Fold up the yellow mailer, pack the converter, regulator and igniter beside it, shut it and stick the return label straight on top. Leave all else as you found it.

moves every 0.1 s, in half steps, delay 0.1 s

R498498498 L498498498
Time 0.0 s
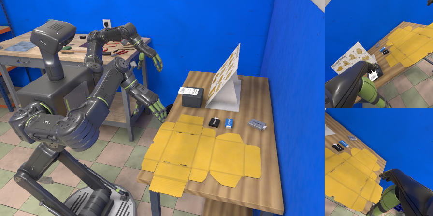C532 R483633449500600500595500470096t515488623i521606624m504606625r487607622l472604602e438602384 L477630555500600500404500529096t515512623i521394624m504394625r487393622l472396602e398605608

Lt500501499i500498499
Lt500508497i500491496m500495498r500498499
Lt499515492i500484491m500490494r500492495l499495497
Lt501520487i500479485m500481487r500485490l499489492
Lt501517487i500483488m500481486r500483488l498482484
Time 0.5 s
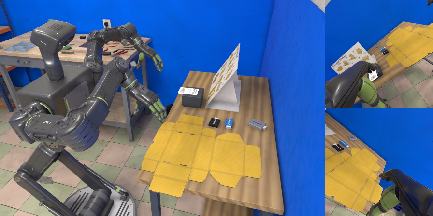C532 R483633449500600500595500470096t515488623i521606624m504606625r487607622l472604602e438602384 L477630555500600500404500529096t515516621i521391623m504391624r487392621l472396602e398605608

Lt500509492i500490490m500487490l499487487
Li500495494m500494494r500492494
Lt499502497r500494495l499495495
Lt500501498m500499499l500498497
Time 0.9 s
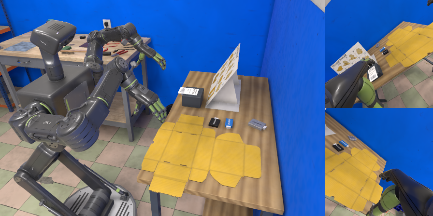C532 R483633449500600500595500470096t515488623i521606624m504606625r487607622l472604602e438602384 L477630555500600500404500529096t515535608i521371608m504371609r487373608l470378587e398605608

Rt500499499i500502499 Ll500499499
Rt500492497i500509496m500505498r500503499
Rt499485492i500517490m500514492r500509495l499505497
Rt501480487i500522484m500516489r500515490l499511492 Ll500499500
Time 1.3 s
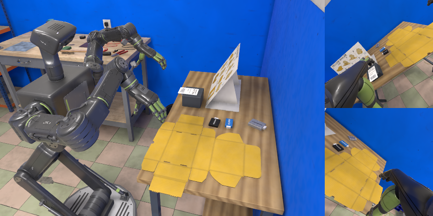C532 R483633449500600500595500470096t515486622i521606624m504607625r487607621l472604602e438602384 L477630555500600500404500529096t515536606i521370607m504370608r487369605l470376584e398605608

Rt501483487i500517487m500515488r500517488l498518484
Rt499491492i500510491m500509492r500511491l499513487 Ll500499499
Rt499495495i500504495m500508493r500508494
Rt500498497m500505496r500506495l499505495
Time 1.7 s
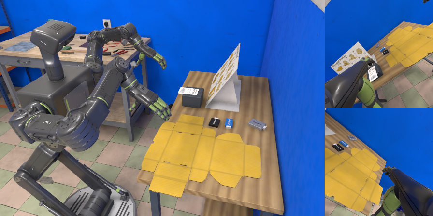C532 R483633449500600500595500470096t515465609i521628609m504626612r487625609l470621589e438602384 L477630555500600500404500529096t515536606i521370607m504370608r487369604l470376585e398605608

Rl500502497
R498494500l500501499 L498492498
R498478500e502480502 L498478498e500482500
R498462498e500464500 L498462500e498464500
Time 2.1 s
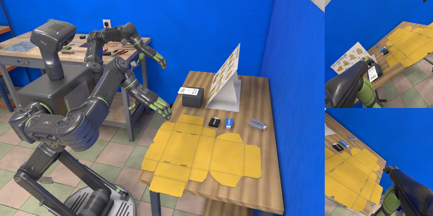C532 R483633449500600500595500470096t515463606i521629607m504630608r487631605l470624584e438601385 L477630555500600500404500529096t515536606i521370607m504370608r487369604l469375583e398605608

R498454498l500501500e500456500 L498454500e498456500
R498462498e502460500 L498460498e498458500
R498472498l500501499e502470500 L498470498e498468500
L498488498
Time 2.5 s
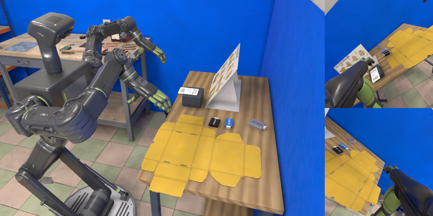C532 R482625449500600500595500470096t515463606i521629607m504630608r487631605l469625584e438593385 L477623555500600500404500529096t515536606i521370607m504370608r487369604l469375583e398596608

hold
hold
hold
hold
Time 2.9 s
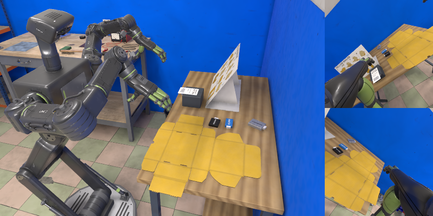C532 R483623449500600500595500470096t515463606i521629607m504630608r487631604l469625583e438592384 L477620555500600500404500529096t515536606i521370607m504370608r487369604l469375583e398595608

B498502500
B489508500
B476517501
B465525502
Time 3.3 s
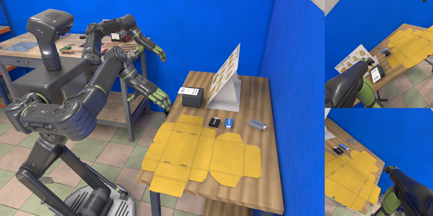C532 R482624450500600501595501470096t515463606i521629607m504630608r487631604l469625583e436591386 L477620556500600501404500530096t515536606i521370607m504370608r487369604l469375583e397595610

R487492514 B460530502
B460530502
B467524501
B479515501
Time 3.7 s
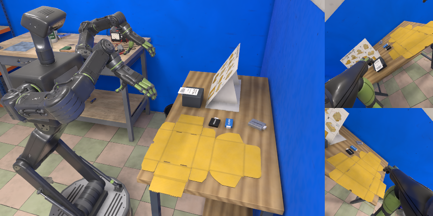C532 R467622471500600500596499471096t515463606i521629607m504630608r487631604l469625583e425591403 L461620577501600500404501529096t515536606i521370607m504370608r487369604l469375583e383595626

hold
hold
hold
hold
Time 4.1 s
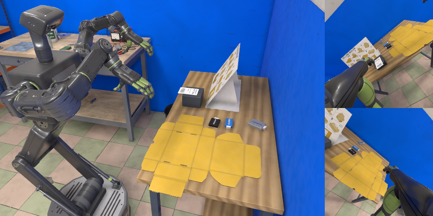C532 R466623472500600501596500470096t515463606i521629607m504630608r487631604l469625583e421592407 L460620578500600500404500529096t515536606i521370607m504370608r487369604l469375583e381595632

hold
hold
hold
hold
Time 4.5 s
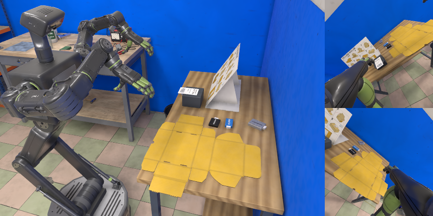C532 R466623473500600500596500471096t515463606i521629607m504630608r487631604l469625583e422591408 L460620579500600500404500529096t515536606i521370607m504370608r487369604l469375583e380595631

hold
hold
hold
R497500503502500500500
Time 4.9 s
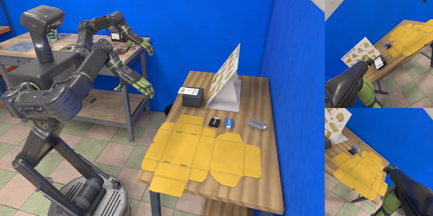C532 R466623473500600500596500471096t515463606i521629607m504630608r487631604l469625583e421592408 L460620578500600500404500529096t515536606i521370607m504370608r487369604l469375583e380595631

R494504509505500503500
R491510514511498504500e500504498
R490514520519498508500e497506493
R486518526524498511500e498510491
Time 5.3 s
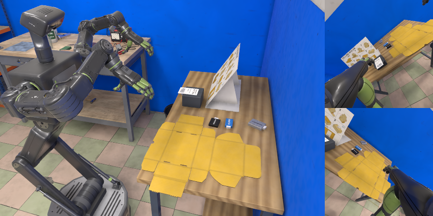C532 R465625476497600506596504472096t515463606i521629607m504630608r487631604l469625583e422592408 L460620579500600500404500529096t515536606i521370607m504370608r487369604l469375583e380595631

R482520535530498514500e500516492
R477520542535498518500e500518492
R471520549541500521500e499524487
R466514556548502524500e497524487
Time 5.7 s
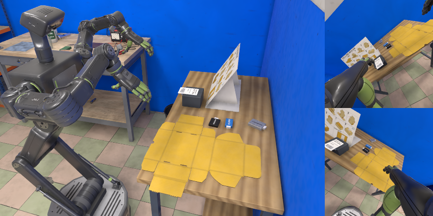C532 R460629485485595529594523476096t515463606i521629607m504630608r487631604l469625583e421595406 L460620579500600500404500529096t515536606i521370607m504370608r487369604l469375583e380595631

R460508561553504530500e495526485
R460498561556508534500e495528485
R460486561561512540500e494532482
R460472561566514545500e492534482
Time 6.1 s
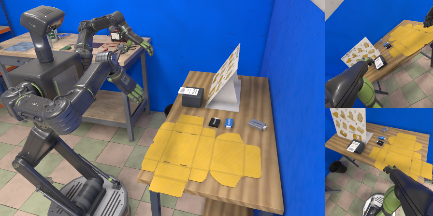C532 R452630500467570563585551487096t515463606i521629607m504630608r487631604l469625583e420601403 L460620579500600500404500529096t515536606i521370607m504370608r487369604l469375583e380595631

R466460556569518549500e490534481
R476446548570524556500e488536479
R488434538573528562500e486538479
R505426524574532567500e485540483
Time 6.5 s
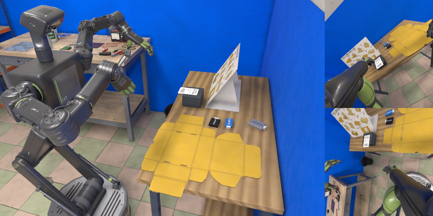C532 R445618513463515592558581510096t515463606i521629607m504630608r487631604l469625583e418608399 L460620579500600500404500529096t515536606i521370607m504370608r487369604l469375583e380595631

R525424505575536573500e484542480
R544424487574538577500e483542484
R564436467573540581500e483542486
R583448448572542583500e481542486
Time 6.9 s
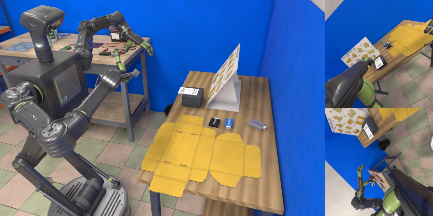C532 R454600513499452588517586548096t515463606i521629607m504630608r487631604l469625583e415616395 L460620579500600500404500529096t515536606i521370607m504370608r487369604l469375583e380595631

R599468427574544585500e481540486
R611484409574546585500
R618506394574550585500
R619518380577552582500
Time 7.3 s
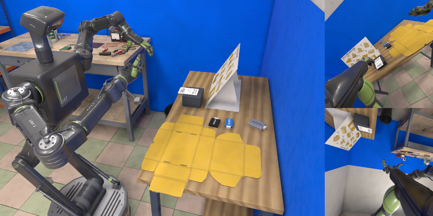C532 R475594498554433551494557582096t515463606i521629607m504630608r487631604l469625583e411625391 L460621578500600500404500529096t515536606i521370607m504370608r487369604l469375583e380595631

R616534367578552576500e493536505
R607546359581554572500e498534510
R594554354582556566500
R580568355583556563500
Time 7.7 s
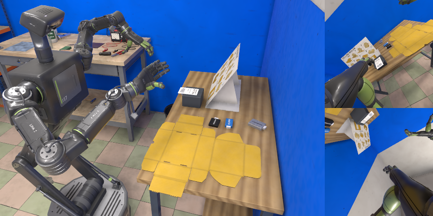C532 R505604464595475482518495598096t515463606i521629607m504630608r487631604l469625583e409633392 L460620579500600500404500529096t515536606i521370607m504370608r487369604l469375583e380595631

R562578360584558559500
R542588370584556557500
R522596384583556552500
R504602403578554549500e512536531
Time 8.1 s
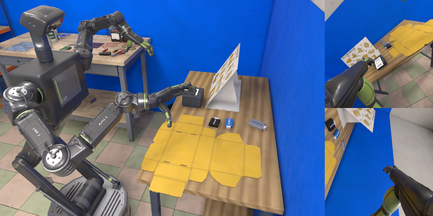C532 R516621437581531450559462571096t515463606i521629607m504630608r487631604l469625583e410640396 L460620579500600500404500529096t515536606i521370607m504370608r487369604l469375583e380595631

R490606420574552548500e508538530
R478604440570548545500e508532528
R468598458562544544500e507526526
R461590473554540542500e505524524
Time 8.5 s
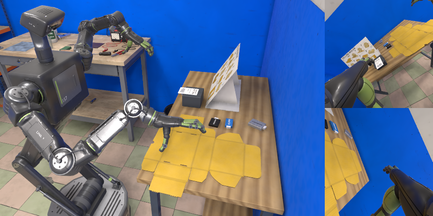C532 R514647420540582459591464519096t515463606i521629607m504630608r487631604l469625583e412648402 L460620579500600500404500529096t515536606i521370607m504370608r487369604l469375583e380595631

R458580485549536539500e504522521
R458568495544532534500e502520519
R461558500537526530500e501516516
R465546503529520527500e501512515
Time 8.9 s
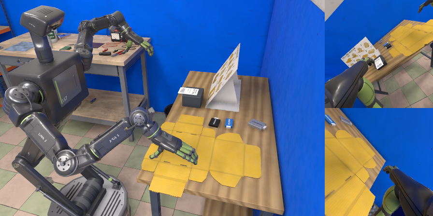C532 R503667418502600491598496481096t515463606i521629607m504630608r487631604l469625583e412653406 L460620579500600500404500529096t515536606i521370607m504370608r487369604l469375583e380595631

R471536504524516523500
R476524505519512518500
R483516505512508511500
R490506500505506505500
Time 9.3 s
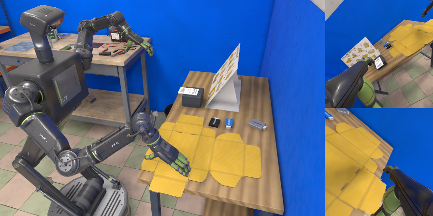C532 R497674420487599507595514472096t515463606i521629607m504630608r487631604l469625583e412655409 L460620579500600500404500529096t515536606i521370607m504370608r487369604l469375583e380595631

R494502499502502502500
hold
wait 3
R497496497
R497494497
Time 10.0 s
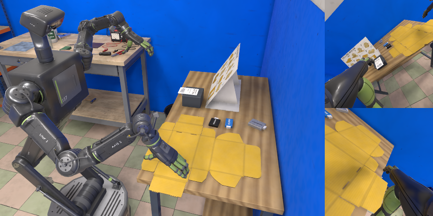C532 R496675420485598510594518470096t515463606i521629607m504630608r487631604l469625583e412655409 L460620579500600500404500529096t515536606i521370607m504370608r487369604l469375583e380595631

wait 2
R497498497
hold
R498506498 L506502491
R507526495 L531516468500500502500
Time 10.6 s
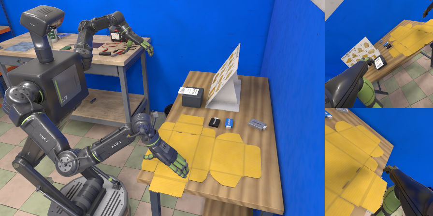C532 R496675420485598510594518470096t515463606i521629607m504630608r487631604l469625583e412655409 L460620579500600500404500529096t515536606i521370607m504370608r487369604l469375583e380595631

R516542493 L554530446499500504500
R520546492 L561534441501500504500
R518544492500500498500 L559530443501500504500
R509528494 L549524453
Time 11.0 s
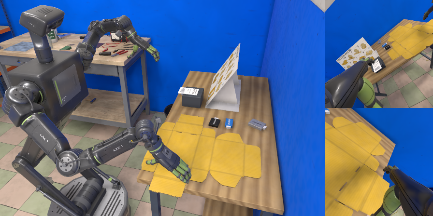C532 R498681419485598510594518470096t515463606i521629607m504630608r487631604l469625583e412656411 L468625571498600500404498529096t515536606i521370607m504370608r487369604l469375583e399597632

R500510498 L538520463500500502500e631632462
L532518466500500502500
L533518462
L545524452502500502500
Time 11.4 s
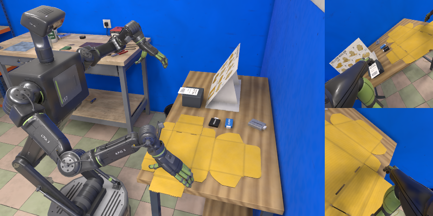C532 R501687418485598510594517471096t515463606i521629607m504630608r487631604l469625583e412658411 L479631562495600499404496529096t515536606i521370607m504370608r487369604l469375583e426621625

L559530441501502504500
L567536434501502504500
L567536434501500504500
L565536436501500504500
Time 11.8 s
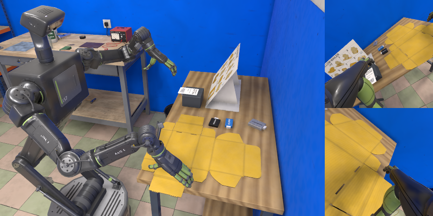C532 R500687418485598510594517470096t515463606i521629607m504630608r487631604l469625583e412658411 L492638550491600500405492529096t515536606i521370607m504370608r487369604l469375583e442631611

L565536436499500504500
L567536436499500504500
L566538438
L556552446500500502500
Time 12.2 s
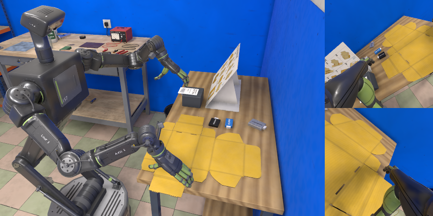C532 R500686418486598510594517470096t515463606i521629607m504630608r487631604l469625583e412658411 L507647536487599500405487529096t515536606i521370607m504370608r487369604l469375583e453636596

L546570457
L540580464500500502500
L538584465
L538584463
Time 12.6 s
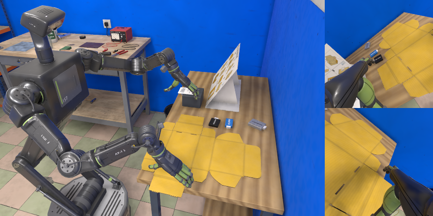C532 R500687418485598510594517471096t515463606i521629607m504630608r487631604l469625583e412658411 L519661526484599501406485529096t515536606i521370607m504370608r487369604l469375583e457641585

L538584463500500502500
L538584463
L538580467
L523552480498500500500
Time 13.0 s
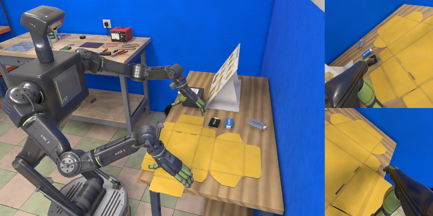C532 R500687418485598510594517470096t515463606i521629607m504630608r487631604l469625583e412658411 L526677519482598501406482529096t515536606i521370607m504370608r487369604l469375583e459647575

L507518495
hold
hold
hold
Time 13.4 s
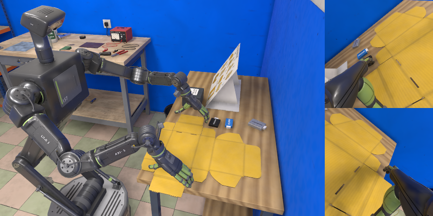C532 R500687418485598510594517471096t515463606i521629607m504630608r487631604l469625583e412658411 L531686515482598500406482529096t515536606i521370607m504370608r487369604l469375583e459648572

hold
R500498500 L498496500
hold
hold
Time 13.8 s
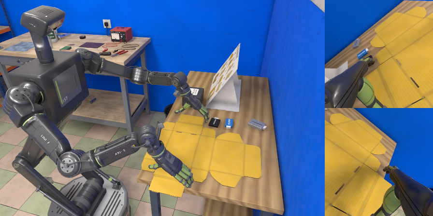C532 R501687418485598510594517471096t515463606i521629607m504630608r487631604l469625583e412658411 L531686515482598500406483529096t515536606i521370607m504370608r487369604l469375583e459648572

R498498502 L498496502
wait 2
R498500500 L498500500
R498504500 L498504500
R498508500 L496508499
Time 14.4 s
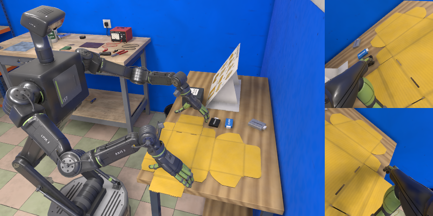C532 R501687418485598510594517471096t515463606i521629607m504630608r487631604l469625583e412658411 L531686516482598500406483529096t515536606i521370607m504370608r487369604l469375583e459648572

R498510502 L496510499
R498508502 L498510500
R498508500 L498508502
R498510500 L498508502
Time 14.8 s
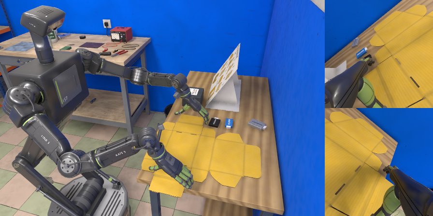C532 R501689418485598510594517471096t515463606i521629607m504630608r487631604l469625583e412659412 L531689516482598500406483529096t515536606i521370607m504370608r487369604l469375583e459649572

R496510499 L498508500
R496510499 L498510500
R498510500 L498510500
R498510500 L498510500
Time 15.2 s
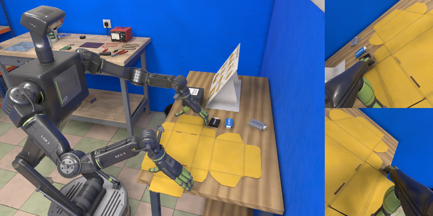C532 R501692418485598510594517471096t515463606i521629607m504630608r487631604l469625583e411660412 L531692516482598500406483529096t515536606i521370607m504370608r487369604l469375583e458650572

R498508500 L498508500
R498498500 L498496500
R498496500
L498496500
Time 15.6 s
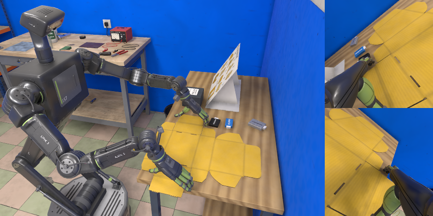C532 R501692418486599510594516470096t515463606i521629607m504631608r487631604l469625583e411660412 L531692516482598500406483529096t515536606i521370607m504370608r487369604l469375583e458651571

hold
hold
Rm501500501
hold
Rm501499501 L498502502
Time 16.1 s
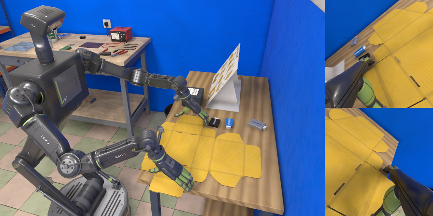C532 R501692418486598510594517470096t515463606i521629607m504631608r487631604l469625583e411660412 L530692516482598500406483529096t515536606i521370607m504370608r487369604l469375583e458651571

L498508500
R498498500 L498498500
hold
Rm500498501
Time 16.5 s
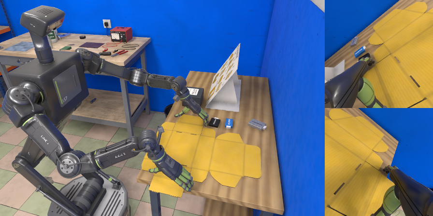C532 R501692418486598510594517470096t515463606i521629607m505631608r487631604l469625583e411660412 L530692516483598500406483529096t515536606i521370607m504370608r487369604l469375583e458651572

Rm499499501
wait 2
R493498503m500499500 L494498501
R478500518 L471498500
R459500530 L449500501
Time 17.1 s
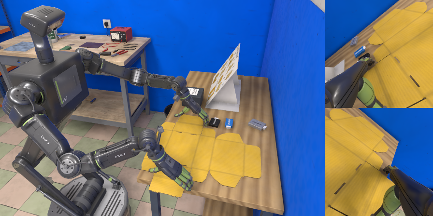C532 R500692419486598510594517470096t515463606i521629607m504630608r487631604l469625583e411660412 L530692516482598500406483529096t515536606i521370607m504369608r487369604l469375583e458651572

R446500525 L436500503
R438498511 L434498502m501501501
R436498503502500502500 L434498500
R436498501 L436498501502500502500m501502501
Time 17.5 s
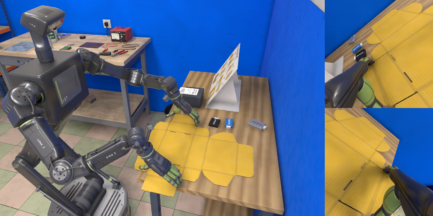C532 R488692423486599510594516470096t515463606i521629607m504630608r487631604l469625583e403666410 L517692516483598500406483529096t515536606i521370607m504368608r487369604l469375583e453655579

R438500501 L436498501
R437500499 L436498501
R435498498502498502500 L436498501500500502500m500502501
R441498500 L440498502
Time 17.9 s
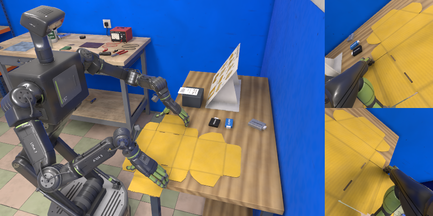C532 R477692423486598510594517470096t515463606i521629607m504631608r487631604l469625583e393670406 L505692516482598501406483529096t515536606i521370607m504369608r487369604l469375583e448658585

R463500500 L463500500m500501501
R485500501500500500500 L485500501
L498500500
hold
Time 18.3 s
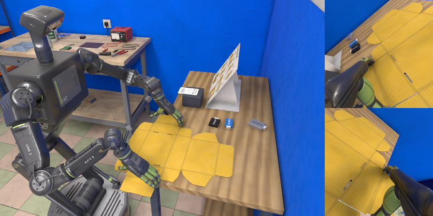C532 R468692423486598510594517471096t515463606i521629607m504630608r487631604l469625583e386672403 L497692516482598500406483529096t515536606i521370607m504370608r487369604l469375583e446659588

R500496498t500504504i500494505r500493505l502495506 L498496500500502500500
R505480487t500512510i500488510m499500500r500487510l502490511 L495480495501514496500
R512464474502500500500t500512509m500501500r500488510l502489511 L493466486502528492500
R517464477514506503500t500510507i500489509m500501500r500489508l501489510 L486474468500536490500
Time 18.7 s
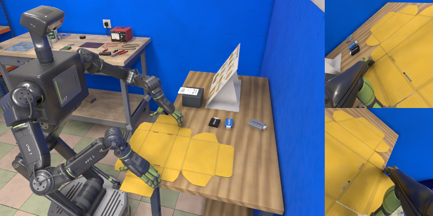C532 R470690421485598510594517471096t515470613i521622614m504630608r487622612l471618591e387671403 L496690515484599502408485535096t515536606i521370607m504370609r487369604l469375583e446659588

R519474486525512505500t500506504i500488508r500488508l501489509 L479492453500538490500m500499499
R521480490532514505500t500504502i500487507r500488506l500490507 L477500446501536488500
R521482488532516505500t500503502i500484505r500488504l500490506 L477502446501536488500e510500480
R521484488532516505500t500504502i500487503r500488501l500491505 L477502446501536488500
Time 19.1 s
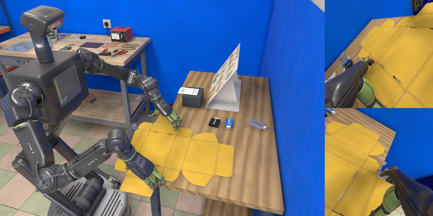C532 R474685419483595527592525468096t515479618i521609623m504631608r487610620l472606601e392668403 L494688507492600505418490556096t515536606i521370607m504370608r487369604l469375583e448658586

R521484488530516504500t500506504i500491501r500487500 L475502446501536488500
R519486486530514504500t500508504i500494500r500488500 L475504446500536490500
R520486484532514505500t500511504i500495500r500494500l501494502 L477504446500536490500
R520488484532516505500t500513503i500494500r500496500l500498501 L477504446501536488500
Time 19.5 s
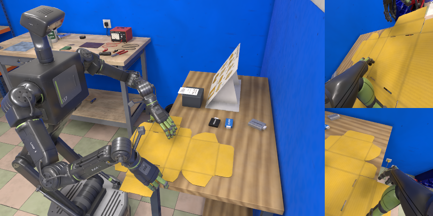C532 R479681416484584553586538465096t515486622i521594625m504631608r487592621l472597606e397666404 L489690493504600507439496579096t515536606i521370607m504370608r487369604l469375583e450659580

R520490482530516504500t500510501i500496500l500498501 L477502446499536487500
R518494483530516504500t500508500l500498501 L476502448500536490500
R517494485532516505500t500502500i500498500m500498501r500514500l500508496 L476506450500534490500
R517496487532514505500t500513502i500492501m500494504r500512500l500507496 L479518457501534488500
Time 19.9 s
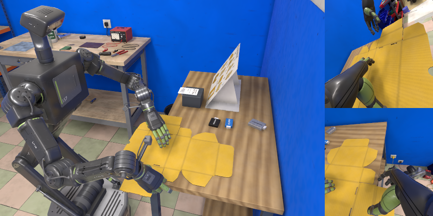C532 R484679413489568572580550466096t515499624i521589625m504631608r488590621l472593608e401664405 L485691481514599506462500592096t515536606i521370607m504370608r487369604l469375583e452659574

R517498487530514504500t500505500i500500501m500489509r500497500l500497501 L484528468499534487500
R517500487530516504500t500502499i500502500m500488509r500492500l500496502 L491522484496522481500
R515500487532516505500m500488509r500495500l500499501 L494508499491506474500
R515500487532516505500t500499500m500488508r500497500l500496502 L493502505490500471500
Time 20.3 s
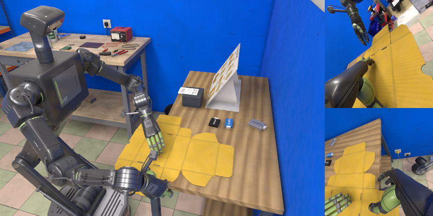C532 R488679411495549587574560471084t515505625i521588626m504619617r487593622l472595607e404662406 L483695475527596501481505598096t515537606i521370607m504369608r487369604l469375583e451661571

R515500489529516506500m500488507l500497501 L495502503490500469500
R512498490529514506500m500488504l500496502 L497504503490500469500
R510496490528514504500m500488502 L497504503490498469500
R505498495518510502500m500487500 L497504503488498471500
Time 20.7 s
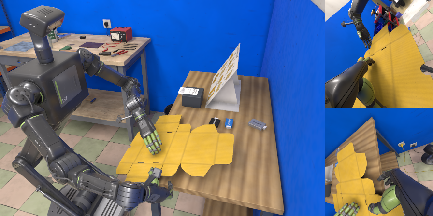C532 R492678408504527596569569478077t515504625i521589625m504604625r488590622l472591609e407659406 L483695475548588495483515597096t515537606i521370607m504369608r487369604l469375583e446666575

R501498506m500488500 L497502503489500473500
R508496539500500500500t500507500i500496500m499500500 L499500504494500482500
R520496572t500520498i500490500m500500501 Lt501499501
R526498587t500502500i500499500m500498500
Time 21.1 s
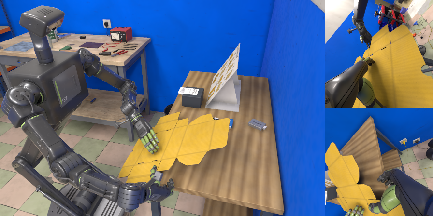C532 R494677413506522597568571480067t515508625i521587625m504594626r488590622l472592608e408660408 L483695475561579491486522596096t515537606i521370607m504369608r487369604l469375583e440671578

R526498589t500492500i500505500m500494500
R526498589e506518532
R523498583e502512521
R514498552
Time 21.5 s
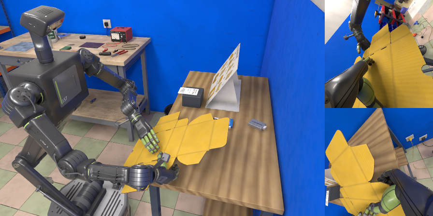C532 R500678432506522597567571479069t515505625i521589626m504590626r488590622l472592608e409665416 L483695475561579491486522596096t515537606i521370607m504369608r487369604l469375583e440671578

hold
hold
Lt500499501
L500500502
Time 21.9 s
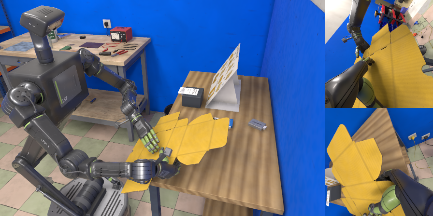C532 R501678436506522597567571480070t515504625i521589626m504589626r488590622l472592608e409666418 L483695475561579491486522596096t515537606i521370607m504369608r487369604l469375583e440671578

L502506500502500511500
L504512501506500522500
L508516500508500528500
L508520500510500531500
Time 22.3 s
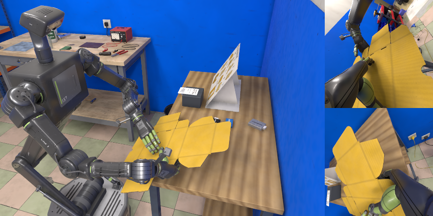C532 R501678436506522597567571480070t515504625i521589626m504589626r488590622l472592608e409666418 L483696475553584493484519597096t514537606i520370606m504369607r487369604l469375583e442669577

L508522502510500531500t502499502i501501501m500501501
Ri500499500 L510526502510500531500m500501502
L510526502512500529500
L508528502514500532500t502498502i502501502m501502503
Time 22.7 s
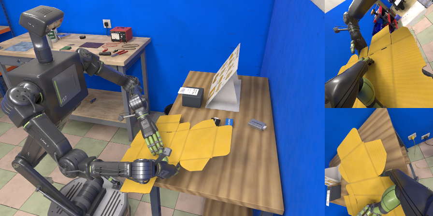C532 R500678436506522597567571479071t515504625i520592625m504589626r488590622l472592608e409666418 L483696475534594496482511598096t515537606i520369606m503368606r487369604l469375583e448664574

Ri501496500 L508530502516500532500t501498502i502502502m501504504
L506532501518498530500m501505505
Ri502493501 L503532503516498520500i501503503m501506506
Rl501500500 L501532504514498511500t498498503m501507507
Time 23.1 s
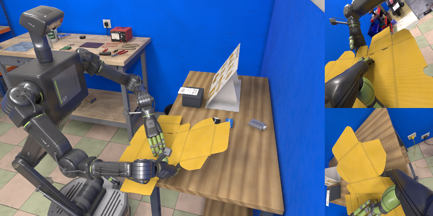C532 R500678436506522597567571479072t515504625i520593625m503590626r488590622l472592608e409666418 L483696475516599499481505598096t517537606i522369606m504366605r487369604l469375583e452661571

Ri502492501m501499499 Lt498497503m500508507
Ri502491501 Lt497497503i500503503
L499534504i500504502m500509507
Ri502491501 Lt497497502m500510508
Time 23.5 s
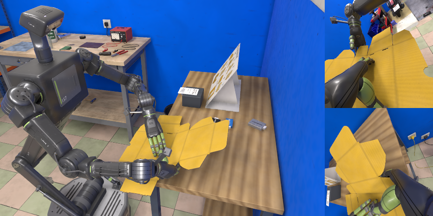C532 R500678436506522597567571479071t515504625i520592625m504590625r488590622l473592608e409666418 L483696475515599498481505598096t517537606i522369607m504366605r487369604l469375583e452660571

Rl500499500 Li500504502m500511508
Ri502491500 Lt497497503
Lt496497503m500512508
Rl500501500 Lm500512508
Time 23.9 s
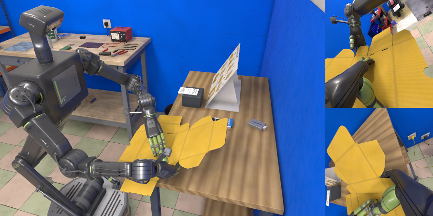C532 R500678436506522597567571479071t515504625i521590626m504589625r488590622l473591608e409666418 L483696474515599498481505598096t516537605i522370607m504367606r487369604l469375583e452660571

Rl500502500 Lt496496503i499503502m500513509
Rl500501500 Lm500514509
Rl500498500
Lt497496504m500515509
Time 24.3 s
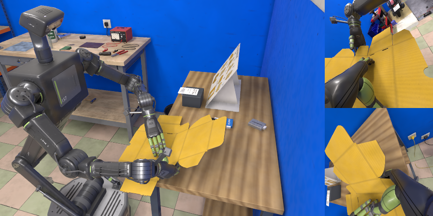C532 R500678436506522597567571480070t515504625i521589625m504589625r488590622l473592608e409666418 L483696474515599498481505598096t515537605i521371607m504367606r487369604l469375583e452660570

Rl500499500
Rl500499501 Li500502502m501515509
Rl500500501 Lm501516510
R498498502495504497500l501498501
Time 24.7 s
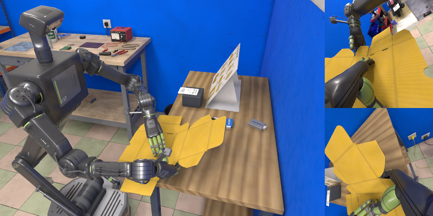C532 R500678436506522597567571480070t515504625i521589625m504589625r488590622l472591609e409666418 L483696474515599498481505598096t515537606i521371607m504367607r487369604l469375583e452660570

R495500505486512491500i500493501l501500500 Lm501517510
R490500510478518487500l500501499
R485498511474520486500 Lt497495504m501517509
R485500513474520486500i500494500 Li500501501m501518509
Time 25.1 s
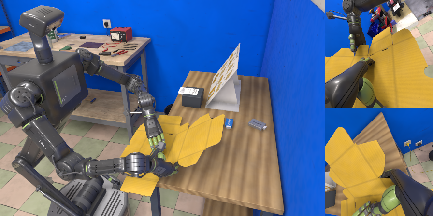C532 R500678437515530594569565468070t515504625i521589626m504589625r488590622l473590609e405671419 L483696474515599499481504598096t515537605i521371608m504368608r487369604l469375583e452660570

R485502513474522486500
R485504511475518484500 Lm500518508
R484506509477512481500l499505498 Li500501500m500518508
R482508506482506478500l498506498
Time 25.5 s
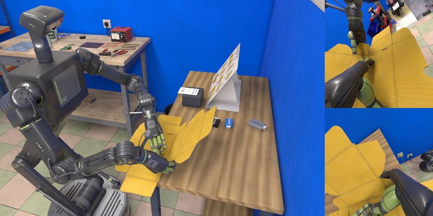C532 R497679440534546582570547446069t515504625i522588626m504589625r488590622l473588610e396678422 L483696474515599500481503598096t515537605i521371608m504368608r487369604l469375583e453660569

R479510504485498474500i499496500l499504498 Lm500519508
R479512502488490471500l499505498 Lt497495505
R482514500488488471500i499497500 Li500500501
R482516500488488471500l499505498 Li500499500
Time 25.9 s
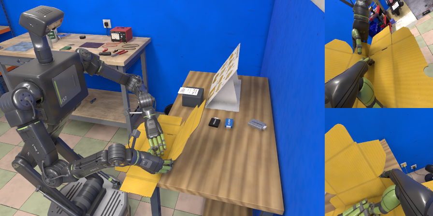C532 R494680440541546579579525444069t515504625i522588626m504589625r488590622l473590609e386683423 L483696474514599501481502598096t515537605i521371607m504368608r487369604l469375583e453660569

R482518500488488469500 Lm501519507
R484518501488488469500i498496500l498505498
R485520501488488471500l499503499 Lt497494505m501520507
R488522499485488472500l500501500
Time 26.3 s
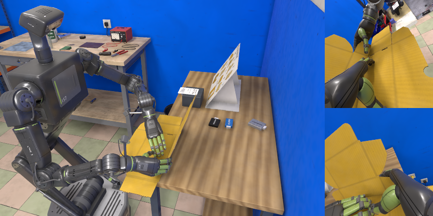C532 R491682440544543579587501451070t515504625i521590625m504589625r488590622l472592608e377686422 L483696474514599501480502598096t514537605i521370607m504370608r487369604l469375583e453660569

R495526497483488472500l500499500
R499528494481488474500 Lt498494505
R501530494481490475500i500495500
R501526494479492475500i500495500l500499501 Lm501516508
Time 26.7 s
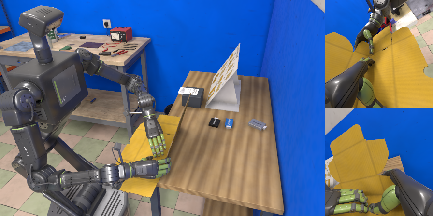C532 R490685439546543578589476460070t515504625i520589625m504589625r488590622l472591608e373686419 L483696474515599501480502598096t514537605i521370607m504372608r487369604l469375583e453660569

R498518498479498475500l501498501 Lm501515508
R496512501482502480500l501499501 Li501500500m501514508
Ri500496501l500501500 Li500500499m501513508
Li500500499
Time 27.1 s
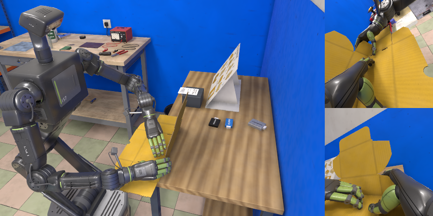C532 R490687438553545572583456466069t516504625i520588625m504589625r488590622l473590609e371687420 L483696474515599500480503598096t514537605i521370607m504372609r487369604l469375583e453660569

Ri501497501 Lm501512507
Lt499494505
R500510502 Lm501511507
R500514502 Li500500501
R500520502t499501500i500498500m500499501r500494500l500494501 Lm501510507
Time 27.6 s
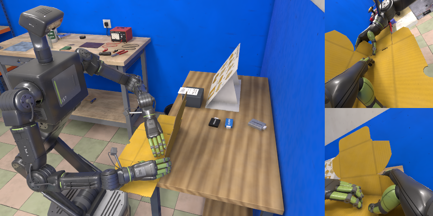C532 R490687438553544572583456466070t516504625i521589626m504589625r488590622l472592608e371687420 L483696474515599500480503598096t514537605i521370606m504372609r487369604l469375583e453660569

R500524502t499506500i500497500m500498500
R500524502 Lm501509506
Rt497503500i500497500
Rt496498500i500498500
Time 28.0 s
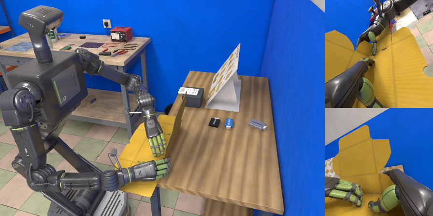C532 R490688438553544572583456466063t519510625i521589625m504587625r488585622l473586609e371687421 L483696474515599500480503598096t514537605i521370607m504372609r487369604l469375583e453660569

Rt496496499i500499500m500501500 Lt500494505m501508506
Lm501508505
R502516502t495494500 L504518509505496503500t501491508i500512509m500513510r500511509l502509510
R502520502i500499500 L509484514495486503500t501487511i500513510m500512510r500512510l502510511
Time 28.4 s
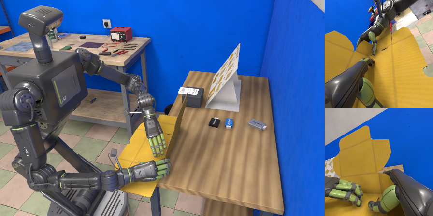C532 R490688438553544573583456466064t520510624i521590625m504588625r488585622l472586609e371687421 L483696474515599500480503598096t514537605i521371608m504371609r487369605l469375584e453660569

R501522504 L509458514485478503500i500513510m499513510r500512509l502511511
R499522506 L495450505477476501500t500490508i500512508m499513508r500512508l501511509
R496522507 L480454498474476499500t500494504i500512508m500512507r500512507l501511508
R496520507496500499500 L472464496474476497500t500496502i500513506m500513504r500512506l500510507
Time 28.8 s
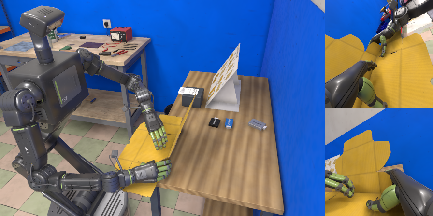C532 R490689437553544573583457466065t525509625i521591625m504588625r488585622l472586609e371687421 L484689476514599492467512594096t515525616i521385619m504385621r487384616l472388597e451661574

R496520507t490494500 L469468493474476497500t500496502i500512504m500513502r500512503l500510506
R496522507 L469470493474474499500t500495503i500510502m500512500r500511501l500508504
R496524507 L468472495474476499500t500492505i500512501m500513501r500512500l501508504
L465474499476476499500t500492504i500506500m500505500r500511500l501507503
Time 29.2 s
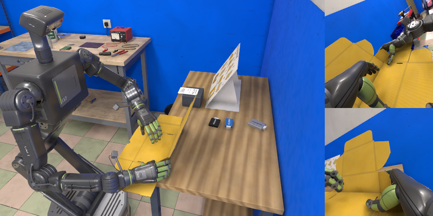C532 R490690437553543573583457466064t526510625i521591625m504588625r488585622l472586609e371687421 L478682474519595476451531582096t515519619i521401625m504402625r487400622l472401605e444668576

R498524508 L464476498476476499500t500488504i500504500m500505500r500505500l500503502
R498524508 L464478496474476497500t500488502i500503500r500503500l500503501
L462484496474476497500
R498524510 L460492494474476499500t500494501i500501500
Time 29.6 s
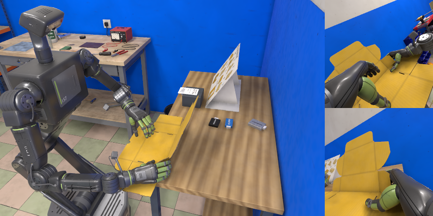C532 R490690437553543573583457466064t529511625i521591625m504588625r488585622l472586609e371687422 L469676472528588461437548562079t515504625i521409626m504410625r487409622l473409609e433677575

R498526510 L458504487474474499500t500483502i500509500m500505500
L455514482476474499500t500496500i500501500m500501500e400546471
L453522480476476497500t500501499m500499500e392540471
L452526477474476497500t500506498e382532469
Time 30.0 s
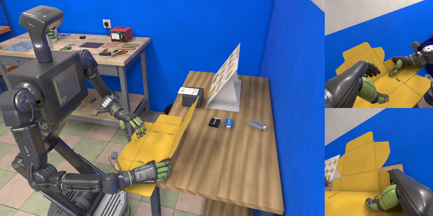C532 R490691437553543573583457466063t529511625i521591625m504588625r488584622l473586609e371687422 L460677468537579451428558539065t515494626i521414626m504413625r487410622l473411609e414688570

R498526510 L450528477474474497500t500502499m500499500e376524466
L450526475474474497500t501489501i500506500m500503500
L461538482474474497500t500498500i500499500m500499500
R500524510 L478560497476474499500m500499500e411492487
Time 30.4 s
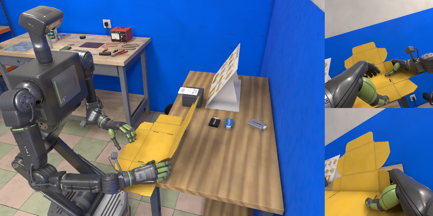C532 R490691437553543573583457466063t530512625i521592625m504588625r488585622l473586609e371687422 L449683462548567444425565513065t515493625i521414626m504412625r487410622l473411609e388693562

L499564504480480498500e454494496
L525536497e496500491
L534510493496498499500
L523500497
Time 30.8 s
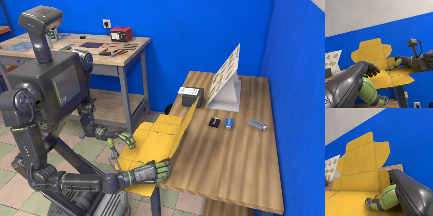C532 R490691437553543573583456466063t530512625i521592625m504588625r488584622l473586609e371687422 L450693462556560443425567497070t515496624i521411626m504411625r487410622l473411609e376692559

hold
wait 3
L504500501
L506500501
hold
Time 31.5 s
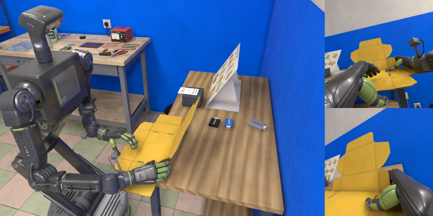C532 R490691437553543573583457466063t530512625i521592625m504588625r488585622l473586609e371687422 L452693461556560443425566497070t515496624i521411626m504411625r487410622l473411609e378693558

hold
hold
L508474500498502502500
L517448497497504503500
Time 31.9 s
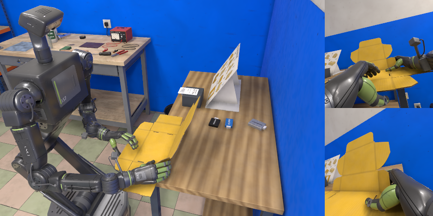C532 R490691437553543573583457466063t530512625i521592625m504588625r488585622l473586609e371687422 L452693461556560443425566497070t515496624i521411626m504411625r487410622l473411609e378693558

L526438495498504508500
L535440491502504511500e543504470
L546444487504504511500t502494501e568504467
L555452483504504511500t503493501e594500469
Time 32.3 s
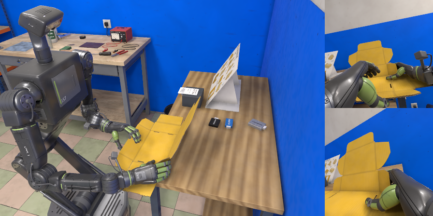C532 R490691437553543573583456465063t530512625i520592625m504588625r488584622l473586609e371687422 L457680460550563441421562500076t513501624i521411626m504411625r487410622l473411609e383693555

L563466481503504513500t503492501e606494473
L570478478503504513500t503490501e612484481
L572494476504504511500t503489501e614474491
L574510479504504511500t502488501e595472494
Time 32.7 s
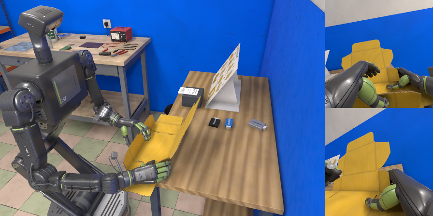C532 R490691437553543573583456465063t530512625i520592625m504588625r488584622l473586609e371687422 L467674456543569441417555504075t514501624i521411626m504411625r487410622l473411609e405692549

L570526480503502513500e563478491
L563534483504502511500t502490501
L541524490
L520514500500498502500t501489500
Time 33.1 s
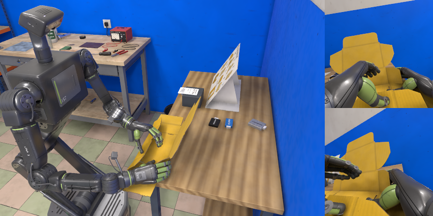C532 R490691437553543573583456465062t530513625i520593625m504588625r488584622l473586609e371687422 L481678451534574442412547509074t517500624i521411626m504411625r487410622l473411609e420687548

L513514499t499487500
Lt498486500
L507510504500498498500t498485500
L489496524503498505500t498484500e512498523
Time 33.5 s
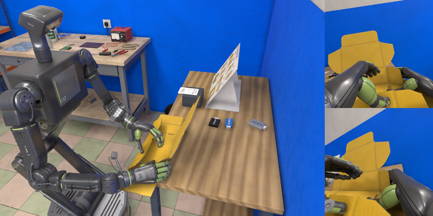C532 R490691437553543573583456465062t530514625i520593625m504588625r488584622l473586609e371687422 L481679452532575442411545509074t517499624i521411626m504411625r487410622l473410609e421687548

L469480549504498511500t497484500e525492544
L462484572502500519500t496491500e521492564
L466502585501500525500t497497500e505496575
L484514593499502526500t498501501
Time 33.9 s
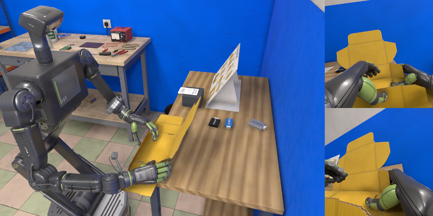C532 R490691437553543573583456465062t530513625i520593625m504588625r488584622l474586609e371687422 L474676462524578443407535510060t515485624i521411626m504411625r487410622l473410609e425685556

L500518596497502524500t498503501
R496520509491500496500 L510520598497502522500t499505500
R494518509488502489500 L515518595497504522500t500506500
R494518511486504487500 L523512593498502520500t501507500e501460600
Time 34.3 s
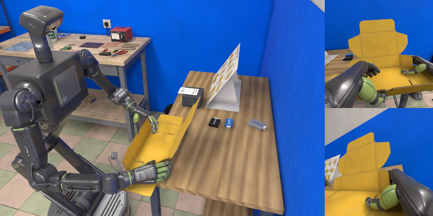C532 R490691437554543572582454466062t531513625i520593625m504588625r488584622l473586609e371688422 L473680482509580441402519511064t513489625i521411626m504411625r487410622l473410609e422683575

R494516511484504486500 L530508592498502518500
R494516511483504486500 L534508589497502516500
R494516511485504485500 L537510587494502517500t501502499
R496516511485502485500 L539510588490502516500
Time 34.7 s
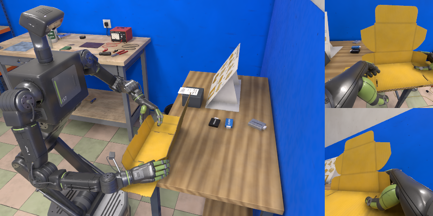C532 R489690437560543568577445467060t531514624i519591625m504588625r488584622l473586609e369689426 L478682500499579439401508512069t514495625i521411626m504411625r487410622l473410609e422674596

R495516513484502486500e495508525 L538508584491502514500
R496516511488502489500e494506517 L524504552494502509500
R498518508e499504516
hold
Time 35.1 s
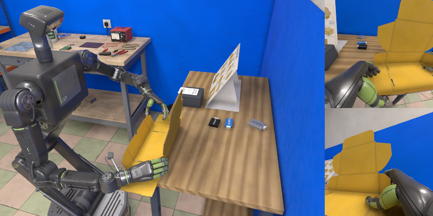C532 R489689438565542564571437469059t531515624i519591625m504588625r488584622l472586609e368690429 L485683516490575434401499513071t515496624i521411626m504411625r487410622l473410609e419662610

hold
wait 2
L500500498
L499500496
hold
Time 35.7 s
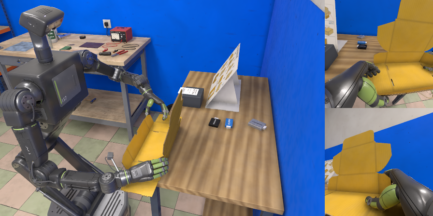C532 R489689438565541564571437469059t532515624i519591625m504588625r488584622l473586609e368690429 L485683516490575435401499513071t515496624i521411626m504411625r487410622l473410609e419662610

hold
hold
L524500493
L548502484
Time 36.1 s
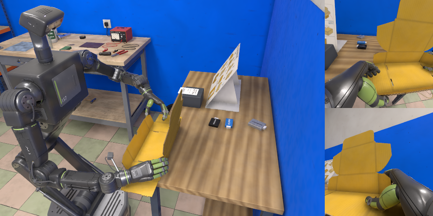C532 R489689438565541564571437469059t532515624i519591625m504588625r488584622l472586609e368690429 L484683515490575435401499513071t515496624i521411626m504411625r487410622l473410609e419662610

L555502473
L549500463t500498501
L534500454
L522500445t501497501
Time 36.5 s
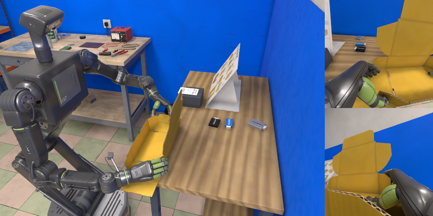C532 R489689438565541564571437469059t531515625i519591625m504588625r488584622l473586609e368690429 L494684510490575434401498514073t514498624i521411626m504411625r487410622l473410609e427665602

L506500442t501496500
L496498450
L505498497498508498500
L517498546498518498500t502499500
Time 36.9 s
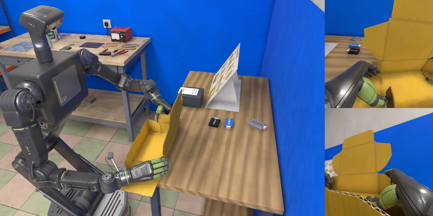C532 R489689438565541564571437469059t532515625i519591625m504588625r488584622l472586609e368690429 L497683499490575435401498514069t514495624i521411626m504411625r487410622l473410609e432670592

L529494574498522498500
L533494575498524500500t501501500
L539496568498526500500t500501500
L548498555498526500500t499502500
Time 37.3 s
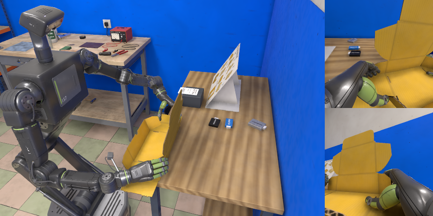C532 R489689438565541564571437469059t532515625i519591625m504588625r488584622l473586609e368690429 L501683512481575436404500529069t516494624i521411626m504411625r487410622l473410609e433662601

L561498523500518500500
L564498487
L531498458
R499520506 L491498447
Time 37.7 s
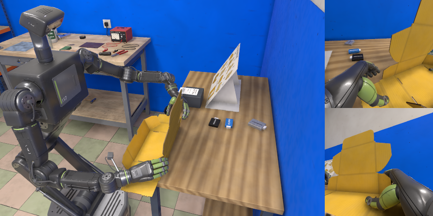C532 R489689438565541564571437469059t532515625i519591625m504588625r488584622l472586609e368690429 L513683518472574439409500541070t515496624i521411626m504411625r487410622l473410609e440659596

L456500468
L441500498
L438498513
L439500510498498500500
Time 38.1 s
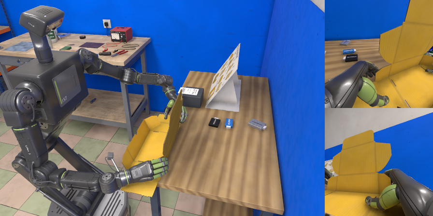C532 R489689438565541564571437469059t532515625i519591625m504588625r488584622l472586609e368690429 L507683511473574439409500541071t515496624i521410626m504411625r487410622l473410609e438660597

L449502481500488500500i500502500
L463500451500480500500i500503500
L472496437500482500500
L477498436500488502500i501502500
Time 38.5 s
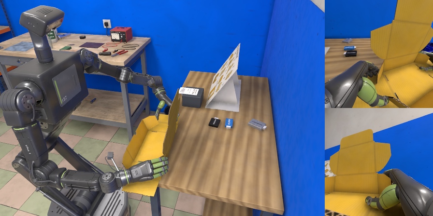C532 R489689439565541564571436470059t531515625i520591625m504588625r488584622l473586609e368690429 L496683508479574437406501533071t515496624i520410625m504411625r487410622l473410609e432662601

L481498437
L483500437t501500500
L487498436500496500500
L490498439500494500500i501499500
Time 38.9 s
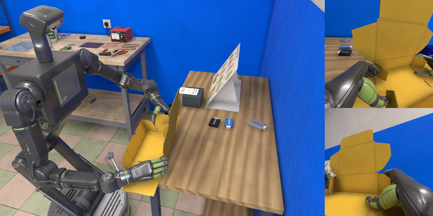C532 R489689439565541564571436469059t531515625i520591625m504588625r488584622l472586609e368690429 L492683496482574435404500527070t514496624i521413625m504411625r487410622l473409609e434667593

L496498460500496498500t502500500i500498500
L499500484t502500500
L500500498500500500500
hold
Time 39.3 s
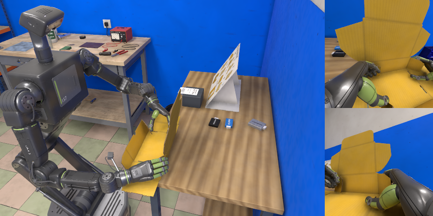C532 R489689438565541564571437469059t532515625i520591625m504588625r488584622l472586609e368690429 L491682487484574435403501524069t515495624i521411625m504411625r487410622l473409609e435671586

hold
Lm500498500
L503500513
R499520504495500497500 L505500542t500501500
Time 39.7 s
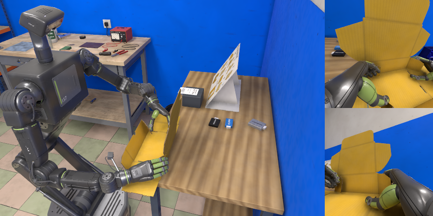C532 R489689438565541564571437469059t532515625i520591625m504588625r488584622l472586609e368690429 L491682487484574435403500525069t516495624i521411625m504411625r487410622l473409609e435671586

R497518503493502496500e497502505 L509500565t499501500
R497518503493502496500e496502501 L509500573
R497518503493500494500e498502508 L509498573t499501500m500501500
R497520503493500494500 L509498571m500501500
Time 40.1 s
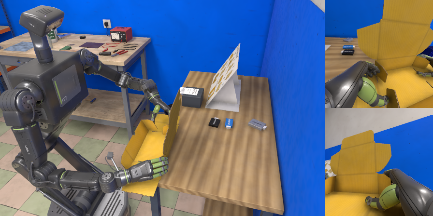C532 R489689438566541563570435469059t531515625i520591625m504588625r488584622l472586609e368690428 L492683501484574435403500524071t516496624i521411625m504410625r487410622l473409609e432667596

L505500575499496496500t500495500i500505500m500505500r500505500l500505500
R497518503493502496500e499506514 L491504580494486489500m500505500l500505500
R497518503493502494500e498504512 L478504583492480482500t500495500i500505500m500505500r500505500l500503500
Re501504515 L472502582490478478500t500496500i500504500m500504500r500504500l499499499
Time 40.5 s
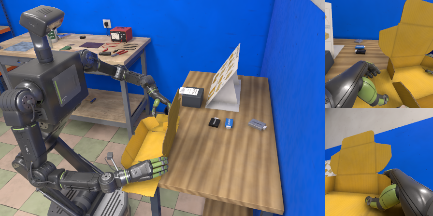C532 R489689438567541562568433470059t532515625i520591625m504588625r488584622l472586609e367690428 L492683518493573432402507518062t516492624i521415625m504414625r488414622l474417611e423660610

L474502582490480478500t500494500m500502500l499498498
L475510581492482482500t500498500m500502500l499495498
R499520504 L481522580494486489500t500494500i500504500m500502500l499499498
L490538576497492495500t499501500i500501500m500501500
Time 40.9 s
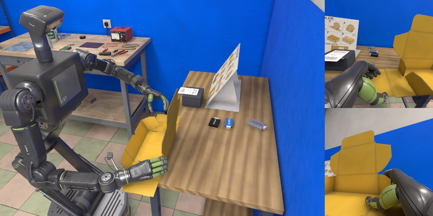C532 R489689438568540562568433470059t532515625i519591625m504588625r488584622l472586609e367690427 L487684536514568428403523503055t516487624i521418625m504417625r488417622l473415609e403654622

L498556557i500499500
L502576527500500500500
L502576492t500501500
L493552456
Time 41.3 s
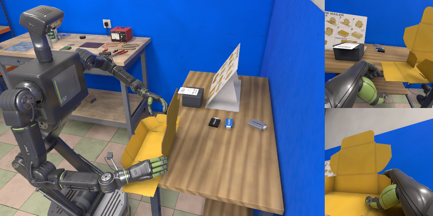C532 R489689438568540562567433470059t532515625i519591625m504588625r488584622l472586609e367690427 L486697546516567428403524501055t515488624i521418625m504418625r488417622l472416609e398648626

L487526444
L491508465
hold
L500500498
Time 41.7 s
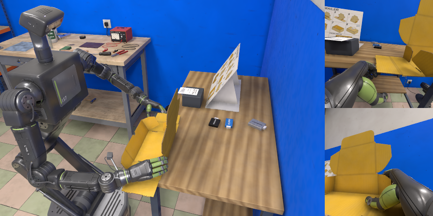C532 R489689438568540562568433470059t532515625i519591625m504588625r488584622l472586609e367690427 L485702538516567428403524501055t515488624i521418625m504418625r488417622l472416609e396660619

hold
L500486492
L498456479501502496500
L493434466501508494500
L487430463501514496500
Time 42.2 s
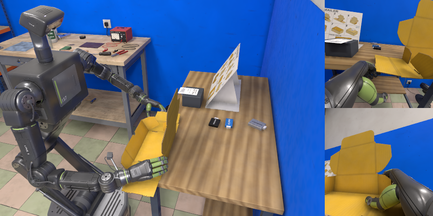C532 R489689438568540562568433470059t532515625i519591625m504588625r488584622l472586609e367690427 L484700537516567428403524501055t515488624i521418625m504418625r488417622l472416609e395661619

L484432460501516496500i501501500
L482432459502518492500
L481434455502518488500
L478442450502516482500
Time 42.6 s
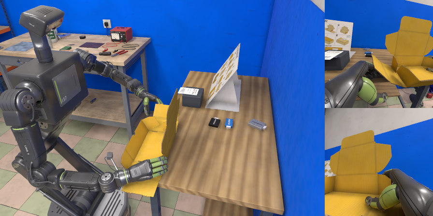C532 R489689438568540562568433470059t532515625i520591625m504588625r488584622l472586609e367690427 L481684528511567427405529512055t515488624i521418625m504418625r488417622l472416609e400656621

L473454443503512476500e505530478
L471468435504508472500i500501500
L472480431506502471500
L471488433510494471500
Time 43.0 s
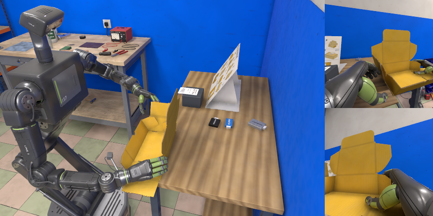C532 R489689438568540562568433470059t532515625i519591625m504588625r488584622l472586609e367690427 L476674517515567427413543521055t515488624i521418625m504418625r488417622l472416609e401662617

L474494437514488472500
L479498443518486475500
L491502447522484482500
L508504453526484491500
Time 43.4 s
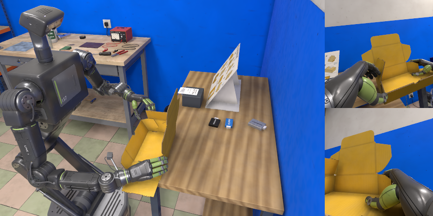C532 R489689438568540562568433470059t532515625i519591625m504588625r488584622l472586609e367690427 L471672504535569436421558521055t515488624i520419625m504418625r488417622l472416609e393681597

L523506452527486500500
L532506447525490507500i501500500
L530506445524492513500
L518510443525492518500i501500500e570506411
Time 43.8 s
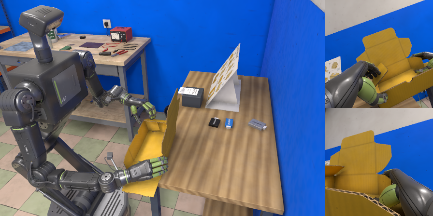C532 R489689438568540562567433470059t531515625i519591625m504588625r488584622l472586609e367690427 L475673495542578454420556522056t515489624i521418625m504418625r488417622l472416609e399690576

L508516444526492520500e570496423
L503522456526492522500t501497500e570486439
L505530468526494524500i499500500e567482455
L505540477523496525500m500501500e560480468
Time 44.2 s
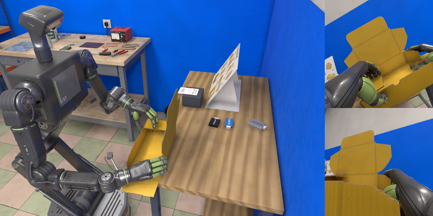C532 R489689438568540562567433470059t531515625i519591625m504588625r488584622l472586609e367690428 L476676484533590472412540526057t514490624i522418625m504417625r488417622l472416609e414689559

L506544483521496525500t501496500e552478478
L508542491519496528500t501496500r500501500e548476486
L511538506519494528500e546474493
L517530526521494527500t501496500e548472504
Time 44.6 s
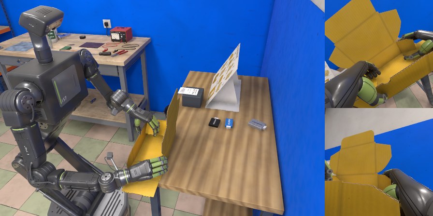C532 R489689438568540562567433470059t531515625i519591625m504588625r488584622l472586609e367690427 L476684481516598487406519528056t515489624i521418625m504418625r488417621l472416609e426685554

L516522532520494521500e541476509
L512512521t500496500e523486509
L506504509t499496500l498500501
Ll497501501
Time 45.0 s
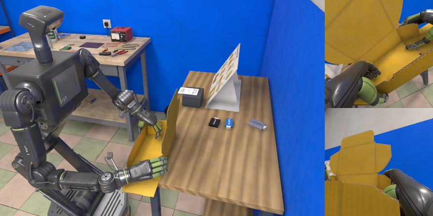C532 R489689438568540561567433470059t532515625i520591625m504588625r488584622l472586609e367690427 L478688485502600500403502526056t517489624i521418625m504418625r488418621l474415609e434680554

Lt498495500
L504502509500506500500
L501502516498520500500t497496499l497501500
L499500522498532502500
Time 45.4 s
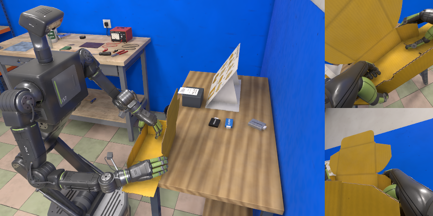C532 R489689438568540562567433470059t532515625i520591625m504588625r488584622l472586609e367690428 L478688486502600501404502528055t517488625i521418625m504418625r488418621l474415609e434680555

L497500524498536502500l496500500
L497502522498538500500
L499502522498538500500t500502501l495500501
L499500522500536500500t501503501
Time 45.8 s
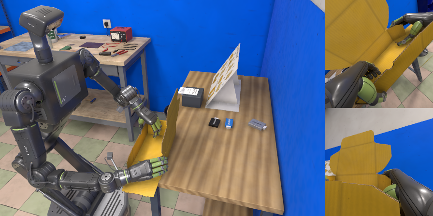C532 R489689438568540562567433470059t532515625i520591625m504588625r488584622l472586609e367690427 L477688489501600499412502548051t514485624i521418625m504418625r488418621l474416609e434679565

L501500523500536502500l495499500
L503502523498538502500t501502500
L505502524498536502500
L506500522498536502500l495499500
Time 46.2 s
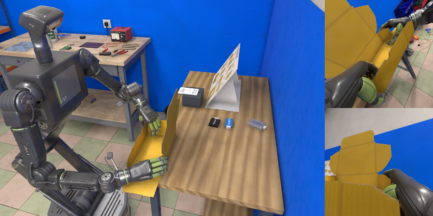C532 R489689438568540562567433470059t532515625i520591625m504588625r488584622l472586609e367690428 L476688492501600499430501571054t515487625i521418625m504418625r488418621l474416609e435676574

L510498521497536505500l495500500
L512496521494536509500
L514496519494534509500l495501500
L515496517494534509500
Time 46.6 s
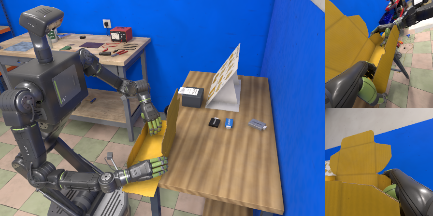C532 R489689438568540561567433470059t532515625i520591625m504588625r488584622l472586609e367690427 L476688497497600497455501589055t515488624i521418625m504418625r488418621l472414609e437672581

L517496518496534511500l495502501
L517496516498534512500t500495500i500505500m500505500r500505500l500503501
L518496512499530512500l502503500
L518496510500526510500t500495500i500505500m500505500r500499500l502502500
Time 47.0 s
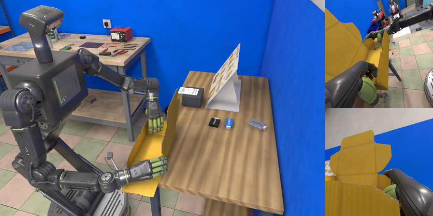C532 R489689438568540561567433470059t532515625i520591625m504588625r488584622l472586609e367690427 L478687500489599496480501598053t515488624i521419625m504419625r488418622l471414609e441668582

L518496510500526510500t500496500i500505500m500505500r500499500
L519496508502526509500t500496500i500505500m500502500l499500500
L519494506505526507500t500496500i500505500m500501500
L522494505507526506500t500496500i500505500
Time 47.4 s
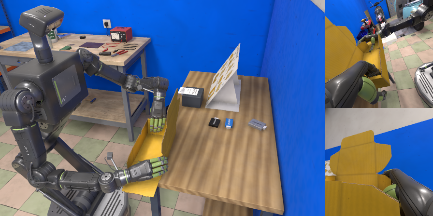C532 R489689438568540561567433470059t532515625i520591625m504588625r488584622l472586609e367690427 L481687501481598500501500600043t515482624i521426625m504422626r488417622l473416609e447664577

L522494505507526506500t500496500i500501500
L518496502507522506500t500496500i500501500
L510498500t500496500m500501499
L502500498t500496500
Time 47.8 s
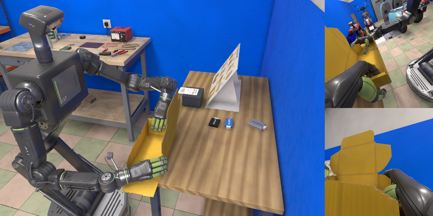C532 R489689438568540561567433469059t532515625i520591625m504588625r488584622l472586609e367690428 L484685502477597509520495598039t515477624i521425626m504422626r488418622l472416609e453659570

R497520503494498499500 L500502498
L501502496t500497500
L499502494t499497500
Lt499497500
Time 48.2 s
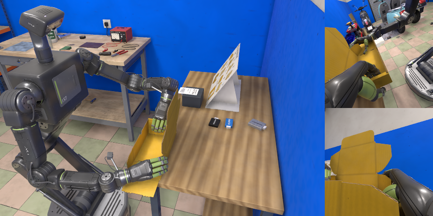C532 R489689438568540561567433470059t532516625i520591625m504588625r488584622l472586609e367690427 L485686501477597510521495598035t516473624i521425626m504422625r488418622l472416609e454659569

Lt500497500
Lt500497500
Lt500497500
hold
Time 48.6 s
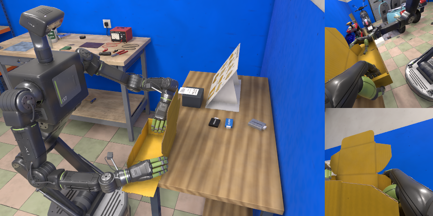C532 R489689438568540561567433470059t532516625i520591625m504588625r488584622l472586609e367690428 L485686500477597510521495598031t515469624i521426626m504422625r488418622l472416609e454659569

Lt500497500
Lt500497500
Lt500497500
L501500504489502502500t500497500
L501498506474502505500t500497500
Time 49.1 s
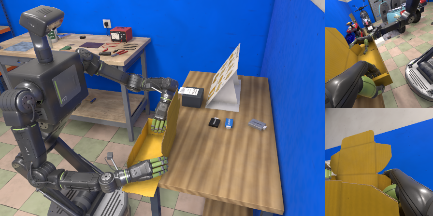C532 R489689438568540561567433470059t532516625i520591625m504588625r488584622l472586609e367690428 L485686500477597510521495598027t515465625i521426626m504422625r488418622l472416609e454659569

L502498509466500507500t501493498i500506499m500502500r500501500l500501500
L503498507464500507500t502482492i499514497m500505499r500503500l500502500
L501498506464500507500t503472486i499520495m500509498r500504500l500503500
L501496504463500509500t503473486i499518495r500505499
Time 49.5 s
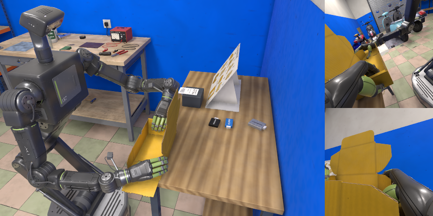C532 R489689438568540561567433470059t532516625i520591625m504588625r488584622l472586609e367690428 L485686501474596492521514597023t516462624i521426626m504423625r488418622l472417609e449663573

L500496502474500507500i500519495m500506499r500505499l500503500
Lt502476488i500520494r500504500l500503500
Lt502477489m500507498r500504500
Li499521494l500503500
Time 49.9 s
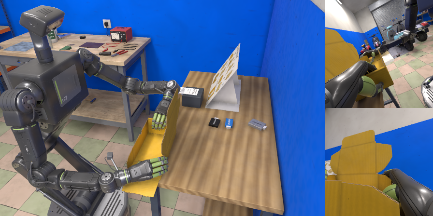C532 R489689438568540562568433470059t532515625i519591625m504588625r488584622l472586609e367690427 L485686502469591472520535591016t516458622i521428626m504426625r488424621l472420609e446666574

hold
Li499519494r500503500l500503500
Lt501486494i500511497m500503499r500501500l500501500
Lt500497499i500501500m500499500r500499500l500499500
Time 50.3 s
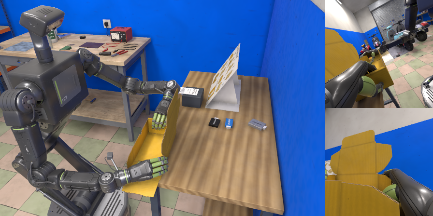C532 R489689438568540562568433470059t532515625i519591625m504588625r488584622l472586609e367690427 L485686502470591472520535591015t516458622i521429625m504428624r488427621l472423609e446666574

L499496496502500498500t500501500i500499500l500498500
L498494491515500497500i500499500
L497494487526500495500t500498499r500502500l500501500
L497494487530502494500r500502500l500504500
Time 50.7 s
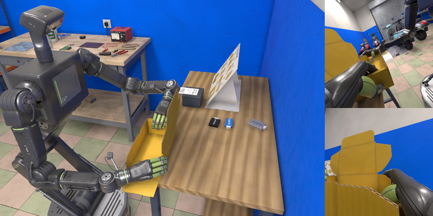C532 R489689439568540562568433470059t532515625i519591625m504588625r488584622l472586609e367690427 L485686502470592474520533592019t516462623i521428626m504427624r488426621l472422609e447665574

L498494489530500492500t501494498r500502500l500507500
L496494489530500492500t501492498
L497496487530500492500t501491497r500502500
L497496485530500494500t501490497i500502500
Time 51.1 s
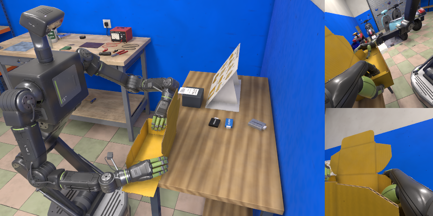C532 R489689439568540562568433470059t532515625i519591625m504588625r488584622l472586609e367690427 L485685500475597495522511597023t515465624i521428625m504427624r488427621l473427609e451661571

L497496487524500495500t500502500i500505500m500503501r500499500l500505500
L497496493513500497500t500502500i500505500
Li500503500m500504501l500505500
Lt500495499m500499500l500501500
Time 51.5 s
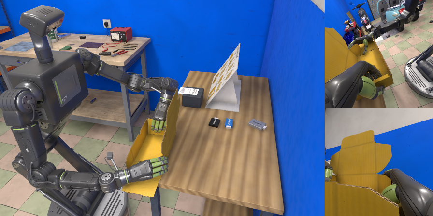C532 R489689439568540562568433470059t532515625i520591625m504588625r488584622l472586609e367690427 L484685499478597513522491597024t515469625i521431626m504429625r488427621l473432609e455658567

L500498502t502481494i500507498m500502499r500501500
L501498504t503470488i500513496m500505498r500503500
Lt504467485i500516495m500508497r500504500l500502500
Li499516495m500507498
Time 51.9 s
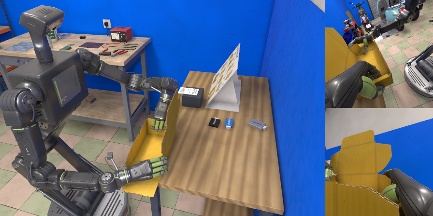C532 R489689439568540562568433470059t532515625i520591625m504588625r488584622l472586609e367690427 L485685500479597514522491597018t515465624i521434625m504430625r488427621l473433609e455657567

Li499516495r500504499
Lt503472487l500502500
Lr500503500
Ll500502500
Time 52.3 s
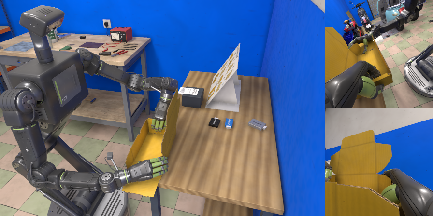C532 R489689439568540562568433470059t532515625i520591625m504588625r488584622l472586609e367690427 L485685500479597514522491597014t515463623i521436625m504433624r488431621l473434609e455657568

Lr500502500
L499498496496500501500r500503500l500501500
L498496500485500503500
L500496502474500507500
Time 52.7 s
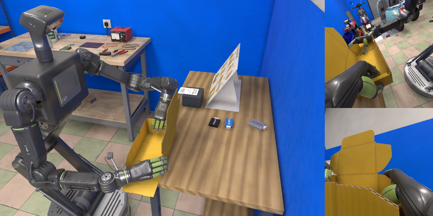C532 R489689439568540562568433470059t532515625i520591625m504588625r488584622l472586609e367690427 L485685500479597514522491597012t515462623i521437624m504434624r488433621l472435609e455658568

L500496502470500508500t503473487i499515495m500505499r500503499l501503500
L500496500470500508500r500503499
L500496500468500507500t502476489r500503499
L500498498468500507500i500514495m501503499l500502500
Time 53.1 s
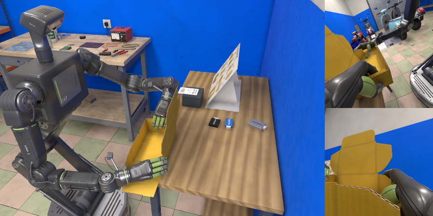C532 R489689438568540562568433470059t532515625i519591625m504588625r488584622l472586609e367690427 L485685501474597496522509597005t516458622i520439624m504437623r488436621l473436609e451661572

L500498498468498507500
L500496498474498507500
L500494498485498503500m500502499r500501500
Li500513495
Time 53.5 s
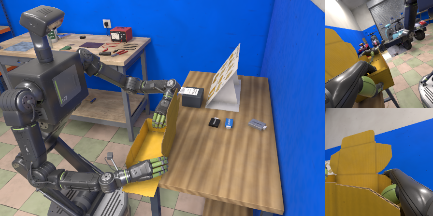C532 R489689438567541562568433470059t532515625i519591625m504588625r488584622l472586609e367690427 L485685501469592475522533592005t516459622i521440625m505439623r488438620l473435609e447665573

hold
L501494496496496501500r500501500l500503499
L499496496500496502500t501476488i499513495
L499498496509498506500
L499500494519498508500r500501500l500501500
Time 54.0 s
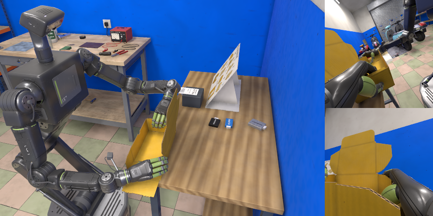C532 R489689438567540562568433470059t532515625i519591625m504588625r488584622l472586609e367690427 L485685501469592474522533592005t517459622i522439625m504439623r488438620l473436609e447665573

L497502493525500507500t501477489r500502500
L497502493525500507500
L497504493527500508500
L497508493523502509500r500503499l500501500
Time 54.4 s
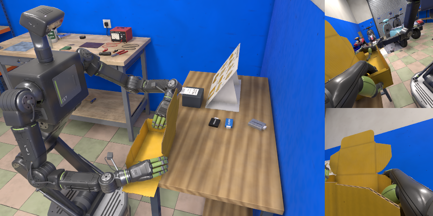C532 R489689438567541562568433470059t531515625i520591625m504588625r488584622l472586609e367690427 L484685502465593490521519596004t516458622i521439625m504438623r488438621l473436609e451662570

L497514495514502511500m500503499
L497520497505500513500
L495526497501500513500
L495528497502502511500t503475487m500502499l499501500
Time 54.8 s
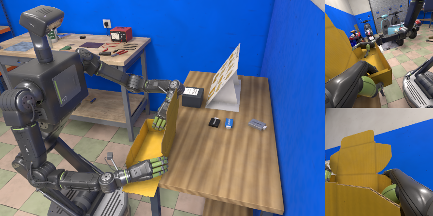C532 R489689438567541562568433470059t531516625i520591625m504588625r488584622l472586609e367690427 L484686501458591499521511597004t516458622i521439625m504438623r487439621l473437609e454659566

L495528497
hold
L493526496503498505500
hold
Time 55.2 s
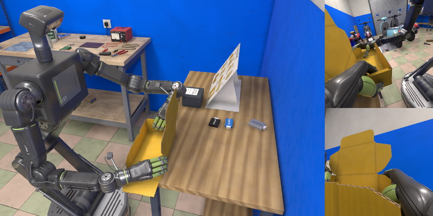C532 R489689439568540562567432470059t531516625i520591625m504588625r488584622l472586609e367690428 L485686502455590499522512597004t517457622i521439625m504438623r487439621l473437609e454659565

hold
L498510500503500503500t501485494i499508497m500501500r500501500
L500498500504500501500t500497499i500502500r500501500
L501494496504498493500t500502500i500499500m500499500r500499500l500498500
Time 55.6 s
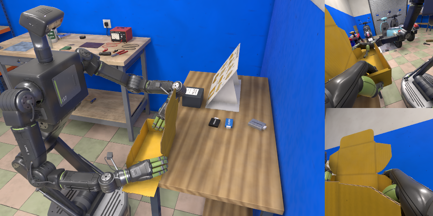C532 R488689439568540562567432470058t531516625i520591625m504588625r488584622l472586609e367690428 L485686502455589500523512597004t517457622i521438625m504437623r487438621l473437609e455658565

L501494494504498482500t500504500i500497500m500496500r500496500l500496500
L502496492503498478500t500511501i500492500m500491501r500492500l500491500
L504496493503498476500t498528501i500480500m500484502r500481500l500485501
L506502489503498476500t498529501i500484500m500485501l500483500
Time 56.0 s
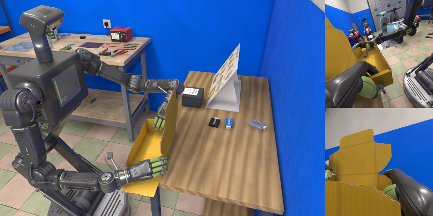C532 R489689439568541561568433470058t531516625i520590625m504588625r488584622l472586609e367690427 L485685501463593502523507597011t517462622i521436625m504435623r487436621l473434609e454659567

L507508485503498476500t498518501m500491501r500489500
L508512483503498478500t499505500m500496500
L510512484503498478500
L509516486503498478500t500499500
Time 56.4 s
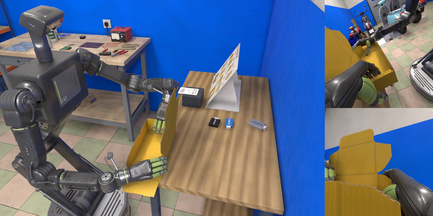C532 R489689439568540562568433470058t531516625i520590625m504588625r488584622l472586609e367690427 L488687498482598504522500597055t515489624i521419625m504419625r487418621l473416609e453659568

L507520487504498482500
L504514493502500490500
L501504496501500496500
hold
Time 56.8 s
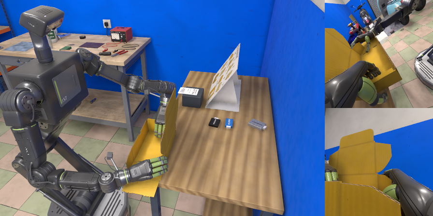C532 R489689439568540562568433470058t531516625i520590625m504588625r488584622l472586609e367690427 L490691496494600506521495598055t515488624i521419625m504419625r487418621l473416609e453660568

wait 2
Lm499499501
L500502500
L500508500
L502514500
L502518500
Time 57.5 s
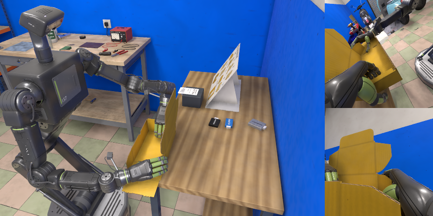C532 R489689439568540562568433470058t531516625i520590625m504588625r488584622l472586609e367690427 L490691495495600506521495598054t515488624i521419625m504419625r487418621l473416609e452661568

L502520502
L501522504m499497502
L501522504m499496502
Li500499501m499495503
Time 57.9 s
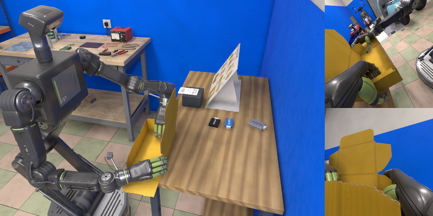C532 R488689439568540562567432470058t531516625i520591625m504588625r488584622l472586609e367690427 L490691495495600504521497598053t515488624i521419625m504421624r487418621l473416609e452661568

hold
Li499498501m499494503
Lm499493503
R496516499498500508500 L502526502
R491508494501500523500 Lm499493503
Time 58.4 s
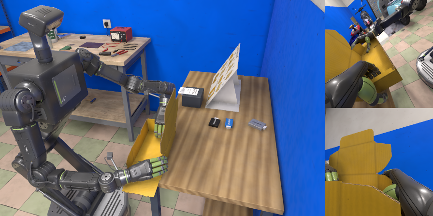C532 R488689439567541562568433470058t530516625i520591625m504588625r488584622l472586609e367690428 L490691495495600503521498598054t515488624i521419626m504420624r487418621l473416609e452661568

R490502492504498531500 Lm499492503
R494500489504494531500 L502526502
R501498488506494532500 Lm499491503
R506496489505494534500e521464451 Li499497500m499490504
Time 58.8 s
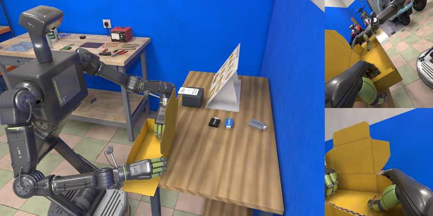C532 R487688437558550564579447469063t521512625i521591625m504588625r488584622l472586609e365682409 L490691495495600503521498598053t515488624i521419626m504421624r487418621l473416609e452661568

R511494488505496534500t495496499m500501500r500505500l500504500e527474469
R513490486505496534500t497498499l500506499 Lm499489504
R512488484505494536500 Lm498488504
R503488478501496535500r500502500 Li500497500
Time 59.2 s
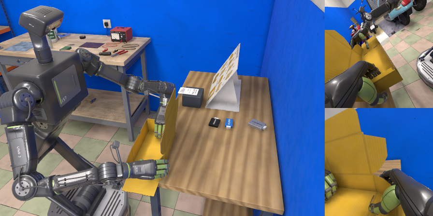C532 R488686435540561569592473471069t515505624i521589625m504589625r488589622l472591609e371675401 L490691495496600503521498598054t515488624i521418626m505421624r487418621l473416609e452661568

R491488476495498532500 Lm498487504
R475488474490498529500 Lm498486504
R458488485488496526500
R444490515490494520500 Lm497485504
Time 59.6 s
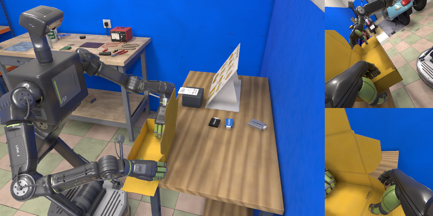C532 R483684430523571566596494473070t515504624i521589625m504589625r487590622l473592608e375669395 L490691495496600503522498598054t515488624i521417626m505421624r487418621l473416609e452661569

R445496546493494513500
R469500571 Li501499500m497484504
R490500567500500502500 Li501500500m497483504
R493500515502506502500
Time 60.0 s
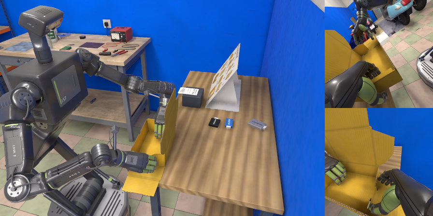C532 R473683440516575564597500476070t515504624i521591625m504589625r487590622l473592608e372668393 L490691495496600503521498598055t515488624i521416626m504421625r487418621l473416609e452661569

R486500458502512500500i501498501 Li500501500m497482504
R482500433500514500500 Li500502500
R480502430500514500500
R482500431500516500500 Lm497482503
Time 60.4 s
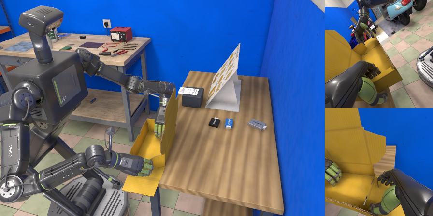C532 R471683434520575563595501468069t515505624i521589626m504589625r487590622l473592608e367667391 L490691495496600503521498598055t515488624i521417626m504420625r487418621l473416609e452661569

R475500444500514500500i500501499
R454500478 Lm497481503
R446500515
R479500543
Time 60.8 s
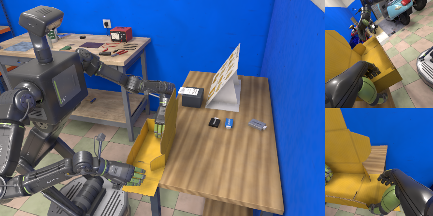C532 R462683424526575561592501460070t515504624i522589625m504589625r487590622l473592608e356663387 L490691495496600503521498598054t515488624i521418626m504420625r487418621l473416609e452661569

R520502549
R547502528 Lm497481503
R557502502
R557502490
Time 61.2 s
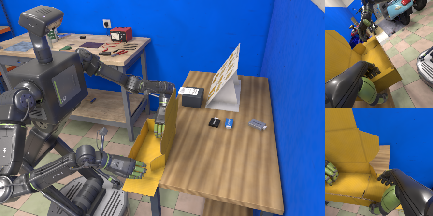C532 R466683431526575561592500460070t514504624i522590625m504589625r487590622l473592608e359667390 L490691495496600503521498598055t515488624i521418626m504419625r487418621l473416609e452661569

R552502495500496500500t501501500 Lm498481503
R537502516500486500500
R522502539500478500500
R517504553500478500500
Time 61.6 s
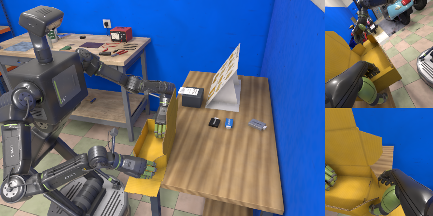C532 R474683432521575562594501467071t514503624i521590625m504589625r487590622l473592608e369667392 L490691495496600503521498598055t515488624i521418626m504418625r487418621l473416609e452661569

R517502557500484500500t502502501
R518502561t503502501i500499501
R515502563t505494501i500507501m500508501r500507500l500506497
R513502554t506491501i500508501r500508500
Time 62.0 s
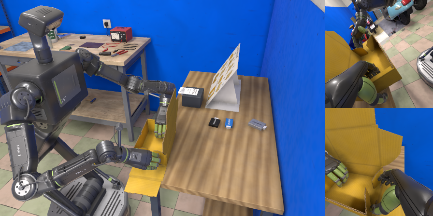C532 R477683444515575564597501476069t512505624i521590625m504589625r487590622l473592608e376669395 L490691495496600503521498598055t515488624i521418626m504419625r487418621l473416609e452661569

R512502541t505489500i500509500
R509500535t503491499i500506499 Lm499482503
R508500530t501496499i500503499 Lm499483503
R505500517t500503500i500497500m500498499
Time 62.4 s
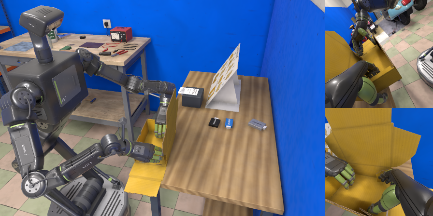C532 R479684452515575564597501476084t516499626i521599626m504597626r487598622l473594607e381672400 L490691495496600503521498598055t515488624i521418626m504418625r487418621l473416609e452661569

R501502506t500509501i500493501m500497500
Rt500511501i500492501m500497500
Rt500506500 Lm498484504
Rt500499499i500499500m500501500
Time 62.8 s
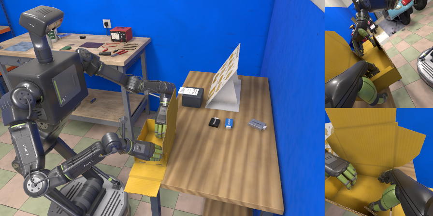C532 R480684454515575564597501476069t516508626i520592626m504593626r487598622l473594607e382673402 L490691495496600503521498598055t515488624i521418626m504418625r487418621l473416609e452661569

Rt499494499i500503500m500502500
R503502497t499492499m500503500
R505502497t499493499i500503499
Rt500494499 Lm498484503
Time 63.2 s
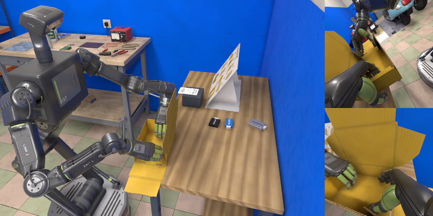C532 R480684454515575564597501476075t515504625i521594626m504594626r487598622l473594607e382673402 L490691495496600503521498598055t515488624i521418626m504418625r487418621l473416609e452661569

Ri500502500m500502500
Rt500496500i500502500
Rm500502500
Rt500497500
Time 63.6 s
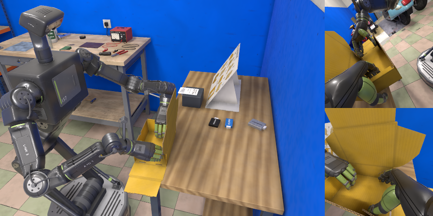C532 R480684454515575564597501476080t515500625i521596626m504595626r487598622l473594607e382673402 L490691495496600503521498598055t515488624i521418626m504418625r487418621l473416609e452661569

hold
R497500485
R489498457
R485494436
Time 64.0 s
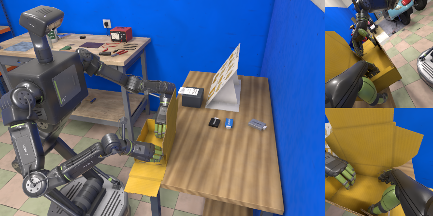C532 R479684452515575564597501476082t515499625i521596626m504596626r487598622l473595607e381672401 L490691495496600502521498598055t515488624i521418626m504418625r487418621l473416609e452661569

R485494427t500500499 Lm497484503
R485494427t500501500i500499500
R487496428
R476498431501502496500t500510500i500494500m500494499r500491500l499496502
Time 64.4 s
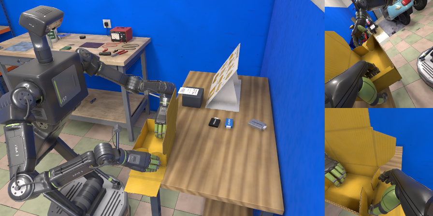C532 R476682437516575564597501476081t515499625i521596626m504596626r487598622l473595607e374668393 L490691495496600503521498598055t515488624i521418626m504418625r487418621l473416609e452661569

R452502437501510488500t500501500i500498500m500497500r500497500 Lm498484503
R432506443498518479500t500508500i501490500m500488500r500488500l499494502
R424506445499520475500t500507499i501490499m500489500r500490500l500495501 Lm498484504
R426504443499518475500t500505500i500496500m500499500r500495500
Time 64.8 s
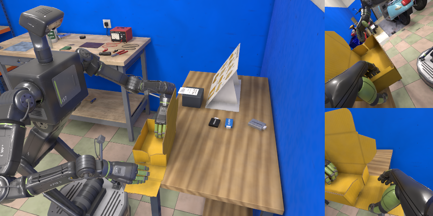C532 R465683423530573562594490467067t515506625i521588626m504588626r487588622l473588610e358664388 L490691495496600503521498598055t515488624i521418626m504418625r487418621l473416609e452661569

R430506442501518478500t500512499i500495500m500497499r500496500l499499499
R442512447499514484500t500501500i500498500m500498500r500498500l499504499 L500528502
R462520455t500507499i500494499l499502498 Lm499484503
R480526461t500496500i500499500l500501499
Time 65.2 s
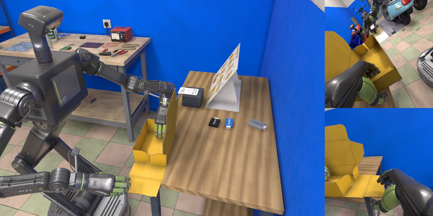C532 R452683412546568557587476458053t515515625i521582626m504584625r488583622l473583611e334655386 L490691495496600503521498598055t515488624i521418626m503419625r487418621l473416609e452661569

R484528460t500497500i500501500e499434467 Lm499483503
R491546467l499501499e497492497
R500574482
R509576516 Lm499483503
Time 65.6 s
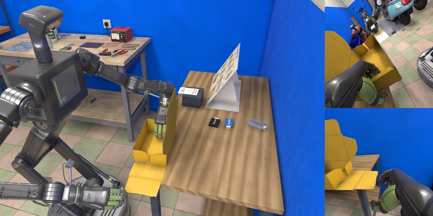C532 R448692403547568557587476457055t515512624i521582625m504582625r488582622l473584609e332646382 L490691495496600503521498598055t515488624i521418626m504419625r487418621l473416609e452661569

R516554550500500500500e512556531
R516526550e509540526
R511508527e503522515
Re501506504 Lm499483503
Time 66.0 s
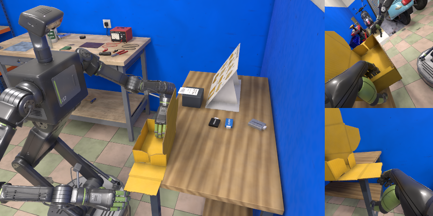C532 R450702411547567557587476457055t515512624i521582625m504582625r488582622l472585609e333660390 L490691495496600503521498598055t515488624i521418626m504418625r487418621l473416609e452661569

Lm499483503
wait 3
R504500501
hold
hold
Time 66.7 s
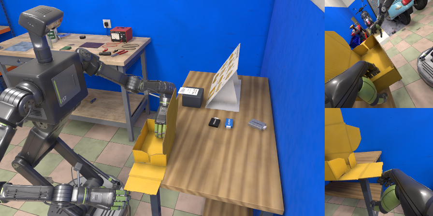C532 R450702411547568557587476457055t515512624i521582625m504582625r488582622l472585609e333661390 L490691495496600503521498598055t515488624i521418626m504418625r487418621l473416609e452661569

R503494503
R505470515500498498500
R506444530498498498500
R509432535497492497500
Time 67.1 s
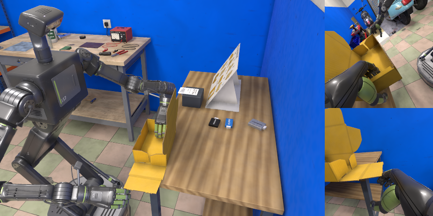C532 R451699413547567557587475457055t515512624i521582625m504582625r488582622l472585609e333661391 L490691495496600503521498598055t515488624i521418626m504419625r487418621l473416609e452661569

R514432538497486495500
R520432541497482493500
R520434541493482492500i500499500
R521440545490484488500 Lm498482503
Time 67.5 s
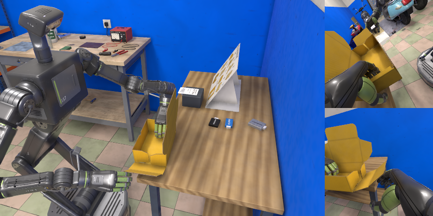C532 R453685421545566560589471465055t515512624i521582625m504582625r488582622l472585609e335661390 L490691495496600503521498598055t515488624i521418626m504418625r487418621l473416609e452661569

R521450554487486483500
R524464562484490480500
R524476569482496478500
R524484569480504477500
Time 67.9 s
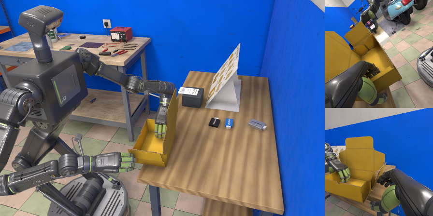C532 R456674432546567558588458478055t515512624i520581625m504582625r488582622l472585609e341665392 L490691495496600503521498598055t515488624i521418626m504418625r487418621l473416609e452661569

R523492566476510481500i501502501
R520498559472514486500
R516502552473516492500
R518504541473516502500
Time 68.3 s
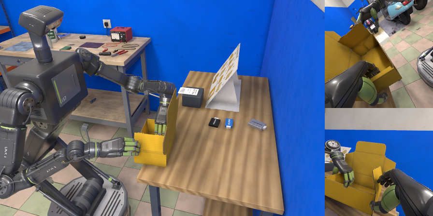C532 R461672446559568543580443482055t515512624i521582626m504582625r488582622l472585609e346682411 L490691495496600503521498598055t515488624i521418626m504418625r487418621l473416609e452661569

R524508534473514511500 Lm499482503
R533506536477512520500i501499499
R540506543482510525500
R536510551484510527500e596508547 Lm499483503
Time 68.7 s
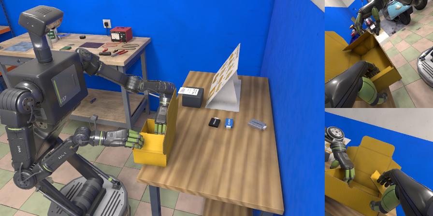C532 R464672452560576525580442483056t515512624i521583626m504582625r488582622l472585609e356690428 L490691495496600503521498598055t515488624i521418626m504418625r487418621l473416609e452661569

R526516550486508530500i501499500e588496527 Lm499483503
R519522537489508532500m500499500e580488507
R516526520491506533500i499500500e575480493
R513534515491504533500m500498500e564480487 Lm499484503
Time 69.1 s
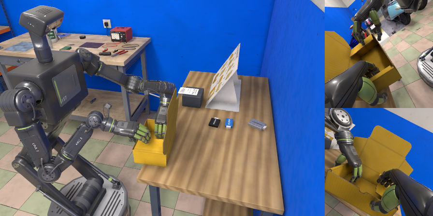C532 R470675463543590510590459482056t515512624i522582625m504583625r488582622l472585609e375690435 L490691495496600502521498598055t515488624i521418626m504417625r487418621l473416609e452661569

R512542513493504531500e554480485
R511542504498504530500e547478481
R508536491500504531500m500501500e544476477 Lm499485503
R503528476497506532500m500501500e541472470
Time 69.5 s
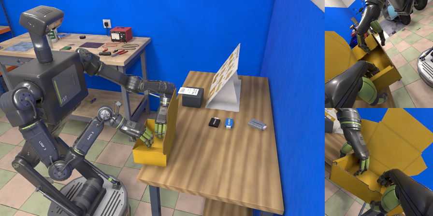C532 R471683466521598504596480481055t515512624i521582625m504581625r488583622l472585609e388686432 L490691495496600502521499598055t515488624i521418626m504417625r487418621l473416609e452662569

R499522465494506529500e538470467
R500512471494504519500l499499501e521480478
Rl498499501e508494493 Lm498486504
hold
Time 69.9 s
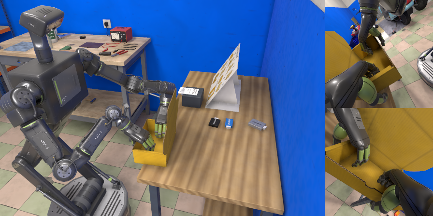C532 R471688461503600500597497478055t515512624i521582625m504582625r488582622l474585609e395680426 L490691495496600502521499598055t515488624i521418626m504417625r487418621l473416609e452661569

Rl497499500
R501500496502498500500
R496500489502484500500l496499500
R489502483502470498500 Lm498486503
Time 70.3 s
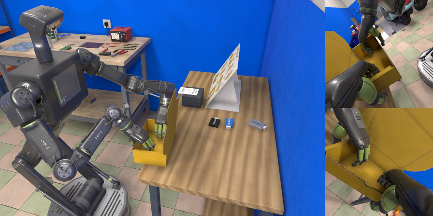C532 R471688461502600499598498478055t515512624i521582625m504582625r488582622l474585609e395680426 L490691495496600502521499598055t515488624i521418626m504418625r487418621l473416609e452661569

R486502481502464498500
R486500481500462500500l496500500
R490500481500462500500
R492500482500462500500
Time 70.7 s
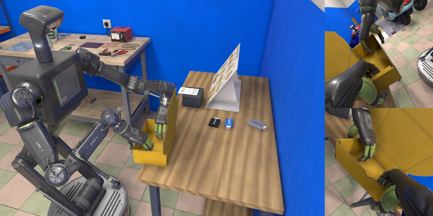C532 R468688458502600500600498500055t515512624i521582625m504582625r488582622l474584609e390679418 L490691495496600502521499598055t515488624i521418626m504418625r487418621l473416609e452661569

R492502480500462500500
R492500478502462498500l496500500
R494500478502462498500
R494500478502464500500
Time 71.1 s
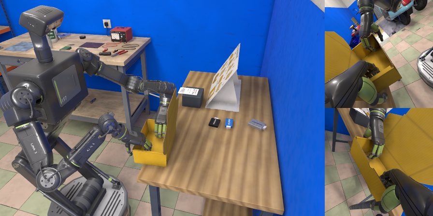C532 R465688455502600500595498532055t515512624i521582625m504582625r488582622l473584609e387676410 L490691495496600502521499598055t515488624i521418626m504418625r487418621l473416609e452661569

R498500479503464503500l496500501
R501498478507462504500l496500501
R503498476509464506500l496500501
R505498477509464506500l496499500 Lm499486504
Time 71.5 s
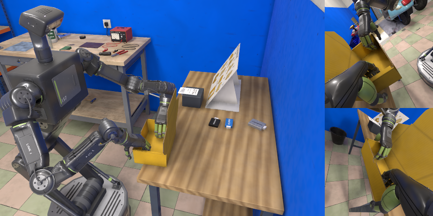C532 R464687452500600503582498557055t515512624i521582625m504582625r488582622l472585609e386672403 L490691495496600502521499598055t515488624i521418626m504418625r487418621l473416609e452661569

R509498477509464508500
R508496479509464508500t500505500i500495500m500495500r500495500l499500500
R510496482508468510500l501500500
R512496484506472509500t500505500i500495500m500495500r500500499
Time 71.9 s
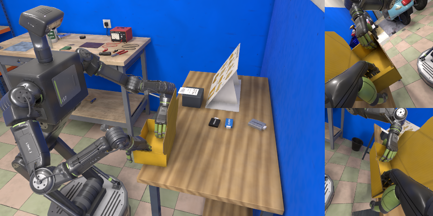C532 R465687448493599508564499577053t515512624i521581625m504581625r488582622l471586609e390668401 L490691495496600502521499598055t515488624i521418626m504418625r487418621l473416609e452661569

R512496484504472509500t500504500i500495500m500495500r500501500l501500500
R514496484502472509500t500504500m500495500
R515496487500472508500t500504500i500495500m500499500
R517496487496474509500t500504500i500496500
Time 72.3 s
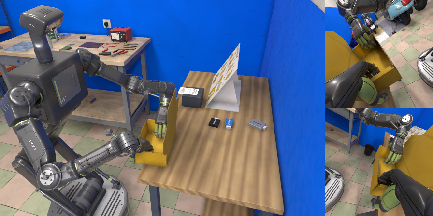C532 R466686445485598509548499588043t515518625i521575625m504577626r488582622l472586609e398663402 L490691495496600502521499598055t515488624i521418626m504418625r487418621l473416609e452661569

R517496489496474509500t500504500i500501500
R516496491496474507500t500504500 Lm499485503
R511498494497484503500t499504500
R506500499t499504500
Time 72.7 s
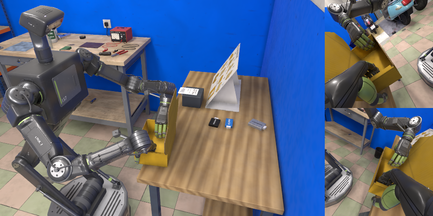C532 R469685443476597503527504596039t516523625i521576625m504578626r488582622l472586609e407658405 L490691495496600502521499598055t515488624i521418626m504418625r487418621l473416609e452661569

R502502502t500504500
R501502504t500504500i500499500 L496526501m498486503
R503504505t500504500
R503504505t500503500
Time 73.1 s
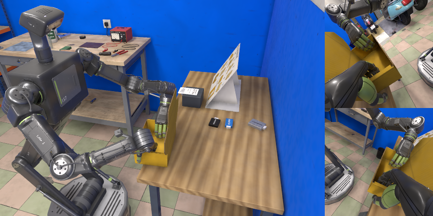C532 R470685444476597502525504597033t515528625i521575625m504577626r488582622l472586609e409657406 L490691495496600502521499598055t515488624i521418626m504418625r487418621l473416609e452661569

Rt500503500
Rt500503500
hold
Rt500503500
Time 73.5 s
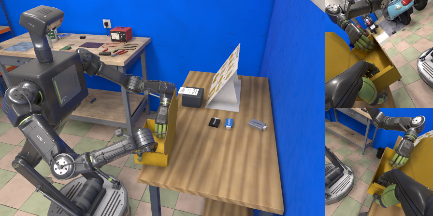C532 R470685444476597502525505597029t515532625i521575625m504577626r488582622l472586609e409657406 L490691495496600502521498598055t515488624i521418626m504418625r487418621l473416609e452661569

Rt500503500
R500500498t500501500 Lm499487502
Rt501510496i500494499m500496499r500498500l500499500
Rt502522491i500487498m500492498r500497499
R498500498t504531485i499482496m500489497r500495499l500498500 Lm499487503
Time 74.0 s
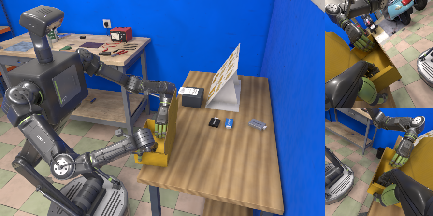C532 R470685444476597502525504597026t515534624i521574625m504577626r488582622l472586609e409657406 L490691495496600503521498598055t515488624i521418626m504418625r487418621l473416609e452661569

R498498500t503528486r500495499
Rt503527487r500496500l500498500
Ri500485496r500496500 Li499499500
Rm500492498l500498500
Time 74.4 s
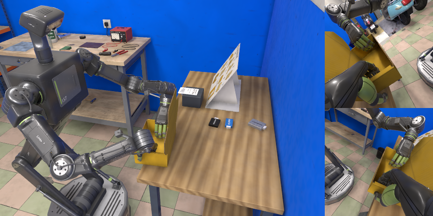C532 R469686444476597502525504597019t515538623i520571625m504574625r488576621l473583609e408657406 L490691495496600503521498598055t515488624i521419625m504418624r487418621l473416609e452661569

Rr500497500 Lm499486504
hold
R500498500509500498500r500497500l500498500
R498496498524500495500 L497526503
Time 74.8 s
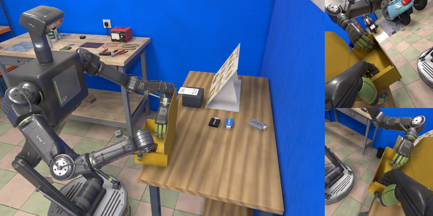C532 R469686444476597502525504597017t515539623i521570625m504572625r488574621l473581609e408657406 L490691495496600503521498598055t515488624i520418625m504418625r487418621l473416609e452661569

R499496496534500493500 Lm499486504
R501494496537498489500i500485496m500493498r500496499l500498500
R500494498537498489500t503523489 Lm499486504
R500494500537500489500i500485496r500497500
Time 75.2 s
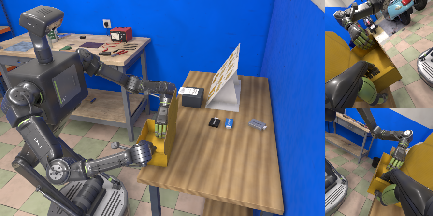C532 R469686442481595525524480595010t516543621i521568625m504569624r488571621l473579609e404661405 L490691495496600503521498598055t515488624i520418625m504419625r487418621l473416609e452661569

R502494502526500493500m500495499r500498500l500498500
R503492505513500497500t502521490r500498500
Rt502522490r500497500
Rl500497500 Lm498485504
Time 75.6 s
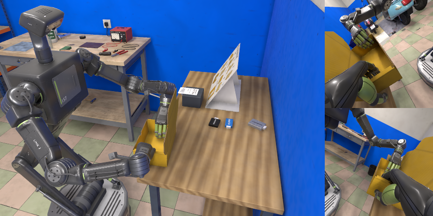C532 R469686442484591538523466591007t516543622i521565624m504566624r488568621l473578609e402663406 L490691495496600503521498598055t515488624i520418625m504419625r487418621l473416609e452661569

R503492505m501499499r500498500
Rt502522489i499489496r500498500
R503492507495500505500r500498500l500497500
R503494507487498514500m500499500r500498500
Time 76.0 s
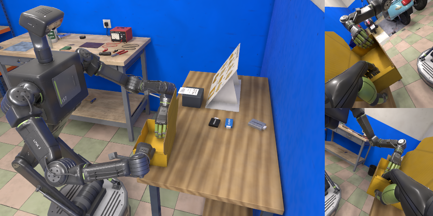C532 R469686442484591538523466591006t516544622i521564624m505565623r488566621l473577609e402663406 L490691495496600503521498598055t515488624i520418625m504419625r487418621l473416609e452661569

R504496509484498517500t502523489i500487496m500497500r500497500
R504498509482498519500r500497499 Lm498484503
R503500507482498519500r500497499l500498500
R501504506482498519500t503524488i499486495r500497499
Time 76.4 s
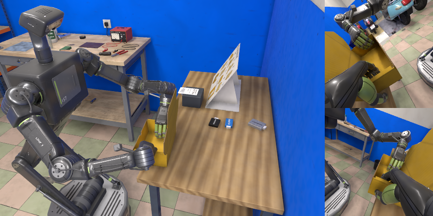C532 R469686442472593524524482595005t515544622i521564624m505565624r488564621l473574609e407660407 L490691495496600503521498598055t515488624i520418625m504419625r487418621l473416609e452661569

R501508506490498516500t503523489m500496499
R501516506499498514500l500499500 L497526503
R499522506504498511500
R499526506504498511500
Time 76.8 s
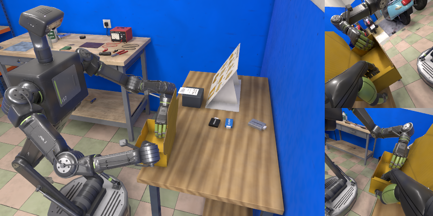C532 R469686442464591519524490596004t515545622i520563624m505564624r487564621l473573609e411656409 L490691495496600503521498598055t515488624i520418625m504418625r487418621l473416609e452661569

R499528506502500511500t504525487i500487496l500498500
hold
L500528502
Lm500485503
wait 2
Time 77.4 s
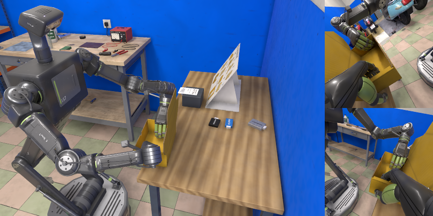C532 R469686442461590520523489597004t516545622i521563624m505564624r488563621l473572609e413655410 L490691495496600503521498598055t515488624i520418625m503418625r487418621l473416609e452661569

R500512502501500506500 L499496504505500503500t500505500i501495500m500479502r500495500l500495500
R505500497499500504500t502522489i500490496m500498499l499499500 L501464504503500503500m500478502
R517498495499504504500t502520491i500490497r500498500 L515438495
R530498492500508502500t501517492l500499500 L526426491i500499500m500507499l500499500
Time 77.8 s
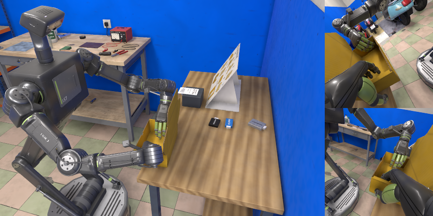C532 R470686442460590519522489597004t517546622i521565625m505565624r487564621l473571609e413655410 L491686496495600503521498598071t515492624i521414626m504398627r487414621l473411609e452660569

R537498489500508500500t501516493l500499500 L528430494500496498500m500515498
R537500489500508500500t501515493 L525438499498490498500m500513499
R539500490500508502500 L521450507498482498500m500507499
R537500491500508502500t501515493i499489497m500497499 L516460514499474496500
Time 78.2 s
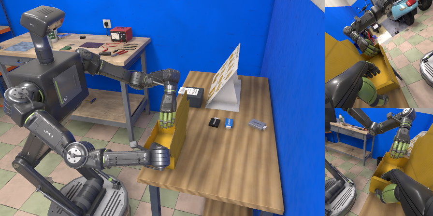C532 R477686440461590521527489596004t517546622i522565625m505565624r487564621l473570609e419649413 L497674494496600503517498598067t515493624i521413626m504410626r487413621l473410609e458653566

R522500494 L515464515497472495500
Rt500514493l500499500 L513466515497474495500
Rt500515493 L506478509498482498500
hold
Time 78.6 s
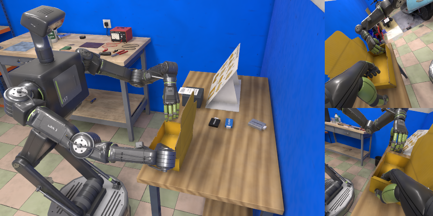C532 R483686439461589523531489595004t517546622i521566625m505565624r487564621l473570609e425642418 L501665498499600501496499600065t515493624i521413626m504412625r487413621l473410609e458651569

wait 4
L496498499
hold
hold
hold
Rt500507497i500494498m500498499r500499500 L517496518500486500500t500511500i500489500m500490500r500489500l500491496
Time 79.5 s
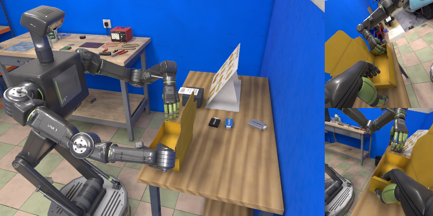C532 R483686439461589523531489595004t516546622i521566625m505565624r487564621l473569609e425642418 L501665498499600500495499600065t515493624i521413626m504413625r487413621l473410609e458651570

Rt499500500i500499500m500499500r500499500 L535492536498470502500
R496494501t500498500i500502500m500502500r500502500l500502500 L544492544495464503500
R496488501t500496500i500504500m500504500r500504500l500505500 L542492544495464503500l500499500
R496484501t500482501i500511500m500510500r500509500l500510500 L540492541497464503500
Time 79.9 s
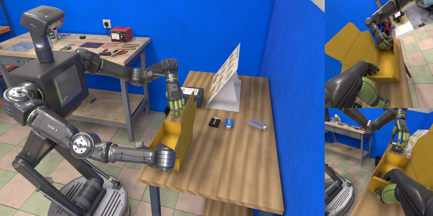C532 R483686439461589523531489595006t516545622i521567625m505566624r487564622l473569609e425642417 L506664503498600499481501598084t515502624i521403626m504404626r487403621l473403606e457651574

R496480501498502498500t499472501i500516500m500514501r500511500l500509500 L540492541498464502500l500501500
R500466500494508491500t499478501i500509500m500509501l500505500 L542492542498464502500l500499500
R502452500489516483500t499488501i500499500m500501501 L540492541495466503500
R502446500486520479500i500496500 L540490541495466503500l499498499
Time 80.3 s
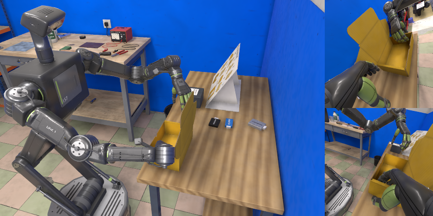C532 R484681439464591522533491594044t515521624i521581625m505579625r487576622l473580609e423644414 L516663513496600495452502588087t515504624i521402626m504403625r487402621l473404606e456650578

R502446500486520479500i500497500 L540492541498464502500
R504446501486520479500 L542492542498464502500
R498448500486520481500e474500468 L542492542498464502500
R469456481491524484500 L542494535496464501500
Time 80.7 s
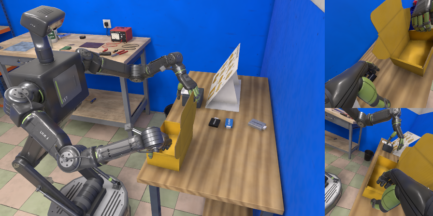C532 R485671439482597515545494589044t515517625i521577625m505576625r487577622l473580609e415648407 L525662522495599491431503572087t515504624i521402626m504403625r487402621l472402605e456649581

R438468462497528487500 L542496525496466501500
R422476451498530489500 L543496509497466503500
R421474449498530491500 L545498499497464503500
R421474450498530491500 L546502497498464502500
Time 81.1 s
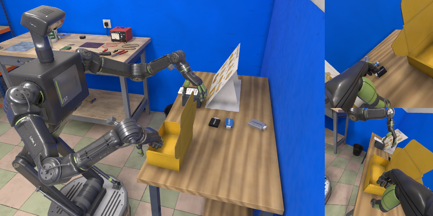C532 R476663432495599512562493578044t515517625i521577625m505576625r487577621l473580609e401652395 L535661528496599487414504552087t515504624i521402626m504403625r487402621l472402605e457647580

R422474453498530491500 L546502497498464502500
R422476455496530491500 L547500498498464502500
R422476455496530491500 L547500498496464501500
R422476453498530491500 L546500497496464501500
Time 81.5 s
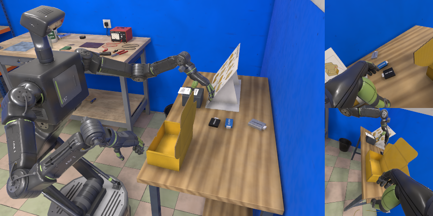C532 R460658421505599510577490562044t515517625i521577625m505576625r487577621l473580609e379653384 L546662527498599484404502527087t515504624i521402626m504403625r487402621l472402605e461644573

R428476456498528491500 L545502499498464502500
R454484474499516496500 L547500498498466502500
L545500499498468502500
L529502500498480502500
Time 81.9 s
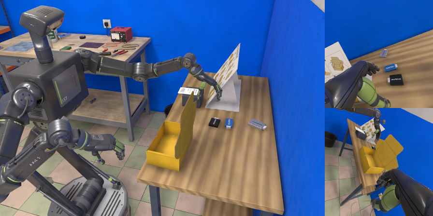C532 R446654413513599506587485547044t515517625i521577625m505576625r487577621l473580609e359649378 L556662527501598481400501500087t515504624i521402626m504403625r487402621l472402605e464639564

L510500502498492500500
R498498502498500500500
L495496503
hold
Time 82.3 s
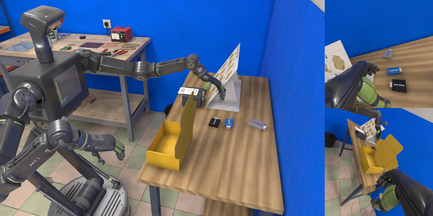C532 R446654412513599506587486547044t515517625i521577625m505576625r487577621l473580609e359649378 L561663527502598480400500491087t515504624i521402626m504403625r487402621l472402605e466636561

hold
R500498502
L498498502
L495498505 B500500499
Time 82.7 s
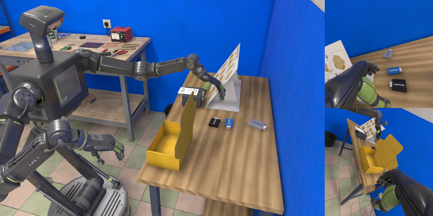C532 R446654412513599506587486547044t515517625i521577625m505576625r487577621l473580609e359649378 L560663527502598480400500491087t515504624i521402626m504403625r487402621l472402605e466636561

L494498509 B501501497
L493498513500498500500 B501502495
L493498515 B502502494
L492498519500496500500 B502502493
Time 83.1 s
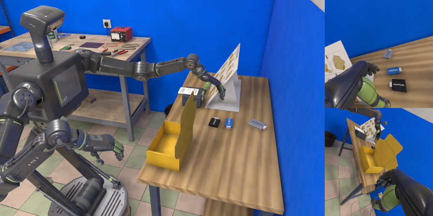C532 R446654412513599506587486547044t515517625i521577625m505576625r487577621l473580609e358649379 L560663527502598480400500491087t515504624i521402626m504403625r487402621l472402605e466637562

L490498520 B502503492
L487498522500496500500 B502503491
L486498528500496500500 B503503489
L486498530500496500500 B504504488
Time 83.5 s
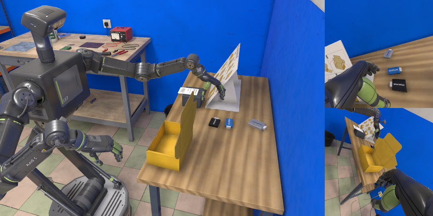C532 R445654411513599506588486544044t515517625i521577625m505576625r487577621l473580609e357649380 L560663527502598480400500491087t515504624i521402626m504403625r487402621l472402605e467639564

L485498532500494500500 B504505486
L485500534500494500500 B504505485
L484498537500494500500 B504505484
L482498539500494502500 B504505484
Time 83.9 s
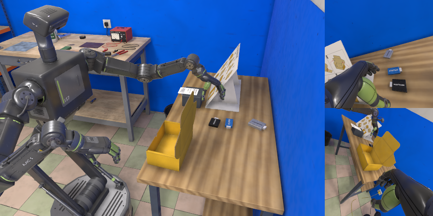C532 R443654409513599505590486541044t515517625i521577625m505576625r487577621l473580609e354649381 L560663527503598480400501491087t515504624i521402626m504403625r487402621l472402605e470642567

L479498541500492500500 B505505482
L479498543500492500500 B505506481
L478498544500492500500e487508542 B505506480
L477498548500492502500 B506507480
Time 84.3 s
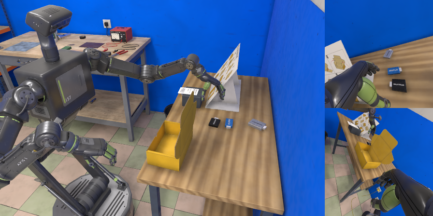C532 R440654407513599504592486536044t515517625i521577625m505576625r487577621l473580609e350649384 L560663526503598480400501491087t515504624i521402626m504403625r487402621l472402605e473645570

L475500550500492500500 B506507479
L477500548500492500500 B506507478
L477498550500492500500 B506507477
L475496552500492500500 B506507477
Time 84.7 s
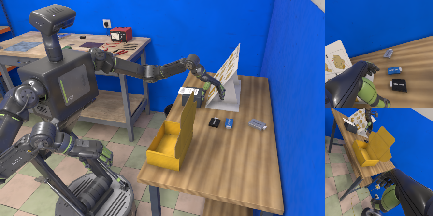C532 R437654404514599504594486530044t515517625i521577625m505576625r487577621l473580609e345649387 L560663527502598480400501491087t515504624i521402626m504403625r487402621l472402605e477648575

L472498553500490502500 B506508476
L472498555500490502500 B507508476
L474498554500490500500 B507508475
L476500556500490500500 B507507475
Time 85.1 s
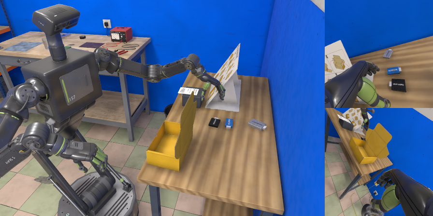C532 R434654402514599503596486524044t515517625i521577625m505576625r487577621l473580609e341649391 L560663526502598480400500491087t515504624i521402626m504403625r487402621l472402605e482649579

L474498554500492500500 B507508475
L472496555500492500500 B507508476
L472498555500490502500 B507508475
L473500558500490502500 B506508475
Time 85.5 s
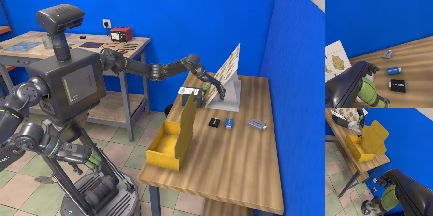C532 R429654399514599502598486516044t515517625i521577625m505576625r487577621l473580609e336649395 L560663526503598479400501492087t515504624i521402626m504403625r487402621l472402605e486650584

L474498556500490500500e476486554 B506508475
L474498554502490500500e476482554 B507507476
L474498554502490500500 B507507476
L475498550500492500500 B506508476
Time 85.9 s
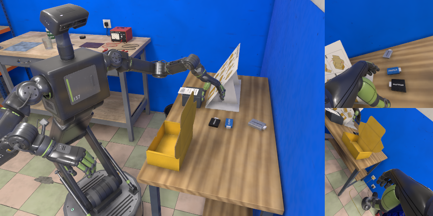C532 R425653397514599500599486509044t515517625i521577625m505576625r487577621l473580609e332649400 L560663526502598480400501491087t515504624i521402626m504403625r487402621l472402605e491647589

L475498550500492500500 B506508477
L475498552500492502500 B506507478
L475498550500492502500 B506507478
L476496546500492500500e473500533 B506507479
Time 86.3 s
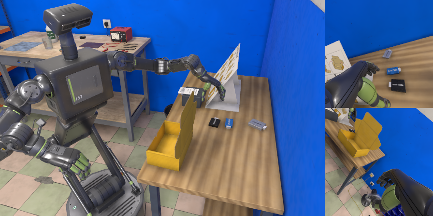C532 R421654395514599499599486502044t515517625i521577625m505576625r487577621l473580609e328649405 L560663525502598479400500492087t515504624i521402626m504403625r487402621l472402605e494645592

L478498544502492500500 B506506480
L481498543502492500500 B505506481
L479498541500492500500 B505506481
L480498539500494500500 B505506482
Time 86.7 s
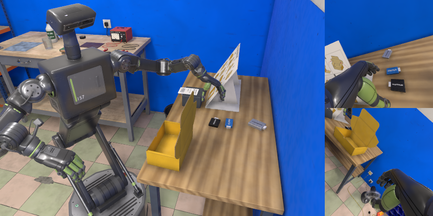C532 R417654394514599499599486496044t515517625i521577625m505576625r487577621l473580609e325649409 L560663525502598480400500492087t515504624i521402626m504403625r487402621l472402605e496647592

L482498537500494500500 B505505483
L485498534502494500500 B504505485
L485498532502494500500 B504504486
L486498530500494500500 B503504487
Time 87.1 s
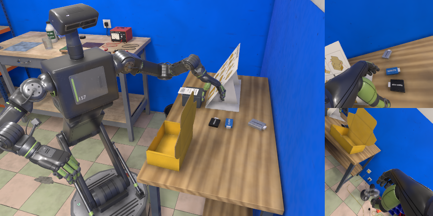C532 R414654393514599498599486490044t515517625i521577625m505576625r487577621l473580609e323649413 L560663525502598480400500492087t515504624i521402626m504403625r487402621l472402605e498652589

L486498526500496500500 B503504488
L489498522500496500500 B503504489
L492498521500496500500 B503503491
L492500519 B502502492
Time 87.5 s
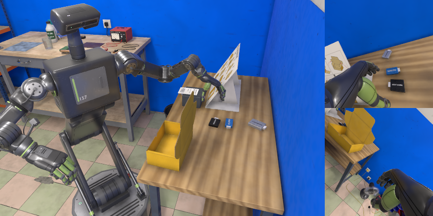C532 R412654392514599497598486487044t515517625i521577625m505576625r487577621l473580609e321649416 L560663524502598479400500492087t515504624i521402626m504403625r487402621l472402605e499656587

L491498514500498500500e490500508 B501502494
L492496510500498500500 B501502495
L494496509 B501501496
hold
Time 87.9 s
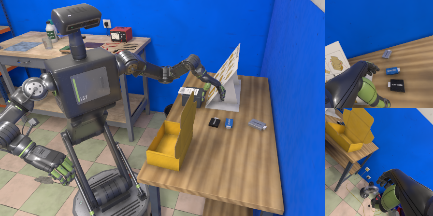C532 R410654392514599497598486485044t515517625i521577625m505576625r487577621l473580609e320649417 L560663524502598479400500492087t515504624i521402626m504403625r487402621l472402605e499656587

hold
L498498500
hold
hold
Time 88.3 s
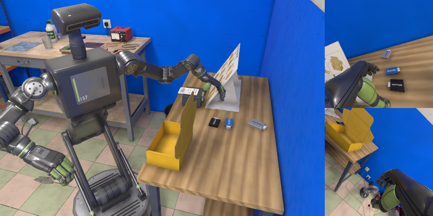C532 R410654392514599497598486484044t515517625i521577625m505576625r487577621l473580609e320649417 L560663524502598479400500493087t515504624i521402626m504403625r487402621l472402605e499657586

L533500489500486500500
L569500476500472500500
L584498469500466500500
L584500469500464500500
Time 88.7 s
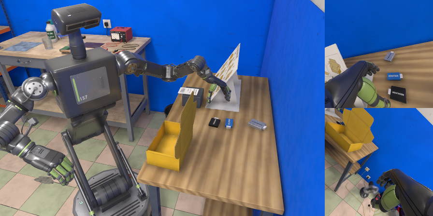C532 R410653392514599497598486484044t515517625i521577625m505576625r487577621l473580609e320649417 L569663521504598480402500480087t515504624i521402626m504403625r487402621l472402605e504653584

L578502471500468498500
L572504476498470498500
L570508478498472498500
L573512475498474498500
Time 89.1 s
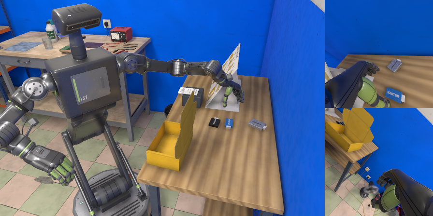C532 R410654392514599497598486484044t515517625i521577625m505576625r487577621l473580609e320649417 L585664516508598481409500460087t515504624i521402626m504403625r487402621l472402605e517641576

L578516471498474500500
L580518468500472500500
L578522468500472498500
L570534470500476498500
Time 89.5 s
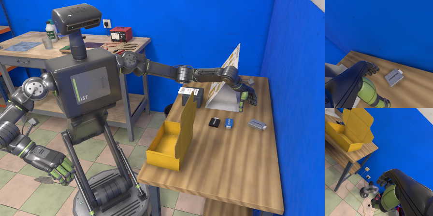C532 R410654392514599497598486484044t515517625i521577625m505576625r487577621l473580609e320649417 L602668511511598483419499442087t515504624i521402626m504403625r487402621l472402605e523643557

L556550477500480498500
L541568482500486498500
L525568487500490498500
L511540494
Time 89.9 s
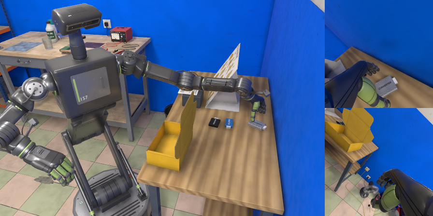C532 R410654392514599497598486484044t515517625i521577625m505576625r487577621l473580609e320649418 L616681506514598486429500430087t515504624i521402626m504403625r487402621l472402605e526642538

L500510498
hold
hold
L498498500
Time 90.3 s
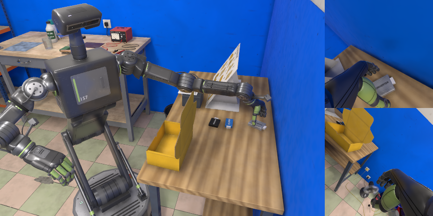C532 R410654392514599497598486484044t515517625i521577625m505576625r487577621l473580609e320649418 L617684506515598486430500429087t515504624i521402626m504403625r487402621l472402605e525643534

L498500500
L498512500498500500500
L498528500t500495500i500503500m500503500r500505500l500495498
L498530500t500494500i500510500m500505500r500506500l500502501
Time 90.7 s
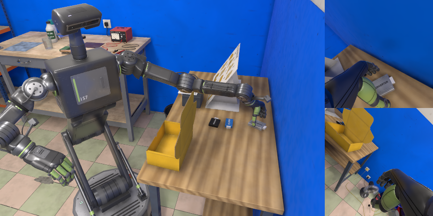C532 R410654392514599497598486484044t515517625i521577625m505576625r487577621l473580609e320649418 L617685506515598485430500429087t515504624i521402626m504403625r487402621l472402605e525643534

L498522502t500494500i500504500r500506500l500502501
L498512502t500494500i500504500m500505500r500506500l500505502
L498504502t500494500i500504500m500505500r500506500l500505502
Lt500494500i500504500m500505500r500506500l500505502
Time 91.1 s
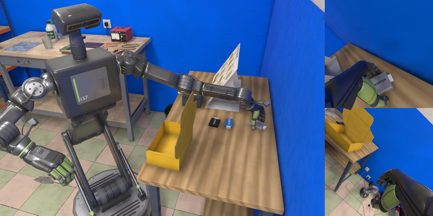C532 R410654392514599497598486484044t515517625i521577625m505576625r487577621l473580609e320649418 L617691506515598485430500429072t515496624i521409626m504409625r487411621l473406607e524645533

Lt500495500i500504500m500505500r500506500l500506501
Lt500495500i500504500m500505500r500505500l500505500
Lt500495500i500504500m500505500r500505500l499503500
Lt500495500i500504500m500505500r500505500l499499499
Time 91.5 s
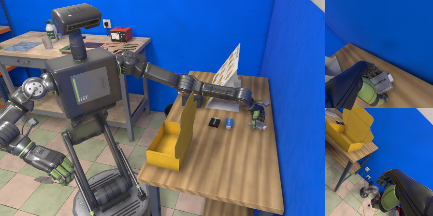C532 R410654392514599497598486484044t515517625i521577625m505576625r487577621l473580609e320649418 L617691506515598485430500429060t515490624i521415626m504414625r487418621l474416611e524645533

Lt500496500i500504500m500505500r500505500l499497498
Lt500496500i500505500m500505500r500501500l499497498
Lt500501500i500505500m500505500r500499500l499495498
Li500500499m500505500l499492498
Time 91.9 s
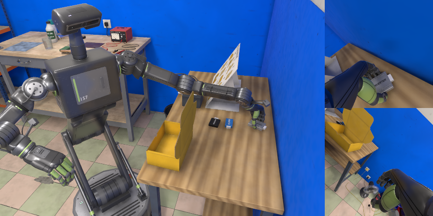C532 R410654392514599497598486484044t515517625i521577625m505576625r487577621l473580609e320649418 L617691506515598485430500429053t515487624i521419626m504419625r487421621l474418611e524645533

Lt500495500i500501500m500501500r501500500
Lt501487499i500503500r501501500
Lt501482498i500507499m500501499r500502500
L498496502t501485498m500503499
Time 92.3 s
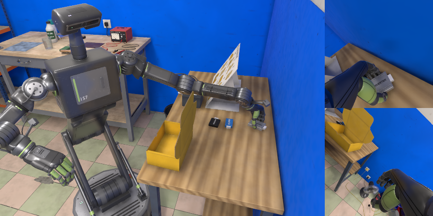C532 R410654392514599497598486484044t515517625i521577625m505576625r487577621l473580609e320649418 L617691506515598485430500429051t515486624i521419626m504420626r488420621l473410609e524645533

L491466504t500486498i500509499m500506499
L482426508500502498500r500502500
L466406515500508498500t500486498
L446410521500512500500e500494578
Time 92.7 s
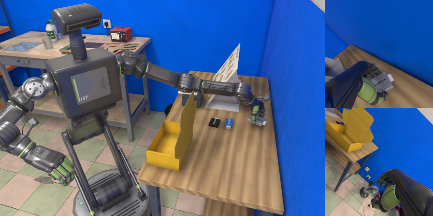C532 R410654392514599497598486484044t515517625i521577625m505576625r487577621l473580609e320649418 L615681507515598485429501429050t515485624i521420625m504420625r487420621l473410609e525645537

L433434527500520502500e494492597
L424462531500530502500e483494611
L424478531500534502500
L430480530500534500500e477464608
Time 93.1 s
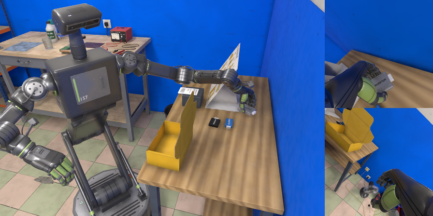C532 R410654392514599497598486484044t515517625i521577625m505576625r487577621l473580609e320649418 L600670512513598483418501443050t515485624i521420625m504420625r487421621l473410609e523644557

L435482525500532500500e475456597
L436482521500530502500e470482573
L439484520500528502500e465520548
L436482523500530502500e457544540
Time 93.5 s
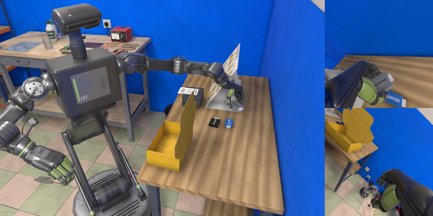C532 R410654392514599497598486484044t515517625i521577625m505576625r487577621l473580609e320649417 L588667516509598481408501461050t515485624i521420625m504420625r487421621l473410609e517638577

L429480528500534500500
L441482526500528500500
L468488516502514500500
L491494504
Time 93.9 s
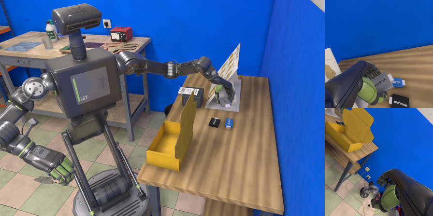C532 R410654392514599497598486484044t515517625i521577625m505576625r487577621l473580609e320649417 L574663522504598479401501483050t515485624i521420625m504420625r487421621l473410609e507648585

hold
hold
hold
hold
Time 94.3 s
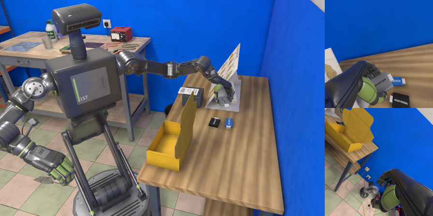C532 R410654392514599497598486484044t515517625i521577625m505576625r487577621l473580609e320649417 L573663522504598480401500483050t515485624i521420625m504420625r487421621l473410609e506648585

L498496500
hold
L500496500
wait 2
L498496500
L498496498
L499496494 B500500502
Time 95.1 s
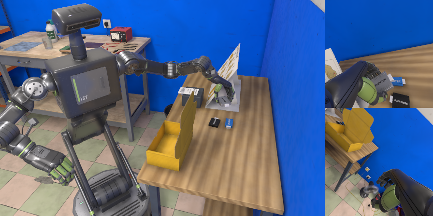C532 R410654392514599497598486484044t515517625i521577625m505576625r487577621l473580609e320649417 L574663522504598480401500483050t515485624i521420625m504420625r487421621l473410609e507648585

L500498492500502500500t499486498i499509499r501502500 B500499504
L498498489 B500499506
L499498485500504500500 B501499507
L500496482 B501499508
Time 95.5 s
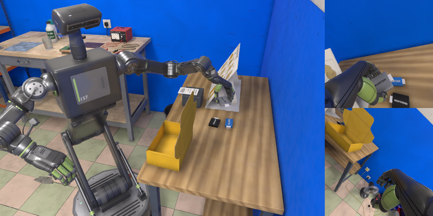C532 R411654392514599497598486485044t515517625i521577625m505576625r487577621l473580609e321649416 L574663522504598480401500483050t515485624i521420625m504420625r488421622l473410609e507647585

L502496480498504500500 B501498509
L501496478498504500500 B500498510
L500498473500506500500 B500498512
L500496471500506500500 B501498514
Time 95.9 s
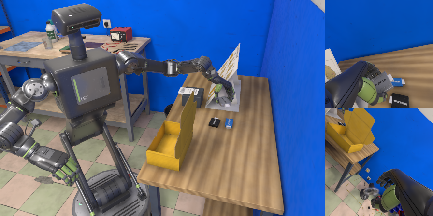C532 R414654391514599497598486488044t515517625i521577625m505576625r487577621l473580609e323649414 L574663521504598479401500484050t515485624i521420625m504420625r488421622l473410609e507645586

L502496470500506500500 B501498515
L503496466500506500500e518472494 B501498516
L502496462500506498500e520468492 B501498517
L500496459498508498500e521470488 B501497518
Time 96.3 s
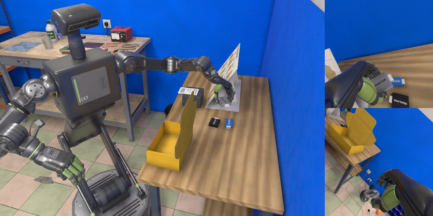C532 R419654391514599498599486492044t515517625i521577625m505576625r487577621l473580609e327649410 L574663521503598480401500484050t515485624i521420625m504420625r488421622l473410609e507640588

L500496459498508500500 B501497519
L502496460500508500500 B501497520
L503496458500508500500 B501497521
L504498454500508500500e519510469 B501496521
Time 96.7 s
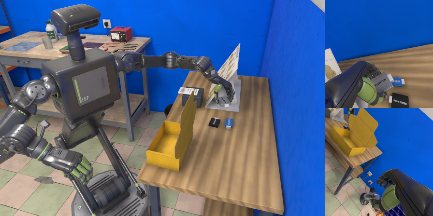C532 R425654392514599499599486498044t515517625i521577625m505576625r487577621l473580609e333649404 L574663521504598480401501484050t515485624i521420625m504420625r488421622l473410609e506635590

L504498452500510500500e520518461 B501496522
L503494449498510500500 B501496523
L501496449498510500500 B502497524
L503496449500510498500 B502497524
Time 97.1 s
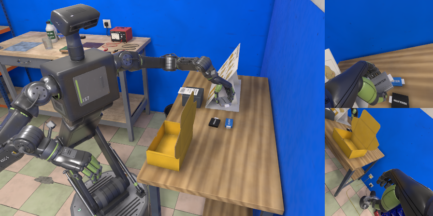C532 R433654392514599500599486505044t515517625i521577625m505576625r487577621l473580609e339649399 L574663521504598479401500484050t515485624i521420625m504420625r488421622l473410609e505638588

L504498450500510500500 B501496524
L503496447500510500500 B501496524
L501494447500510500500 B502496525
L503496447500510498500 B502496525
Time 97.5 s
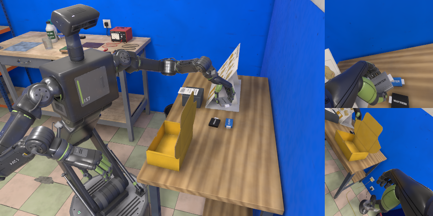C532 R441654393514599501598486512044t515517625i521577625m505576625r487577621l473580609e347649393 L574663521503598479401500484050t515485624i521420625m504420625r488421622l473410609e503643584

L505498448498510498500 B501496525
L503496447498510500500 B501496525
L503496449500510500500 B501496525
L503496447500508500500 B502496524
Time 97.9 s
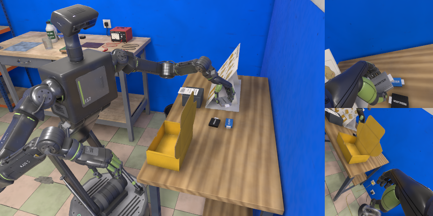C532 R449654395514599502597486519044t515517625i521577625m505576625r487577621l473580609e355649388 L574663521504598479401500484050t515485624i521420625m504420625r488421622l473410609e501646581

L503496447500508500500t501485498r499502500 B502497523
L503496449500510500500 B501497523
L504498454500510498500 B501496523
L501496455498508498500 B501496523
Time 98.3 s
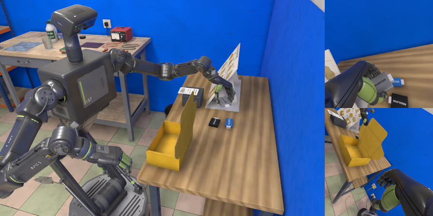C532 R455654397514599503596486525044t515517625i521577625m505576625r487577621l473580609e364649384 L574663521503598480401500484050t515485624i521420625m504420625r488421622l473410609e499647578

L502496453498508500500 B501497522
L501496455500508500500 B501497521
L502496460500508500500 B501497520
L502496462500508500500 B501497519
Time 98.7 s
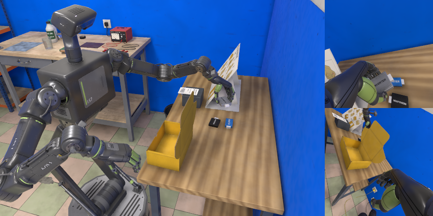C532 R463654400513599504594486533044t515517625i521577625m505576625r487577621l473580609e372649380 L574663521504598479401500483050t515485624i521420625m504420625r487421622l473410609e497648576

L502498462500508500500 B501497518
L503496466500506498500 B501497517
L503496468500506498500 B501497516
L500496469498506500500 B501498514
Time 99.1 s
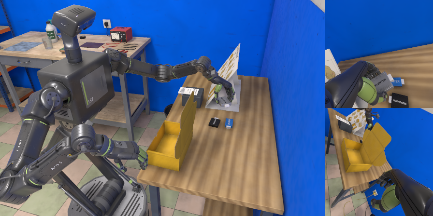C532 R469654402513599505592486538044t515517625i521577625m505576625r487577621l473580609e378649377 L574663521504598480401501484050t515485624i521420625m504420625r487421622l473410609e495648574

L500498471498506500500 B501498513
L501498478500504500500 B501498512
L500496480500504500500 B501498511
L500496482500504500500 B500499509
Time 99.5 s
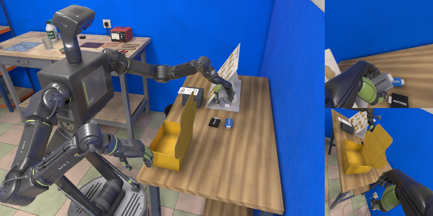C532 R473654404513599505590486541044t515517625i521577625m505576625r487577621l473580609e384649376 L574663521504598479401501483050t515485624i521420625m504420625r487421622l473410609e494648573

L501496486500504500500 B500499508
L500496490 B500499506
L500496492 B501499505
L500498492500502500500 B500500503
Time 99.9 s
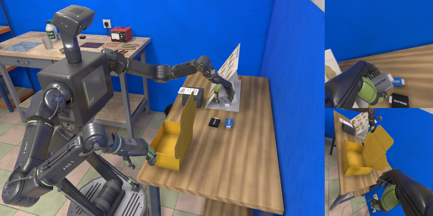C532 R475654406513599505589486544044t515517625i521577625m505576625r487577621l473580609e386649375 L574663521504598479401500484050t515485624i521420625m504420625r487421622l473410609e493647572

L499498496 B500500502
hold
hold
hold
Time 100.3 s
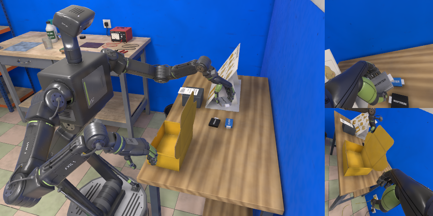C532 R476654406513599506589486544044t515517625i521577625m505576625r487577621l473580609e387649375 L574663521504598479401500484050t515485624i521420625m504420625r487421622l473410609e493647572

L454496494500508500500t499486498i501509499r501503499
L410498489500516500500
L391498495500520500500
L391496503500522500500
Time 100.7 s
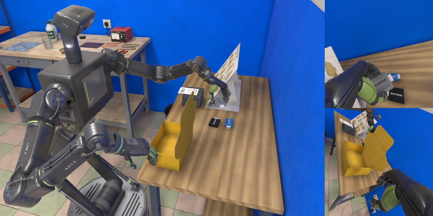C532 R476654406513599506589486544044t515517625i521577625m505576625r487577621l473580609e387649375 L565663520503598479401501490050t515486624i521420625m504420625r488421621l473410609e490650576

L394498510500522502500
L395498515500524502500
L394498516500524502500
L395496515502524502500e460490561
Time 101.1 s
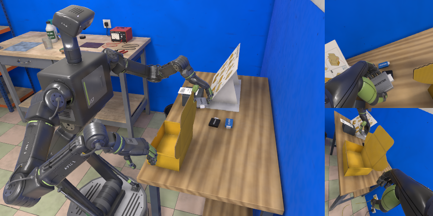C532 R475654406513599506589486544044t515517625i521577625m505576625r487577621l473580609e387649375 L542663521500598479400501506050t515486624i522420625m504421625r488421621l473410609e481654589

L407498495502522502500
L423500469500518502500t501485498r500502500
L442502437500512502500
L457502411500508500500
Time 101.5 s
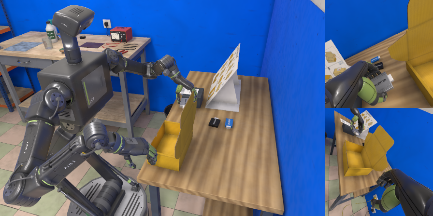C532 R475654406513599505589486544044t515517625i521577625m505576625r487577621l473580609e388649375 L522663519496598480402500521050t514486624i522420625m504421625r488421621l473410609e475654596

L466502399500506500500
L466502399500506502500
L466500401500506502500
L465500403500506500500
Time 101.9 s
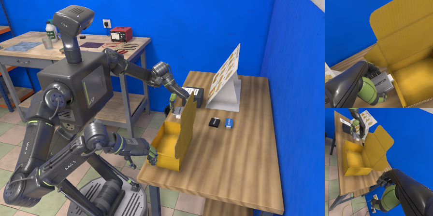C532 R476654406513599506589486544044t515517625i521577625m505576625r487577621l473580609e388649375 L515664498494598480404500526050t515486624i522420625m504421625r488421621l473410609e483659578

L465502403498506500500
L466502401498506500500
L468502401500506500500
L468502407500506500500
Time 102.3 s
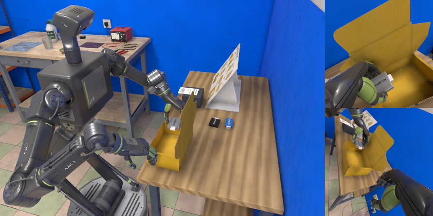C532 R476654406513599506589486544044t515517625i521577625m505576625r487577621l473580609e387649375 L508665476493598480405500531050t515486624i522420625m504421625r488421621l473410609e487661557

L479500444
L491498484498502498500
hold
hold
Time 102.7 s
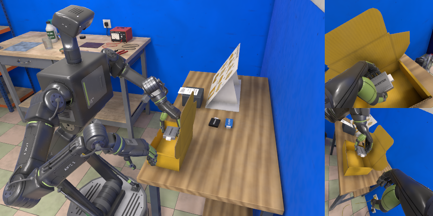C532 R475654405513599506589486544044t515517625i521577625m505576625r487577621l473580609e388649375 L503666463493598481406500533050t515486624i522420625m504421625r488421621l473410609e488661545

hold
hold
hold
L499498504
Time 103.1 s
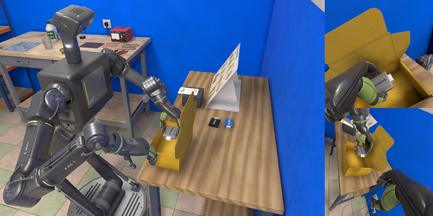C532 R476654406513599506589486544044t515517625i521577625m505576625r487577621l473580609e388649375 L503666463493598481406500533050t515486624i522420625m504421625r488421621l473410609e488661545

hold
L499496506
L499496504
hold
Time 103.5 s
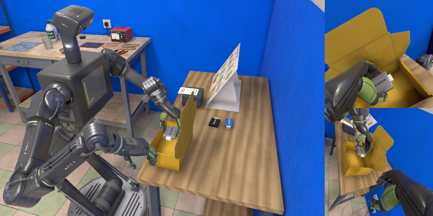C532 R476654406513599506589486544044t515517625i521577625m505576625r487577621l473580609e388649375 L503666463493598480406500534050t515486624i522420625m504421625r488421621l473410609e488661545

L504520501
L513558499
L513588499500500502500t502485498i499508499e477530530
L506598501e473534533
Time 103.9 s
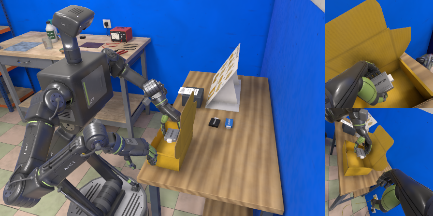C532 R475654406513599506589486544044t515517625i521577625m505576625r487577621l473580609e388649375 L505672463493598481406500534050t515486624i522420625m504421625r488421621l473410609e486664547

L500580502e475528523
L498544502
L500516502
L500506502
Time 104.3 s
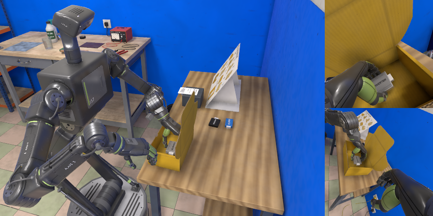C532 R476654406513599506589486544044t515517625i521577625m505576625r487577621l473580609e388649375 L506689463492598481406499534050t516486624i521420625m504421625r488421621l473410609e481669553

L500504502
hold
Lt499485498m501504499
L497498503
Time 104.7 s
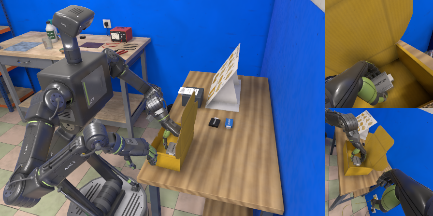C532 R475654406513599506589486544044t515517625i521577625m505576625r487577621l473580609e388649375 L506690463493598480406500534050t516486624i521420625m504421625r488421621l473410609e481670553

hold
Lt500492500i500504500m500502500r500501500
L500498502t501500500i499500500m499500500r500501500
Lt501502500i500498500m500498500r500498500l500498499
Lt500504500i500496500m500496500r500496500l500496498
Lt500507500i500492500m500491500r500490500l500494497
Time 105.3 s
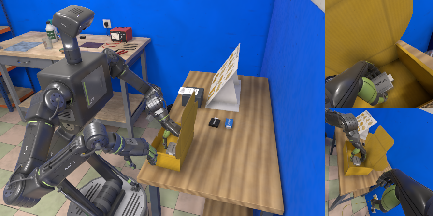C532 R475654406513599506589486544044t515517625i521577625m505576625r487577621l473580609e388649375 L506690463493598480406500534053t516488624i520419625m504420625r488421621l473410609e481670553

Li500494500m500491500r500492500l499496498
Lt499504500m500492500l499499500
Ll499501501
L497488503
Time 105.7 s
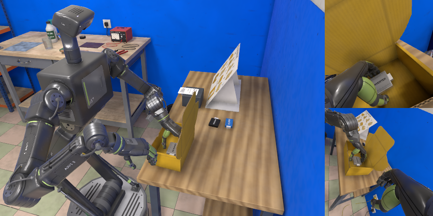C532 R475654406513599506589486544044t515517625i521577625m505576625r487577621l473580609e388649375 L506690463493598480406500534067t516494625i521412625m504411625r488412621l473409608e480670553

L495470503
L493446505m500502500
L493428505m500503500
L493418505
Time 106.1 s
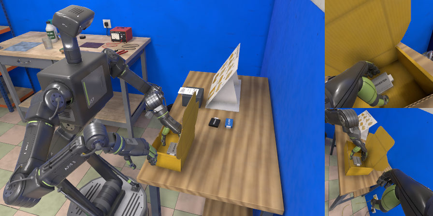C532 R476654406513599506589486544044t515517625i521577625m505576625r487577621l473580609e388649375 L505684463493598480406500533069t515495625i521412625m504409625r488412621l472410609e482668552

L493416505
L499430524t500502500i500498500m500499500r500498500l500498500
L511462562500502500500e513482544
L522484590e505490583
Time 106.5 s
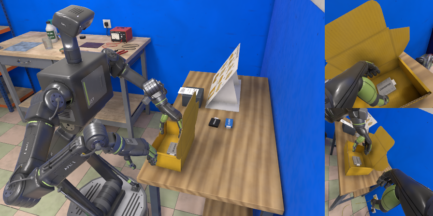C532 R475654406513599506589486544044t515517625i521577625m505576625r487577621l473580609e388649375 L504668465493598480406500534068t515495625i521412625m504412625r488411621l472409609e487662548

L522490599500502500500
L522490597500504500500
L521490594500504500500
L521490594500504500500
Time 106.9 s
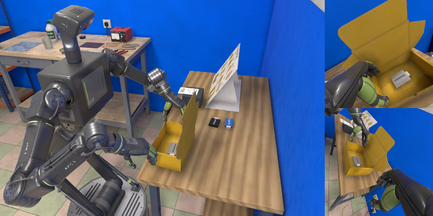C532 R476654406513599506589486544044t515517625i521577625m505576625r487577621l473580609e388649375 L508665482493598480406500535071t515496625i521410625m504411625r488410621l473410609e486661567

L523490595
L531492584502502500500
L546498565500502500500
L565504540500502500500
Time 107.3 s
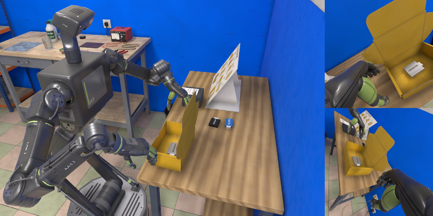C532 R475654406513599506589486544044t515517625i521577625m505576625r487577621l473580609e388649375 L514663504492598481407500538071t515496625i521410625m504411625r488410621l473410609e480657586

L582510517500502500500
L593512505500502498500
L596514502500502498500
L594514499500502498500
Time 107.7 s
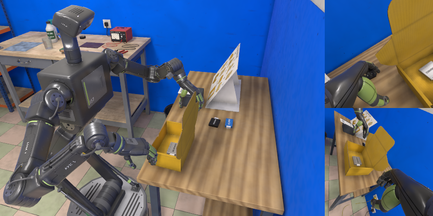C532 R476654406513599506589486544044t515517625i521577625m505576625r487577621l473580609e388649375 L531666510491598481408500539071t515496625i521410625m504411625r488410621l473410609e481655588

L594514501500502500500
L587520502
L576532506500502498500
L557554510
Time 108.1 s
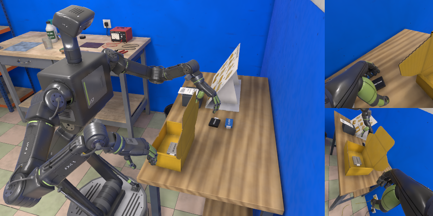C532 R476654406513599506589486544044t515517625i521577625m505576625r487577621l473580609e388649375 L551669511490598481409499541071t515496625i521410625m504411625r488410621l473410609e486653581

L537574516
L519568516
L505534507
L500506500498502498500
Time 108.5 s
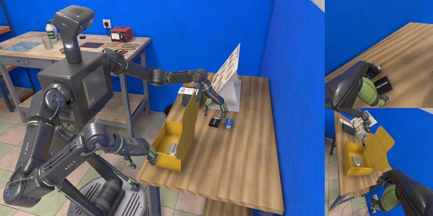C532 R476654406513599506589486544044t515517625i521577625m505576625r487577621l473580609e387649375 L561683514491598482409499542071t515496625i521410625m504411625r488410621l473410609e485656578

L498498500
L498498502500500500500
L498508500
L497524495
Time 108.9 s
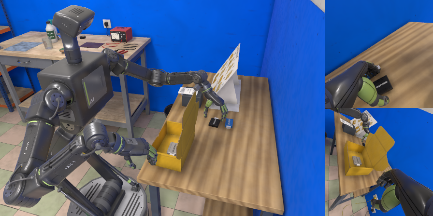C532 R476654406513599506589486544044t515517625i521577625m505576625r487577621l473580609e387649375 L561684514491598481409500542071t515496625i521410625m504411625r488410621l473410609e485656578

L497532493t500496500i500504500m500504500r500504500l500503500
L498524498
L498514502t500496500i500506500m500505500r500505500l500503500
L498506502t500496500i500505500m500505500r500505500l499500499
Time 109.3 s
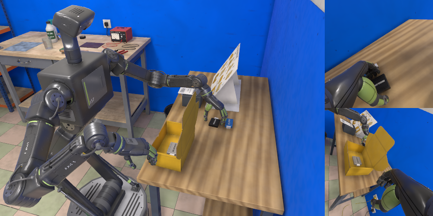C532 R476654406513599506589486544044t515517625i521577625m505576625r487577621l473580609e387649375 L561689513491598481409500542067t515495625i521412625m504412625r488412621l473413610e484658577

Lt500496500i500505500m500505500r500505500l499498499
L500500500t500496500i500505500m500505500r500505500l499494498
Lt500496500i500505500m500505500r500505500l499492498
L498498502t500496500i500505500m500505500r500505500
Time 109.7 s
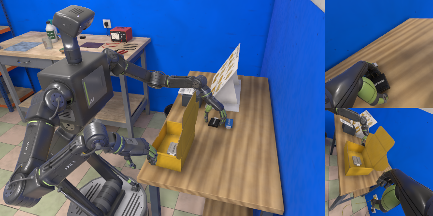C532 R476654406513599506589486544044t515517625i521577625m505576625r487577621l473580609e387649375 L561691513491598481409500542055t515489625i521419625m504419625r488419621l474417611e484659577

Lt500496500i500505500m500505500r500505500
Lt500496500i500505500m500505500r500505500
Lt500500499i501500500m500501500r500506500
Lt500494499i500501499m500501499r499500500
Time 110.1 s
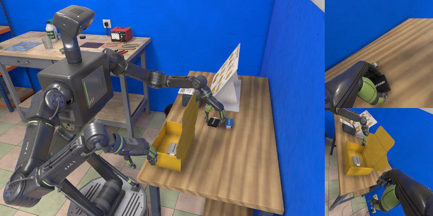C532 R476654406513599506589486544044t515517625i521577625m505576625r487577621l473580609e387649375 L561691513491598481409500542048t515487625i521425625m504424626r488424621l472410609e484659577

Lt500487498i500504499m500502499r500501500
Lt500484498i500507499m500503499r500502500
Lm500504499
Li500509499m500506499
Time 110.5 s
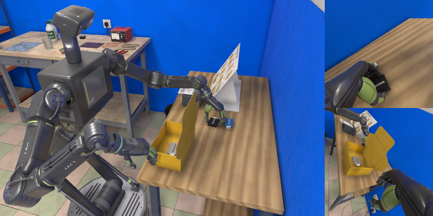C532 R476654406513599506589486544044t515517625i521577625m505576625r487577621l473580609e387649375 L561691513491598481409500542046t516485624i521424625m504424625r487425622l472410609e484659577

Lr500504499
L500474502m500505499
L500434502t500485498i500507499
L486410497
L460412494500498500500
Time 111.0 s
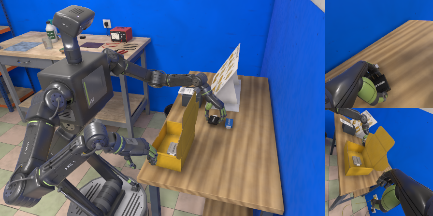C532 R476654406513599506589486544044t515517625i521577625m505576625r487577621l473580609e387649375 L561687513491598481409500542045t516486624i521425625m504425625r487426622l472410609e485657578

L438424493e499482524
L427436499500498500500e493486531
L419452514500496500500
L415472533500496502500
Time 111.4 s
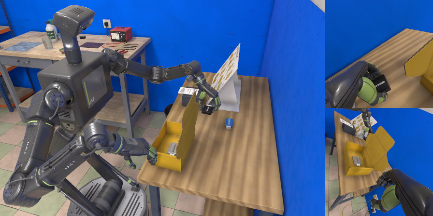C532 R476654406513599506589486544044t515517625i521577625m505576625r487577621l473580609e387649375 L550668511492598481409501541045t516486624i521425625m504425625r487426622l472410609e485653583

L413480545500496502500
L410486548500496502500
L419490524500496502500
L437494479
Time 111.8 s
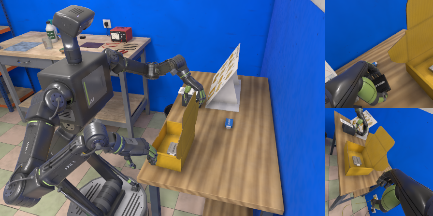C532 R476654406513599506589486544044t515517625i521577625m505576625r487577621l473580609e387649375 L531664519493598480407501537045t516486624i521425625m504425625r487426622l472410609e477652596

L454500437
L461502414
L465502407502498500500
L465502407500498500500
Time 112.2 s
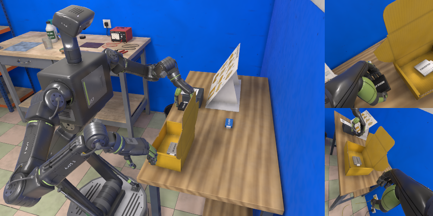C532 R476654406513599506589486544044t515517625i521577625m505576625r487577621l473580609e388649375 L520664509492598480407500537045t516486624i521425625m504425625r487426621l472410609e479655590

L464502409
L464502409
L464502409
L466502409500498500500
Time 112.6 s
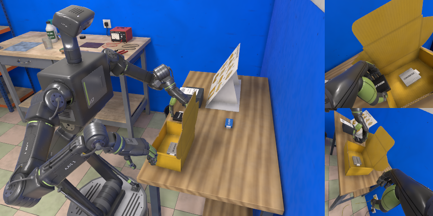C532 R476654406513599506589486544044t515517625i521577625m505576625r487577621l473580609e388649375 L513665488492598481407500536045t516486624i521425625m504425625r487426621l472410609e486659570

L467502407
L467500407
L472500431
L484498468
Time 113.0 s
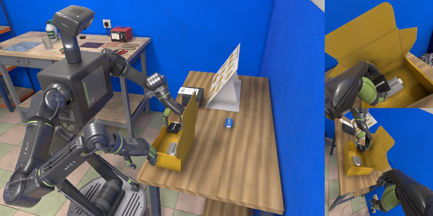C532 R476654406513599506589486544044t515517625i521577625m505576625r487577621l473580609e388649375 L507666470492598481406499535045t516486624i521425625m504425625r487426621l472410609e488660549

hold
Lt499485498i499508499
hold
hold
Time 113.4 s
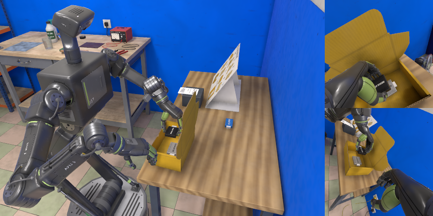C532 R475654406513599506589486544044t515517625i521577625m505576625r487577621l473580609e388649375 L505666463493598481406500535045t515486624i521425625m504425625r487426621l472410609e488660545

L506532499
L513566499e484524527
L510582502e479528532
L503576503
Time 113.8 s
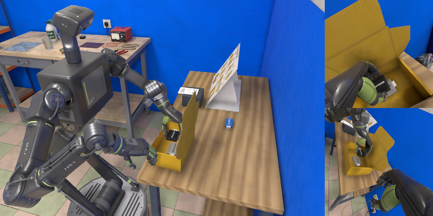C532 R475654406513599506589486544044t515517625i521577625m505576625r487577621l473580609e388649375 L506673462492598481406500535045t515486624i521425625m504425625r487426621l472410609e486663548

L500550502
L500522502
L500508502
L498508502
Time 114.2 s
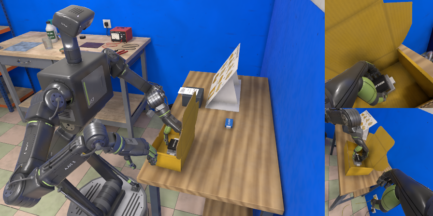C532 R476654406513599506589486544044t515517625i521577625m505576625r487577621l473580609e387649375 L507684462492598481406500535045t515486624i521425625m504425625r487426621l472410609e483667552

hold
hold
L499500504t499489499i500506499m500503500r501502500
Lt500496500i500502500m500501500r500501500
Lt500501500i500499500m500499500r500499500l500499500
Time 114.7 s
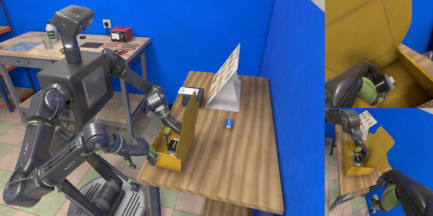C532 R475654406513599506589486544044t515517625i521577625m505576625r487577621l473580609e388649375 L507686462493598481406500535046t515486624i521425625m504425625r487426621l472410609e482668552

Lt500503500i500496500m500497500r500497500l500497499
L498500502t500504500i500495500m500495500r500495500l500495498
Lt500507500i500490500m500490500r500489500l500495498
Lt500503500i500493500m500492500r500491500l500499500
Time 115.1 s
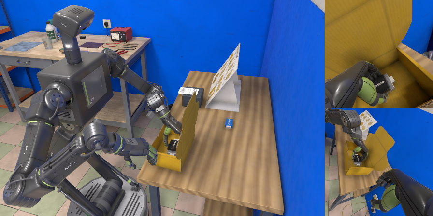C532 R476654406513599506589486544044t515517625i521577625m505576625r487577621l473580609e388649375 L507686463493598481406500535052t515489624i521422625m504422625r487423621l472407608e482668552

Ll500503501
L500494502l500505502
L500482502m501498500l500505501
L499466504
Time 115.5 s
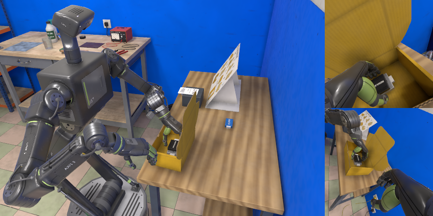C532 R475654406513599506589486544044t515517625i521577625m505576625r487577621l473580609e388649375 L507686462492598481406500535062t515492624i521415625m503415625r487415621l472408608e482668552

L497450505l500502500
L493436505
L493428505
L496432511t500504500i500496500m500497500r500496500l500496500
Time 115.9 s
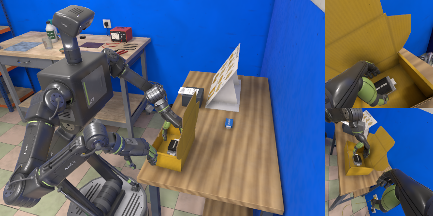C532 R476654406513599506589486544044t515517625i521577625m505576625r487577621l473580609e388649375 L506676463493598481406500535063t515492624i521415625m504414625r487414621l473412609e485665549

L507454544
L519478584500498500500e505490573
L525490605e498494598
L525490605500498500500e489494598
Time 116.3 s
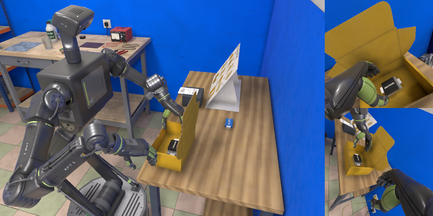C532 R475654405513599506589486544044t515517625i521577625m505576625r487577621l473580609e388649375 L507667469493598481406500535069t515495624i521411625m504411625r487411621l472409608e488661555

L524490601500498500500e484492595
L524490601
L524492601500498500500
L528490598
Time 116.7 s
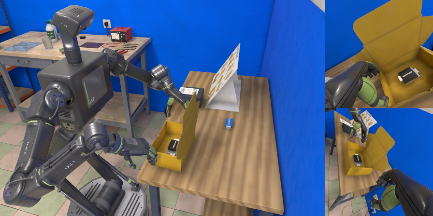C532 R476654406513599506589486544044t515517625i521577625m505576625r487577621l473580609e387649375 L513665494493598480406500533070t515496624i521411625m504411625r487411621l472408608e484659576

L543494579500498500500
L563500552
L581506521
L596508500500498500500
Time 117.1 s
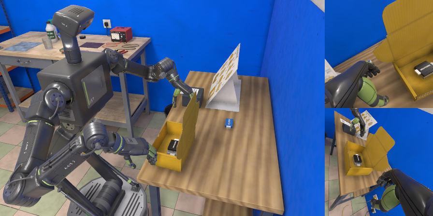C532 R475654406513599506589486544044t515517625i521577625m505576625r487577621l473580609e388649375 L520664510494598480405500532070t515496624i521411625m504411625r487411621l472408608e479655591

L602510491
L602510491500498498500
L602510493
L602510493500498498500
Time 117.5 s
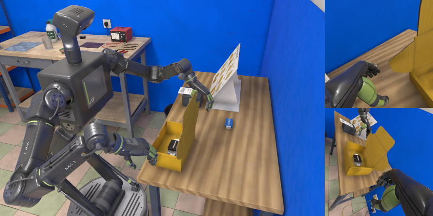C532 R476654406513599506589486544044t515517625i521577625m505576625r487577621l473580609e388649375 L544666510493598480405500531070t515496624i521411625m504411625r487411621l472408608e484653584

L602510493
L602510493
L593520495500498498500
L580536499
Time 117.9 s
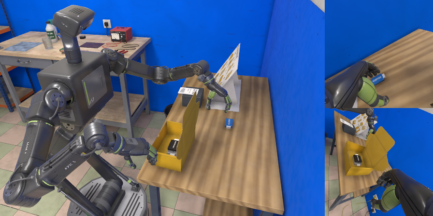C532 R476654406513599506589486544044t515517625i521577625m505576625r487577621l473580609e387649375 L564668510493598480405499530070t515496624i521411625m504411625r487411621l472408608e492649572

L558562506
L536578514
L516556512500498498500
L503520503
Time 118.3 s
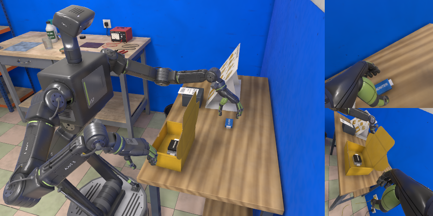C532 R476654406513599506589486544044t515517625i521577625m505576625r487577621l473580609e387649375 L579679510493598480405499530070t515496624i521411625m504411625r487411621l472408608e494648564

L498500500
hold
hold
hold
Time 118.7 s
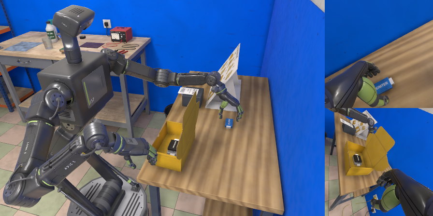C532 R475654406513599506589486544044t515517625i521577625m505576625r487577621l473580609e387649375 L581684511494598480404500529070t515496624i521411625m504411625r487411621l472408608e494649563

L498516500
L498530498t500494500i500505500m500505500r500505500l500506501
L498530498l500508501
L498520500t500494500i500505500m500505500r500505500
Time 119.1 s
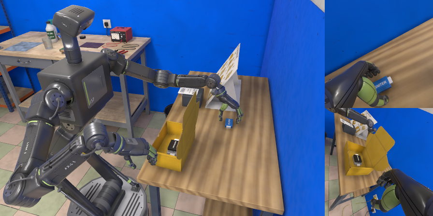C532 R476654406513599506589486544044t515517625i521577625m505576625r487577621l473580609e387649375 L581688511494598480404500529065t515493624i521414625m504413625r487413621l473412609e493650563

L498510502t500495500i500505500m500505500r500505500l500505500
L498504502t500495500i500505500m500505500r500505500l500505500
Lt500496500i500505500m500505500r500505500l500505500
Lt500496500i500505500m500505500r500505500l500505500
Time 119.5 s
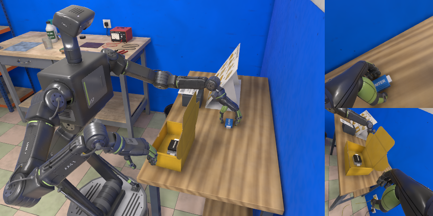C532 R476654406513599506589486544044t515517625i521577625m505576625r487577621l473580609e387649375 L581691511494598480404500529052t515487624i521420625m504420625r487419621l473420609e493652562

Lt500496500i500505500m499505500r500505500l500505500
Lt500496500i500505500m499505500r500505500l500505500
Lt500496500i500505500m500505500r500505500l500505500
Lt500496500i500505500m500505500r500505500l500505500
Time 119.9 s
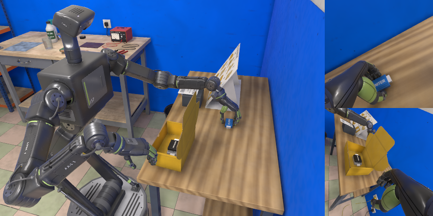C532 R476654406513599506589486544044t515517625i521577625m505576625r487577621l473580609e387649375 L581691511494598480404500529043t515483624i521425625m504425625r487425622l473425609e493652562

Lt500496500i500505500m500505500r500505500l500505500
Lt500496500i500505500m500505500r500505500l500505500
Lt500499500i500501500m500501500r500506500
Lt500493499i500502499m500501499r500504500
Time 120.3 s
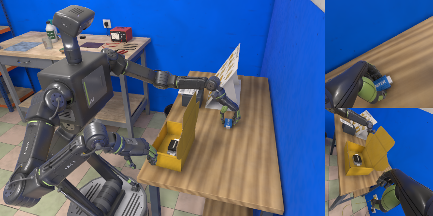C532 R476654406513599506589486544044t515517625i521577625m505576625r487577621l473580609e387649375 L581691511494598480404500529035t515481625i521430626m504430626r487430622l472432609e493652562

Lt500487498i500505499m500502499r500501500
Lt500483496i500507498m500503498r500502499
L498490502t500485497
L498454502t500485497i500509498m500505499l500502500
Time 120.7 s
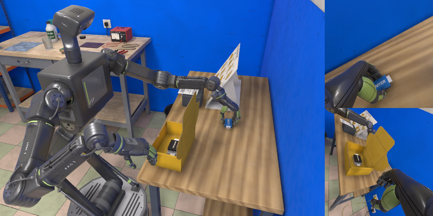C532 R476654406513599506589486544044t515517625i521577625m505576625r487577621l473580609e387649375 L581691511494598480404500529034t516479624i521430625m504430625r487432622l472433609e493652562

L494416501500500498500r501502499
L465410501500502498500l500501500e504482531
L434426500t499485497e492496547
L416438499
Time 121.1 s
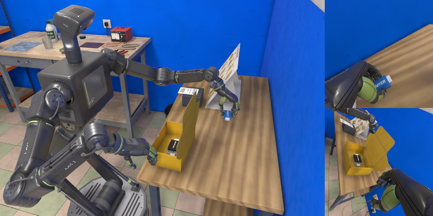C532 R476654406513599506589486544044t515517625i521577625m505576625r487577621l473580609e387649375 L576676510495598480404501530033t516479624i521430625m504431625r488432621l472435609e494649566

L410446501500502502500
L405464515
L402482528500504502500
L400490536
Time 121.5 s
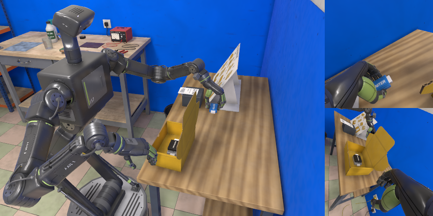C532 R475654406513599506589486544044t515517625i521577625m505576625r487577621l473580609e387649375 L559666511495598480405501530033t515479624i521431625m504431625r488431621l472435609e489650577

L400490538500504502500
L400490538
L401490532
L413494506502504502500
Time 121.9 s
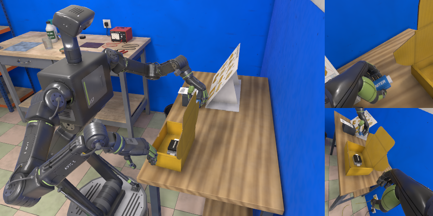C532 R476654406513599506589486544044t515517625i521577625m505576625r487577621l473580609e387649375 L536664519495598480405501532033t515479624i521431625m504431625r488431621l472435609e479652592

L428498474
L445500439
L459502414
L464502400
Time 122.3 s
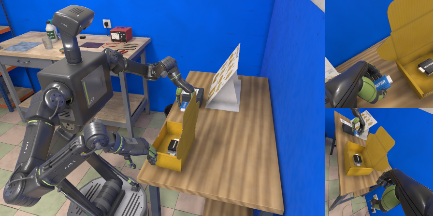C532 R476654406513599505589486544044t515517625i521577625m505576625r487577621l473580609e388649375 L522664511494598481406500534033t515479624i521431625m504431625r488431621l472435609e477654593

L463502402
L461502404500502500500
L461504404
L463504404
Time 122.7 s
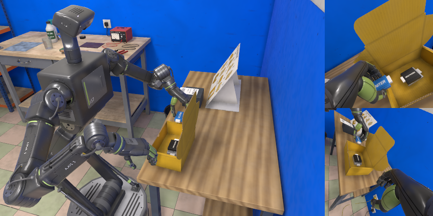C532 R476654406513599506589486544044t515517625i521577625m505576625r487577621l473580609e388649375 L514665489493598481406500535033t515479624i521431625m504431625r488431621l472435609e485659574

L463502404498500500500
L465502405e511500410
L466502411
L479500446500502500500
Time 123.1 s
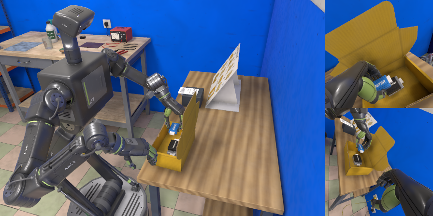C532 R476654406513599506589486544044t515517625i521577625m505576625r487577621l473580609e388649375 L508666470493598481406500535033t515479624i521431625m504431625r488431621l472435609e488660553

L491498484
L499498504498500500500
hold
L501502504
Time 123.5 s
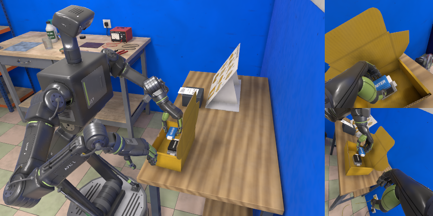C532 R475654406513599506589486544044t515517625i521577625m505576625r487577621l473580609e388649375 L505666463493598481406500535033t515479624i521431625m504431625r488431621l472435609e489660546

L506522501
L512546501
L510560502498500502500
L505556503
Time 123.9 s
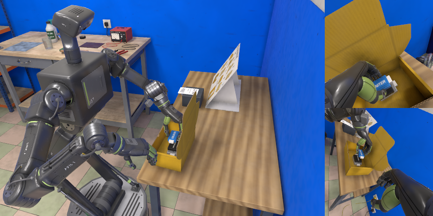C532 R475654406513599506589486544044t515517625i521577625m505576625r487577621l473580609e388649375 L507673463493598481406500535033t515479624i521431625m504431625r488431621l472435609e487662548

L502538502t498485497m501505499r500501500
L500518502
L500510502
L500508502
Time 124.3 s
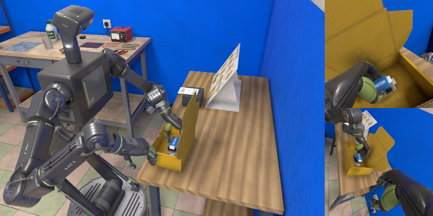C532 R475654406513599506589486544044t515517625i521577625m505576625r487577621l473580609e388649375 L507681463492598480406500535033t514479624i521431625m504431626r488431622l472435609e484666551

L500504502
Lt501484497i500507499
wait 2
Lt500492499i500504499m500503499r500501500
Lt499500500i500500499m500501500r500500501
Lt500502500i500498500m500498500r500498500l500498500
Lt500504500i500496500m500495500r500496500l500496500
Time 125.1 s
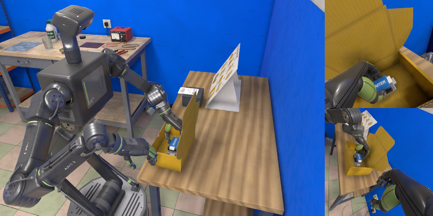C532 R475654406513599506589486544044t515517625i521577625m505576625r487577621l473580609e388649375 L508682463493598480406500535035t514480625i521431625m504431626r488430622l472435609e484667552

Lt500509499i500489500m500490499r500490499l500488500
Lm500490500r500490500l501484500
Lt501504500m500493500l501488500
Lt501500500r500497500l500493500
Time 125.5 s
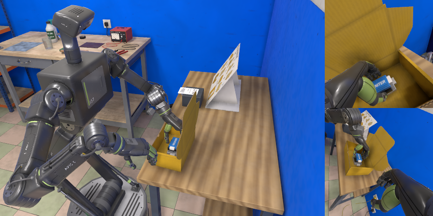C532 R476654406513599506589486544044t515517625i521577625m505576625r487577621l473580609e388649375 L508682463492598480406500535048t514486624i521423625m504423625r488423622l472426610e483667552

hold
Lt500499500
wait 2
L497490503
L497476503m499500499
L495450503
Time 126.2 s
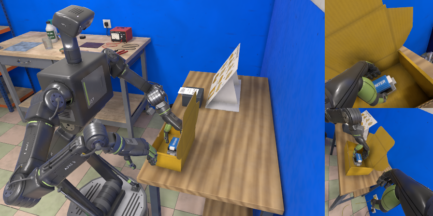C532 R475654406513599506589486544044t515517625i521577625m505576625r487577621l473580609e388649375 L507681463493598480406500535054t515488624i521419625m504419626r487418622l472416610e484667552

L491422504e526466475
L494420527501506496500e528462502
L504446566504520493500
L515472595504530491500
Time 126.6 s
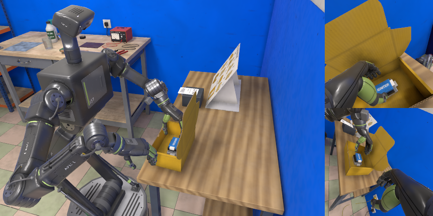C532 R475654406513599506589486544044t515517625i521577625m505576625r487577621l473580609e388649375 L506668465493598480407501537054t515488624i521419625m503419625r488418622l472416610e488661550

L517478604502532490500
L517478604502532490500
L515478601502534488500
L516478599502534488500
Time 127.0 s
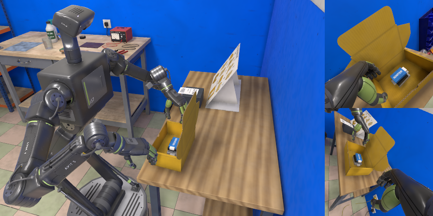C532 R476654406513599506589486544044t515517625i521577625m505576625r487577621l473580609e388649375 L509663483496599483416506554054t515488624i521419625m503419625r488418622l472416610e487657573

L516478599504532491500
L515480601504532491500
L515480601504532489500
L515480601502532488500
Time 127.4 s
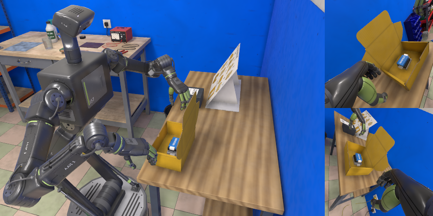C532 R475654406513599506589486544044t515517625i521577625m505576625r487577621l473580609e387649375 L513658505501599486433511573054t515488624i521419625m503419625r488418622l472416610e478648597

L515478601502534490500
L512482578502526492500
L504490538
L500498508502504500500
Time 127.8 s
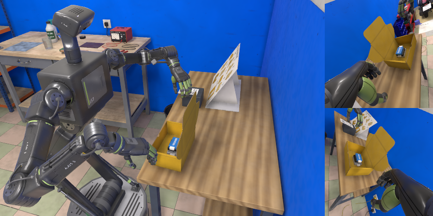C532 R476654406513599506589486544044t515517625i521577625m505576625r487577621l473580609e388649375 L517654527506599488453514587054t515488624i521419625m503419625r488418622l472416610e465636614

hold
hold
B496501499
B484502497
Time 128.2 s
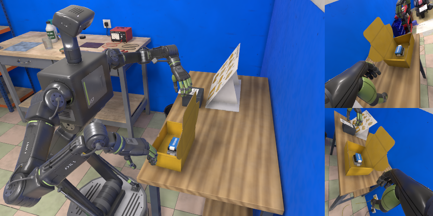C532 R476654406513599506589486544044t515517625i521577625m505576625r487577621l473580609e388649375 L517654529506599488456513589054t515488624i521419625m503419625r488418622l472416610e465636614

B468504495
L487494505 B455506493
B451508492
B455507492
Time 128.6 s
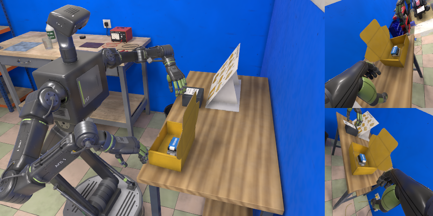C532 R464654410513599506589486543044t515517625i521577625m505576625r487577621l473580609e374649380 L507654532505599488457513590054t515488624i521419625m503419625r488418622l472416610e455635620

B466505494
B483502497
hold
hold
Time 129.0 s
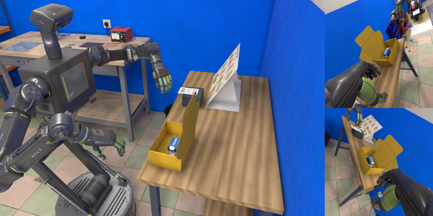C532 R447653417514599505590486541044t515517625i521577625m505576625r487577621l473580609e360649388 L492653539506599487459514590054t515488624i521419625m503419625r488418622l472416610e445636625

L503500495500500500500
hold
hold
L493496505
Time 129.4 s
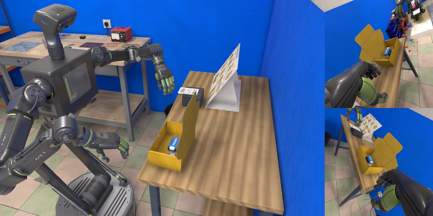C532 R450654415513599505590486541044t515517625i521577625m505576625r487577621l473580609e360649387 L495654537505599488459513590054t515488624i521419625m503419625r488418622l472416610e445636624

hold
hold
hold
R516498514500508490500t500498500i500502500m499502500r500502500l500502500 L519498486491494512500t500497500i500502500m501502500r500502500l500501500
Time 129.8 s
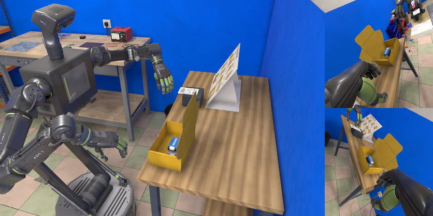C532 R449654416513599505590486541044t515517625i521577625m505576625r487577621l473580609e360649387 L494654537506599488459514590054t515488624i521419625m503419625r488418622l472416610e445636625

R533498527500514482500t500486500i500514500m499514500r500514500l500510500 L536498473483486523500t500488500i500512500m501511500r500512500l500511500
R542500531501516478500t500474499i500525500m500522501r500522501l500519496 L546500467480484528500
R542498531501518476500t500468495i500530495m500531496r500530497l500525490 L548500467480482528500t500496500i500502500m500500501r500505500l500505499
R540500531501518476500t500470491i500535484m500537486r500537486l498531479 L545498469480482528500t500499500i500503500m500503500r500502500l500502500
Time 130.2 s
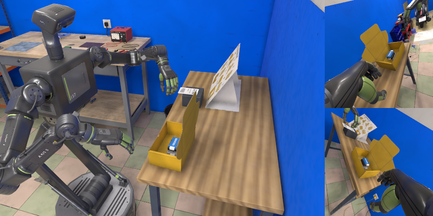C532 R454654419522598504591478535060t515510625i521586626m504585626r487585622l473587609e362653390 L499654533496598480452516586041t515481624i521426625m504425625r487425622l472423610e450642618

R540498531501518478500t501473485i500524486m500527486r501527486l497523482 L542498468480484526500t500499500m500501500l500502500
R540498531501518478500t499481487 L542500468480484526500t501493499i499506499m500504499
R540498533501518476500t499490492i500507494m500508494r500507494l498506493 L544500468480482528500t500498500i500501500m499500500
R540500531501518476500t500496496 L545500469480482528500t501494499i500503500m500502500
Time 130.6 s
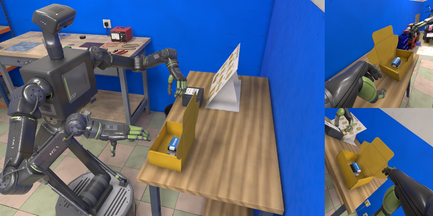C532 R465654427540592500590461521096t516470612i521625612m504625613r488626609l470621588e368662395 L510654525477589461436516575031t515476624i521431625m504429625r488430622l472428609e456647609

R540500531501518478500t501498498 L548502467480484526500t500500501i500499500m500500501
R540500531501518478500r500501499l500501499 L562506460483486521500t500495499i500503499m500501500
R540498533501518478500t500499499 L577512455488488516500t499503500i500498500
R541498539501518478500 L588516453491492512500t500503500m500501500
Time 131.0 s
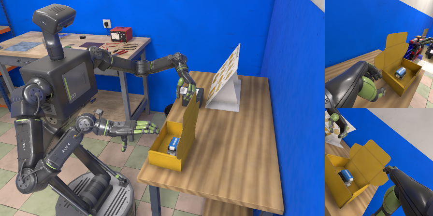C532 R475654434555584495584446509096t515465608i521628608m504629609r487629606l469624584e374673406 L521655517466577446425513565027t515473624i521433625m504430625r488430622l472428609e462650598

R541498548499516477500 L590518454492492510500
R537498549499516477500 L583516456492492509500
R533496546500516480500 L576514459492492507500
R533496546500516482500 L555510471495494505500
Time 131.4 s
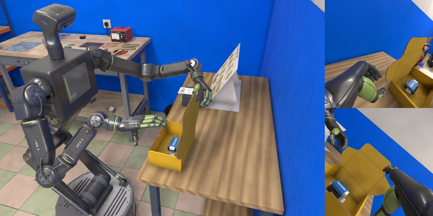C532 R485653443567574488574433499096t515464607i521628608m504629609r488630605l469625584e382683423 L540659507462569438420509560030t515475624i521431625m504431625r488430622l472428609e472647578

R537494549500516480500e527520577 L524502485
R540496553501518478500e526510559
R541496556501518476500e531502547
R541496556499518475500e536498542
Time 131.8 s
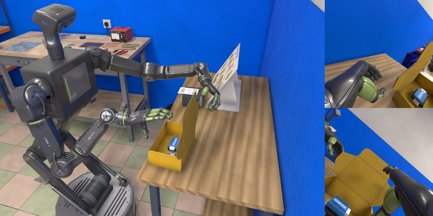C532 R494653454575563480563423490096t515464607i521628608m504629609r488630605l469625584e387687439 L548660502461566436419509558030t515475624i521431625m504431625r488430622l472428609e476641569

R542496554499518477500e543492538 L498498500
R532496542500514482500e535490526
R514496519
hold
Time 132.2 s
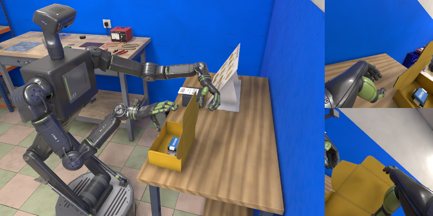C532 R503652465581551470548414483096t515464607i521628608m504629609r488630605l469625584e395686447 L548660503462566436419509558030t515475624i521431625m504431625r488430622l472428609e476641569

hold
hold
hold
hold
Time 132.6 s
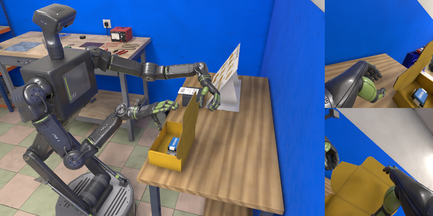C532 R503652465581550470547413483096t515464607i521628608m504629609r488630605l469625584e395686448 L548660503462566436419509558030t515475624i521431625m504431625r488430622l472428609e476642569

R496496499 L496496499
R494494499 L494496499
hold
hold
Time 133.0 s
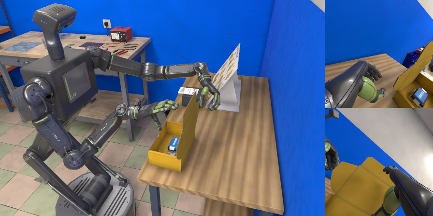C532 R503652466581550470547413483096t515464607i521628608m504629609r488630605l469625584e395686448 L548660503462566436419509558030t515475624i521431625m504431625r488430622l472428609e476642569

hold
Re510494482
R498498500e523480452
Re533468431
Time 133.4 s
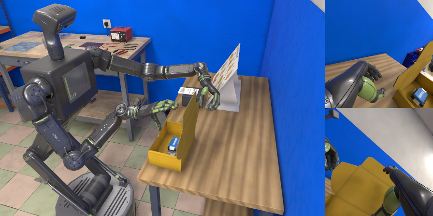C532 R503652466581550470547413483096t515464607i521628608m504629609r488630605l469625584e396686446 L548660503462566436419509558030t515475624i521431625m504431625r488430622l472428609e476642570

Re536458428
Re536454434
R496498501e537450440
Re536446444
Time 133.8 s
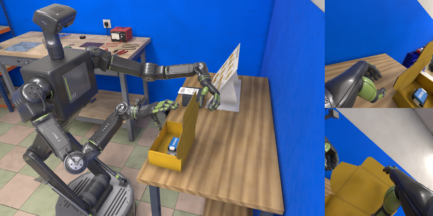C532 R503651465581550469547413482096t515464607i521628608m504629609r488630605l469625584e403677432 L548660503462566436419509558030t515475624i521431625m504431625r488430622l472428609e476642570

Re532452456
hold
hold
hold
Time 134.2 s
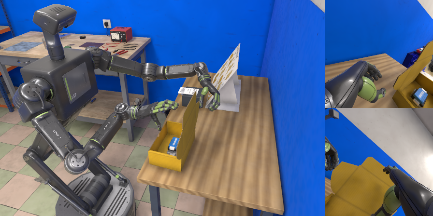C532 R503652465581550469547413482096t515464607i521628608m504629609r488630605l469625584e409669423 L548660503462566436419509558030t515475624i521431625m504431625r488430622l472428609e476642570

hold
hold
R507520495500498500500 L496498471
R514540491 L494498443
R517550487e492506498 L486496432
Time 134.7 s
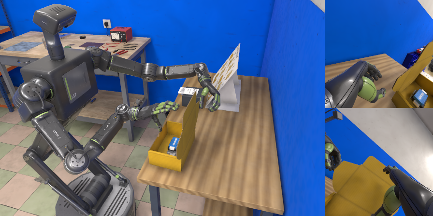C532 R504655465581550470547413483096t515464607i521628608m504629609r488630605l469625584e408669423 L548660499462566436419509558030t515475624i521431625m504431625r487430622l472428609e476642568

R515550489e494504501 L478494438
R513550495e493506505 L481498463
R511550496
R511550498
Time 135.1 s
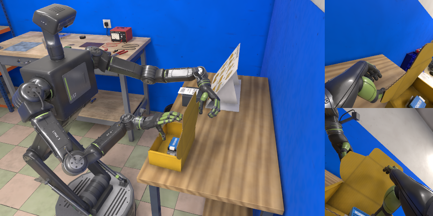C532 R508666463581550470547413483096t515464607i521628608m504629609r488630605l469625584e407671424 L545660489462567436419509558030t515475624i521431625m504431625r487430622l472428609e476643563

R509548496
R505530497
L496496499
hold
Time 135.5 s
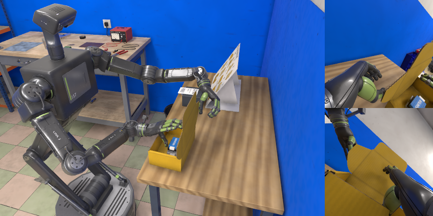C532 R510674463581550470547413483096t515464607i521628608m504629609r488630605l469625584e405673426 L545660489462566436419509558030t515475624i521431625m504431625r487430622l472428609e476643563

hold
hold
R496504499
R496510499
R498512500
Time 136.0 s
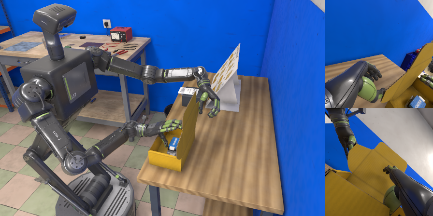C532 R510675463581550470547413483096t515464607i521628608m504629609r488630605l469625584e405673426 L545660489462566436419509558030t515475624i521431625m504431625r487430622l472428609e476643563

R498510500
R498512500
R496512499
Rt500499499
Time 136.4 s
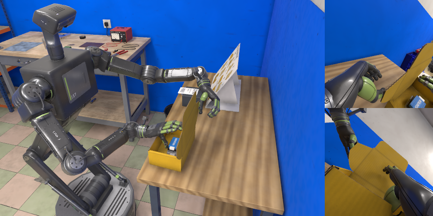C532 R510677463581551471548414482096t515465608i521628608m504629609r488630605l469625584e405673426 L545660489462566436419509558030t515475624i521431625m504431625r487430622l472428609e476643563

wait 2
Rt500497498
L496498501t500507500i500493500m500493500r500494500l500493500
R498512500 L485498505t500509500i500491500m500491500r500491500l500491500
Rt500496497 L471498510t500509500
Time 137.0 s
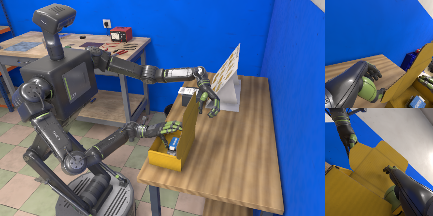C532 R510677463581551471548414482096t515466608i521628608m504629609r488630605l469625584e405673426 L545660489462566436419509558030t515476624i521431625m504430625r487430622l472428609e476643563

R496514499 L464500515t500507500
L463500513t500506500
L464502507502500500500
Rt500495496 L463502500t500507501e488516530
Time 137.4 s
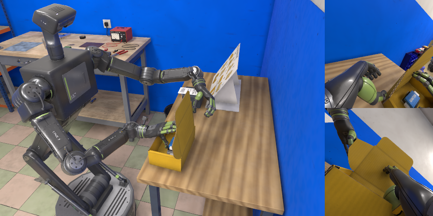C532 R510677463581551471548414482096t515466608i521628608m504629609r488630605l469625584e404674426 L539660491462567436419509557045t515482624i521422625m504422625r487421622l472419609e472649570

L462500494500502500500
Rt499494495 L464498488498504500500t501508501
L467496481498506498500
L472492476498510498500
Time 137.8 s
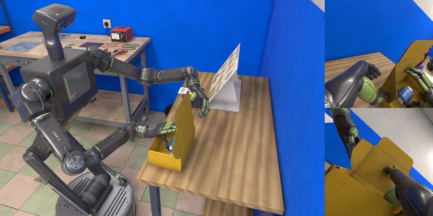C532 R510677463581551471548414482096t515467608i521628608m504630609r488630605l469625584e404674426 L531661491462567436419509558049t514485624i521422625m504422625r487421622l472419609e470653576

Rt500493495 L478488471497510497500t502503500
L480484467495508495500t503501500
Rt501493494 L482484468493506492500t503500500
Rt500493493 L484486470493502492500t502496500i500505500m500505500r500506500l500504500
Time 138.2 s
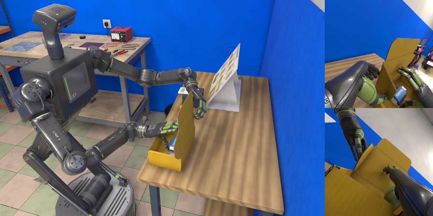C532 R510677463581551471548414482096t514466608i521628608m504630609r488630605l469625584e405674426 L527659486459567438423512563052t513489624i521422625m504422625r487421622l472419609e470653573

Rt501492493 L488492477497494495500t502494500i500500501
Rt500492493 L491494484498488498500t501499500i500499500m500505500r500506500l500504500
Rt501491492 L491496486500486500500i500499500m500505500r500506500l500504500
L493496486500486500500m500505500r500506500l500504500
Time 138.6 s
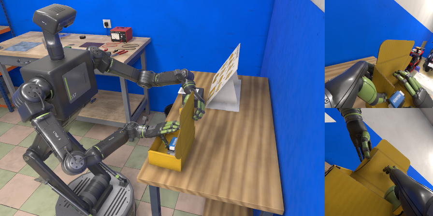C532 R510677463581551471548414482096t514466607i521628608m504630609r488630605l469625584e405674426 L525657480464566435422517561048t513487624i521422626m504426625r487427622l472423609e469655573

L495498487500486500500t502493500i500503500m500501500r500502500l500504500
R494514499t501490491 L495498487500486500500t503489499i500504499
L497500485500484500500t502489499i500505499m500500499l500502500
Rt501489491 L499498487500486500500i500505500m500504499r500502500l500503500
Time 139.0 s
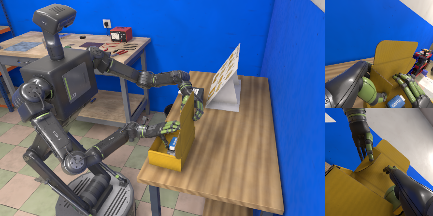C532 R510677463581551471548414482096t514466607i521628608m504630609r488630605l469625584e405674426 L524657478470566432417518553045t513486624i521423625m504429626r487431622l472427609e468657574

Rt502489490 L498498491500492500500t501494500i500505500
Lt501494500i500505500m500504500r500503500l500503500
Rt502488489 Lt501492499i500506499m500504499r500503500l500503500
Lt501491498i500507499m500505499r500503500l500503500
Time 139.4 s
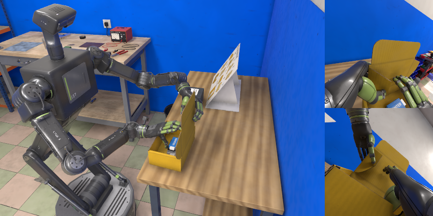C532 R510677463581551470548414482096t514466607i521628608m504630609r488630605l469625584e405674426 L525657476475566429413517547034t514479624i521428625m504431625r487433622l472431609e467658574

Lt501490498i500507499m500505499r500503500l500503500
Rt502487488 Lt501491498i500507499m501505499
Lt500491499i500507499m501505500r500502500l500502500
Lt500491498i500507498m500506499r500503500l500502500
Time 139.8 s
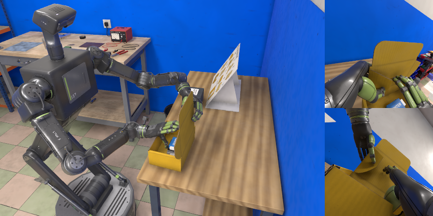C532 R510677463581551470547414482096t515465607i521628608m504630609r488630605l469625584e405674426 L525657476475566429413517547023t515472623i521433625m504436624r488436622l472434609e467658573

Rt502487488 Lt500490498i500508498m500506499l500503500
Rt502487487 Lt500490497i499508498m500507498r500503500l500503500
Rt502486487 Lt500491497i499508498m500507498r500503500l500503500
Lt500491497i499508498m500507498r500503500l500503500
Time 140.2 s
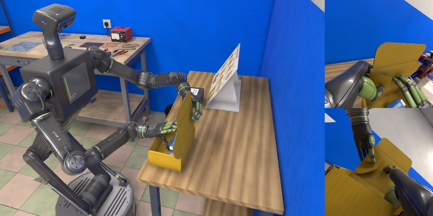C532 R510677463581550470547414482096t515465606i521628608m504630609r488630605l469625584e405674426 L525657476475566429413517547013t515466622i521437624m504439624r488439622l472437609e467658573

Lt500492498i500508498m500506498
Rt502487487 Lt501492498i500508498m501506498r500502499l500502500
Lt500494499i500506499m500504499r500501500
L500498502t500499499i500501499m500501499r500499500l500499500
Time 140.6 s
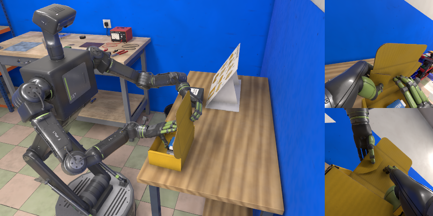C532 R510677463581550470547413483096t515464606i521628608m504629609r488630605l469625584e405674426 L525657476475566429413518547004t514462621i521441624m504443624r488443622l472441609e467658573

L503498505t500502500i500498500m500498500r500497501l500497500
L505498507t500504500i500496500m500496500r500495500l500495500
Rt501487487 L506498509t500506500i500494500m500493500r500493500l500493500
L506498511t499522502i500480501m500480500r500478500l499481500
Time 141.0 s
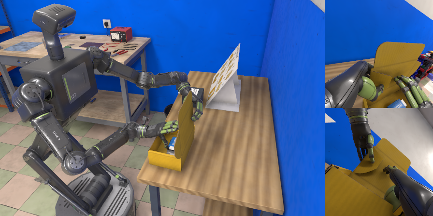C532 R510677463581550470547414483096t515464606i521628608m504629609r488630605l469625584e405674426 L525657477475566429413517547013t515466622i521437624m504439624r488439622l472437609e467657574

L507498516t500529501i500475500m500480500l500482500
L511498533t501529500i500481500m500483501l500486500
Rt502486486 L514498550t501521499i500495500m500492501r500493499l502494499
L514492558t500502501l501495499
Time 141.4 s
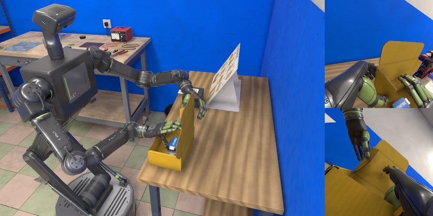C532 R510677463581550470547414482096t515464605i521628608m504629609r488630605l469625584e405674426 L527657481475566429413518547062t515493623i521414625m504419624r487419622l472418610e467657576

L512486560t500493501e496488540
L508480561t500490501
L498480559501500496500t500505500i500490500m500489500r500489500l500490498
L472484553505498485500t500519499i500485501m500478500r500477500l499481493
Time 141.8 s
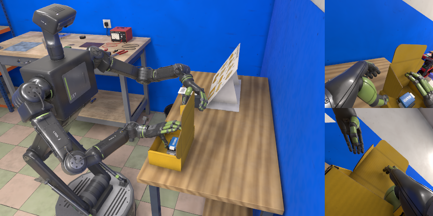C532 R510677463581550470547414483096t514463605i521628608m504629609r488630605l469625584e405674426 L530654496476566429413518546063t515493624i521415625m504416625r487415622l473413609e466655584

R492510500 L447490548510494473500t500527494i500469491m500469493r500473494l500475487
R487486501500500500500 L435494546511494468500t501527489i500469484m500469486r500470486l498473479
R485456503500500500500 L434494543511494468500t501524485i500476486m500480488
R485430503t500492493e511484488 L434494543511496468500t498515489i500486489m500489492
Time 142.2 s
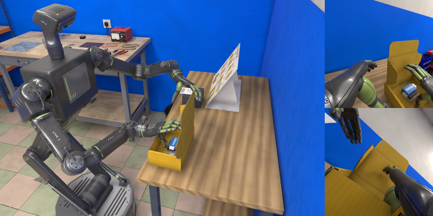C532 R509675463581551471548414483096t516462604i521628608m504629609r488630605l469625584e404674426 L521653507493574434416532545096t516523617i521381615m504380616r487381613l472383592e458655599

R485426505t499503504i500494505m500493506r500493506l502495506 L439494538510496471500t499507493i500494495m500493495r500493494l499496495
R482436506500500500500t499512511i500489509m500488510r500488510l503491510 L463496521508498483500t500502497
R480442506t499513511i500489509m500487510r500488509l502490510 L487498505
R481446504t499511508i500489508m500487508r500488508l501489510 Lt500501499
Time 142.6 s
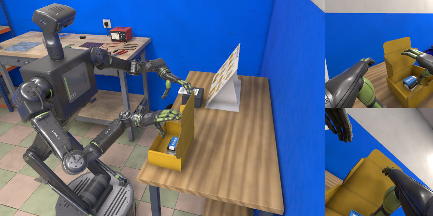C532 R506662465581551471548414483096t516466609i521623612m504624615r488624611l471620589e406671424 L511652514507578438421542545096t515535608i521372608m504371610r487372606l470377586e448653612

R478452497502498502500t500507504i500488507m500487507r500488507l500489509e507486487 L495500493500498498500
R476468477510492508500t500505503i500488507m500487505r500489506l500490508e490482461 L480500477502492488500
R473484451519486514500t500505503i500489506m500488503r500489503l500489507 L467498460503484478500
R472494439525482518500t500505503i500489503m500489501r500489501l500490506 L463498451503480474500
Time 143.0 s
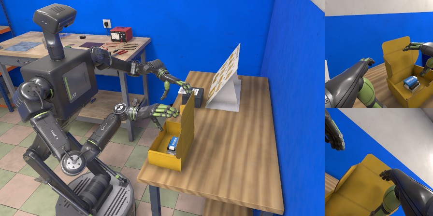C532 R501653462579556477553417480096t515479618i521608623m504605625r488607621l472605602e407668420 L510653511514579440422546542096t515535607i521371608m504370609r487371605l470378587e448655611

R472496439526480520500t500508504i500490501m500488500r500488500l500490505 L465498452504480472500
R474498441526480520500t500512505i500488500m500488500r500488500l501491504 L467498452504480472500
R475496444524482519500t500512504i500489500m500488500r500488500l501491503e449454430 L467498454504480472500
R475496444524482519500t500511502i500488500m500488500r500488500l500489501e447446432 L469498453504480472500
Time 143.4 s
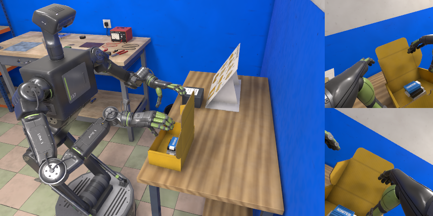C532 R496653451573568497566429475091t515487623i521594625m504592625r488593621l472593608e396663405 L504653502535576445426559533096t515535607i521371608m504370609r487371605l470378587e445669599

R475496444524480519500t500510500i500488500m500488500r500488500l500488500e442442437 L475498446504480472500
R475498444526480520500t500510500i500488500m500488500r500488500l500489500e441440442 L488498432504478472500
R476500442526482520500t500510500i500488500m500489500r500488500l500490500e441436449 L499500420504478472500e480538390
R476500442524482519500t500511500i500495500m500495500r500495500l500495500 L504500415504480472500e484526394
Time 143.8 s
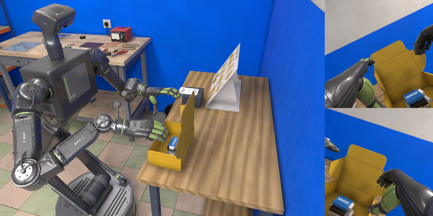C532 R490653439559577523580447473058t515503625i521577626m504575625r488576622l473577609e384650391 L500652487560566455436573523096t515535607i521371608m504370609r487371605l470378587e440682579

R477498444524482519500t500510500i500495500m500496500r500495500l500496500 L504498415504480472500e494510405
R477498446524482521500t500511500i500496500r500498500 L503500417504480472500e513494419
R478498448524482521500t500512500 L504498425503482474500e524482434
R483500447524482519500t500503500e479474492 L501498457501490484500e518484461
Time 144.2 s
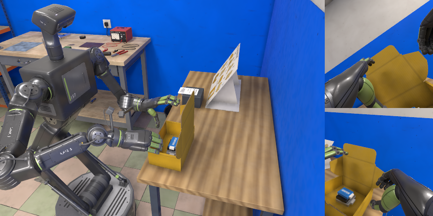C532 R486653428545579541589462476041t515514625i521571626m504570625r488570622l473572609e373636383 L502652471576556466447583518096t515535607i521371608m504370609r487371605l470378587e439684558

R494502450525484518500t500509498i500495499m500498499e500500500 L501496488501496494500
R531510460523484517500t500504499i500499499m500500499e545522511
R570516468517486514500t500510498i500497499m500498499
R590522470516486512500t500501500i500502500m500501500
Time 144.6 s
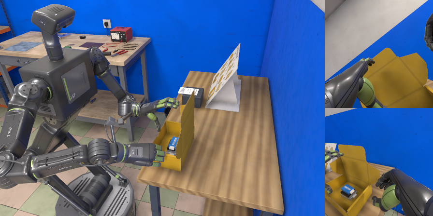C532 R488654416527574561596480483028t515524624i521567625m504568625r488570622l473572609e375635383 L502652465582550471453586517096t515535607i521371608m504370609r487371605l470378587e442682553

R590524470514488511500t500504499i500499500m500499500
R575518475512492511500t500497501i500503501m500502501
R558512478509494508500
R549512480507496506500
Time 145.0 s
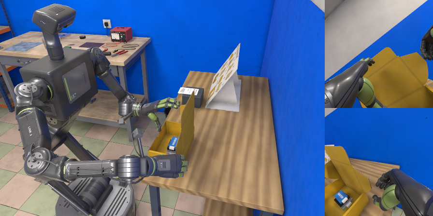C532 R506659410515569571599489489027t515526624i521568625m504569625r488570622l473572609e399639392 L503652465581550471452586517096t515535607i521371608m504370609r487371605l470378587e442682553

R540512486507496506500
R522506494
hold
hold
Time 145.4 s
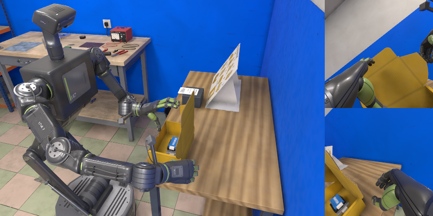C532 R513661408511566574599493492030t515524624i521569625m504570625r488570622l473572609e413635401 L503652465581550471452586517096t515535607i521371608m504370609r487371605l470378587e442682553

hold
hold
hold
R501498506 L501498504
L501498504
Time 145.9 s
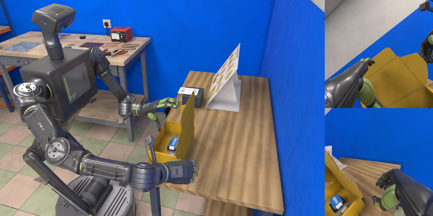C532 R512661408511567574599492492030t515524624i521569625m504570625r488570622l473572609e413635401 L502652465581550471453586517096t515535607i521371608m504370609r487371605l470378587e442682553

R499496506
L499498504
hold
hold
R508494518 L504514501
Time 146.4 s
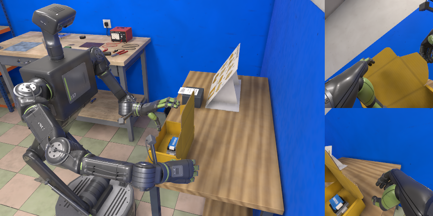C532 R513661408511567574599492492030t515524624i521569625m504570625r488570622l473572609e413635401 L503652465581550471453586517096t515535607i521371608m504370609r487371605l470378587e442682553

R523490538498500498500 L509534498
R530490553 L513548495498502498500
R524494558 L515552495
R515496544 L513550495
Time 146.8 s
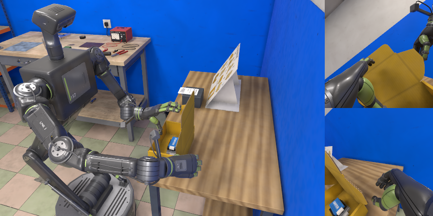C532 R517660414512567573599491492030t515524624i521569625m504570625r488570622l473572609e415636403 L505659464582550470453587517096t515535607i521371608m504370609r487371605l470378587e440683554

R504498519 L511548496e499502504
L509550496e499502504
L511550498e498502502
L508536500
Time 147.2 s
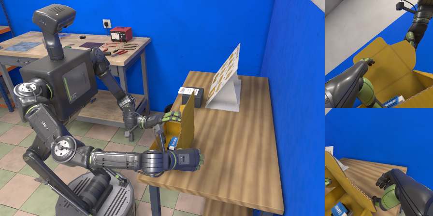C532 R519660420512567573599492492030t515524624i521569625m504570625r488570622l473572609e416637404 L508670463582549470454587517096t515535607i521371608m504370609r487371605l470378587e439684555

hold
hold
hold
hold
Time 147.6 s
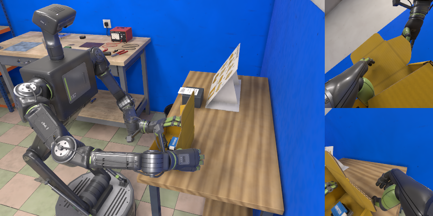C532 R519660420512567573599492492030t515524624i521569625m504570625r488570622l473572609e416637404 L509675463582549470454587517096t515535607i521371608m504370609r487371605l470378587e438684556

hold
L500500502
L500504502
L498510502
L498512502
L499512504
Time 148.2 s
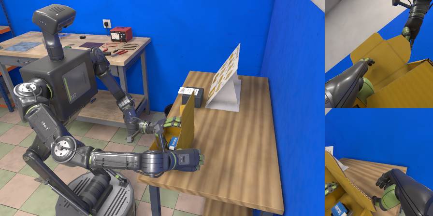C532 R519660420512567573599492492030t515524624i521569625m504570625r488570622l473572609e416637404 L509676463581550470453587517096t515535607i521371608m504370609r487371605l470378587e438685556

L499514504
hold
hold
L500512502
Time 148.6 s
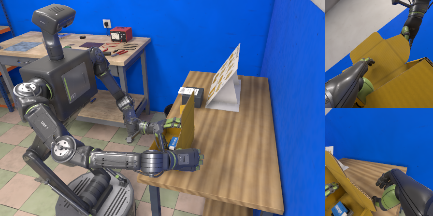C532 R519660420512567573599491492030t515524624i521569625m504570625r488570622l473572609e416637404 L509677463581550470452586517096t515534608i521371608m504370609r487371605l470378587e438685555

Lt501503498
hold
R495496503t500491500i500509500m500508500r500508500l500509500 Lt502504498
R482496508m500509500r500509500e477504481 L499514504
R471500512e461510473 Lt502505497
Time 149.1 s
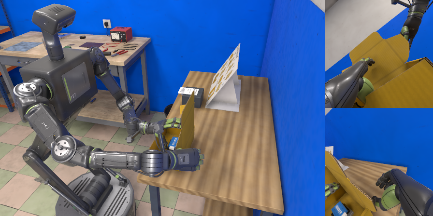C532 R519659420512567573599491492030t515524624i521569625m504570625r488570622l473572609e416637404 L509677463580551470452586517096t514533608i521371608m504370609r487371605l470378587e438685555

R465502513t500496500 Lt501505497
R466502515t500496500
R469500520 Lt501506496
R474500525t500493501
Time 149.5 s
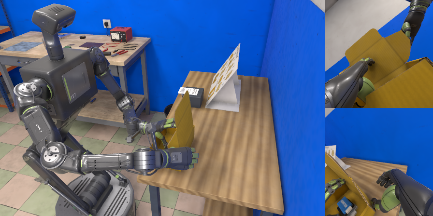C532 R512660422512567573599491491044t515519624i521578625m504578625r488579622l473580609e408639398 L509677463581551469452586517096t515534609i521371608m504370609r487371605l470378587e438685556

R479498530500498498500 Lt503506495
R484498536500496498500t501492501 Lt504506494
R490494537500492498500t502493501 Lt500506494
R496492538500490498500t502494500 Lt499507494
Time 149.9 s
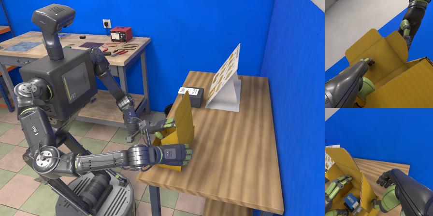C532 R508660427512567573599490492046t514517624i521578625m504578625r488579622l473580609e403641396 L509677463580551469452586517096t515534609i521371608m504370609r487371605l470377586e438685556

R502488539501490494500 Lt499507494
R507486536500492492500t503497500 Lt500508493
R509484533500496490500t503499500 Lt500508492
R509484533500500492500t502505500i500495500m500495500r500495500l499496500 Lt498509492
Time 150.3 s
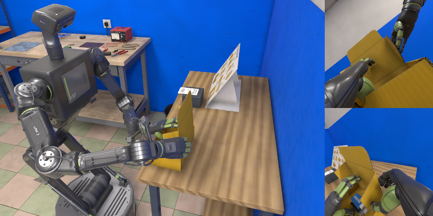C532 R508658435509567574599487499052t513511624i521578625m504578625r488579622l473580609e405642397 L509677462581551469452586517096t514533608i521371608m504370609r487371605l470377586e438685555

R505492526501508496500 Lt499509492
R503496517500512498500t502501500i500499500m500495500r500495500l500496500e490494490 Lt499510492
R501496515500514500500i500501500m500495500r500495500l500495500 Lt500510491
R503494515500514500500m500495500r500495500
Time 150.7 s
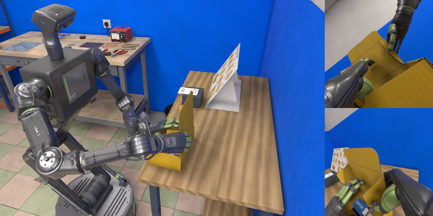C532 R509657439515566574598483495047t513512624i521576626m504574625r488574622l472577609e404642397 L509677462581550470452586517096t513534607i521371608m504370609r487371605l470377586e438685555

R505496513500514500500m500495500r500495500l500495500 Lt501511490
R507498514500514500500t502504500i500498500m500499500 Lt501511490
R509498514500516500500t502510499i500495499m500500499 L499514506
R508498512500514500500i500495499m500499499r500498500l500498500 Lt502512490
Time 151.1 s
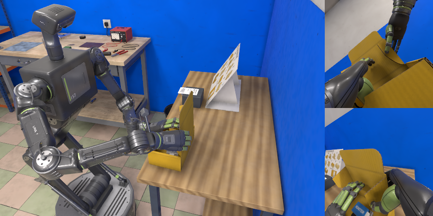C532 R511656442522566572597483485046t514512624i521576626m504569626r488568622l473571609e403641395 L509677462581550470453587517096t513534607i521371608m504370609r487371605l470377586e438685555

Rt501508500i500495500m500498500r500498500l500497500 Lt502512489
Rt501506500i500496500m500497500r500497500l500497500
Rt501507500i500495500m500496500l500497500
Rt501508499i500494499m500495499r500497500l500497500 Lt501512489
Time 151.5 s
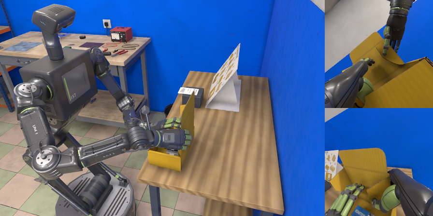C532 R512656443527566570596483479035t514519624i521571625m504568625r488566622l473568609e403640395 L509677462581550470453587517096t514535606i521371608m504370609r487371605l470377586e438685555

Rt501510499i500493499m500494499r500497500l500497500 Lt501513488
Rt501510498i500493499m500494499r500497500l500497500
Rt501510498i500493499m500494499r500497500l500497500 Lt502513488
Rt501510498i500492499m500494499r500497500l500497500
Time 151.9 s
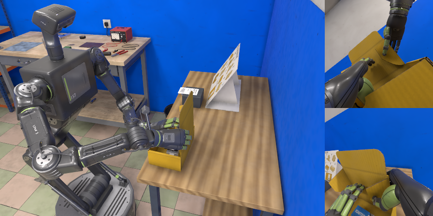C532 R512656443527566570596483480026t515525624i521567625m504564625r488563622l473565609e403640395 L509677462581550470453587517096t514535606i521371608m504370609r487371605l470377586e438685555

Rt500509498i500492498m500493498r500497500l500497500 Lt501513488
Rt500510498i499492498m500493498r500497500l500497500 Lt501513487
Rt500510498i499492498m500493498r500497500l500497500
Rt500510498i499492498m501493498r500497500l500497500 Lt501513487
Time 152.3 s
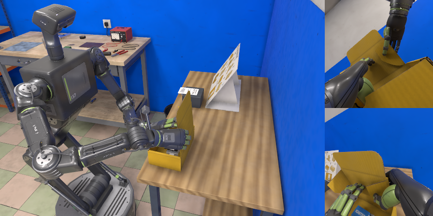C532 R512656443527566570596483480012t515533622i521561624m504559624r488559622l473561609e403640395 L509677463581550470453587517096t515536606i521371608m504370609r487371605l470377586e438685555

Rt500509497i500491498m501492498r500497500l500497500
Rt500509497i500490497m501492498r500497500l500497500 Lt501513487
Rt500507498i500493498m500495498
R498500498t500502499i500499499m500499499r500501500l500501500
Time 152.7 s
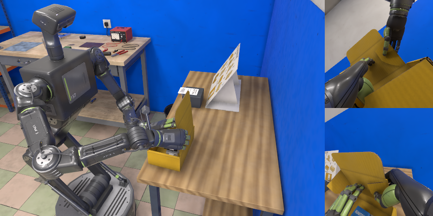C532 R512656443527566570596483479004t515537622i521557624m505555625r488555622l473557609e403640395 L509677462581550470453587517096t515536605i521371608m504371609r487371605l470377586e438685555

R499500496t500499500i500503500m500502500r500504500l500504500
R498500491t500497500i499505500m500505500r500506500l500506500
R498498489t499494500i499506500m500507499r500508500l500507500
R498498489t499478501i500518500m500519500r500523500l500520500
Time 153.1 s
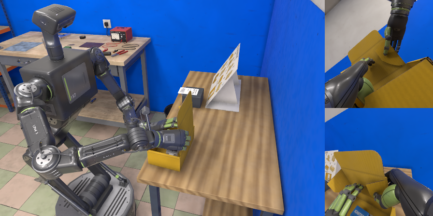C532 R512656442527566570596483480013t516534623i520563624m504560625r488559622l473561609e403640395 L509677462581550470453587517096t515537605i521371608m504370609r487371605l470377586e438685555

R495498485t499470501i500524500m500526500l498519501
R486498468t500470500m500520501l499518500
R479496453t501479498i501508500m500509500r500509500l500510499 Lt502513487
R473490445t500499500i501500501r500505500
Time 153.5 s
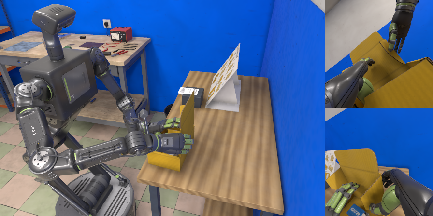C532 R510656436527566570596483479068t515502624i520586625m504585625r488581622l471583610e401640394 L509677462581550470453587517096t514537605i521371608m504370609r487371605l470377586e438685555

R468488446t500509501
R466482450
R473472455498500502500t500506501i500499500
R503452466492502509500t500503500e512458492
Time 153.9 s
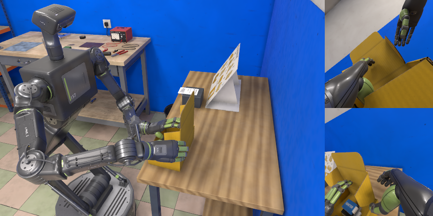C532 R505654425527566570596483479063t515506624i521585626m504585625r488585622l472587609e394640390 L509677462581550470453587517096t514537605i521371608m504370609r487371605l470377586e438685555

R534434474486506517500
R547424479481506521500
R547426479481506521500
R547426479482508519500
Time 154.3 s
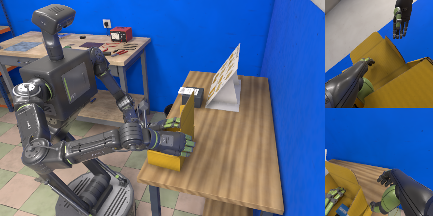C532 R510640417520575562597492477060t515509624i521584625m504585625r488585622l472587609e401628391 L509677462581550470453587517096t515537605i521371608m504370609r487371605l470377586e438684555

R547430490482510519500
R550436513478512518500
R551446537474512515500
R547460557475510511500 L497514505
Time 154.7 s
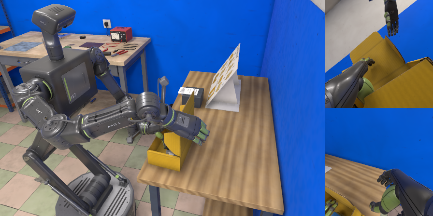C532 R521627416513586549596502471060t515510624i521584625m504585625r488585622l472587609e417612400 L509677462581550470453587517096t515537605i521371608m504370609r487371605l470377586e438685555

R538476569478508510500
R531494578480504506500
R525504585485500505500e530480551 L495516503
R522508589487500505500
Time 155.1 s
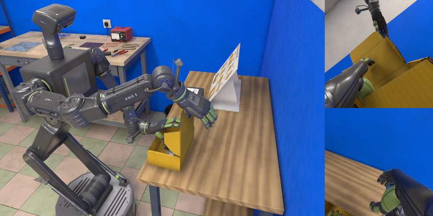C532 R529624431510593535594503466060t515510624i521584625m504585625r488585622l472587609e428603414 L509677463581550470453587517096t515537605i521371608m504370609r487371605l470377586e438685555

R515508583487500503500t500495500i500505500m500505500r500505500l500505499 Lt501512488
R495506564486500497500
R470506543487500493500
R455508529489500494500 L495516503
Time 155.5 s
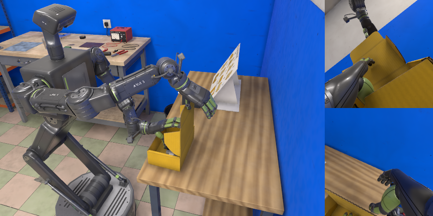C532 R530625446509596525594500466068t515506624i521589625m504589625r488589622l472591608e432601422 L509677463581550470453587517096t515537605i521371608m504370609r487371605l470377586e438685555

R450510526l500499500
R446510523498500498500t500499500
R446516521l500501500e475504464 Lt501511488
R453526521502498502500t501496500l500501500 Lm501499500
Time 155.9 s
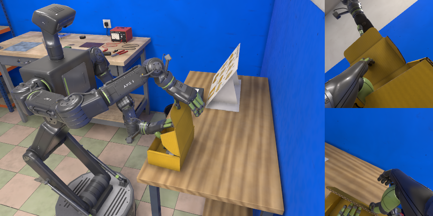C532 R519627451513597521594495465066t515509624i521589625m504590625r488590622l472591608e427602413 L509676463582549470454587516096t515537605i521371608m503372609r487371605l470377586e438685555

R462540516503498507500t500493500
R477554512504500511500t500490500 Lm501497500
R491566506505500517500t500489500
R502566502507498524500t499489499 Li500499500m501496499
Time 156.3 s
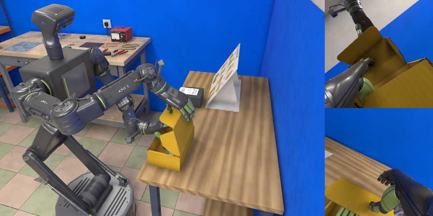C532 R512636453507597523594501465066t516509625i521589625m504590625r488590622l472592608e423605408 L508676463582549469454587516096t514537605i521372608m504373609r487371605l470377586e438685555

R506560499510498529500t499500500i500493500m500493500r500493500l500492501 Lt501511489
R504540501510500529500t499503500i499500500m500497500r500495500l500495501 Lm501496499
R500524502510500529500t499508500i500498500m500499500r500495500l500496500
R498516502509500526500t500508500i500498500m500501500r500498500l500499500
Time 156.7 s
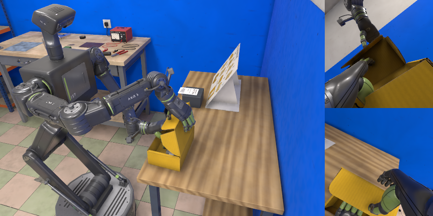C532 R512645453487594530591523467066t516505624i521586626m504586625r488585622l472586609e427609412 L509677463581550470453587517096t514537605i521371608m504371609r487371605l470377586e438685555

R498516502508500522500 Lt502510489
R498510502505500513500m500499500
R500504502
Rt499506500i500496500m500496500r500498500l500499500
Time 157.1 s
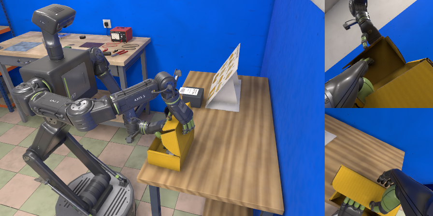C532 R511647454475590535587537468060t516510624i521584626m504586625r488583622l473585609e431609418 L509677463581550470452586517096t514537605i521371608m504370609r487371605l470377586e438685555

Rt499506500m500496500r500495500l500496500 Lt502510490m502498499
Rl500496500
Lm501499499
Rr500499500
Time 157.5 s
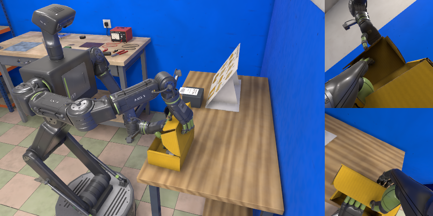C532 R511647454474590535587537468054t516512624i521580626m504582625r488580622l473581609e431609418 L509677463581551470452586517096t514537605i521371608m505369609r487371605l470377586e438685555

L500498502500500500500
L497490503502500500500
L497482505502502498500t501501500i500507506m499507506r500505505l502506506
L497480503t499489510i500513510m499513510r500511509l502511511
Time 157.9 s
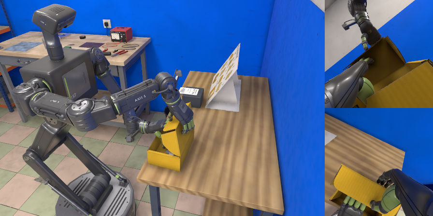C532 R511648454474590535587537468053t515513624i521580626m504582625r488580622l473581609e431609418 L508676463580552470451585518096t516538605i521371608m505369608r487371605l470377586e438685555

L497484503502500502500t499487511i500514510m499513510r500511509l501512511
Rt500507500i500496500m500496500l500496500 L493488503501500504500t499488509i500514509m499513509r500511508l500512509
L489488504503500507500t500492505i500513507m500513507r500511507l500512508
L487488505503500507500t500495503i500512506m500513506r500511507l500512507
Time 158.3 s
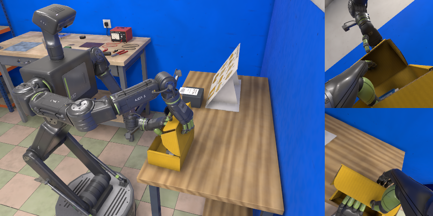C532 R511648454474590535587537468051t516514624i521579626m504581625r488580622l473578609e431609418 L507673463579554470450584520096t515525615i521388621m504385621r487384616l472395602e438685556

Rr500498500 L487488505503500507500t500495503i500511503m500512503r500511504l500510505
L487488505503500507500t500495504i500509502m500510502r500511502l500510504
Rt500504500i500499500m500499500r500499500 L487488505503500507500t500493505i500512501m500513501r500512500l500511503
Rt500503500 L487488505503500507500t500492504i500513500m500513500r500513500l500510501
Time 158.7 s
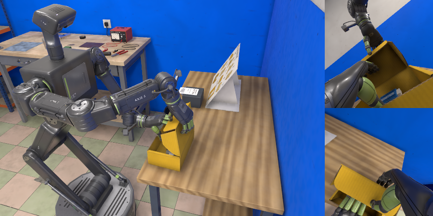C532 R511648454475590535587537468050t515514625i521578626m504580625r488580622l473577609e431609418 L505671464576559472445581521096t515519620i521402625m504400625r487399621l472409608e438685555

Rt500502500i500501500 L487486505501500504500t500485504i500511500m500512500r500513500l500513500
Rt500502500m499500500 L484484507503500507500t500486503i500511500m500512500r500513500l500512500
Rt499502500 L482482508502500509500t500491501i500512500m500512500r500513500l500506500
Rt499503500 L480480508502500509500t500489500i500512500m500512500r500512500l500505500
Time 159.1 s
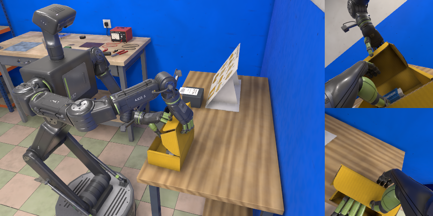C532 R511647454474590535587537468052t516512625i521579626m504580625r488580622l473577609e431609418 L502669466572563473441577523070t515503625i521417626m504418626r487415621l472424609e437685555

Rt500506500i500498500m500499500 L480482508505500507500t500491500i500511500m500511500r500512500
Rt500508499 L480482508505500507500t500490500i500505500m500505500r500505500
Rt500508499i500497499m501498499 L481480512502500509500t500490500i500504500m500503500r500505500
Rt500506499i500498499r500499499 L476474536502500509500t500490500e507498516
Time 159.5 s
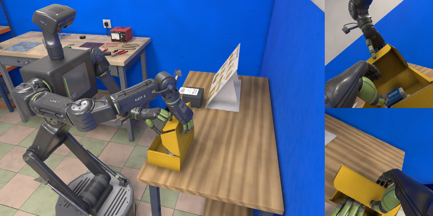C532 R511648454474590535587537468050t516513625i521578626m504580625r488580622l473577609e431609418 L498665467569568474436573525048t515492625i521429626m504429626r487427621l472428609e437685554

Rt500503500i500499500m500499500 L474472556505500507500t500489500e517494534
Rt499502500i500501500 L483480543503500505500t500494499i500503499m500502499e517494528
Lt501482496i500509497m500505498
Rt500502500 Lt500495499i500501500m500501500
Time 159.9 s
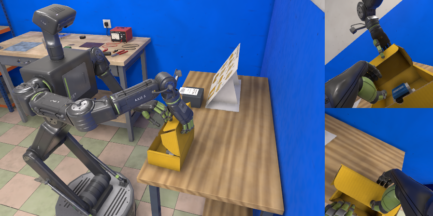C532 R511648454474590535587537468051t515513624i521578625m504580625r488579621l473577609e431610418 L493661476565572476433570526034t515480624i521432625m504431625r487430621l472428609e439684559

Rt500501500m500500501 Lt500488498i500504500m500502500
Rm500500501 Lt499504502i500494502m500497501
Rt500502500m500500499
Rt500503500m500499499
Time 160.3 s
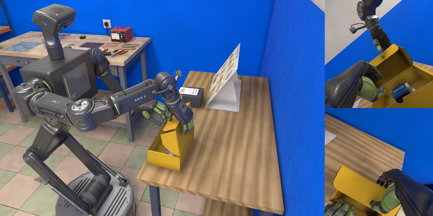C532 R511648454474590535587537468052t516512624i521578625m504580626r488579621l473577609e431610418 L494661475565572476433570526024t515472624i521434625m504432625r487430621l472428609e440684559

L498498500t500502500
Rt500505500i500499500
Rt500506500
hold
Rt500505500
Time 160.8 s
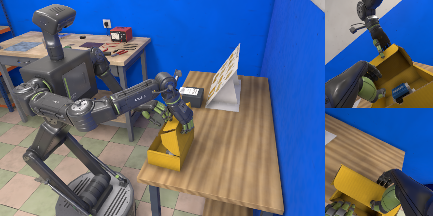C532 R511648454474590535587537468051t516513624i521578625m504580625r488579621l473577609e431610418 L494661475565572476433570526030t515476624i521431626m504431625r487430621l472428609e440684558

Rt499503500
R498500502 L499498504
R491500502497502493500t500507499i500498500m500498500 L509494535498502502500
R483502505495502487500 L522492572495506503500
R478504508492502482500t500508499i500497500m500497500l500498500 L528488592495506505500e513484601
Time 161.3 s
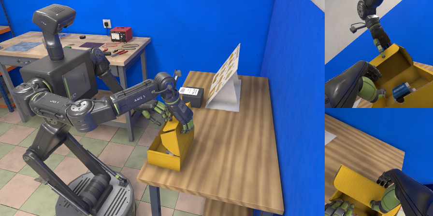C532 R510648454476591535588535468050t516513625i521578625m504580625r488579621l473577609e430610417 L494661478565572475433569526030t515476624i521431626m504431625r487430621l472428609e440684561

R476504509492502482500i500496500m500496500 L528488592495506505500e512476607
R476506507494502482500 L528488590493508505500e505470610
R478508508495500483500 L528492590493506505500e497462612
R474512509492500478500i500496500m500496499 L528490590495506505500
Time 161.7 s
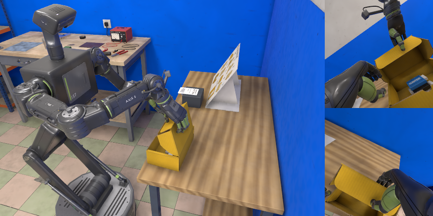C532 R507649455489595529591521465048t516516624i521577625m504579626r488579621l473575609e425611409 L501659497560573468432568526030t515476624i521431626m504431625r487430621l472428609e441680584

R469516512488500471500 L526490589495506503500t500497500i500503500m500503500r500503500l500503500
R467522511488500469500 L511502592497500497500t500495499i500504499m500501500
R467524511488500469500 L497512593496494489500t500497500i500503499m500502500l500503500
R467526511488500469500 L488518594499492485500t500495499i500504499
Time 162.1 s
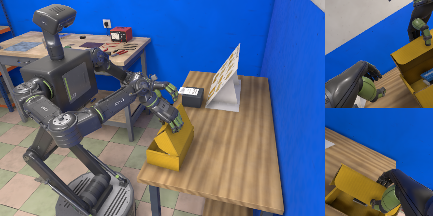C532 R502652457509597522593500464047t516516624i521577626m504578625r488579621l473575609e419614402 L505658517558573464431568526026t515473624i521433626m504432625r487432621l472430609e436669608

R469528510489500467500 L488520594499492484500t500501500i500499500
R472530508488500469500e481530486 L489522592499492484500t500497500i500501500m500501500
R474532509488500469500e487532493 L491524592499492485500t500502501i500498501
R478532508488500471500 L490522594499492485500
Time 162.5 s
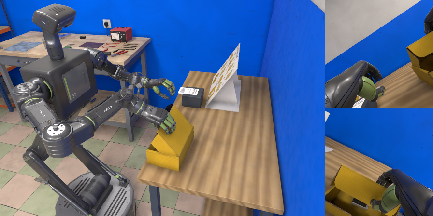C532 R496658459532594513590474465047t516516624i521577626m504578625r488579621l473575609e414620398 L503662537568565466439576522022t515471624i521435625m504433625r487433621l472431609e415663622

R482530506489500473500 L488522594499490485500
R485526503491500476500 L488520596499490484500
R487528503490500478500t500505500m500497500 L492522594499492484500
R489522504495500493500t500502500i500499500m500499500 L505526585499492485500
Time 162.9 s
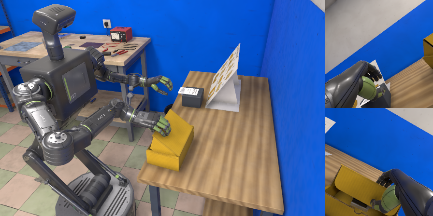C532 R493663460551586506583454468047t516516624i521577626m504578625r488579621l473575609e412628397 L501667558577556470446583517024t515472624i521433626m504434625r487433621l472431609e389667620

R491512504500502508500t500499500i500501500m500501500r500501500l500501500 L519530574499494487500
R493506505503502517500t500497500i500503500m500503500r500503500l500503500 L545532559498494489500
R493506505504502519500t500496500i500504500m500504500r500505500l500506500 L564536546500496492500
R492506507504500519500t500490500i500512500m500510500r500510500l500513500e509484504 L548524526
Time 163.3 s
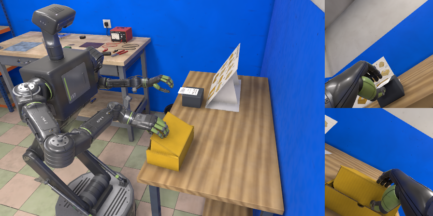C532 R491666461550587505583454468053t515512624i521579626m504582625r488581621l473576609e412630398 L506673575583549473454587514024t515472624i521433626m504434625r487433621l472431609e382676608

R489508506504500519500t500492500i500512499m500509499r500511500e509480504
R485510505506500520500i500510499m500507500r500510500e504490501 L500496500
R483512505508500520500i499505499r500506500l500503499e502496500 L497496497
R481524504508500520500r500502500e502500502
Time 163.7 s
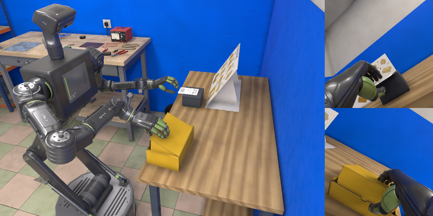C532 R489667463538592508588467466075t515504624i521593625m504595625r488594621l473589609e414627399 L512676579584547474455588514024t515472624i521433626m504434625r487433621l472431609e387679605

R485530505507500516500i500497500m500495500r500499500
R489526504504500511500i500496501m500493500r500496500
R494518501i500496501m500492500r500494501
R496512499m500493500
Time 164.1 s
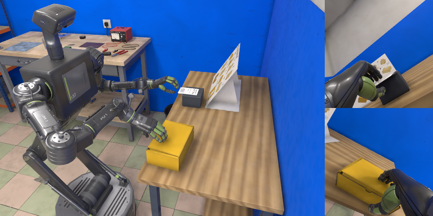C532 R485673464527596512591478465075t515504624i521592625m504596625r488595621l473590609e414628399 L512676578584547474455588514024t515472624i521433626m504434625r487433621l472431609e387679605

R497510497m500493500
R498506498i500499500r500499500
Rm500495500
hold
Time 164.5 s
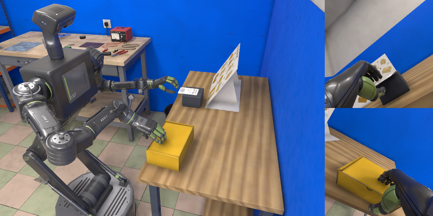C532 R485675464527596511591478465071t515504624i521590626m504591625r488590622l473590609e414629399 L512676578584547474455588514024t515472624i521433626m504434625r487433621l472431609e387679605

hold
Rm500495501
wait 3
L516498491
L532498486500498500500
Rm499495500 L538496486
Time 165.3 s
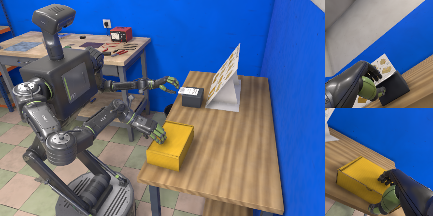C532 R485675464527596511591478465071t515504624i521589626m504591625r488590622l473590609e414629399 L513676578584547474455588514024t515472624i521433626m504434625r487433621l472431609e388679605

L535496487
L522498490
Rm499495501
hold
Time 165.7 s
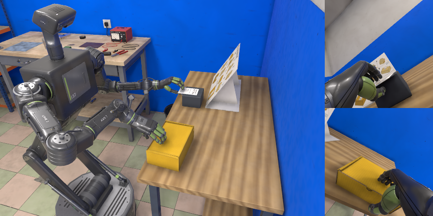C532 R485675464527596511591478465071t515504624i521589626m504590625r488590622l473590609e414629399 L521676576584547474455588514024t515472624i521433626m504434625r487433621l472431609e396680605

Lt500495500i500506500m500505500r500505500l500505500
hold
Rm500495500 Lt500495500i500507500m500505500r500505500l500505500
Lt500495500i500507500m500505500r500505500l500505500
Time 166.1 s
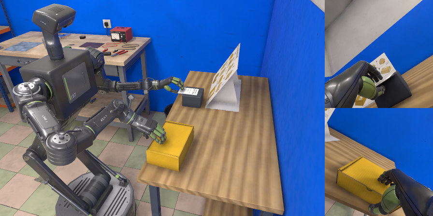C532 R485675464527596511591478465071t515504624i521589626m504591626r488590622l473590609e414629399 L520676576584547474455588514015t515468624i521438626m504438625r487437621l472435609e396680605

Lt500496500i500507500m500505500r500505500l500505500
Lt500495500i500507499m500505500r500505500l500505500
Lt500495500i500506499m500505500r500505500l500505500
Lt500495500i500502499m500505500r500505500l500505500
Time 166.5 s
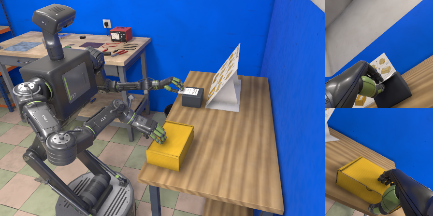C532 R485675464527596511591478465071t515504624i521589626m504590625r488590622l473590609e414629399 L520676576584547474455588514005t515464625i521445626m504443625r487442621l472441609e396680605

Lt500495500m500503500r500505500l501505500
Lt500496499i500504499m500501499r500507500l501506500
Lt501492497i500507498m500502498r500505500
Rm499495500 Lt501488495i499509497m500504497r501503499
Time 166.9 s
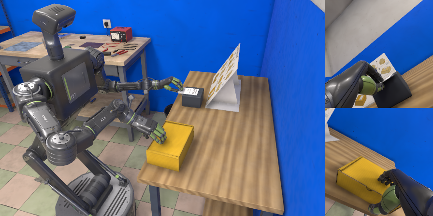C532 R485675464527596511591478465071t515504624i521589626m504591625r488590622l473590609e414629399 L520676576584547474455588514001t515462625i521445626m504445626r487448622l472447609e396680605

Lm500503498r501504498
Lt501488496i499508497m500503499l500501500
hold
hold
R496492499t500498500i500502500m499498500r500502500l499504499 L498490500
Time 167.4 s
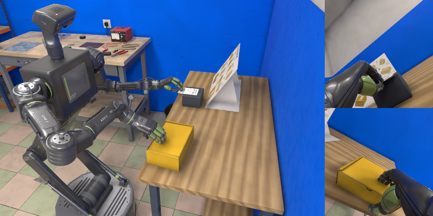C532 R485675464527596511591478466071t515504624i521589626m504591625r488590622l473590609e414629399 L520676575585547474456588514000t515460624i521447626m504446625r487448622l473450609e396680605

R496478499 L498476500
R500466498500500498500m500501500 L491454504
R501464496498498498500t500507500i500495500m501494500r500494500l500493501 L480436506
R501474488498486502500t500512500i500490500m501495500r500488500l500491501 L469430502
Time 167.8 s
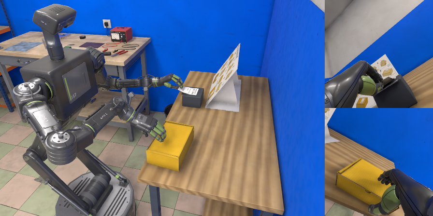C532 R485671464527596511591478466072t515503624i521591626m503589625r488592622l472593608e414628399 L520669576584547474455588514000t515458624i521448626m504447625r488452621l473451609e396677610

R503486476499472506500i500490500m500495500l500492501 L467432493
R509492469498466508500t500504500i500497500m500495500r500495500l500495500e465470470 L468434485
R509494469498464508500t500499500m500499500r500498500 L468440477e496456538
R508494471499464506500t500505500i500497500m500498500 L470460447e510476521
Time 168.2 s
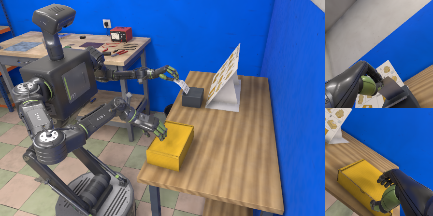C532 R486668460520597514597482485054t515513624i521582626m504582625r488581622l472582609e409623394 L513655574584547474455588514000t515458624i521448626m504447625r488452621l473451609e394667620

R508494471499464506500t500502500i500497500m500498500 L475482415498502500500e527504500
R509494469496464507500t500507499i500497499m500497499 L478490399498504498500e542520486
R509492469496466507500t500499500m500498500 L479494395500504498500e549524482
R508494471499466506500 L477494397500504500500e555528473
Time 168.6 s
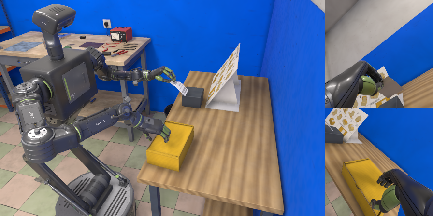C532 R488667454511598517598487512047t515517624i521579625m504580625r488580622l473581609e404617390 L508652556584546473456589514000t515458624i521448626m504447625r488452621l473451609e399666622

R508492473499464506500i500501500 L477492397
R506494473496464507500 L477492397500504500500
R508494473496464507500 L476494399
R508494473497464505500 L476494399500504500500
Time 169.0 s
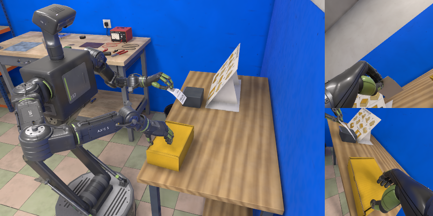C532 R490666448501599517593493537049t515515624i521579625m504579625r488580622l473581609e403614390 L504651534584546471456589515000t515458624i521448626m504447625r488452621l473451609e411674613

R507492475499464506500 L479494397500504500500e544544415
R505492475498464508500 L485498397500504500500
R507494475496464507500 L491500398500504500500
R507494475497464505500 L493500396
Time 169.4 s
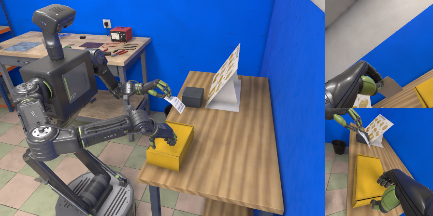C532 R492665442491599515580498560049t515515624i521580625m504579625r488580622l473581609e407617393 L501650512583547470456588516000t515458624i521448626m504447625r488452621l473451609e420684594

R507494475497464505500 L493500396500504500500e523522399
R507494477496464507500 L493500396e522512405
R507494479497466505500 L495502399e530502414
R502494488499478504500 L495502399500504502500e550488427
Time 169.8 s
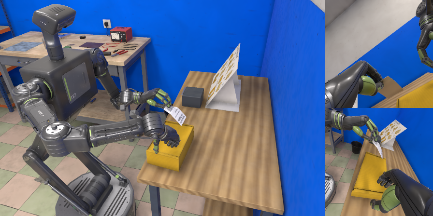C532 R494664436484598510561503579049t515515624i521580625m504579625r488580622l473581609e415618398 L500651488583547469456588517000t515458624i521448626m504447625r488452621l473451609e425689572

L493502398e566476438
L486508401e550476437
L478516411e516488434
L483512445
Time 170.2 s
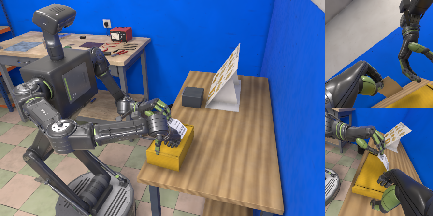C532 R494663435482598508556503583049t515515624i521580625m504579625r488580622l473581609e418618401 L499652469582547468456588517000t515458624i521448626m504447625r488452621l473451609e436686557

hold
hold
L499498506
R500498502 L499500504
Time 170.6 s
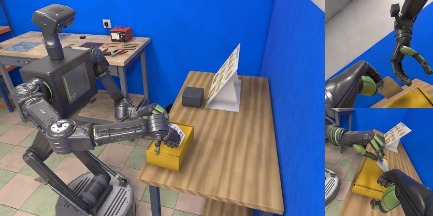C532 R494663435482598508556503583049t515515624i521580625m504579625r488580622l473581609e418618401 L497654462582547467456588517000t515458624i521448626m504447625r488452621l473451609e436685551

L499510504498498498500
L499520506
L495526505500498500500
L491524506
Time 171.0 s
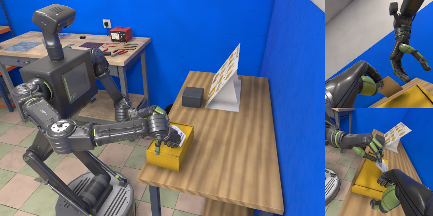C532 R494663435482598508556503583049t515515624i521580625m504579625r488580622l473581609e418618401 L497656462583546468457589516000t515458624i521448626m504447625r488452621l473451609e434686552

L484524507
R500498508 L482526508
R512504531498500500500 L484524509502500502500
R522510558 L486526509501500504500
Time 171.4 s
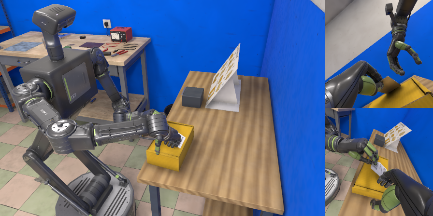C532 R494663435482598508556503583050t515515624i521580625m504579625r488580622l473581609e418618401 L494663463582547469456588517000t515458624i521448626m504447625r488452621l473451609e431688554

R527514573e531500535 L490526508501500506500
R526514569498500498500 L492526507503500507500e496502507
R517518545 L495514503
R508522522
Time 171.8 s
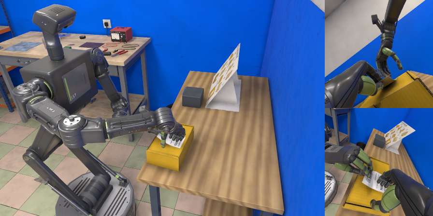C532 R500667448482598507556504583050t515515624i521580625m504579625r488580622l473581609e424618408 L492668464581551469453586518000t515458624i521448626m504447625r488452621l473451609e429689556

R502526511
R500524508
R499514506
Rm500503501
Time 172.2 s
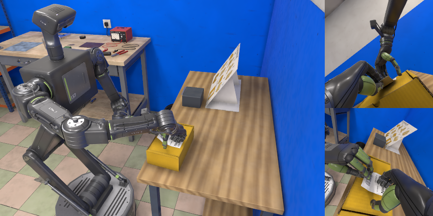C532 R501671451483598508556503583048t515515624i521578625m504577625r488579621l473581609e426621410 L492669464580551469452586518000t515459624i521448625m504447625r488452621l473451609e429689556

Ri500502501
Rm500504501r499502500
Rm500505501
hold
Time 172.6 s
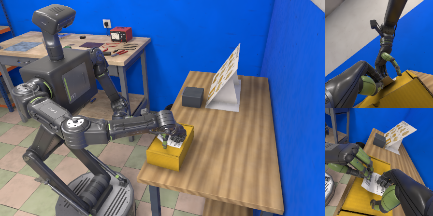C532 R501671451484598508556502583047t515515624i521578625m504577625r488579621l473581609e426621410 L492669464580551469452586518000t515459624i521448625m504446625r488452621l473451609e429689556

Ri501503501m499506502 Lt500493498i500506498
Lt500498499i500502499m500501499
Rm499506502 Lt500501500i500499500m500499500r500499500l500499500
Ri500504500 Lt500503500i500496500m500496500r500496500l500496500
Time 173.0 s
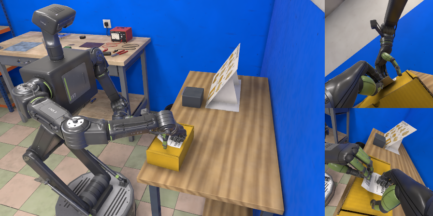C532 R501671451484598508556502583048t515515624i521578626m504578625r487580621l473581609e426621410 L492669464580551469452586518000t515460624i521448625m504447625r488452621l473451609e429689556

Rm499506502 Lt500504500i500494500m500494500r500494500l500495500
Rr501501501 Lt500508499i500491500m500492500r500492500l499488500
Rm499507502 Lt501508499r500492500l500491500
Lt501507499r500491501
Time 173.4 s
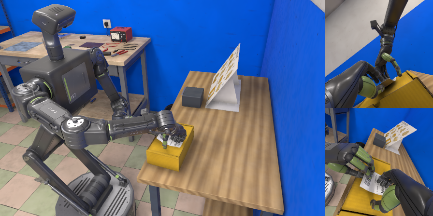C532 R501671451484598508556502583050t515515624i521581626m504578625r487580622l473581609e426621410 L492669464580551469452586518012t515467624i521440625m504439625r488445621l472442609e429689556

Ll500495500
Ri500500499m500507501r500501500
Rm500508501
Ri500498500 Lt500499500
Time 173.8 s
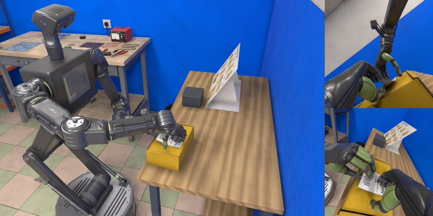C532 R501671451484598508556502583050t515515624i521581626m504578625r488580622l473581609e425621410 L492669464580551469452586518020t515472624i521438625m504437625r488438622l472436609e429689556

hold
L495498503t500498501
L491496506t500498501
L484494509t500497500
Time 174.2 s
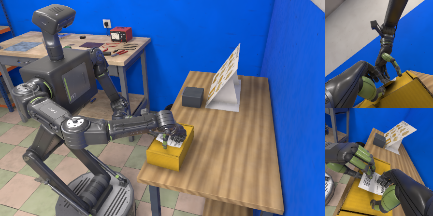C532 R501671451484598508556502583050t515515624i521580626m504580625r488580622l473581609e425621410 L492669464580551469452586518019t515472624i521438625m504437625r488437622l472435609e429689556

L475494513t500497500
Rm499506502r499501500 L468494516
Rm498504502 L468496516
Rr499500500 L471496512
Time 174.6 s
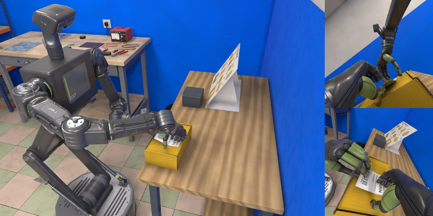C532 R501671452484598508556502583051t515515624i521579626m505582625r488580622l473581609e425621410 L488668466580551469453586518017t515469625i521438625m504437625r488437622l472435609e426690558

Rm498502502 L484498507
hold
Rm499502502
Rm499502502
Rm499502502
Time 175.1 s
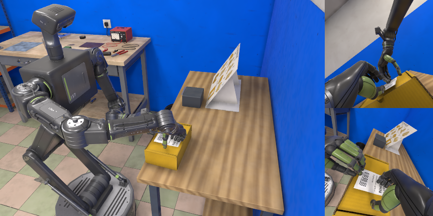C532 R501671452484598508556502583051t515515624i521579626m504581625r487580622l473581609e426621410 L484668468580551469452586518016t515468625i521438625m504437625r488437622l472435609e424691559

Rm499501502
Rm499501501 L500500502
hold
Rm499501501
Rm499500501
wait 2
R497488495 L500486502502500509500
R492466490497502503500m499500501 L500472500506500518500
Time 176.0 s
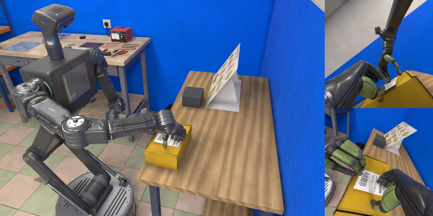C532 R501671452484598508556502583050t515515624i521579626m504581625r487580622l473581609e426621410 L484668468580551469452586518016t515468625i521438625m504437625r488437622l472435609e424691559

R470454467502512498500m500499500 L500464500508500520500
R443456439506520493500m501499499 L500466500510502521500t500506499i500494500m500495500r500494500l500495500e518490465
R429460422508526491500m501499499 L506480493511502527500t500507499i500493500m500493500r500493500l500493500e523486458
R427460421508526491500 L517492487513500533500t500506500e541478451
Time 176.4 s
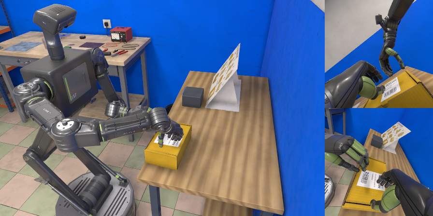C532 R496664445486598511562500578050t515515624i521579626m504580626r487580622l472581609e417618401 L485663468572564472441577523018t515469625i521437625m504436625r488436622l472434609e426690553

R430462424508526493500 L526500485515500536500e564466456
R434464427508526493500 L529500488515500536500e577456463
R433464429508524493500 L529502488515500536500e576450467
R436464433506522493500 L527500487515500536500e563452464
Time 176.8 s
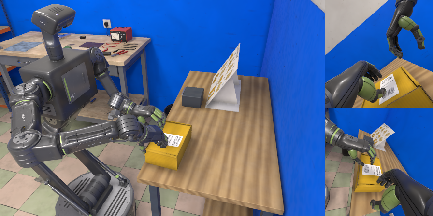C532 R481656428495598518576492564050t515515624i521579626m504580626r487580622l472581609e394616386 L489663465553582480423557530030t515475625i521431625m504431625r488430622l472428609e438683544

R460476459503514495500 L525502487513500535500e556450465
R484492486 L525504487513500535500e557446473
L529512490515500536500e557442481
R503498505500500502500 L530520492513500535500e550444488
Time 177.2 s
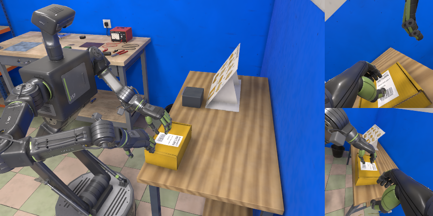C532 R472652418501598521582487555050t515515624i521579626m504580626r487580622l472581609e380615381 L494665462529595489411531534030t515475625i521431625m504430625r488430622l472428609e451672537

R499498504 L524530493511500533500e538456494
L517534495511500527500e528468496
L509524498507500516500e513484497
Le504494499
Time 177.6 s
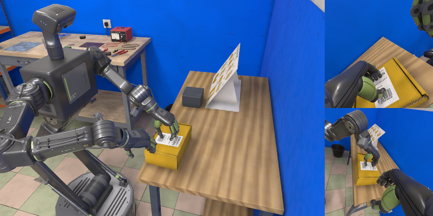C532 R473652418501598521582487555050t515515624i521579626m504580626r487580622l472581609e381615381 L499672460505600498407505536030t515475625i521431625m504430625r488430622l472428609e460662536

hold
hold
hold
hold
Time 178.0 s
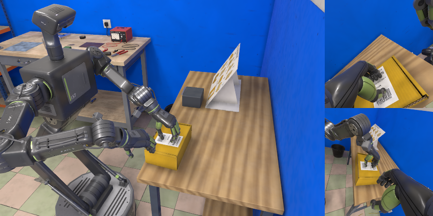C532 R473652418501598521582487555050t515515624i521579626m504580626r487580622l472581609e380615381 L499673460503600499407503536030t515475625i521431625m504430625r488430622l472428609e460661536

hold
L499496504
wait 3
L500500502
L500504502
L500506502t500512500i500489500m500489500r500489500l500489500
L497506503t500525499i500476500m500483501r500479500l500481500
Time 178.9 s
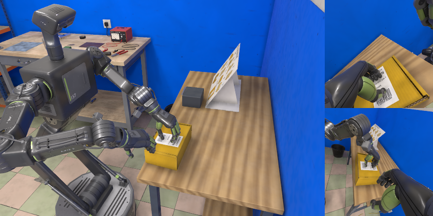C532 R473652418501598521582487555050t515515624i521579626m504580626r487580622l472581609e381615381 L499673460503600499407503536030t515476625i521431625m504430625r488430622l472428609e460661536

L497508503t500533499i500470499m500477501r500479501l500480498
Lt500530497i500473497m500482500r500484500l501488497
Lt500510499i500485498m500482500r500491499l500493497
Lt500497500i500501500m500485499l500496498
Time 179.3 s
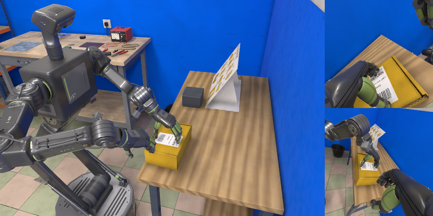C532 R472652418501598521582487555050t515515624i521579626m504580626r487580622l472581609e381615381 L499673460504600499407504536091t515510623i521398624m504410625r488406622l472406607e460662536

Li500507502m500488500
Lt500495501m500491500
L499506504i500503501
L499508504m500497500
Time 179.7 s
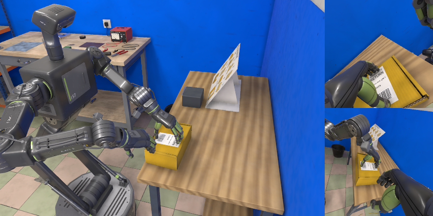C532 R473652418501598521582487555050t515515624i521579626m504580626r487580622l472581609e381615381 L499673460504600499407504536088t515504624i521403625m504399624r488403621l473406607e460662536

Lm500499501
Lt500495501i500501500m500501501
Lt500491501i500504500m500504501
Lt500489501i500504501m500504501r500504500l499500500
Lr500501500l499497499
Lt500491501r500504500l499500500
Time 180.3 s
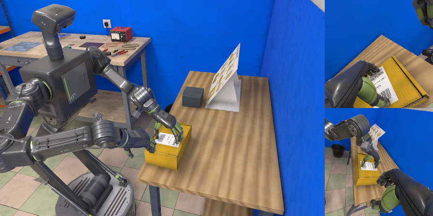C532 R472652418501598521582487555050t515515624i521579626m504580626r487580622l472581609e381615381 L499673460504600499407504536084t515502625i521406626m504399625r488405621l473407608e460662536

Lt500494501i500501500r500498500l500496498
L499508504t500496501
Lt500498500
hold
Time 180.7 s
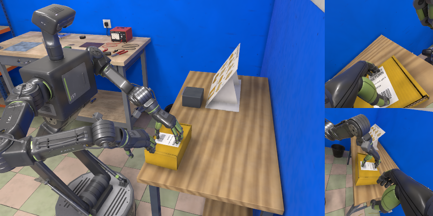C532 R473652418501598521582487555050t515515624i521579626m504580626r487580622l472581609e381615381 L499673460503600499407504536081t515499625i521407626m504400625r488404621l472404606e460662536

Lt500496500
Lt500497501
Lt500498500i500499499
L500486502t500499500e510486500
L499462504t500501500i500498500r500499500e528464504
L501452523498504500500t500505500i500497500l500499500e542456531
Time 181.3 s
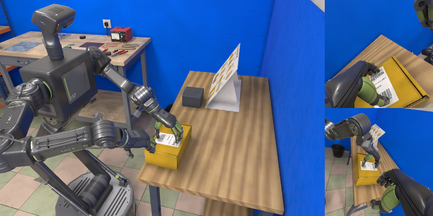C532 R473652418501598521582487555050t515515624i521579626m504580626r487580622l472581609e381615381 L499671460503600499407503536079t515498625i521406625m504402625r488403621l473403606e461661536

L504462560496508499500t500505500i500497500e549464576
L507474585494510499500e545470606
L507478593492512500500e529484606
L507478591492514500500e510496596
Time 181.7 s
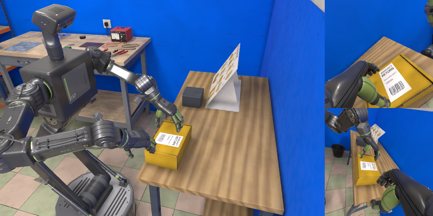C532 R473652418501598521582487555050t515515624i521579626m504580626r487580622l472581609e381615381 L501664472504600496409505541086t515503625i521403626m504402626r488403621l472402606e470653550

L508478588494512501500
L508476588494512499500
L508478590494512499500
L510478590494512499500
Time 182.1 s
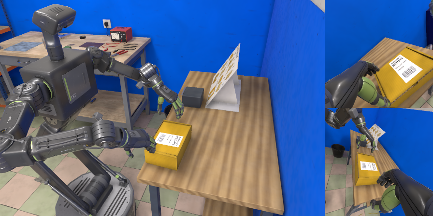C532 R473652418501598521582487555050t515515624i521579626m504580626r487580622l472581609e380615381 L502659491504599490413508549086t515503625i521403626m504402626r488403621l472402606e471653571

L510478590494512501500
L510478590494512501500
L510478590494512499500
L506484569496510499500
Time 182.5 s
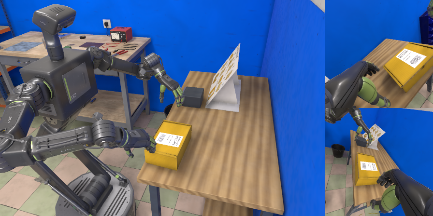C532 R473652418501598521582487555050t515515624i521579626m504580626r487580622l472581609e380615381 L504655510503599485418511557086t515503625i521403626m504402626r488403621l472402606e466651591

L501492533
hold
hold
hold
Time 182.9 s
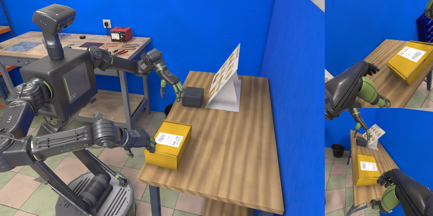C532 R473652419501598521582487555050t515515624i521579626m504580626r487580622l472581609e381615381 L505653516503599484420512559086t515503625i521403626m504402626r488403621l472402606e462649600

hold
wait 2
L498498500
hold
hold
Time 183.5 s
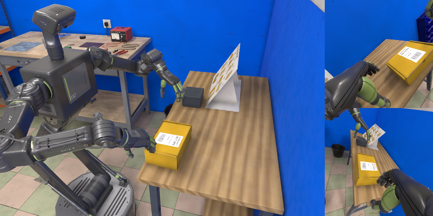C532 R473652419501598521582487555050t515515624i521579626m504580626r487580622l472581609e381615381 L505653516503599484420512559086t515503625i521403626m504402626r488403621l472402606e462649600

L498498502
hold
hold
hold
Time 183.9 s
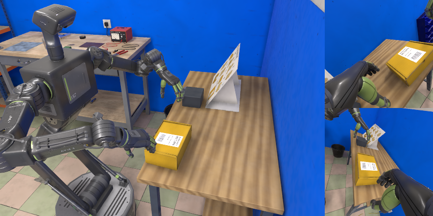C532 R473652418501598521582487555050t515515624i521579626m504580626r487580622l472581609e381615381 L505653516503599484420512559086t515503625i521403626m504402626r488403621l472402606e462649599

hold
hold
hold
hold
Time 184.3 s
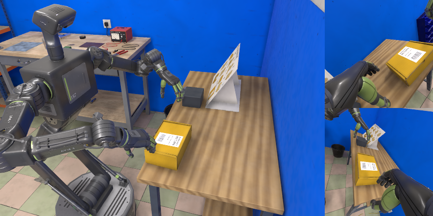C532 R473652419501598521582487555050t515515624i521579626m504580626r487580622l472581609e381615381 L505653516503599484420512559086t515503625i521403626m504402626r488403621l472402606e462649599

done
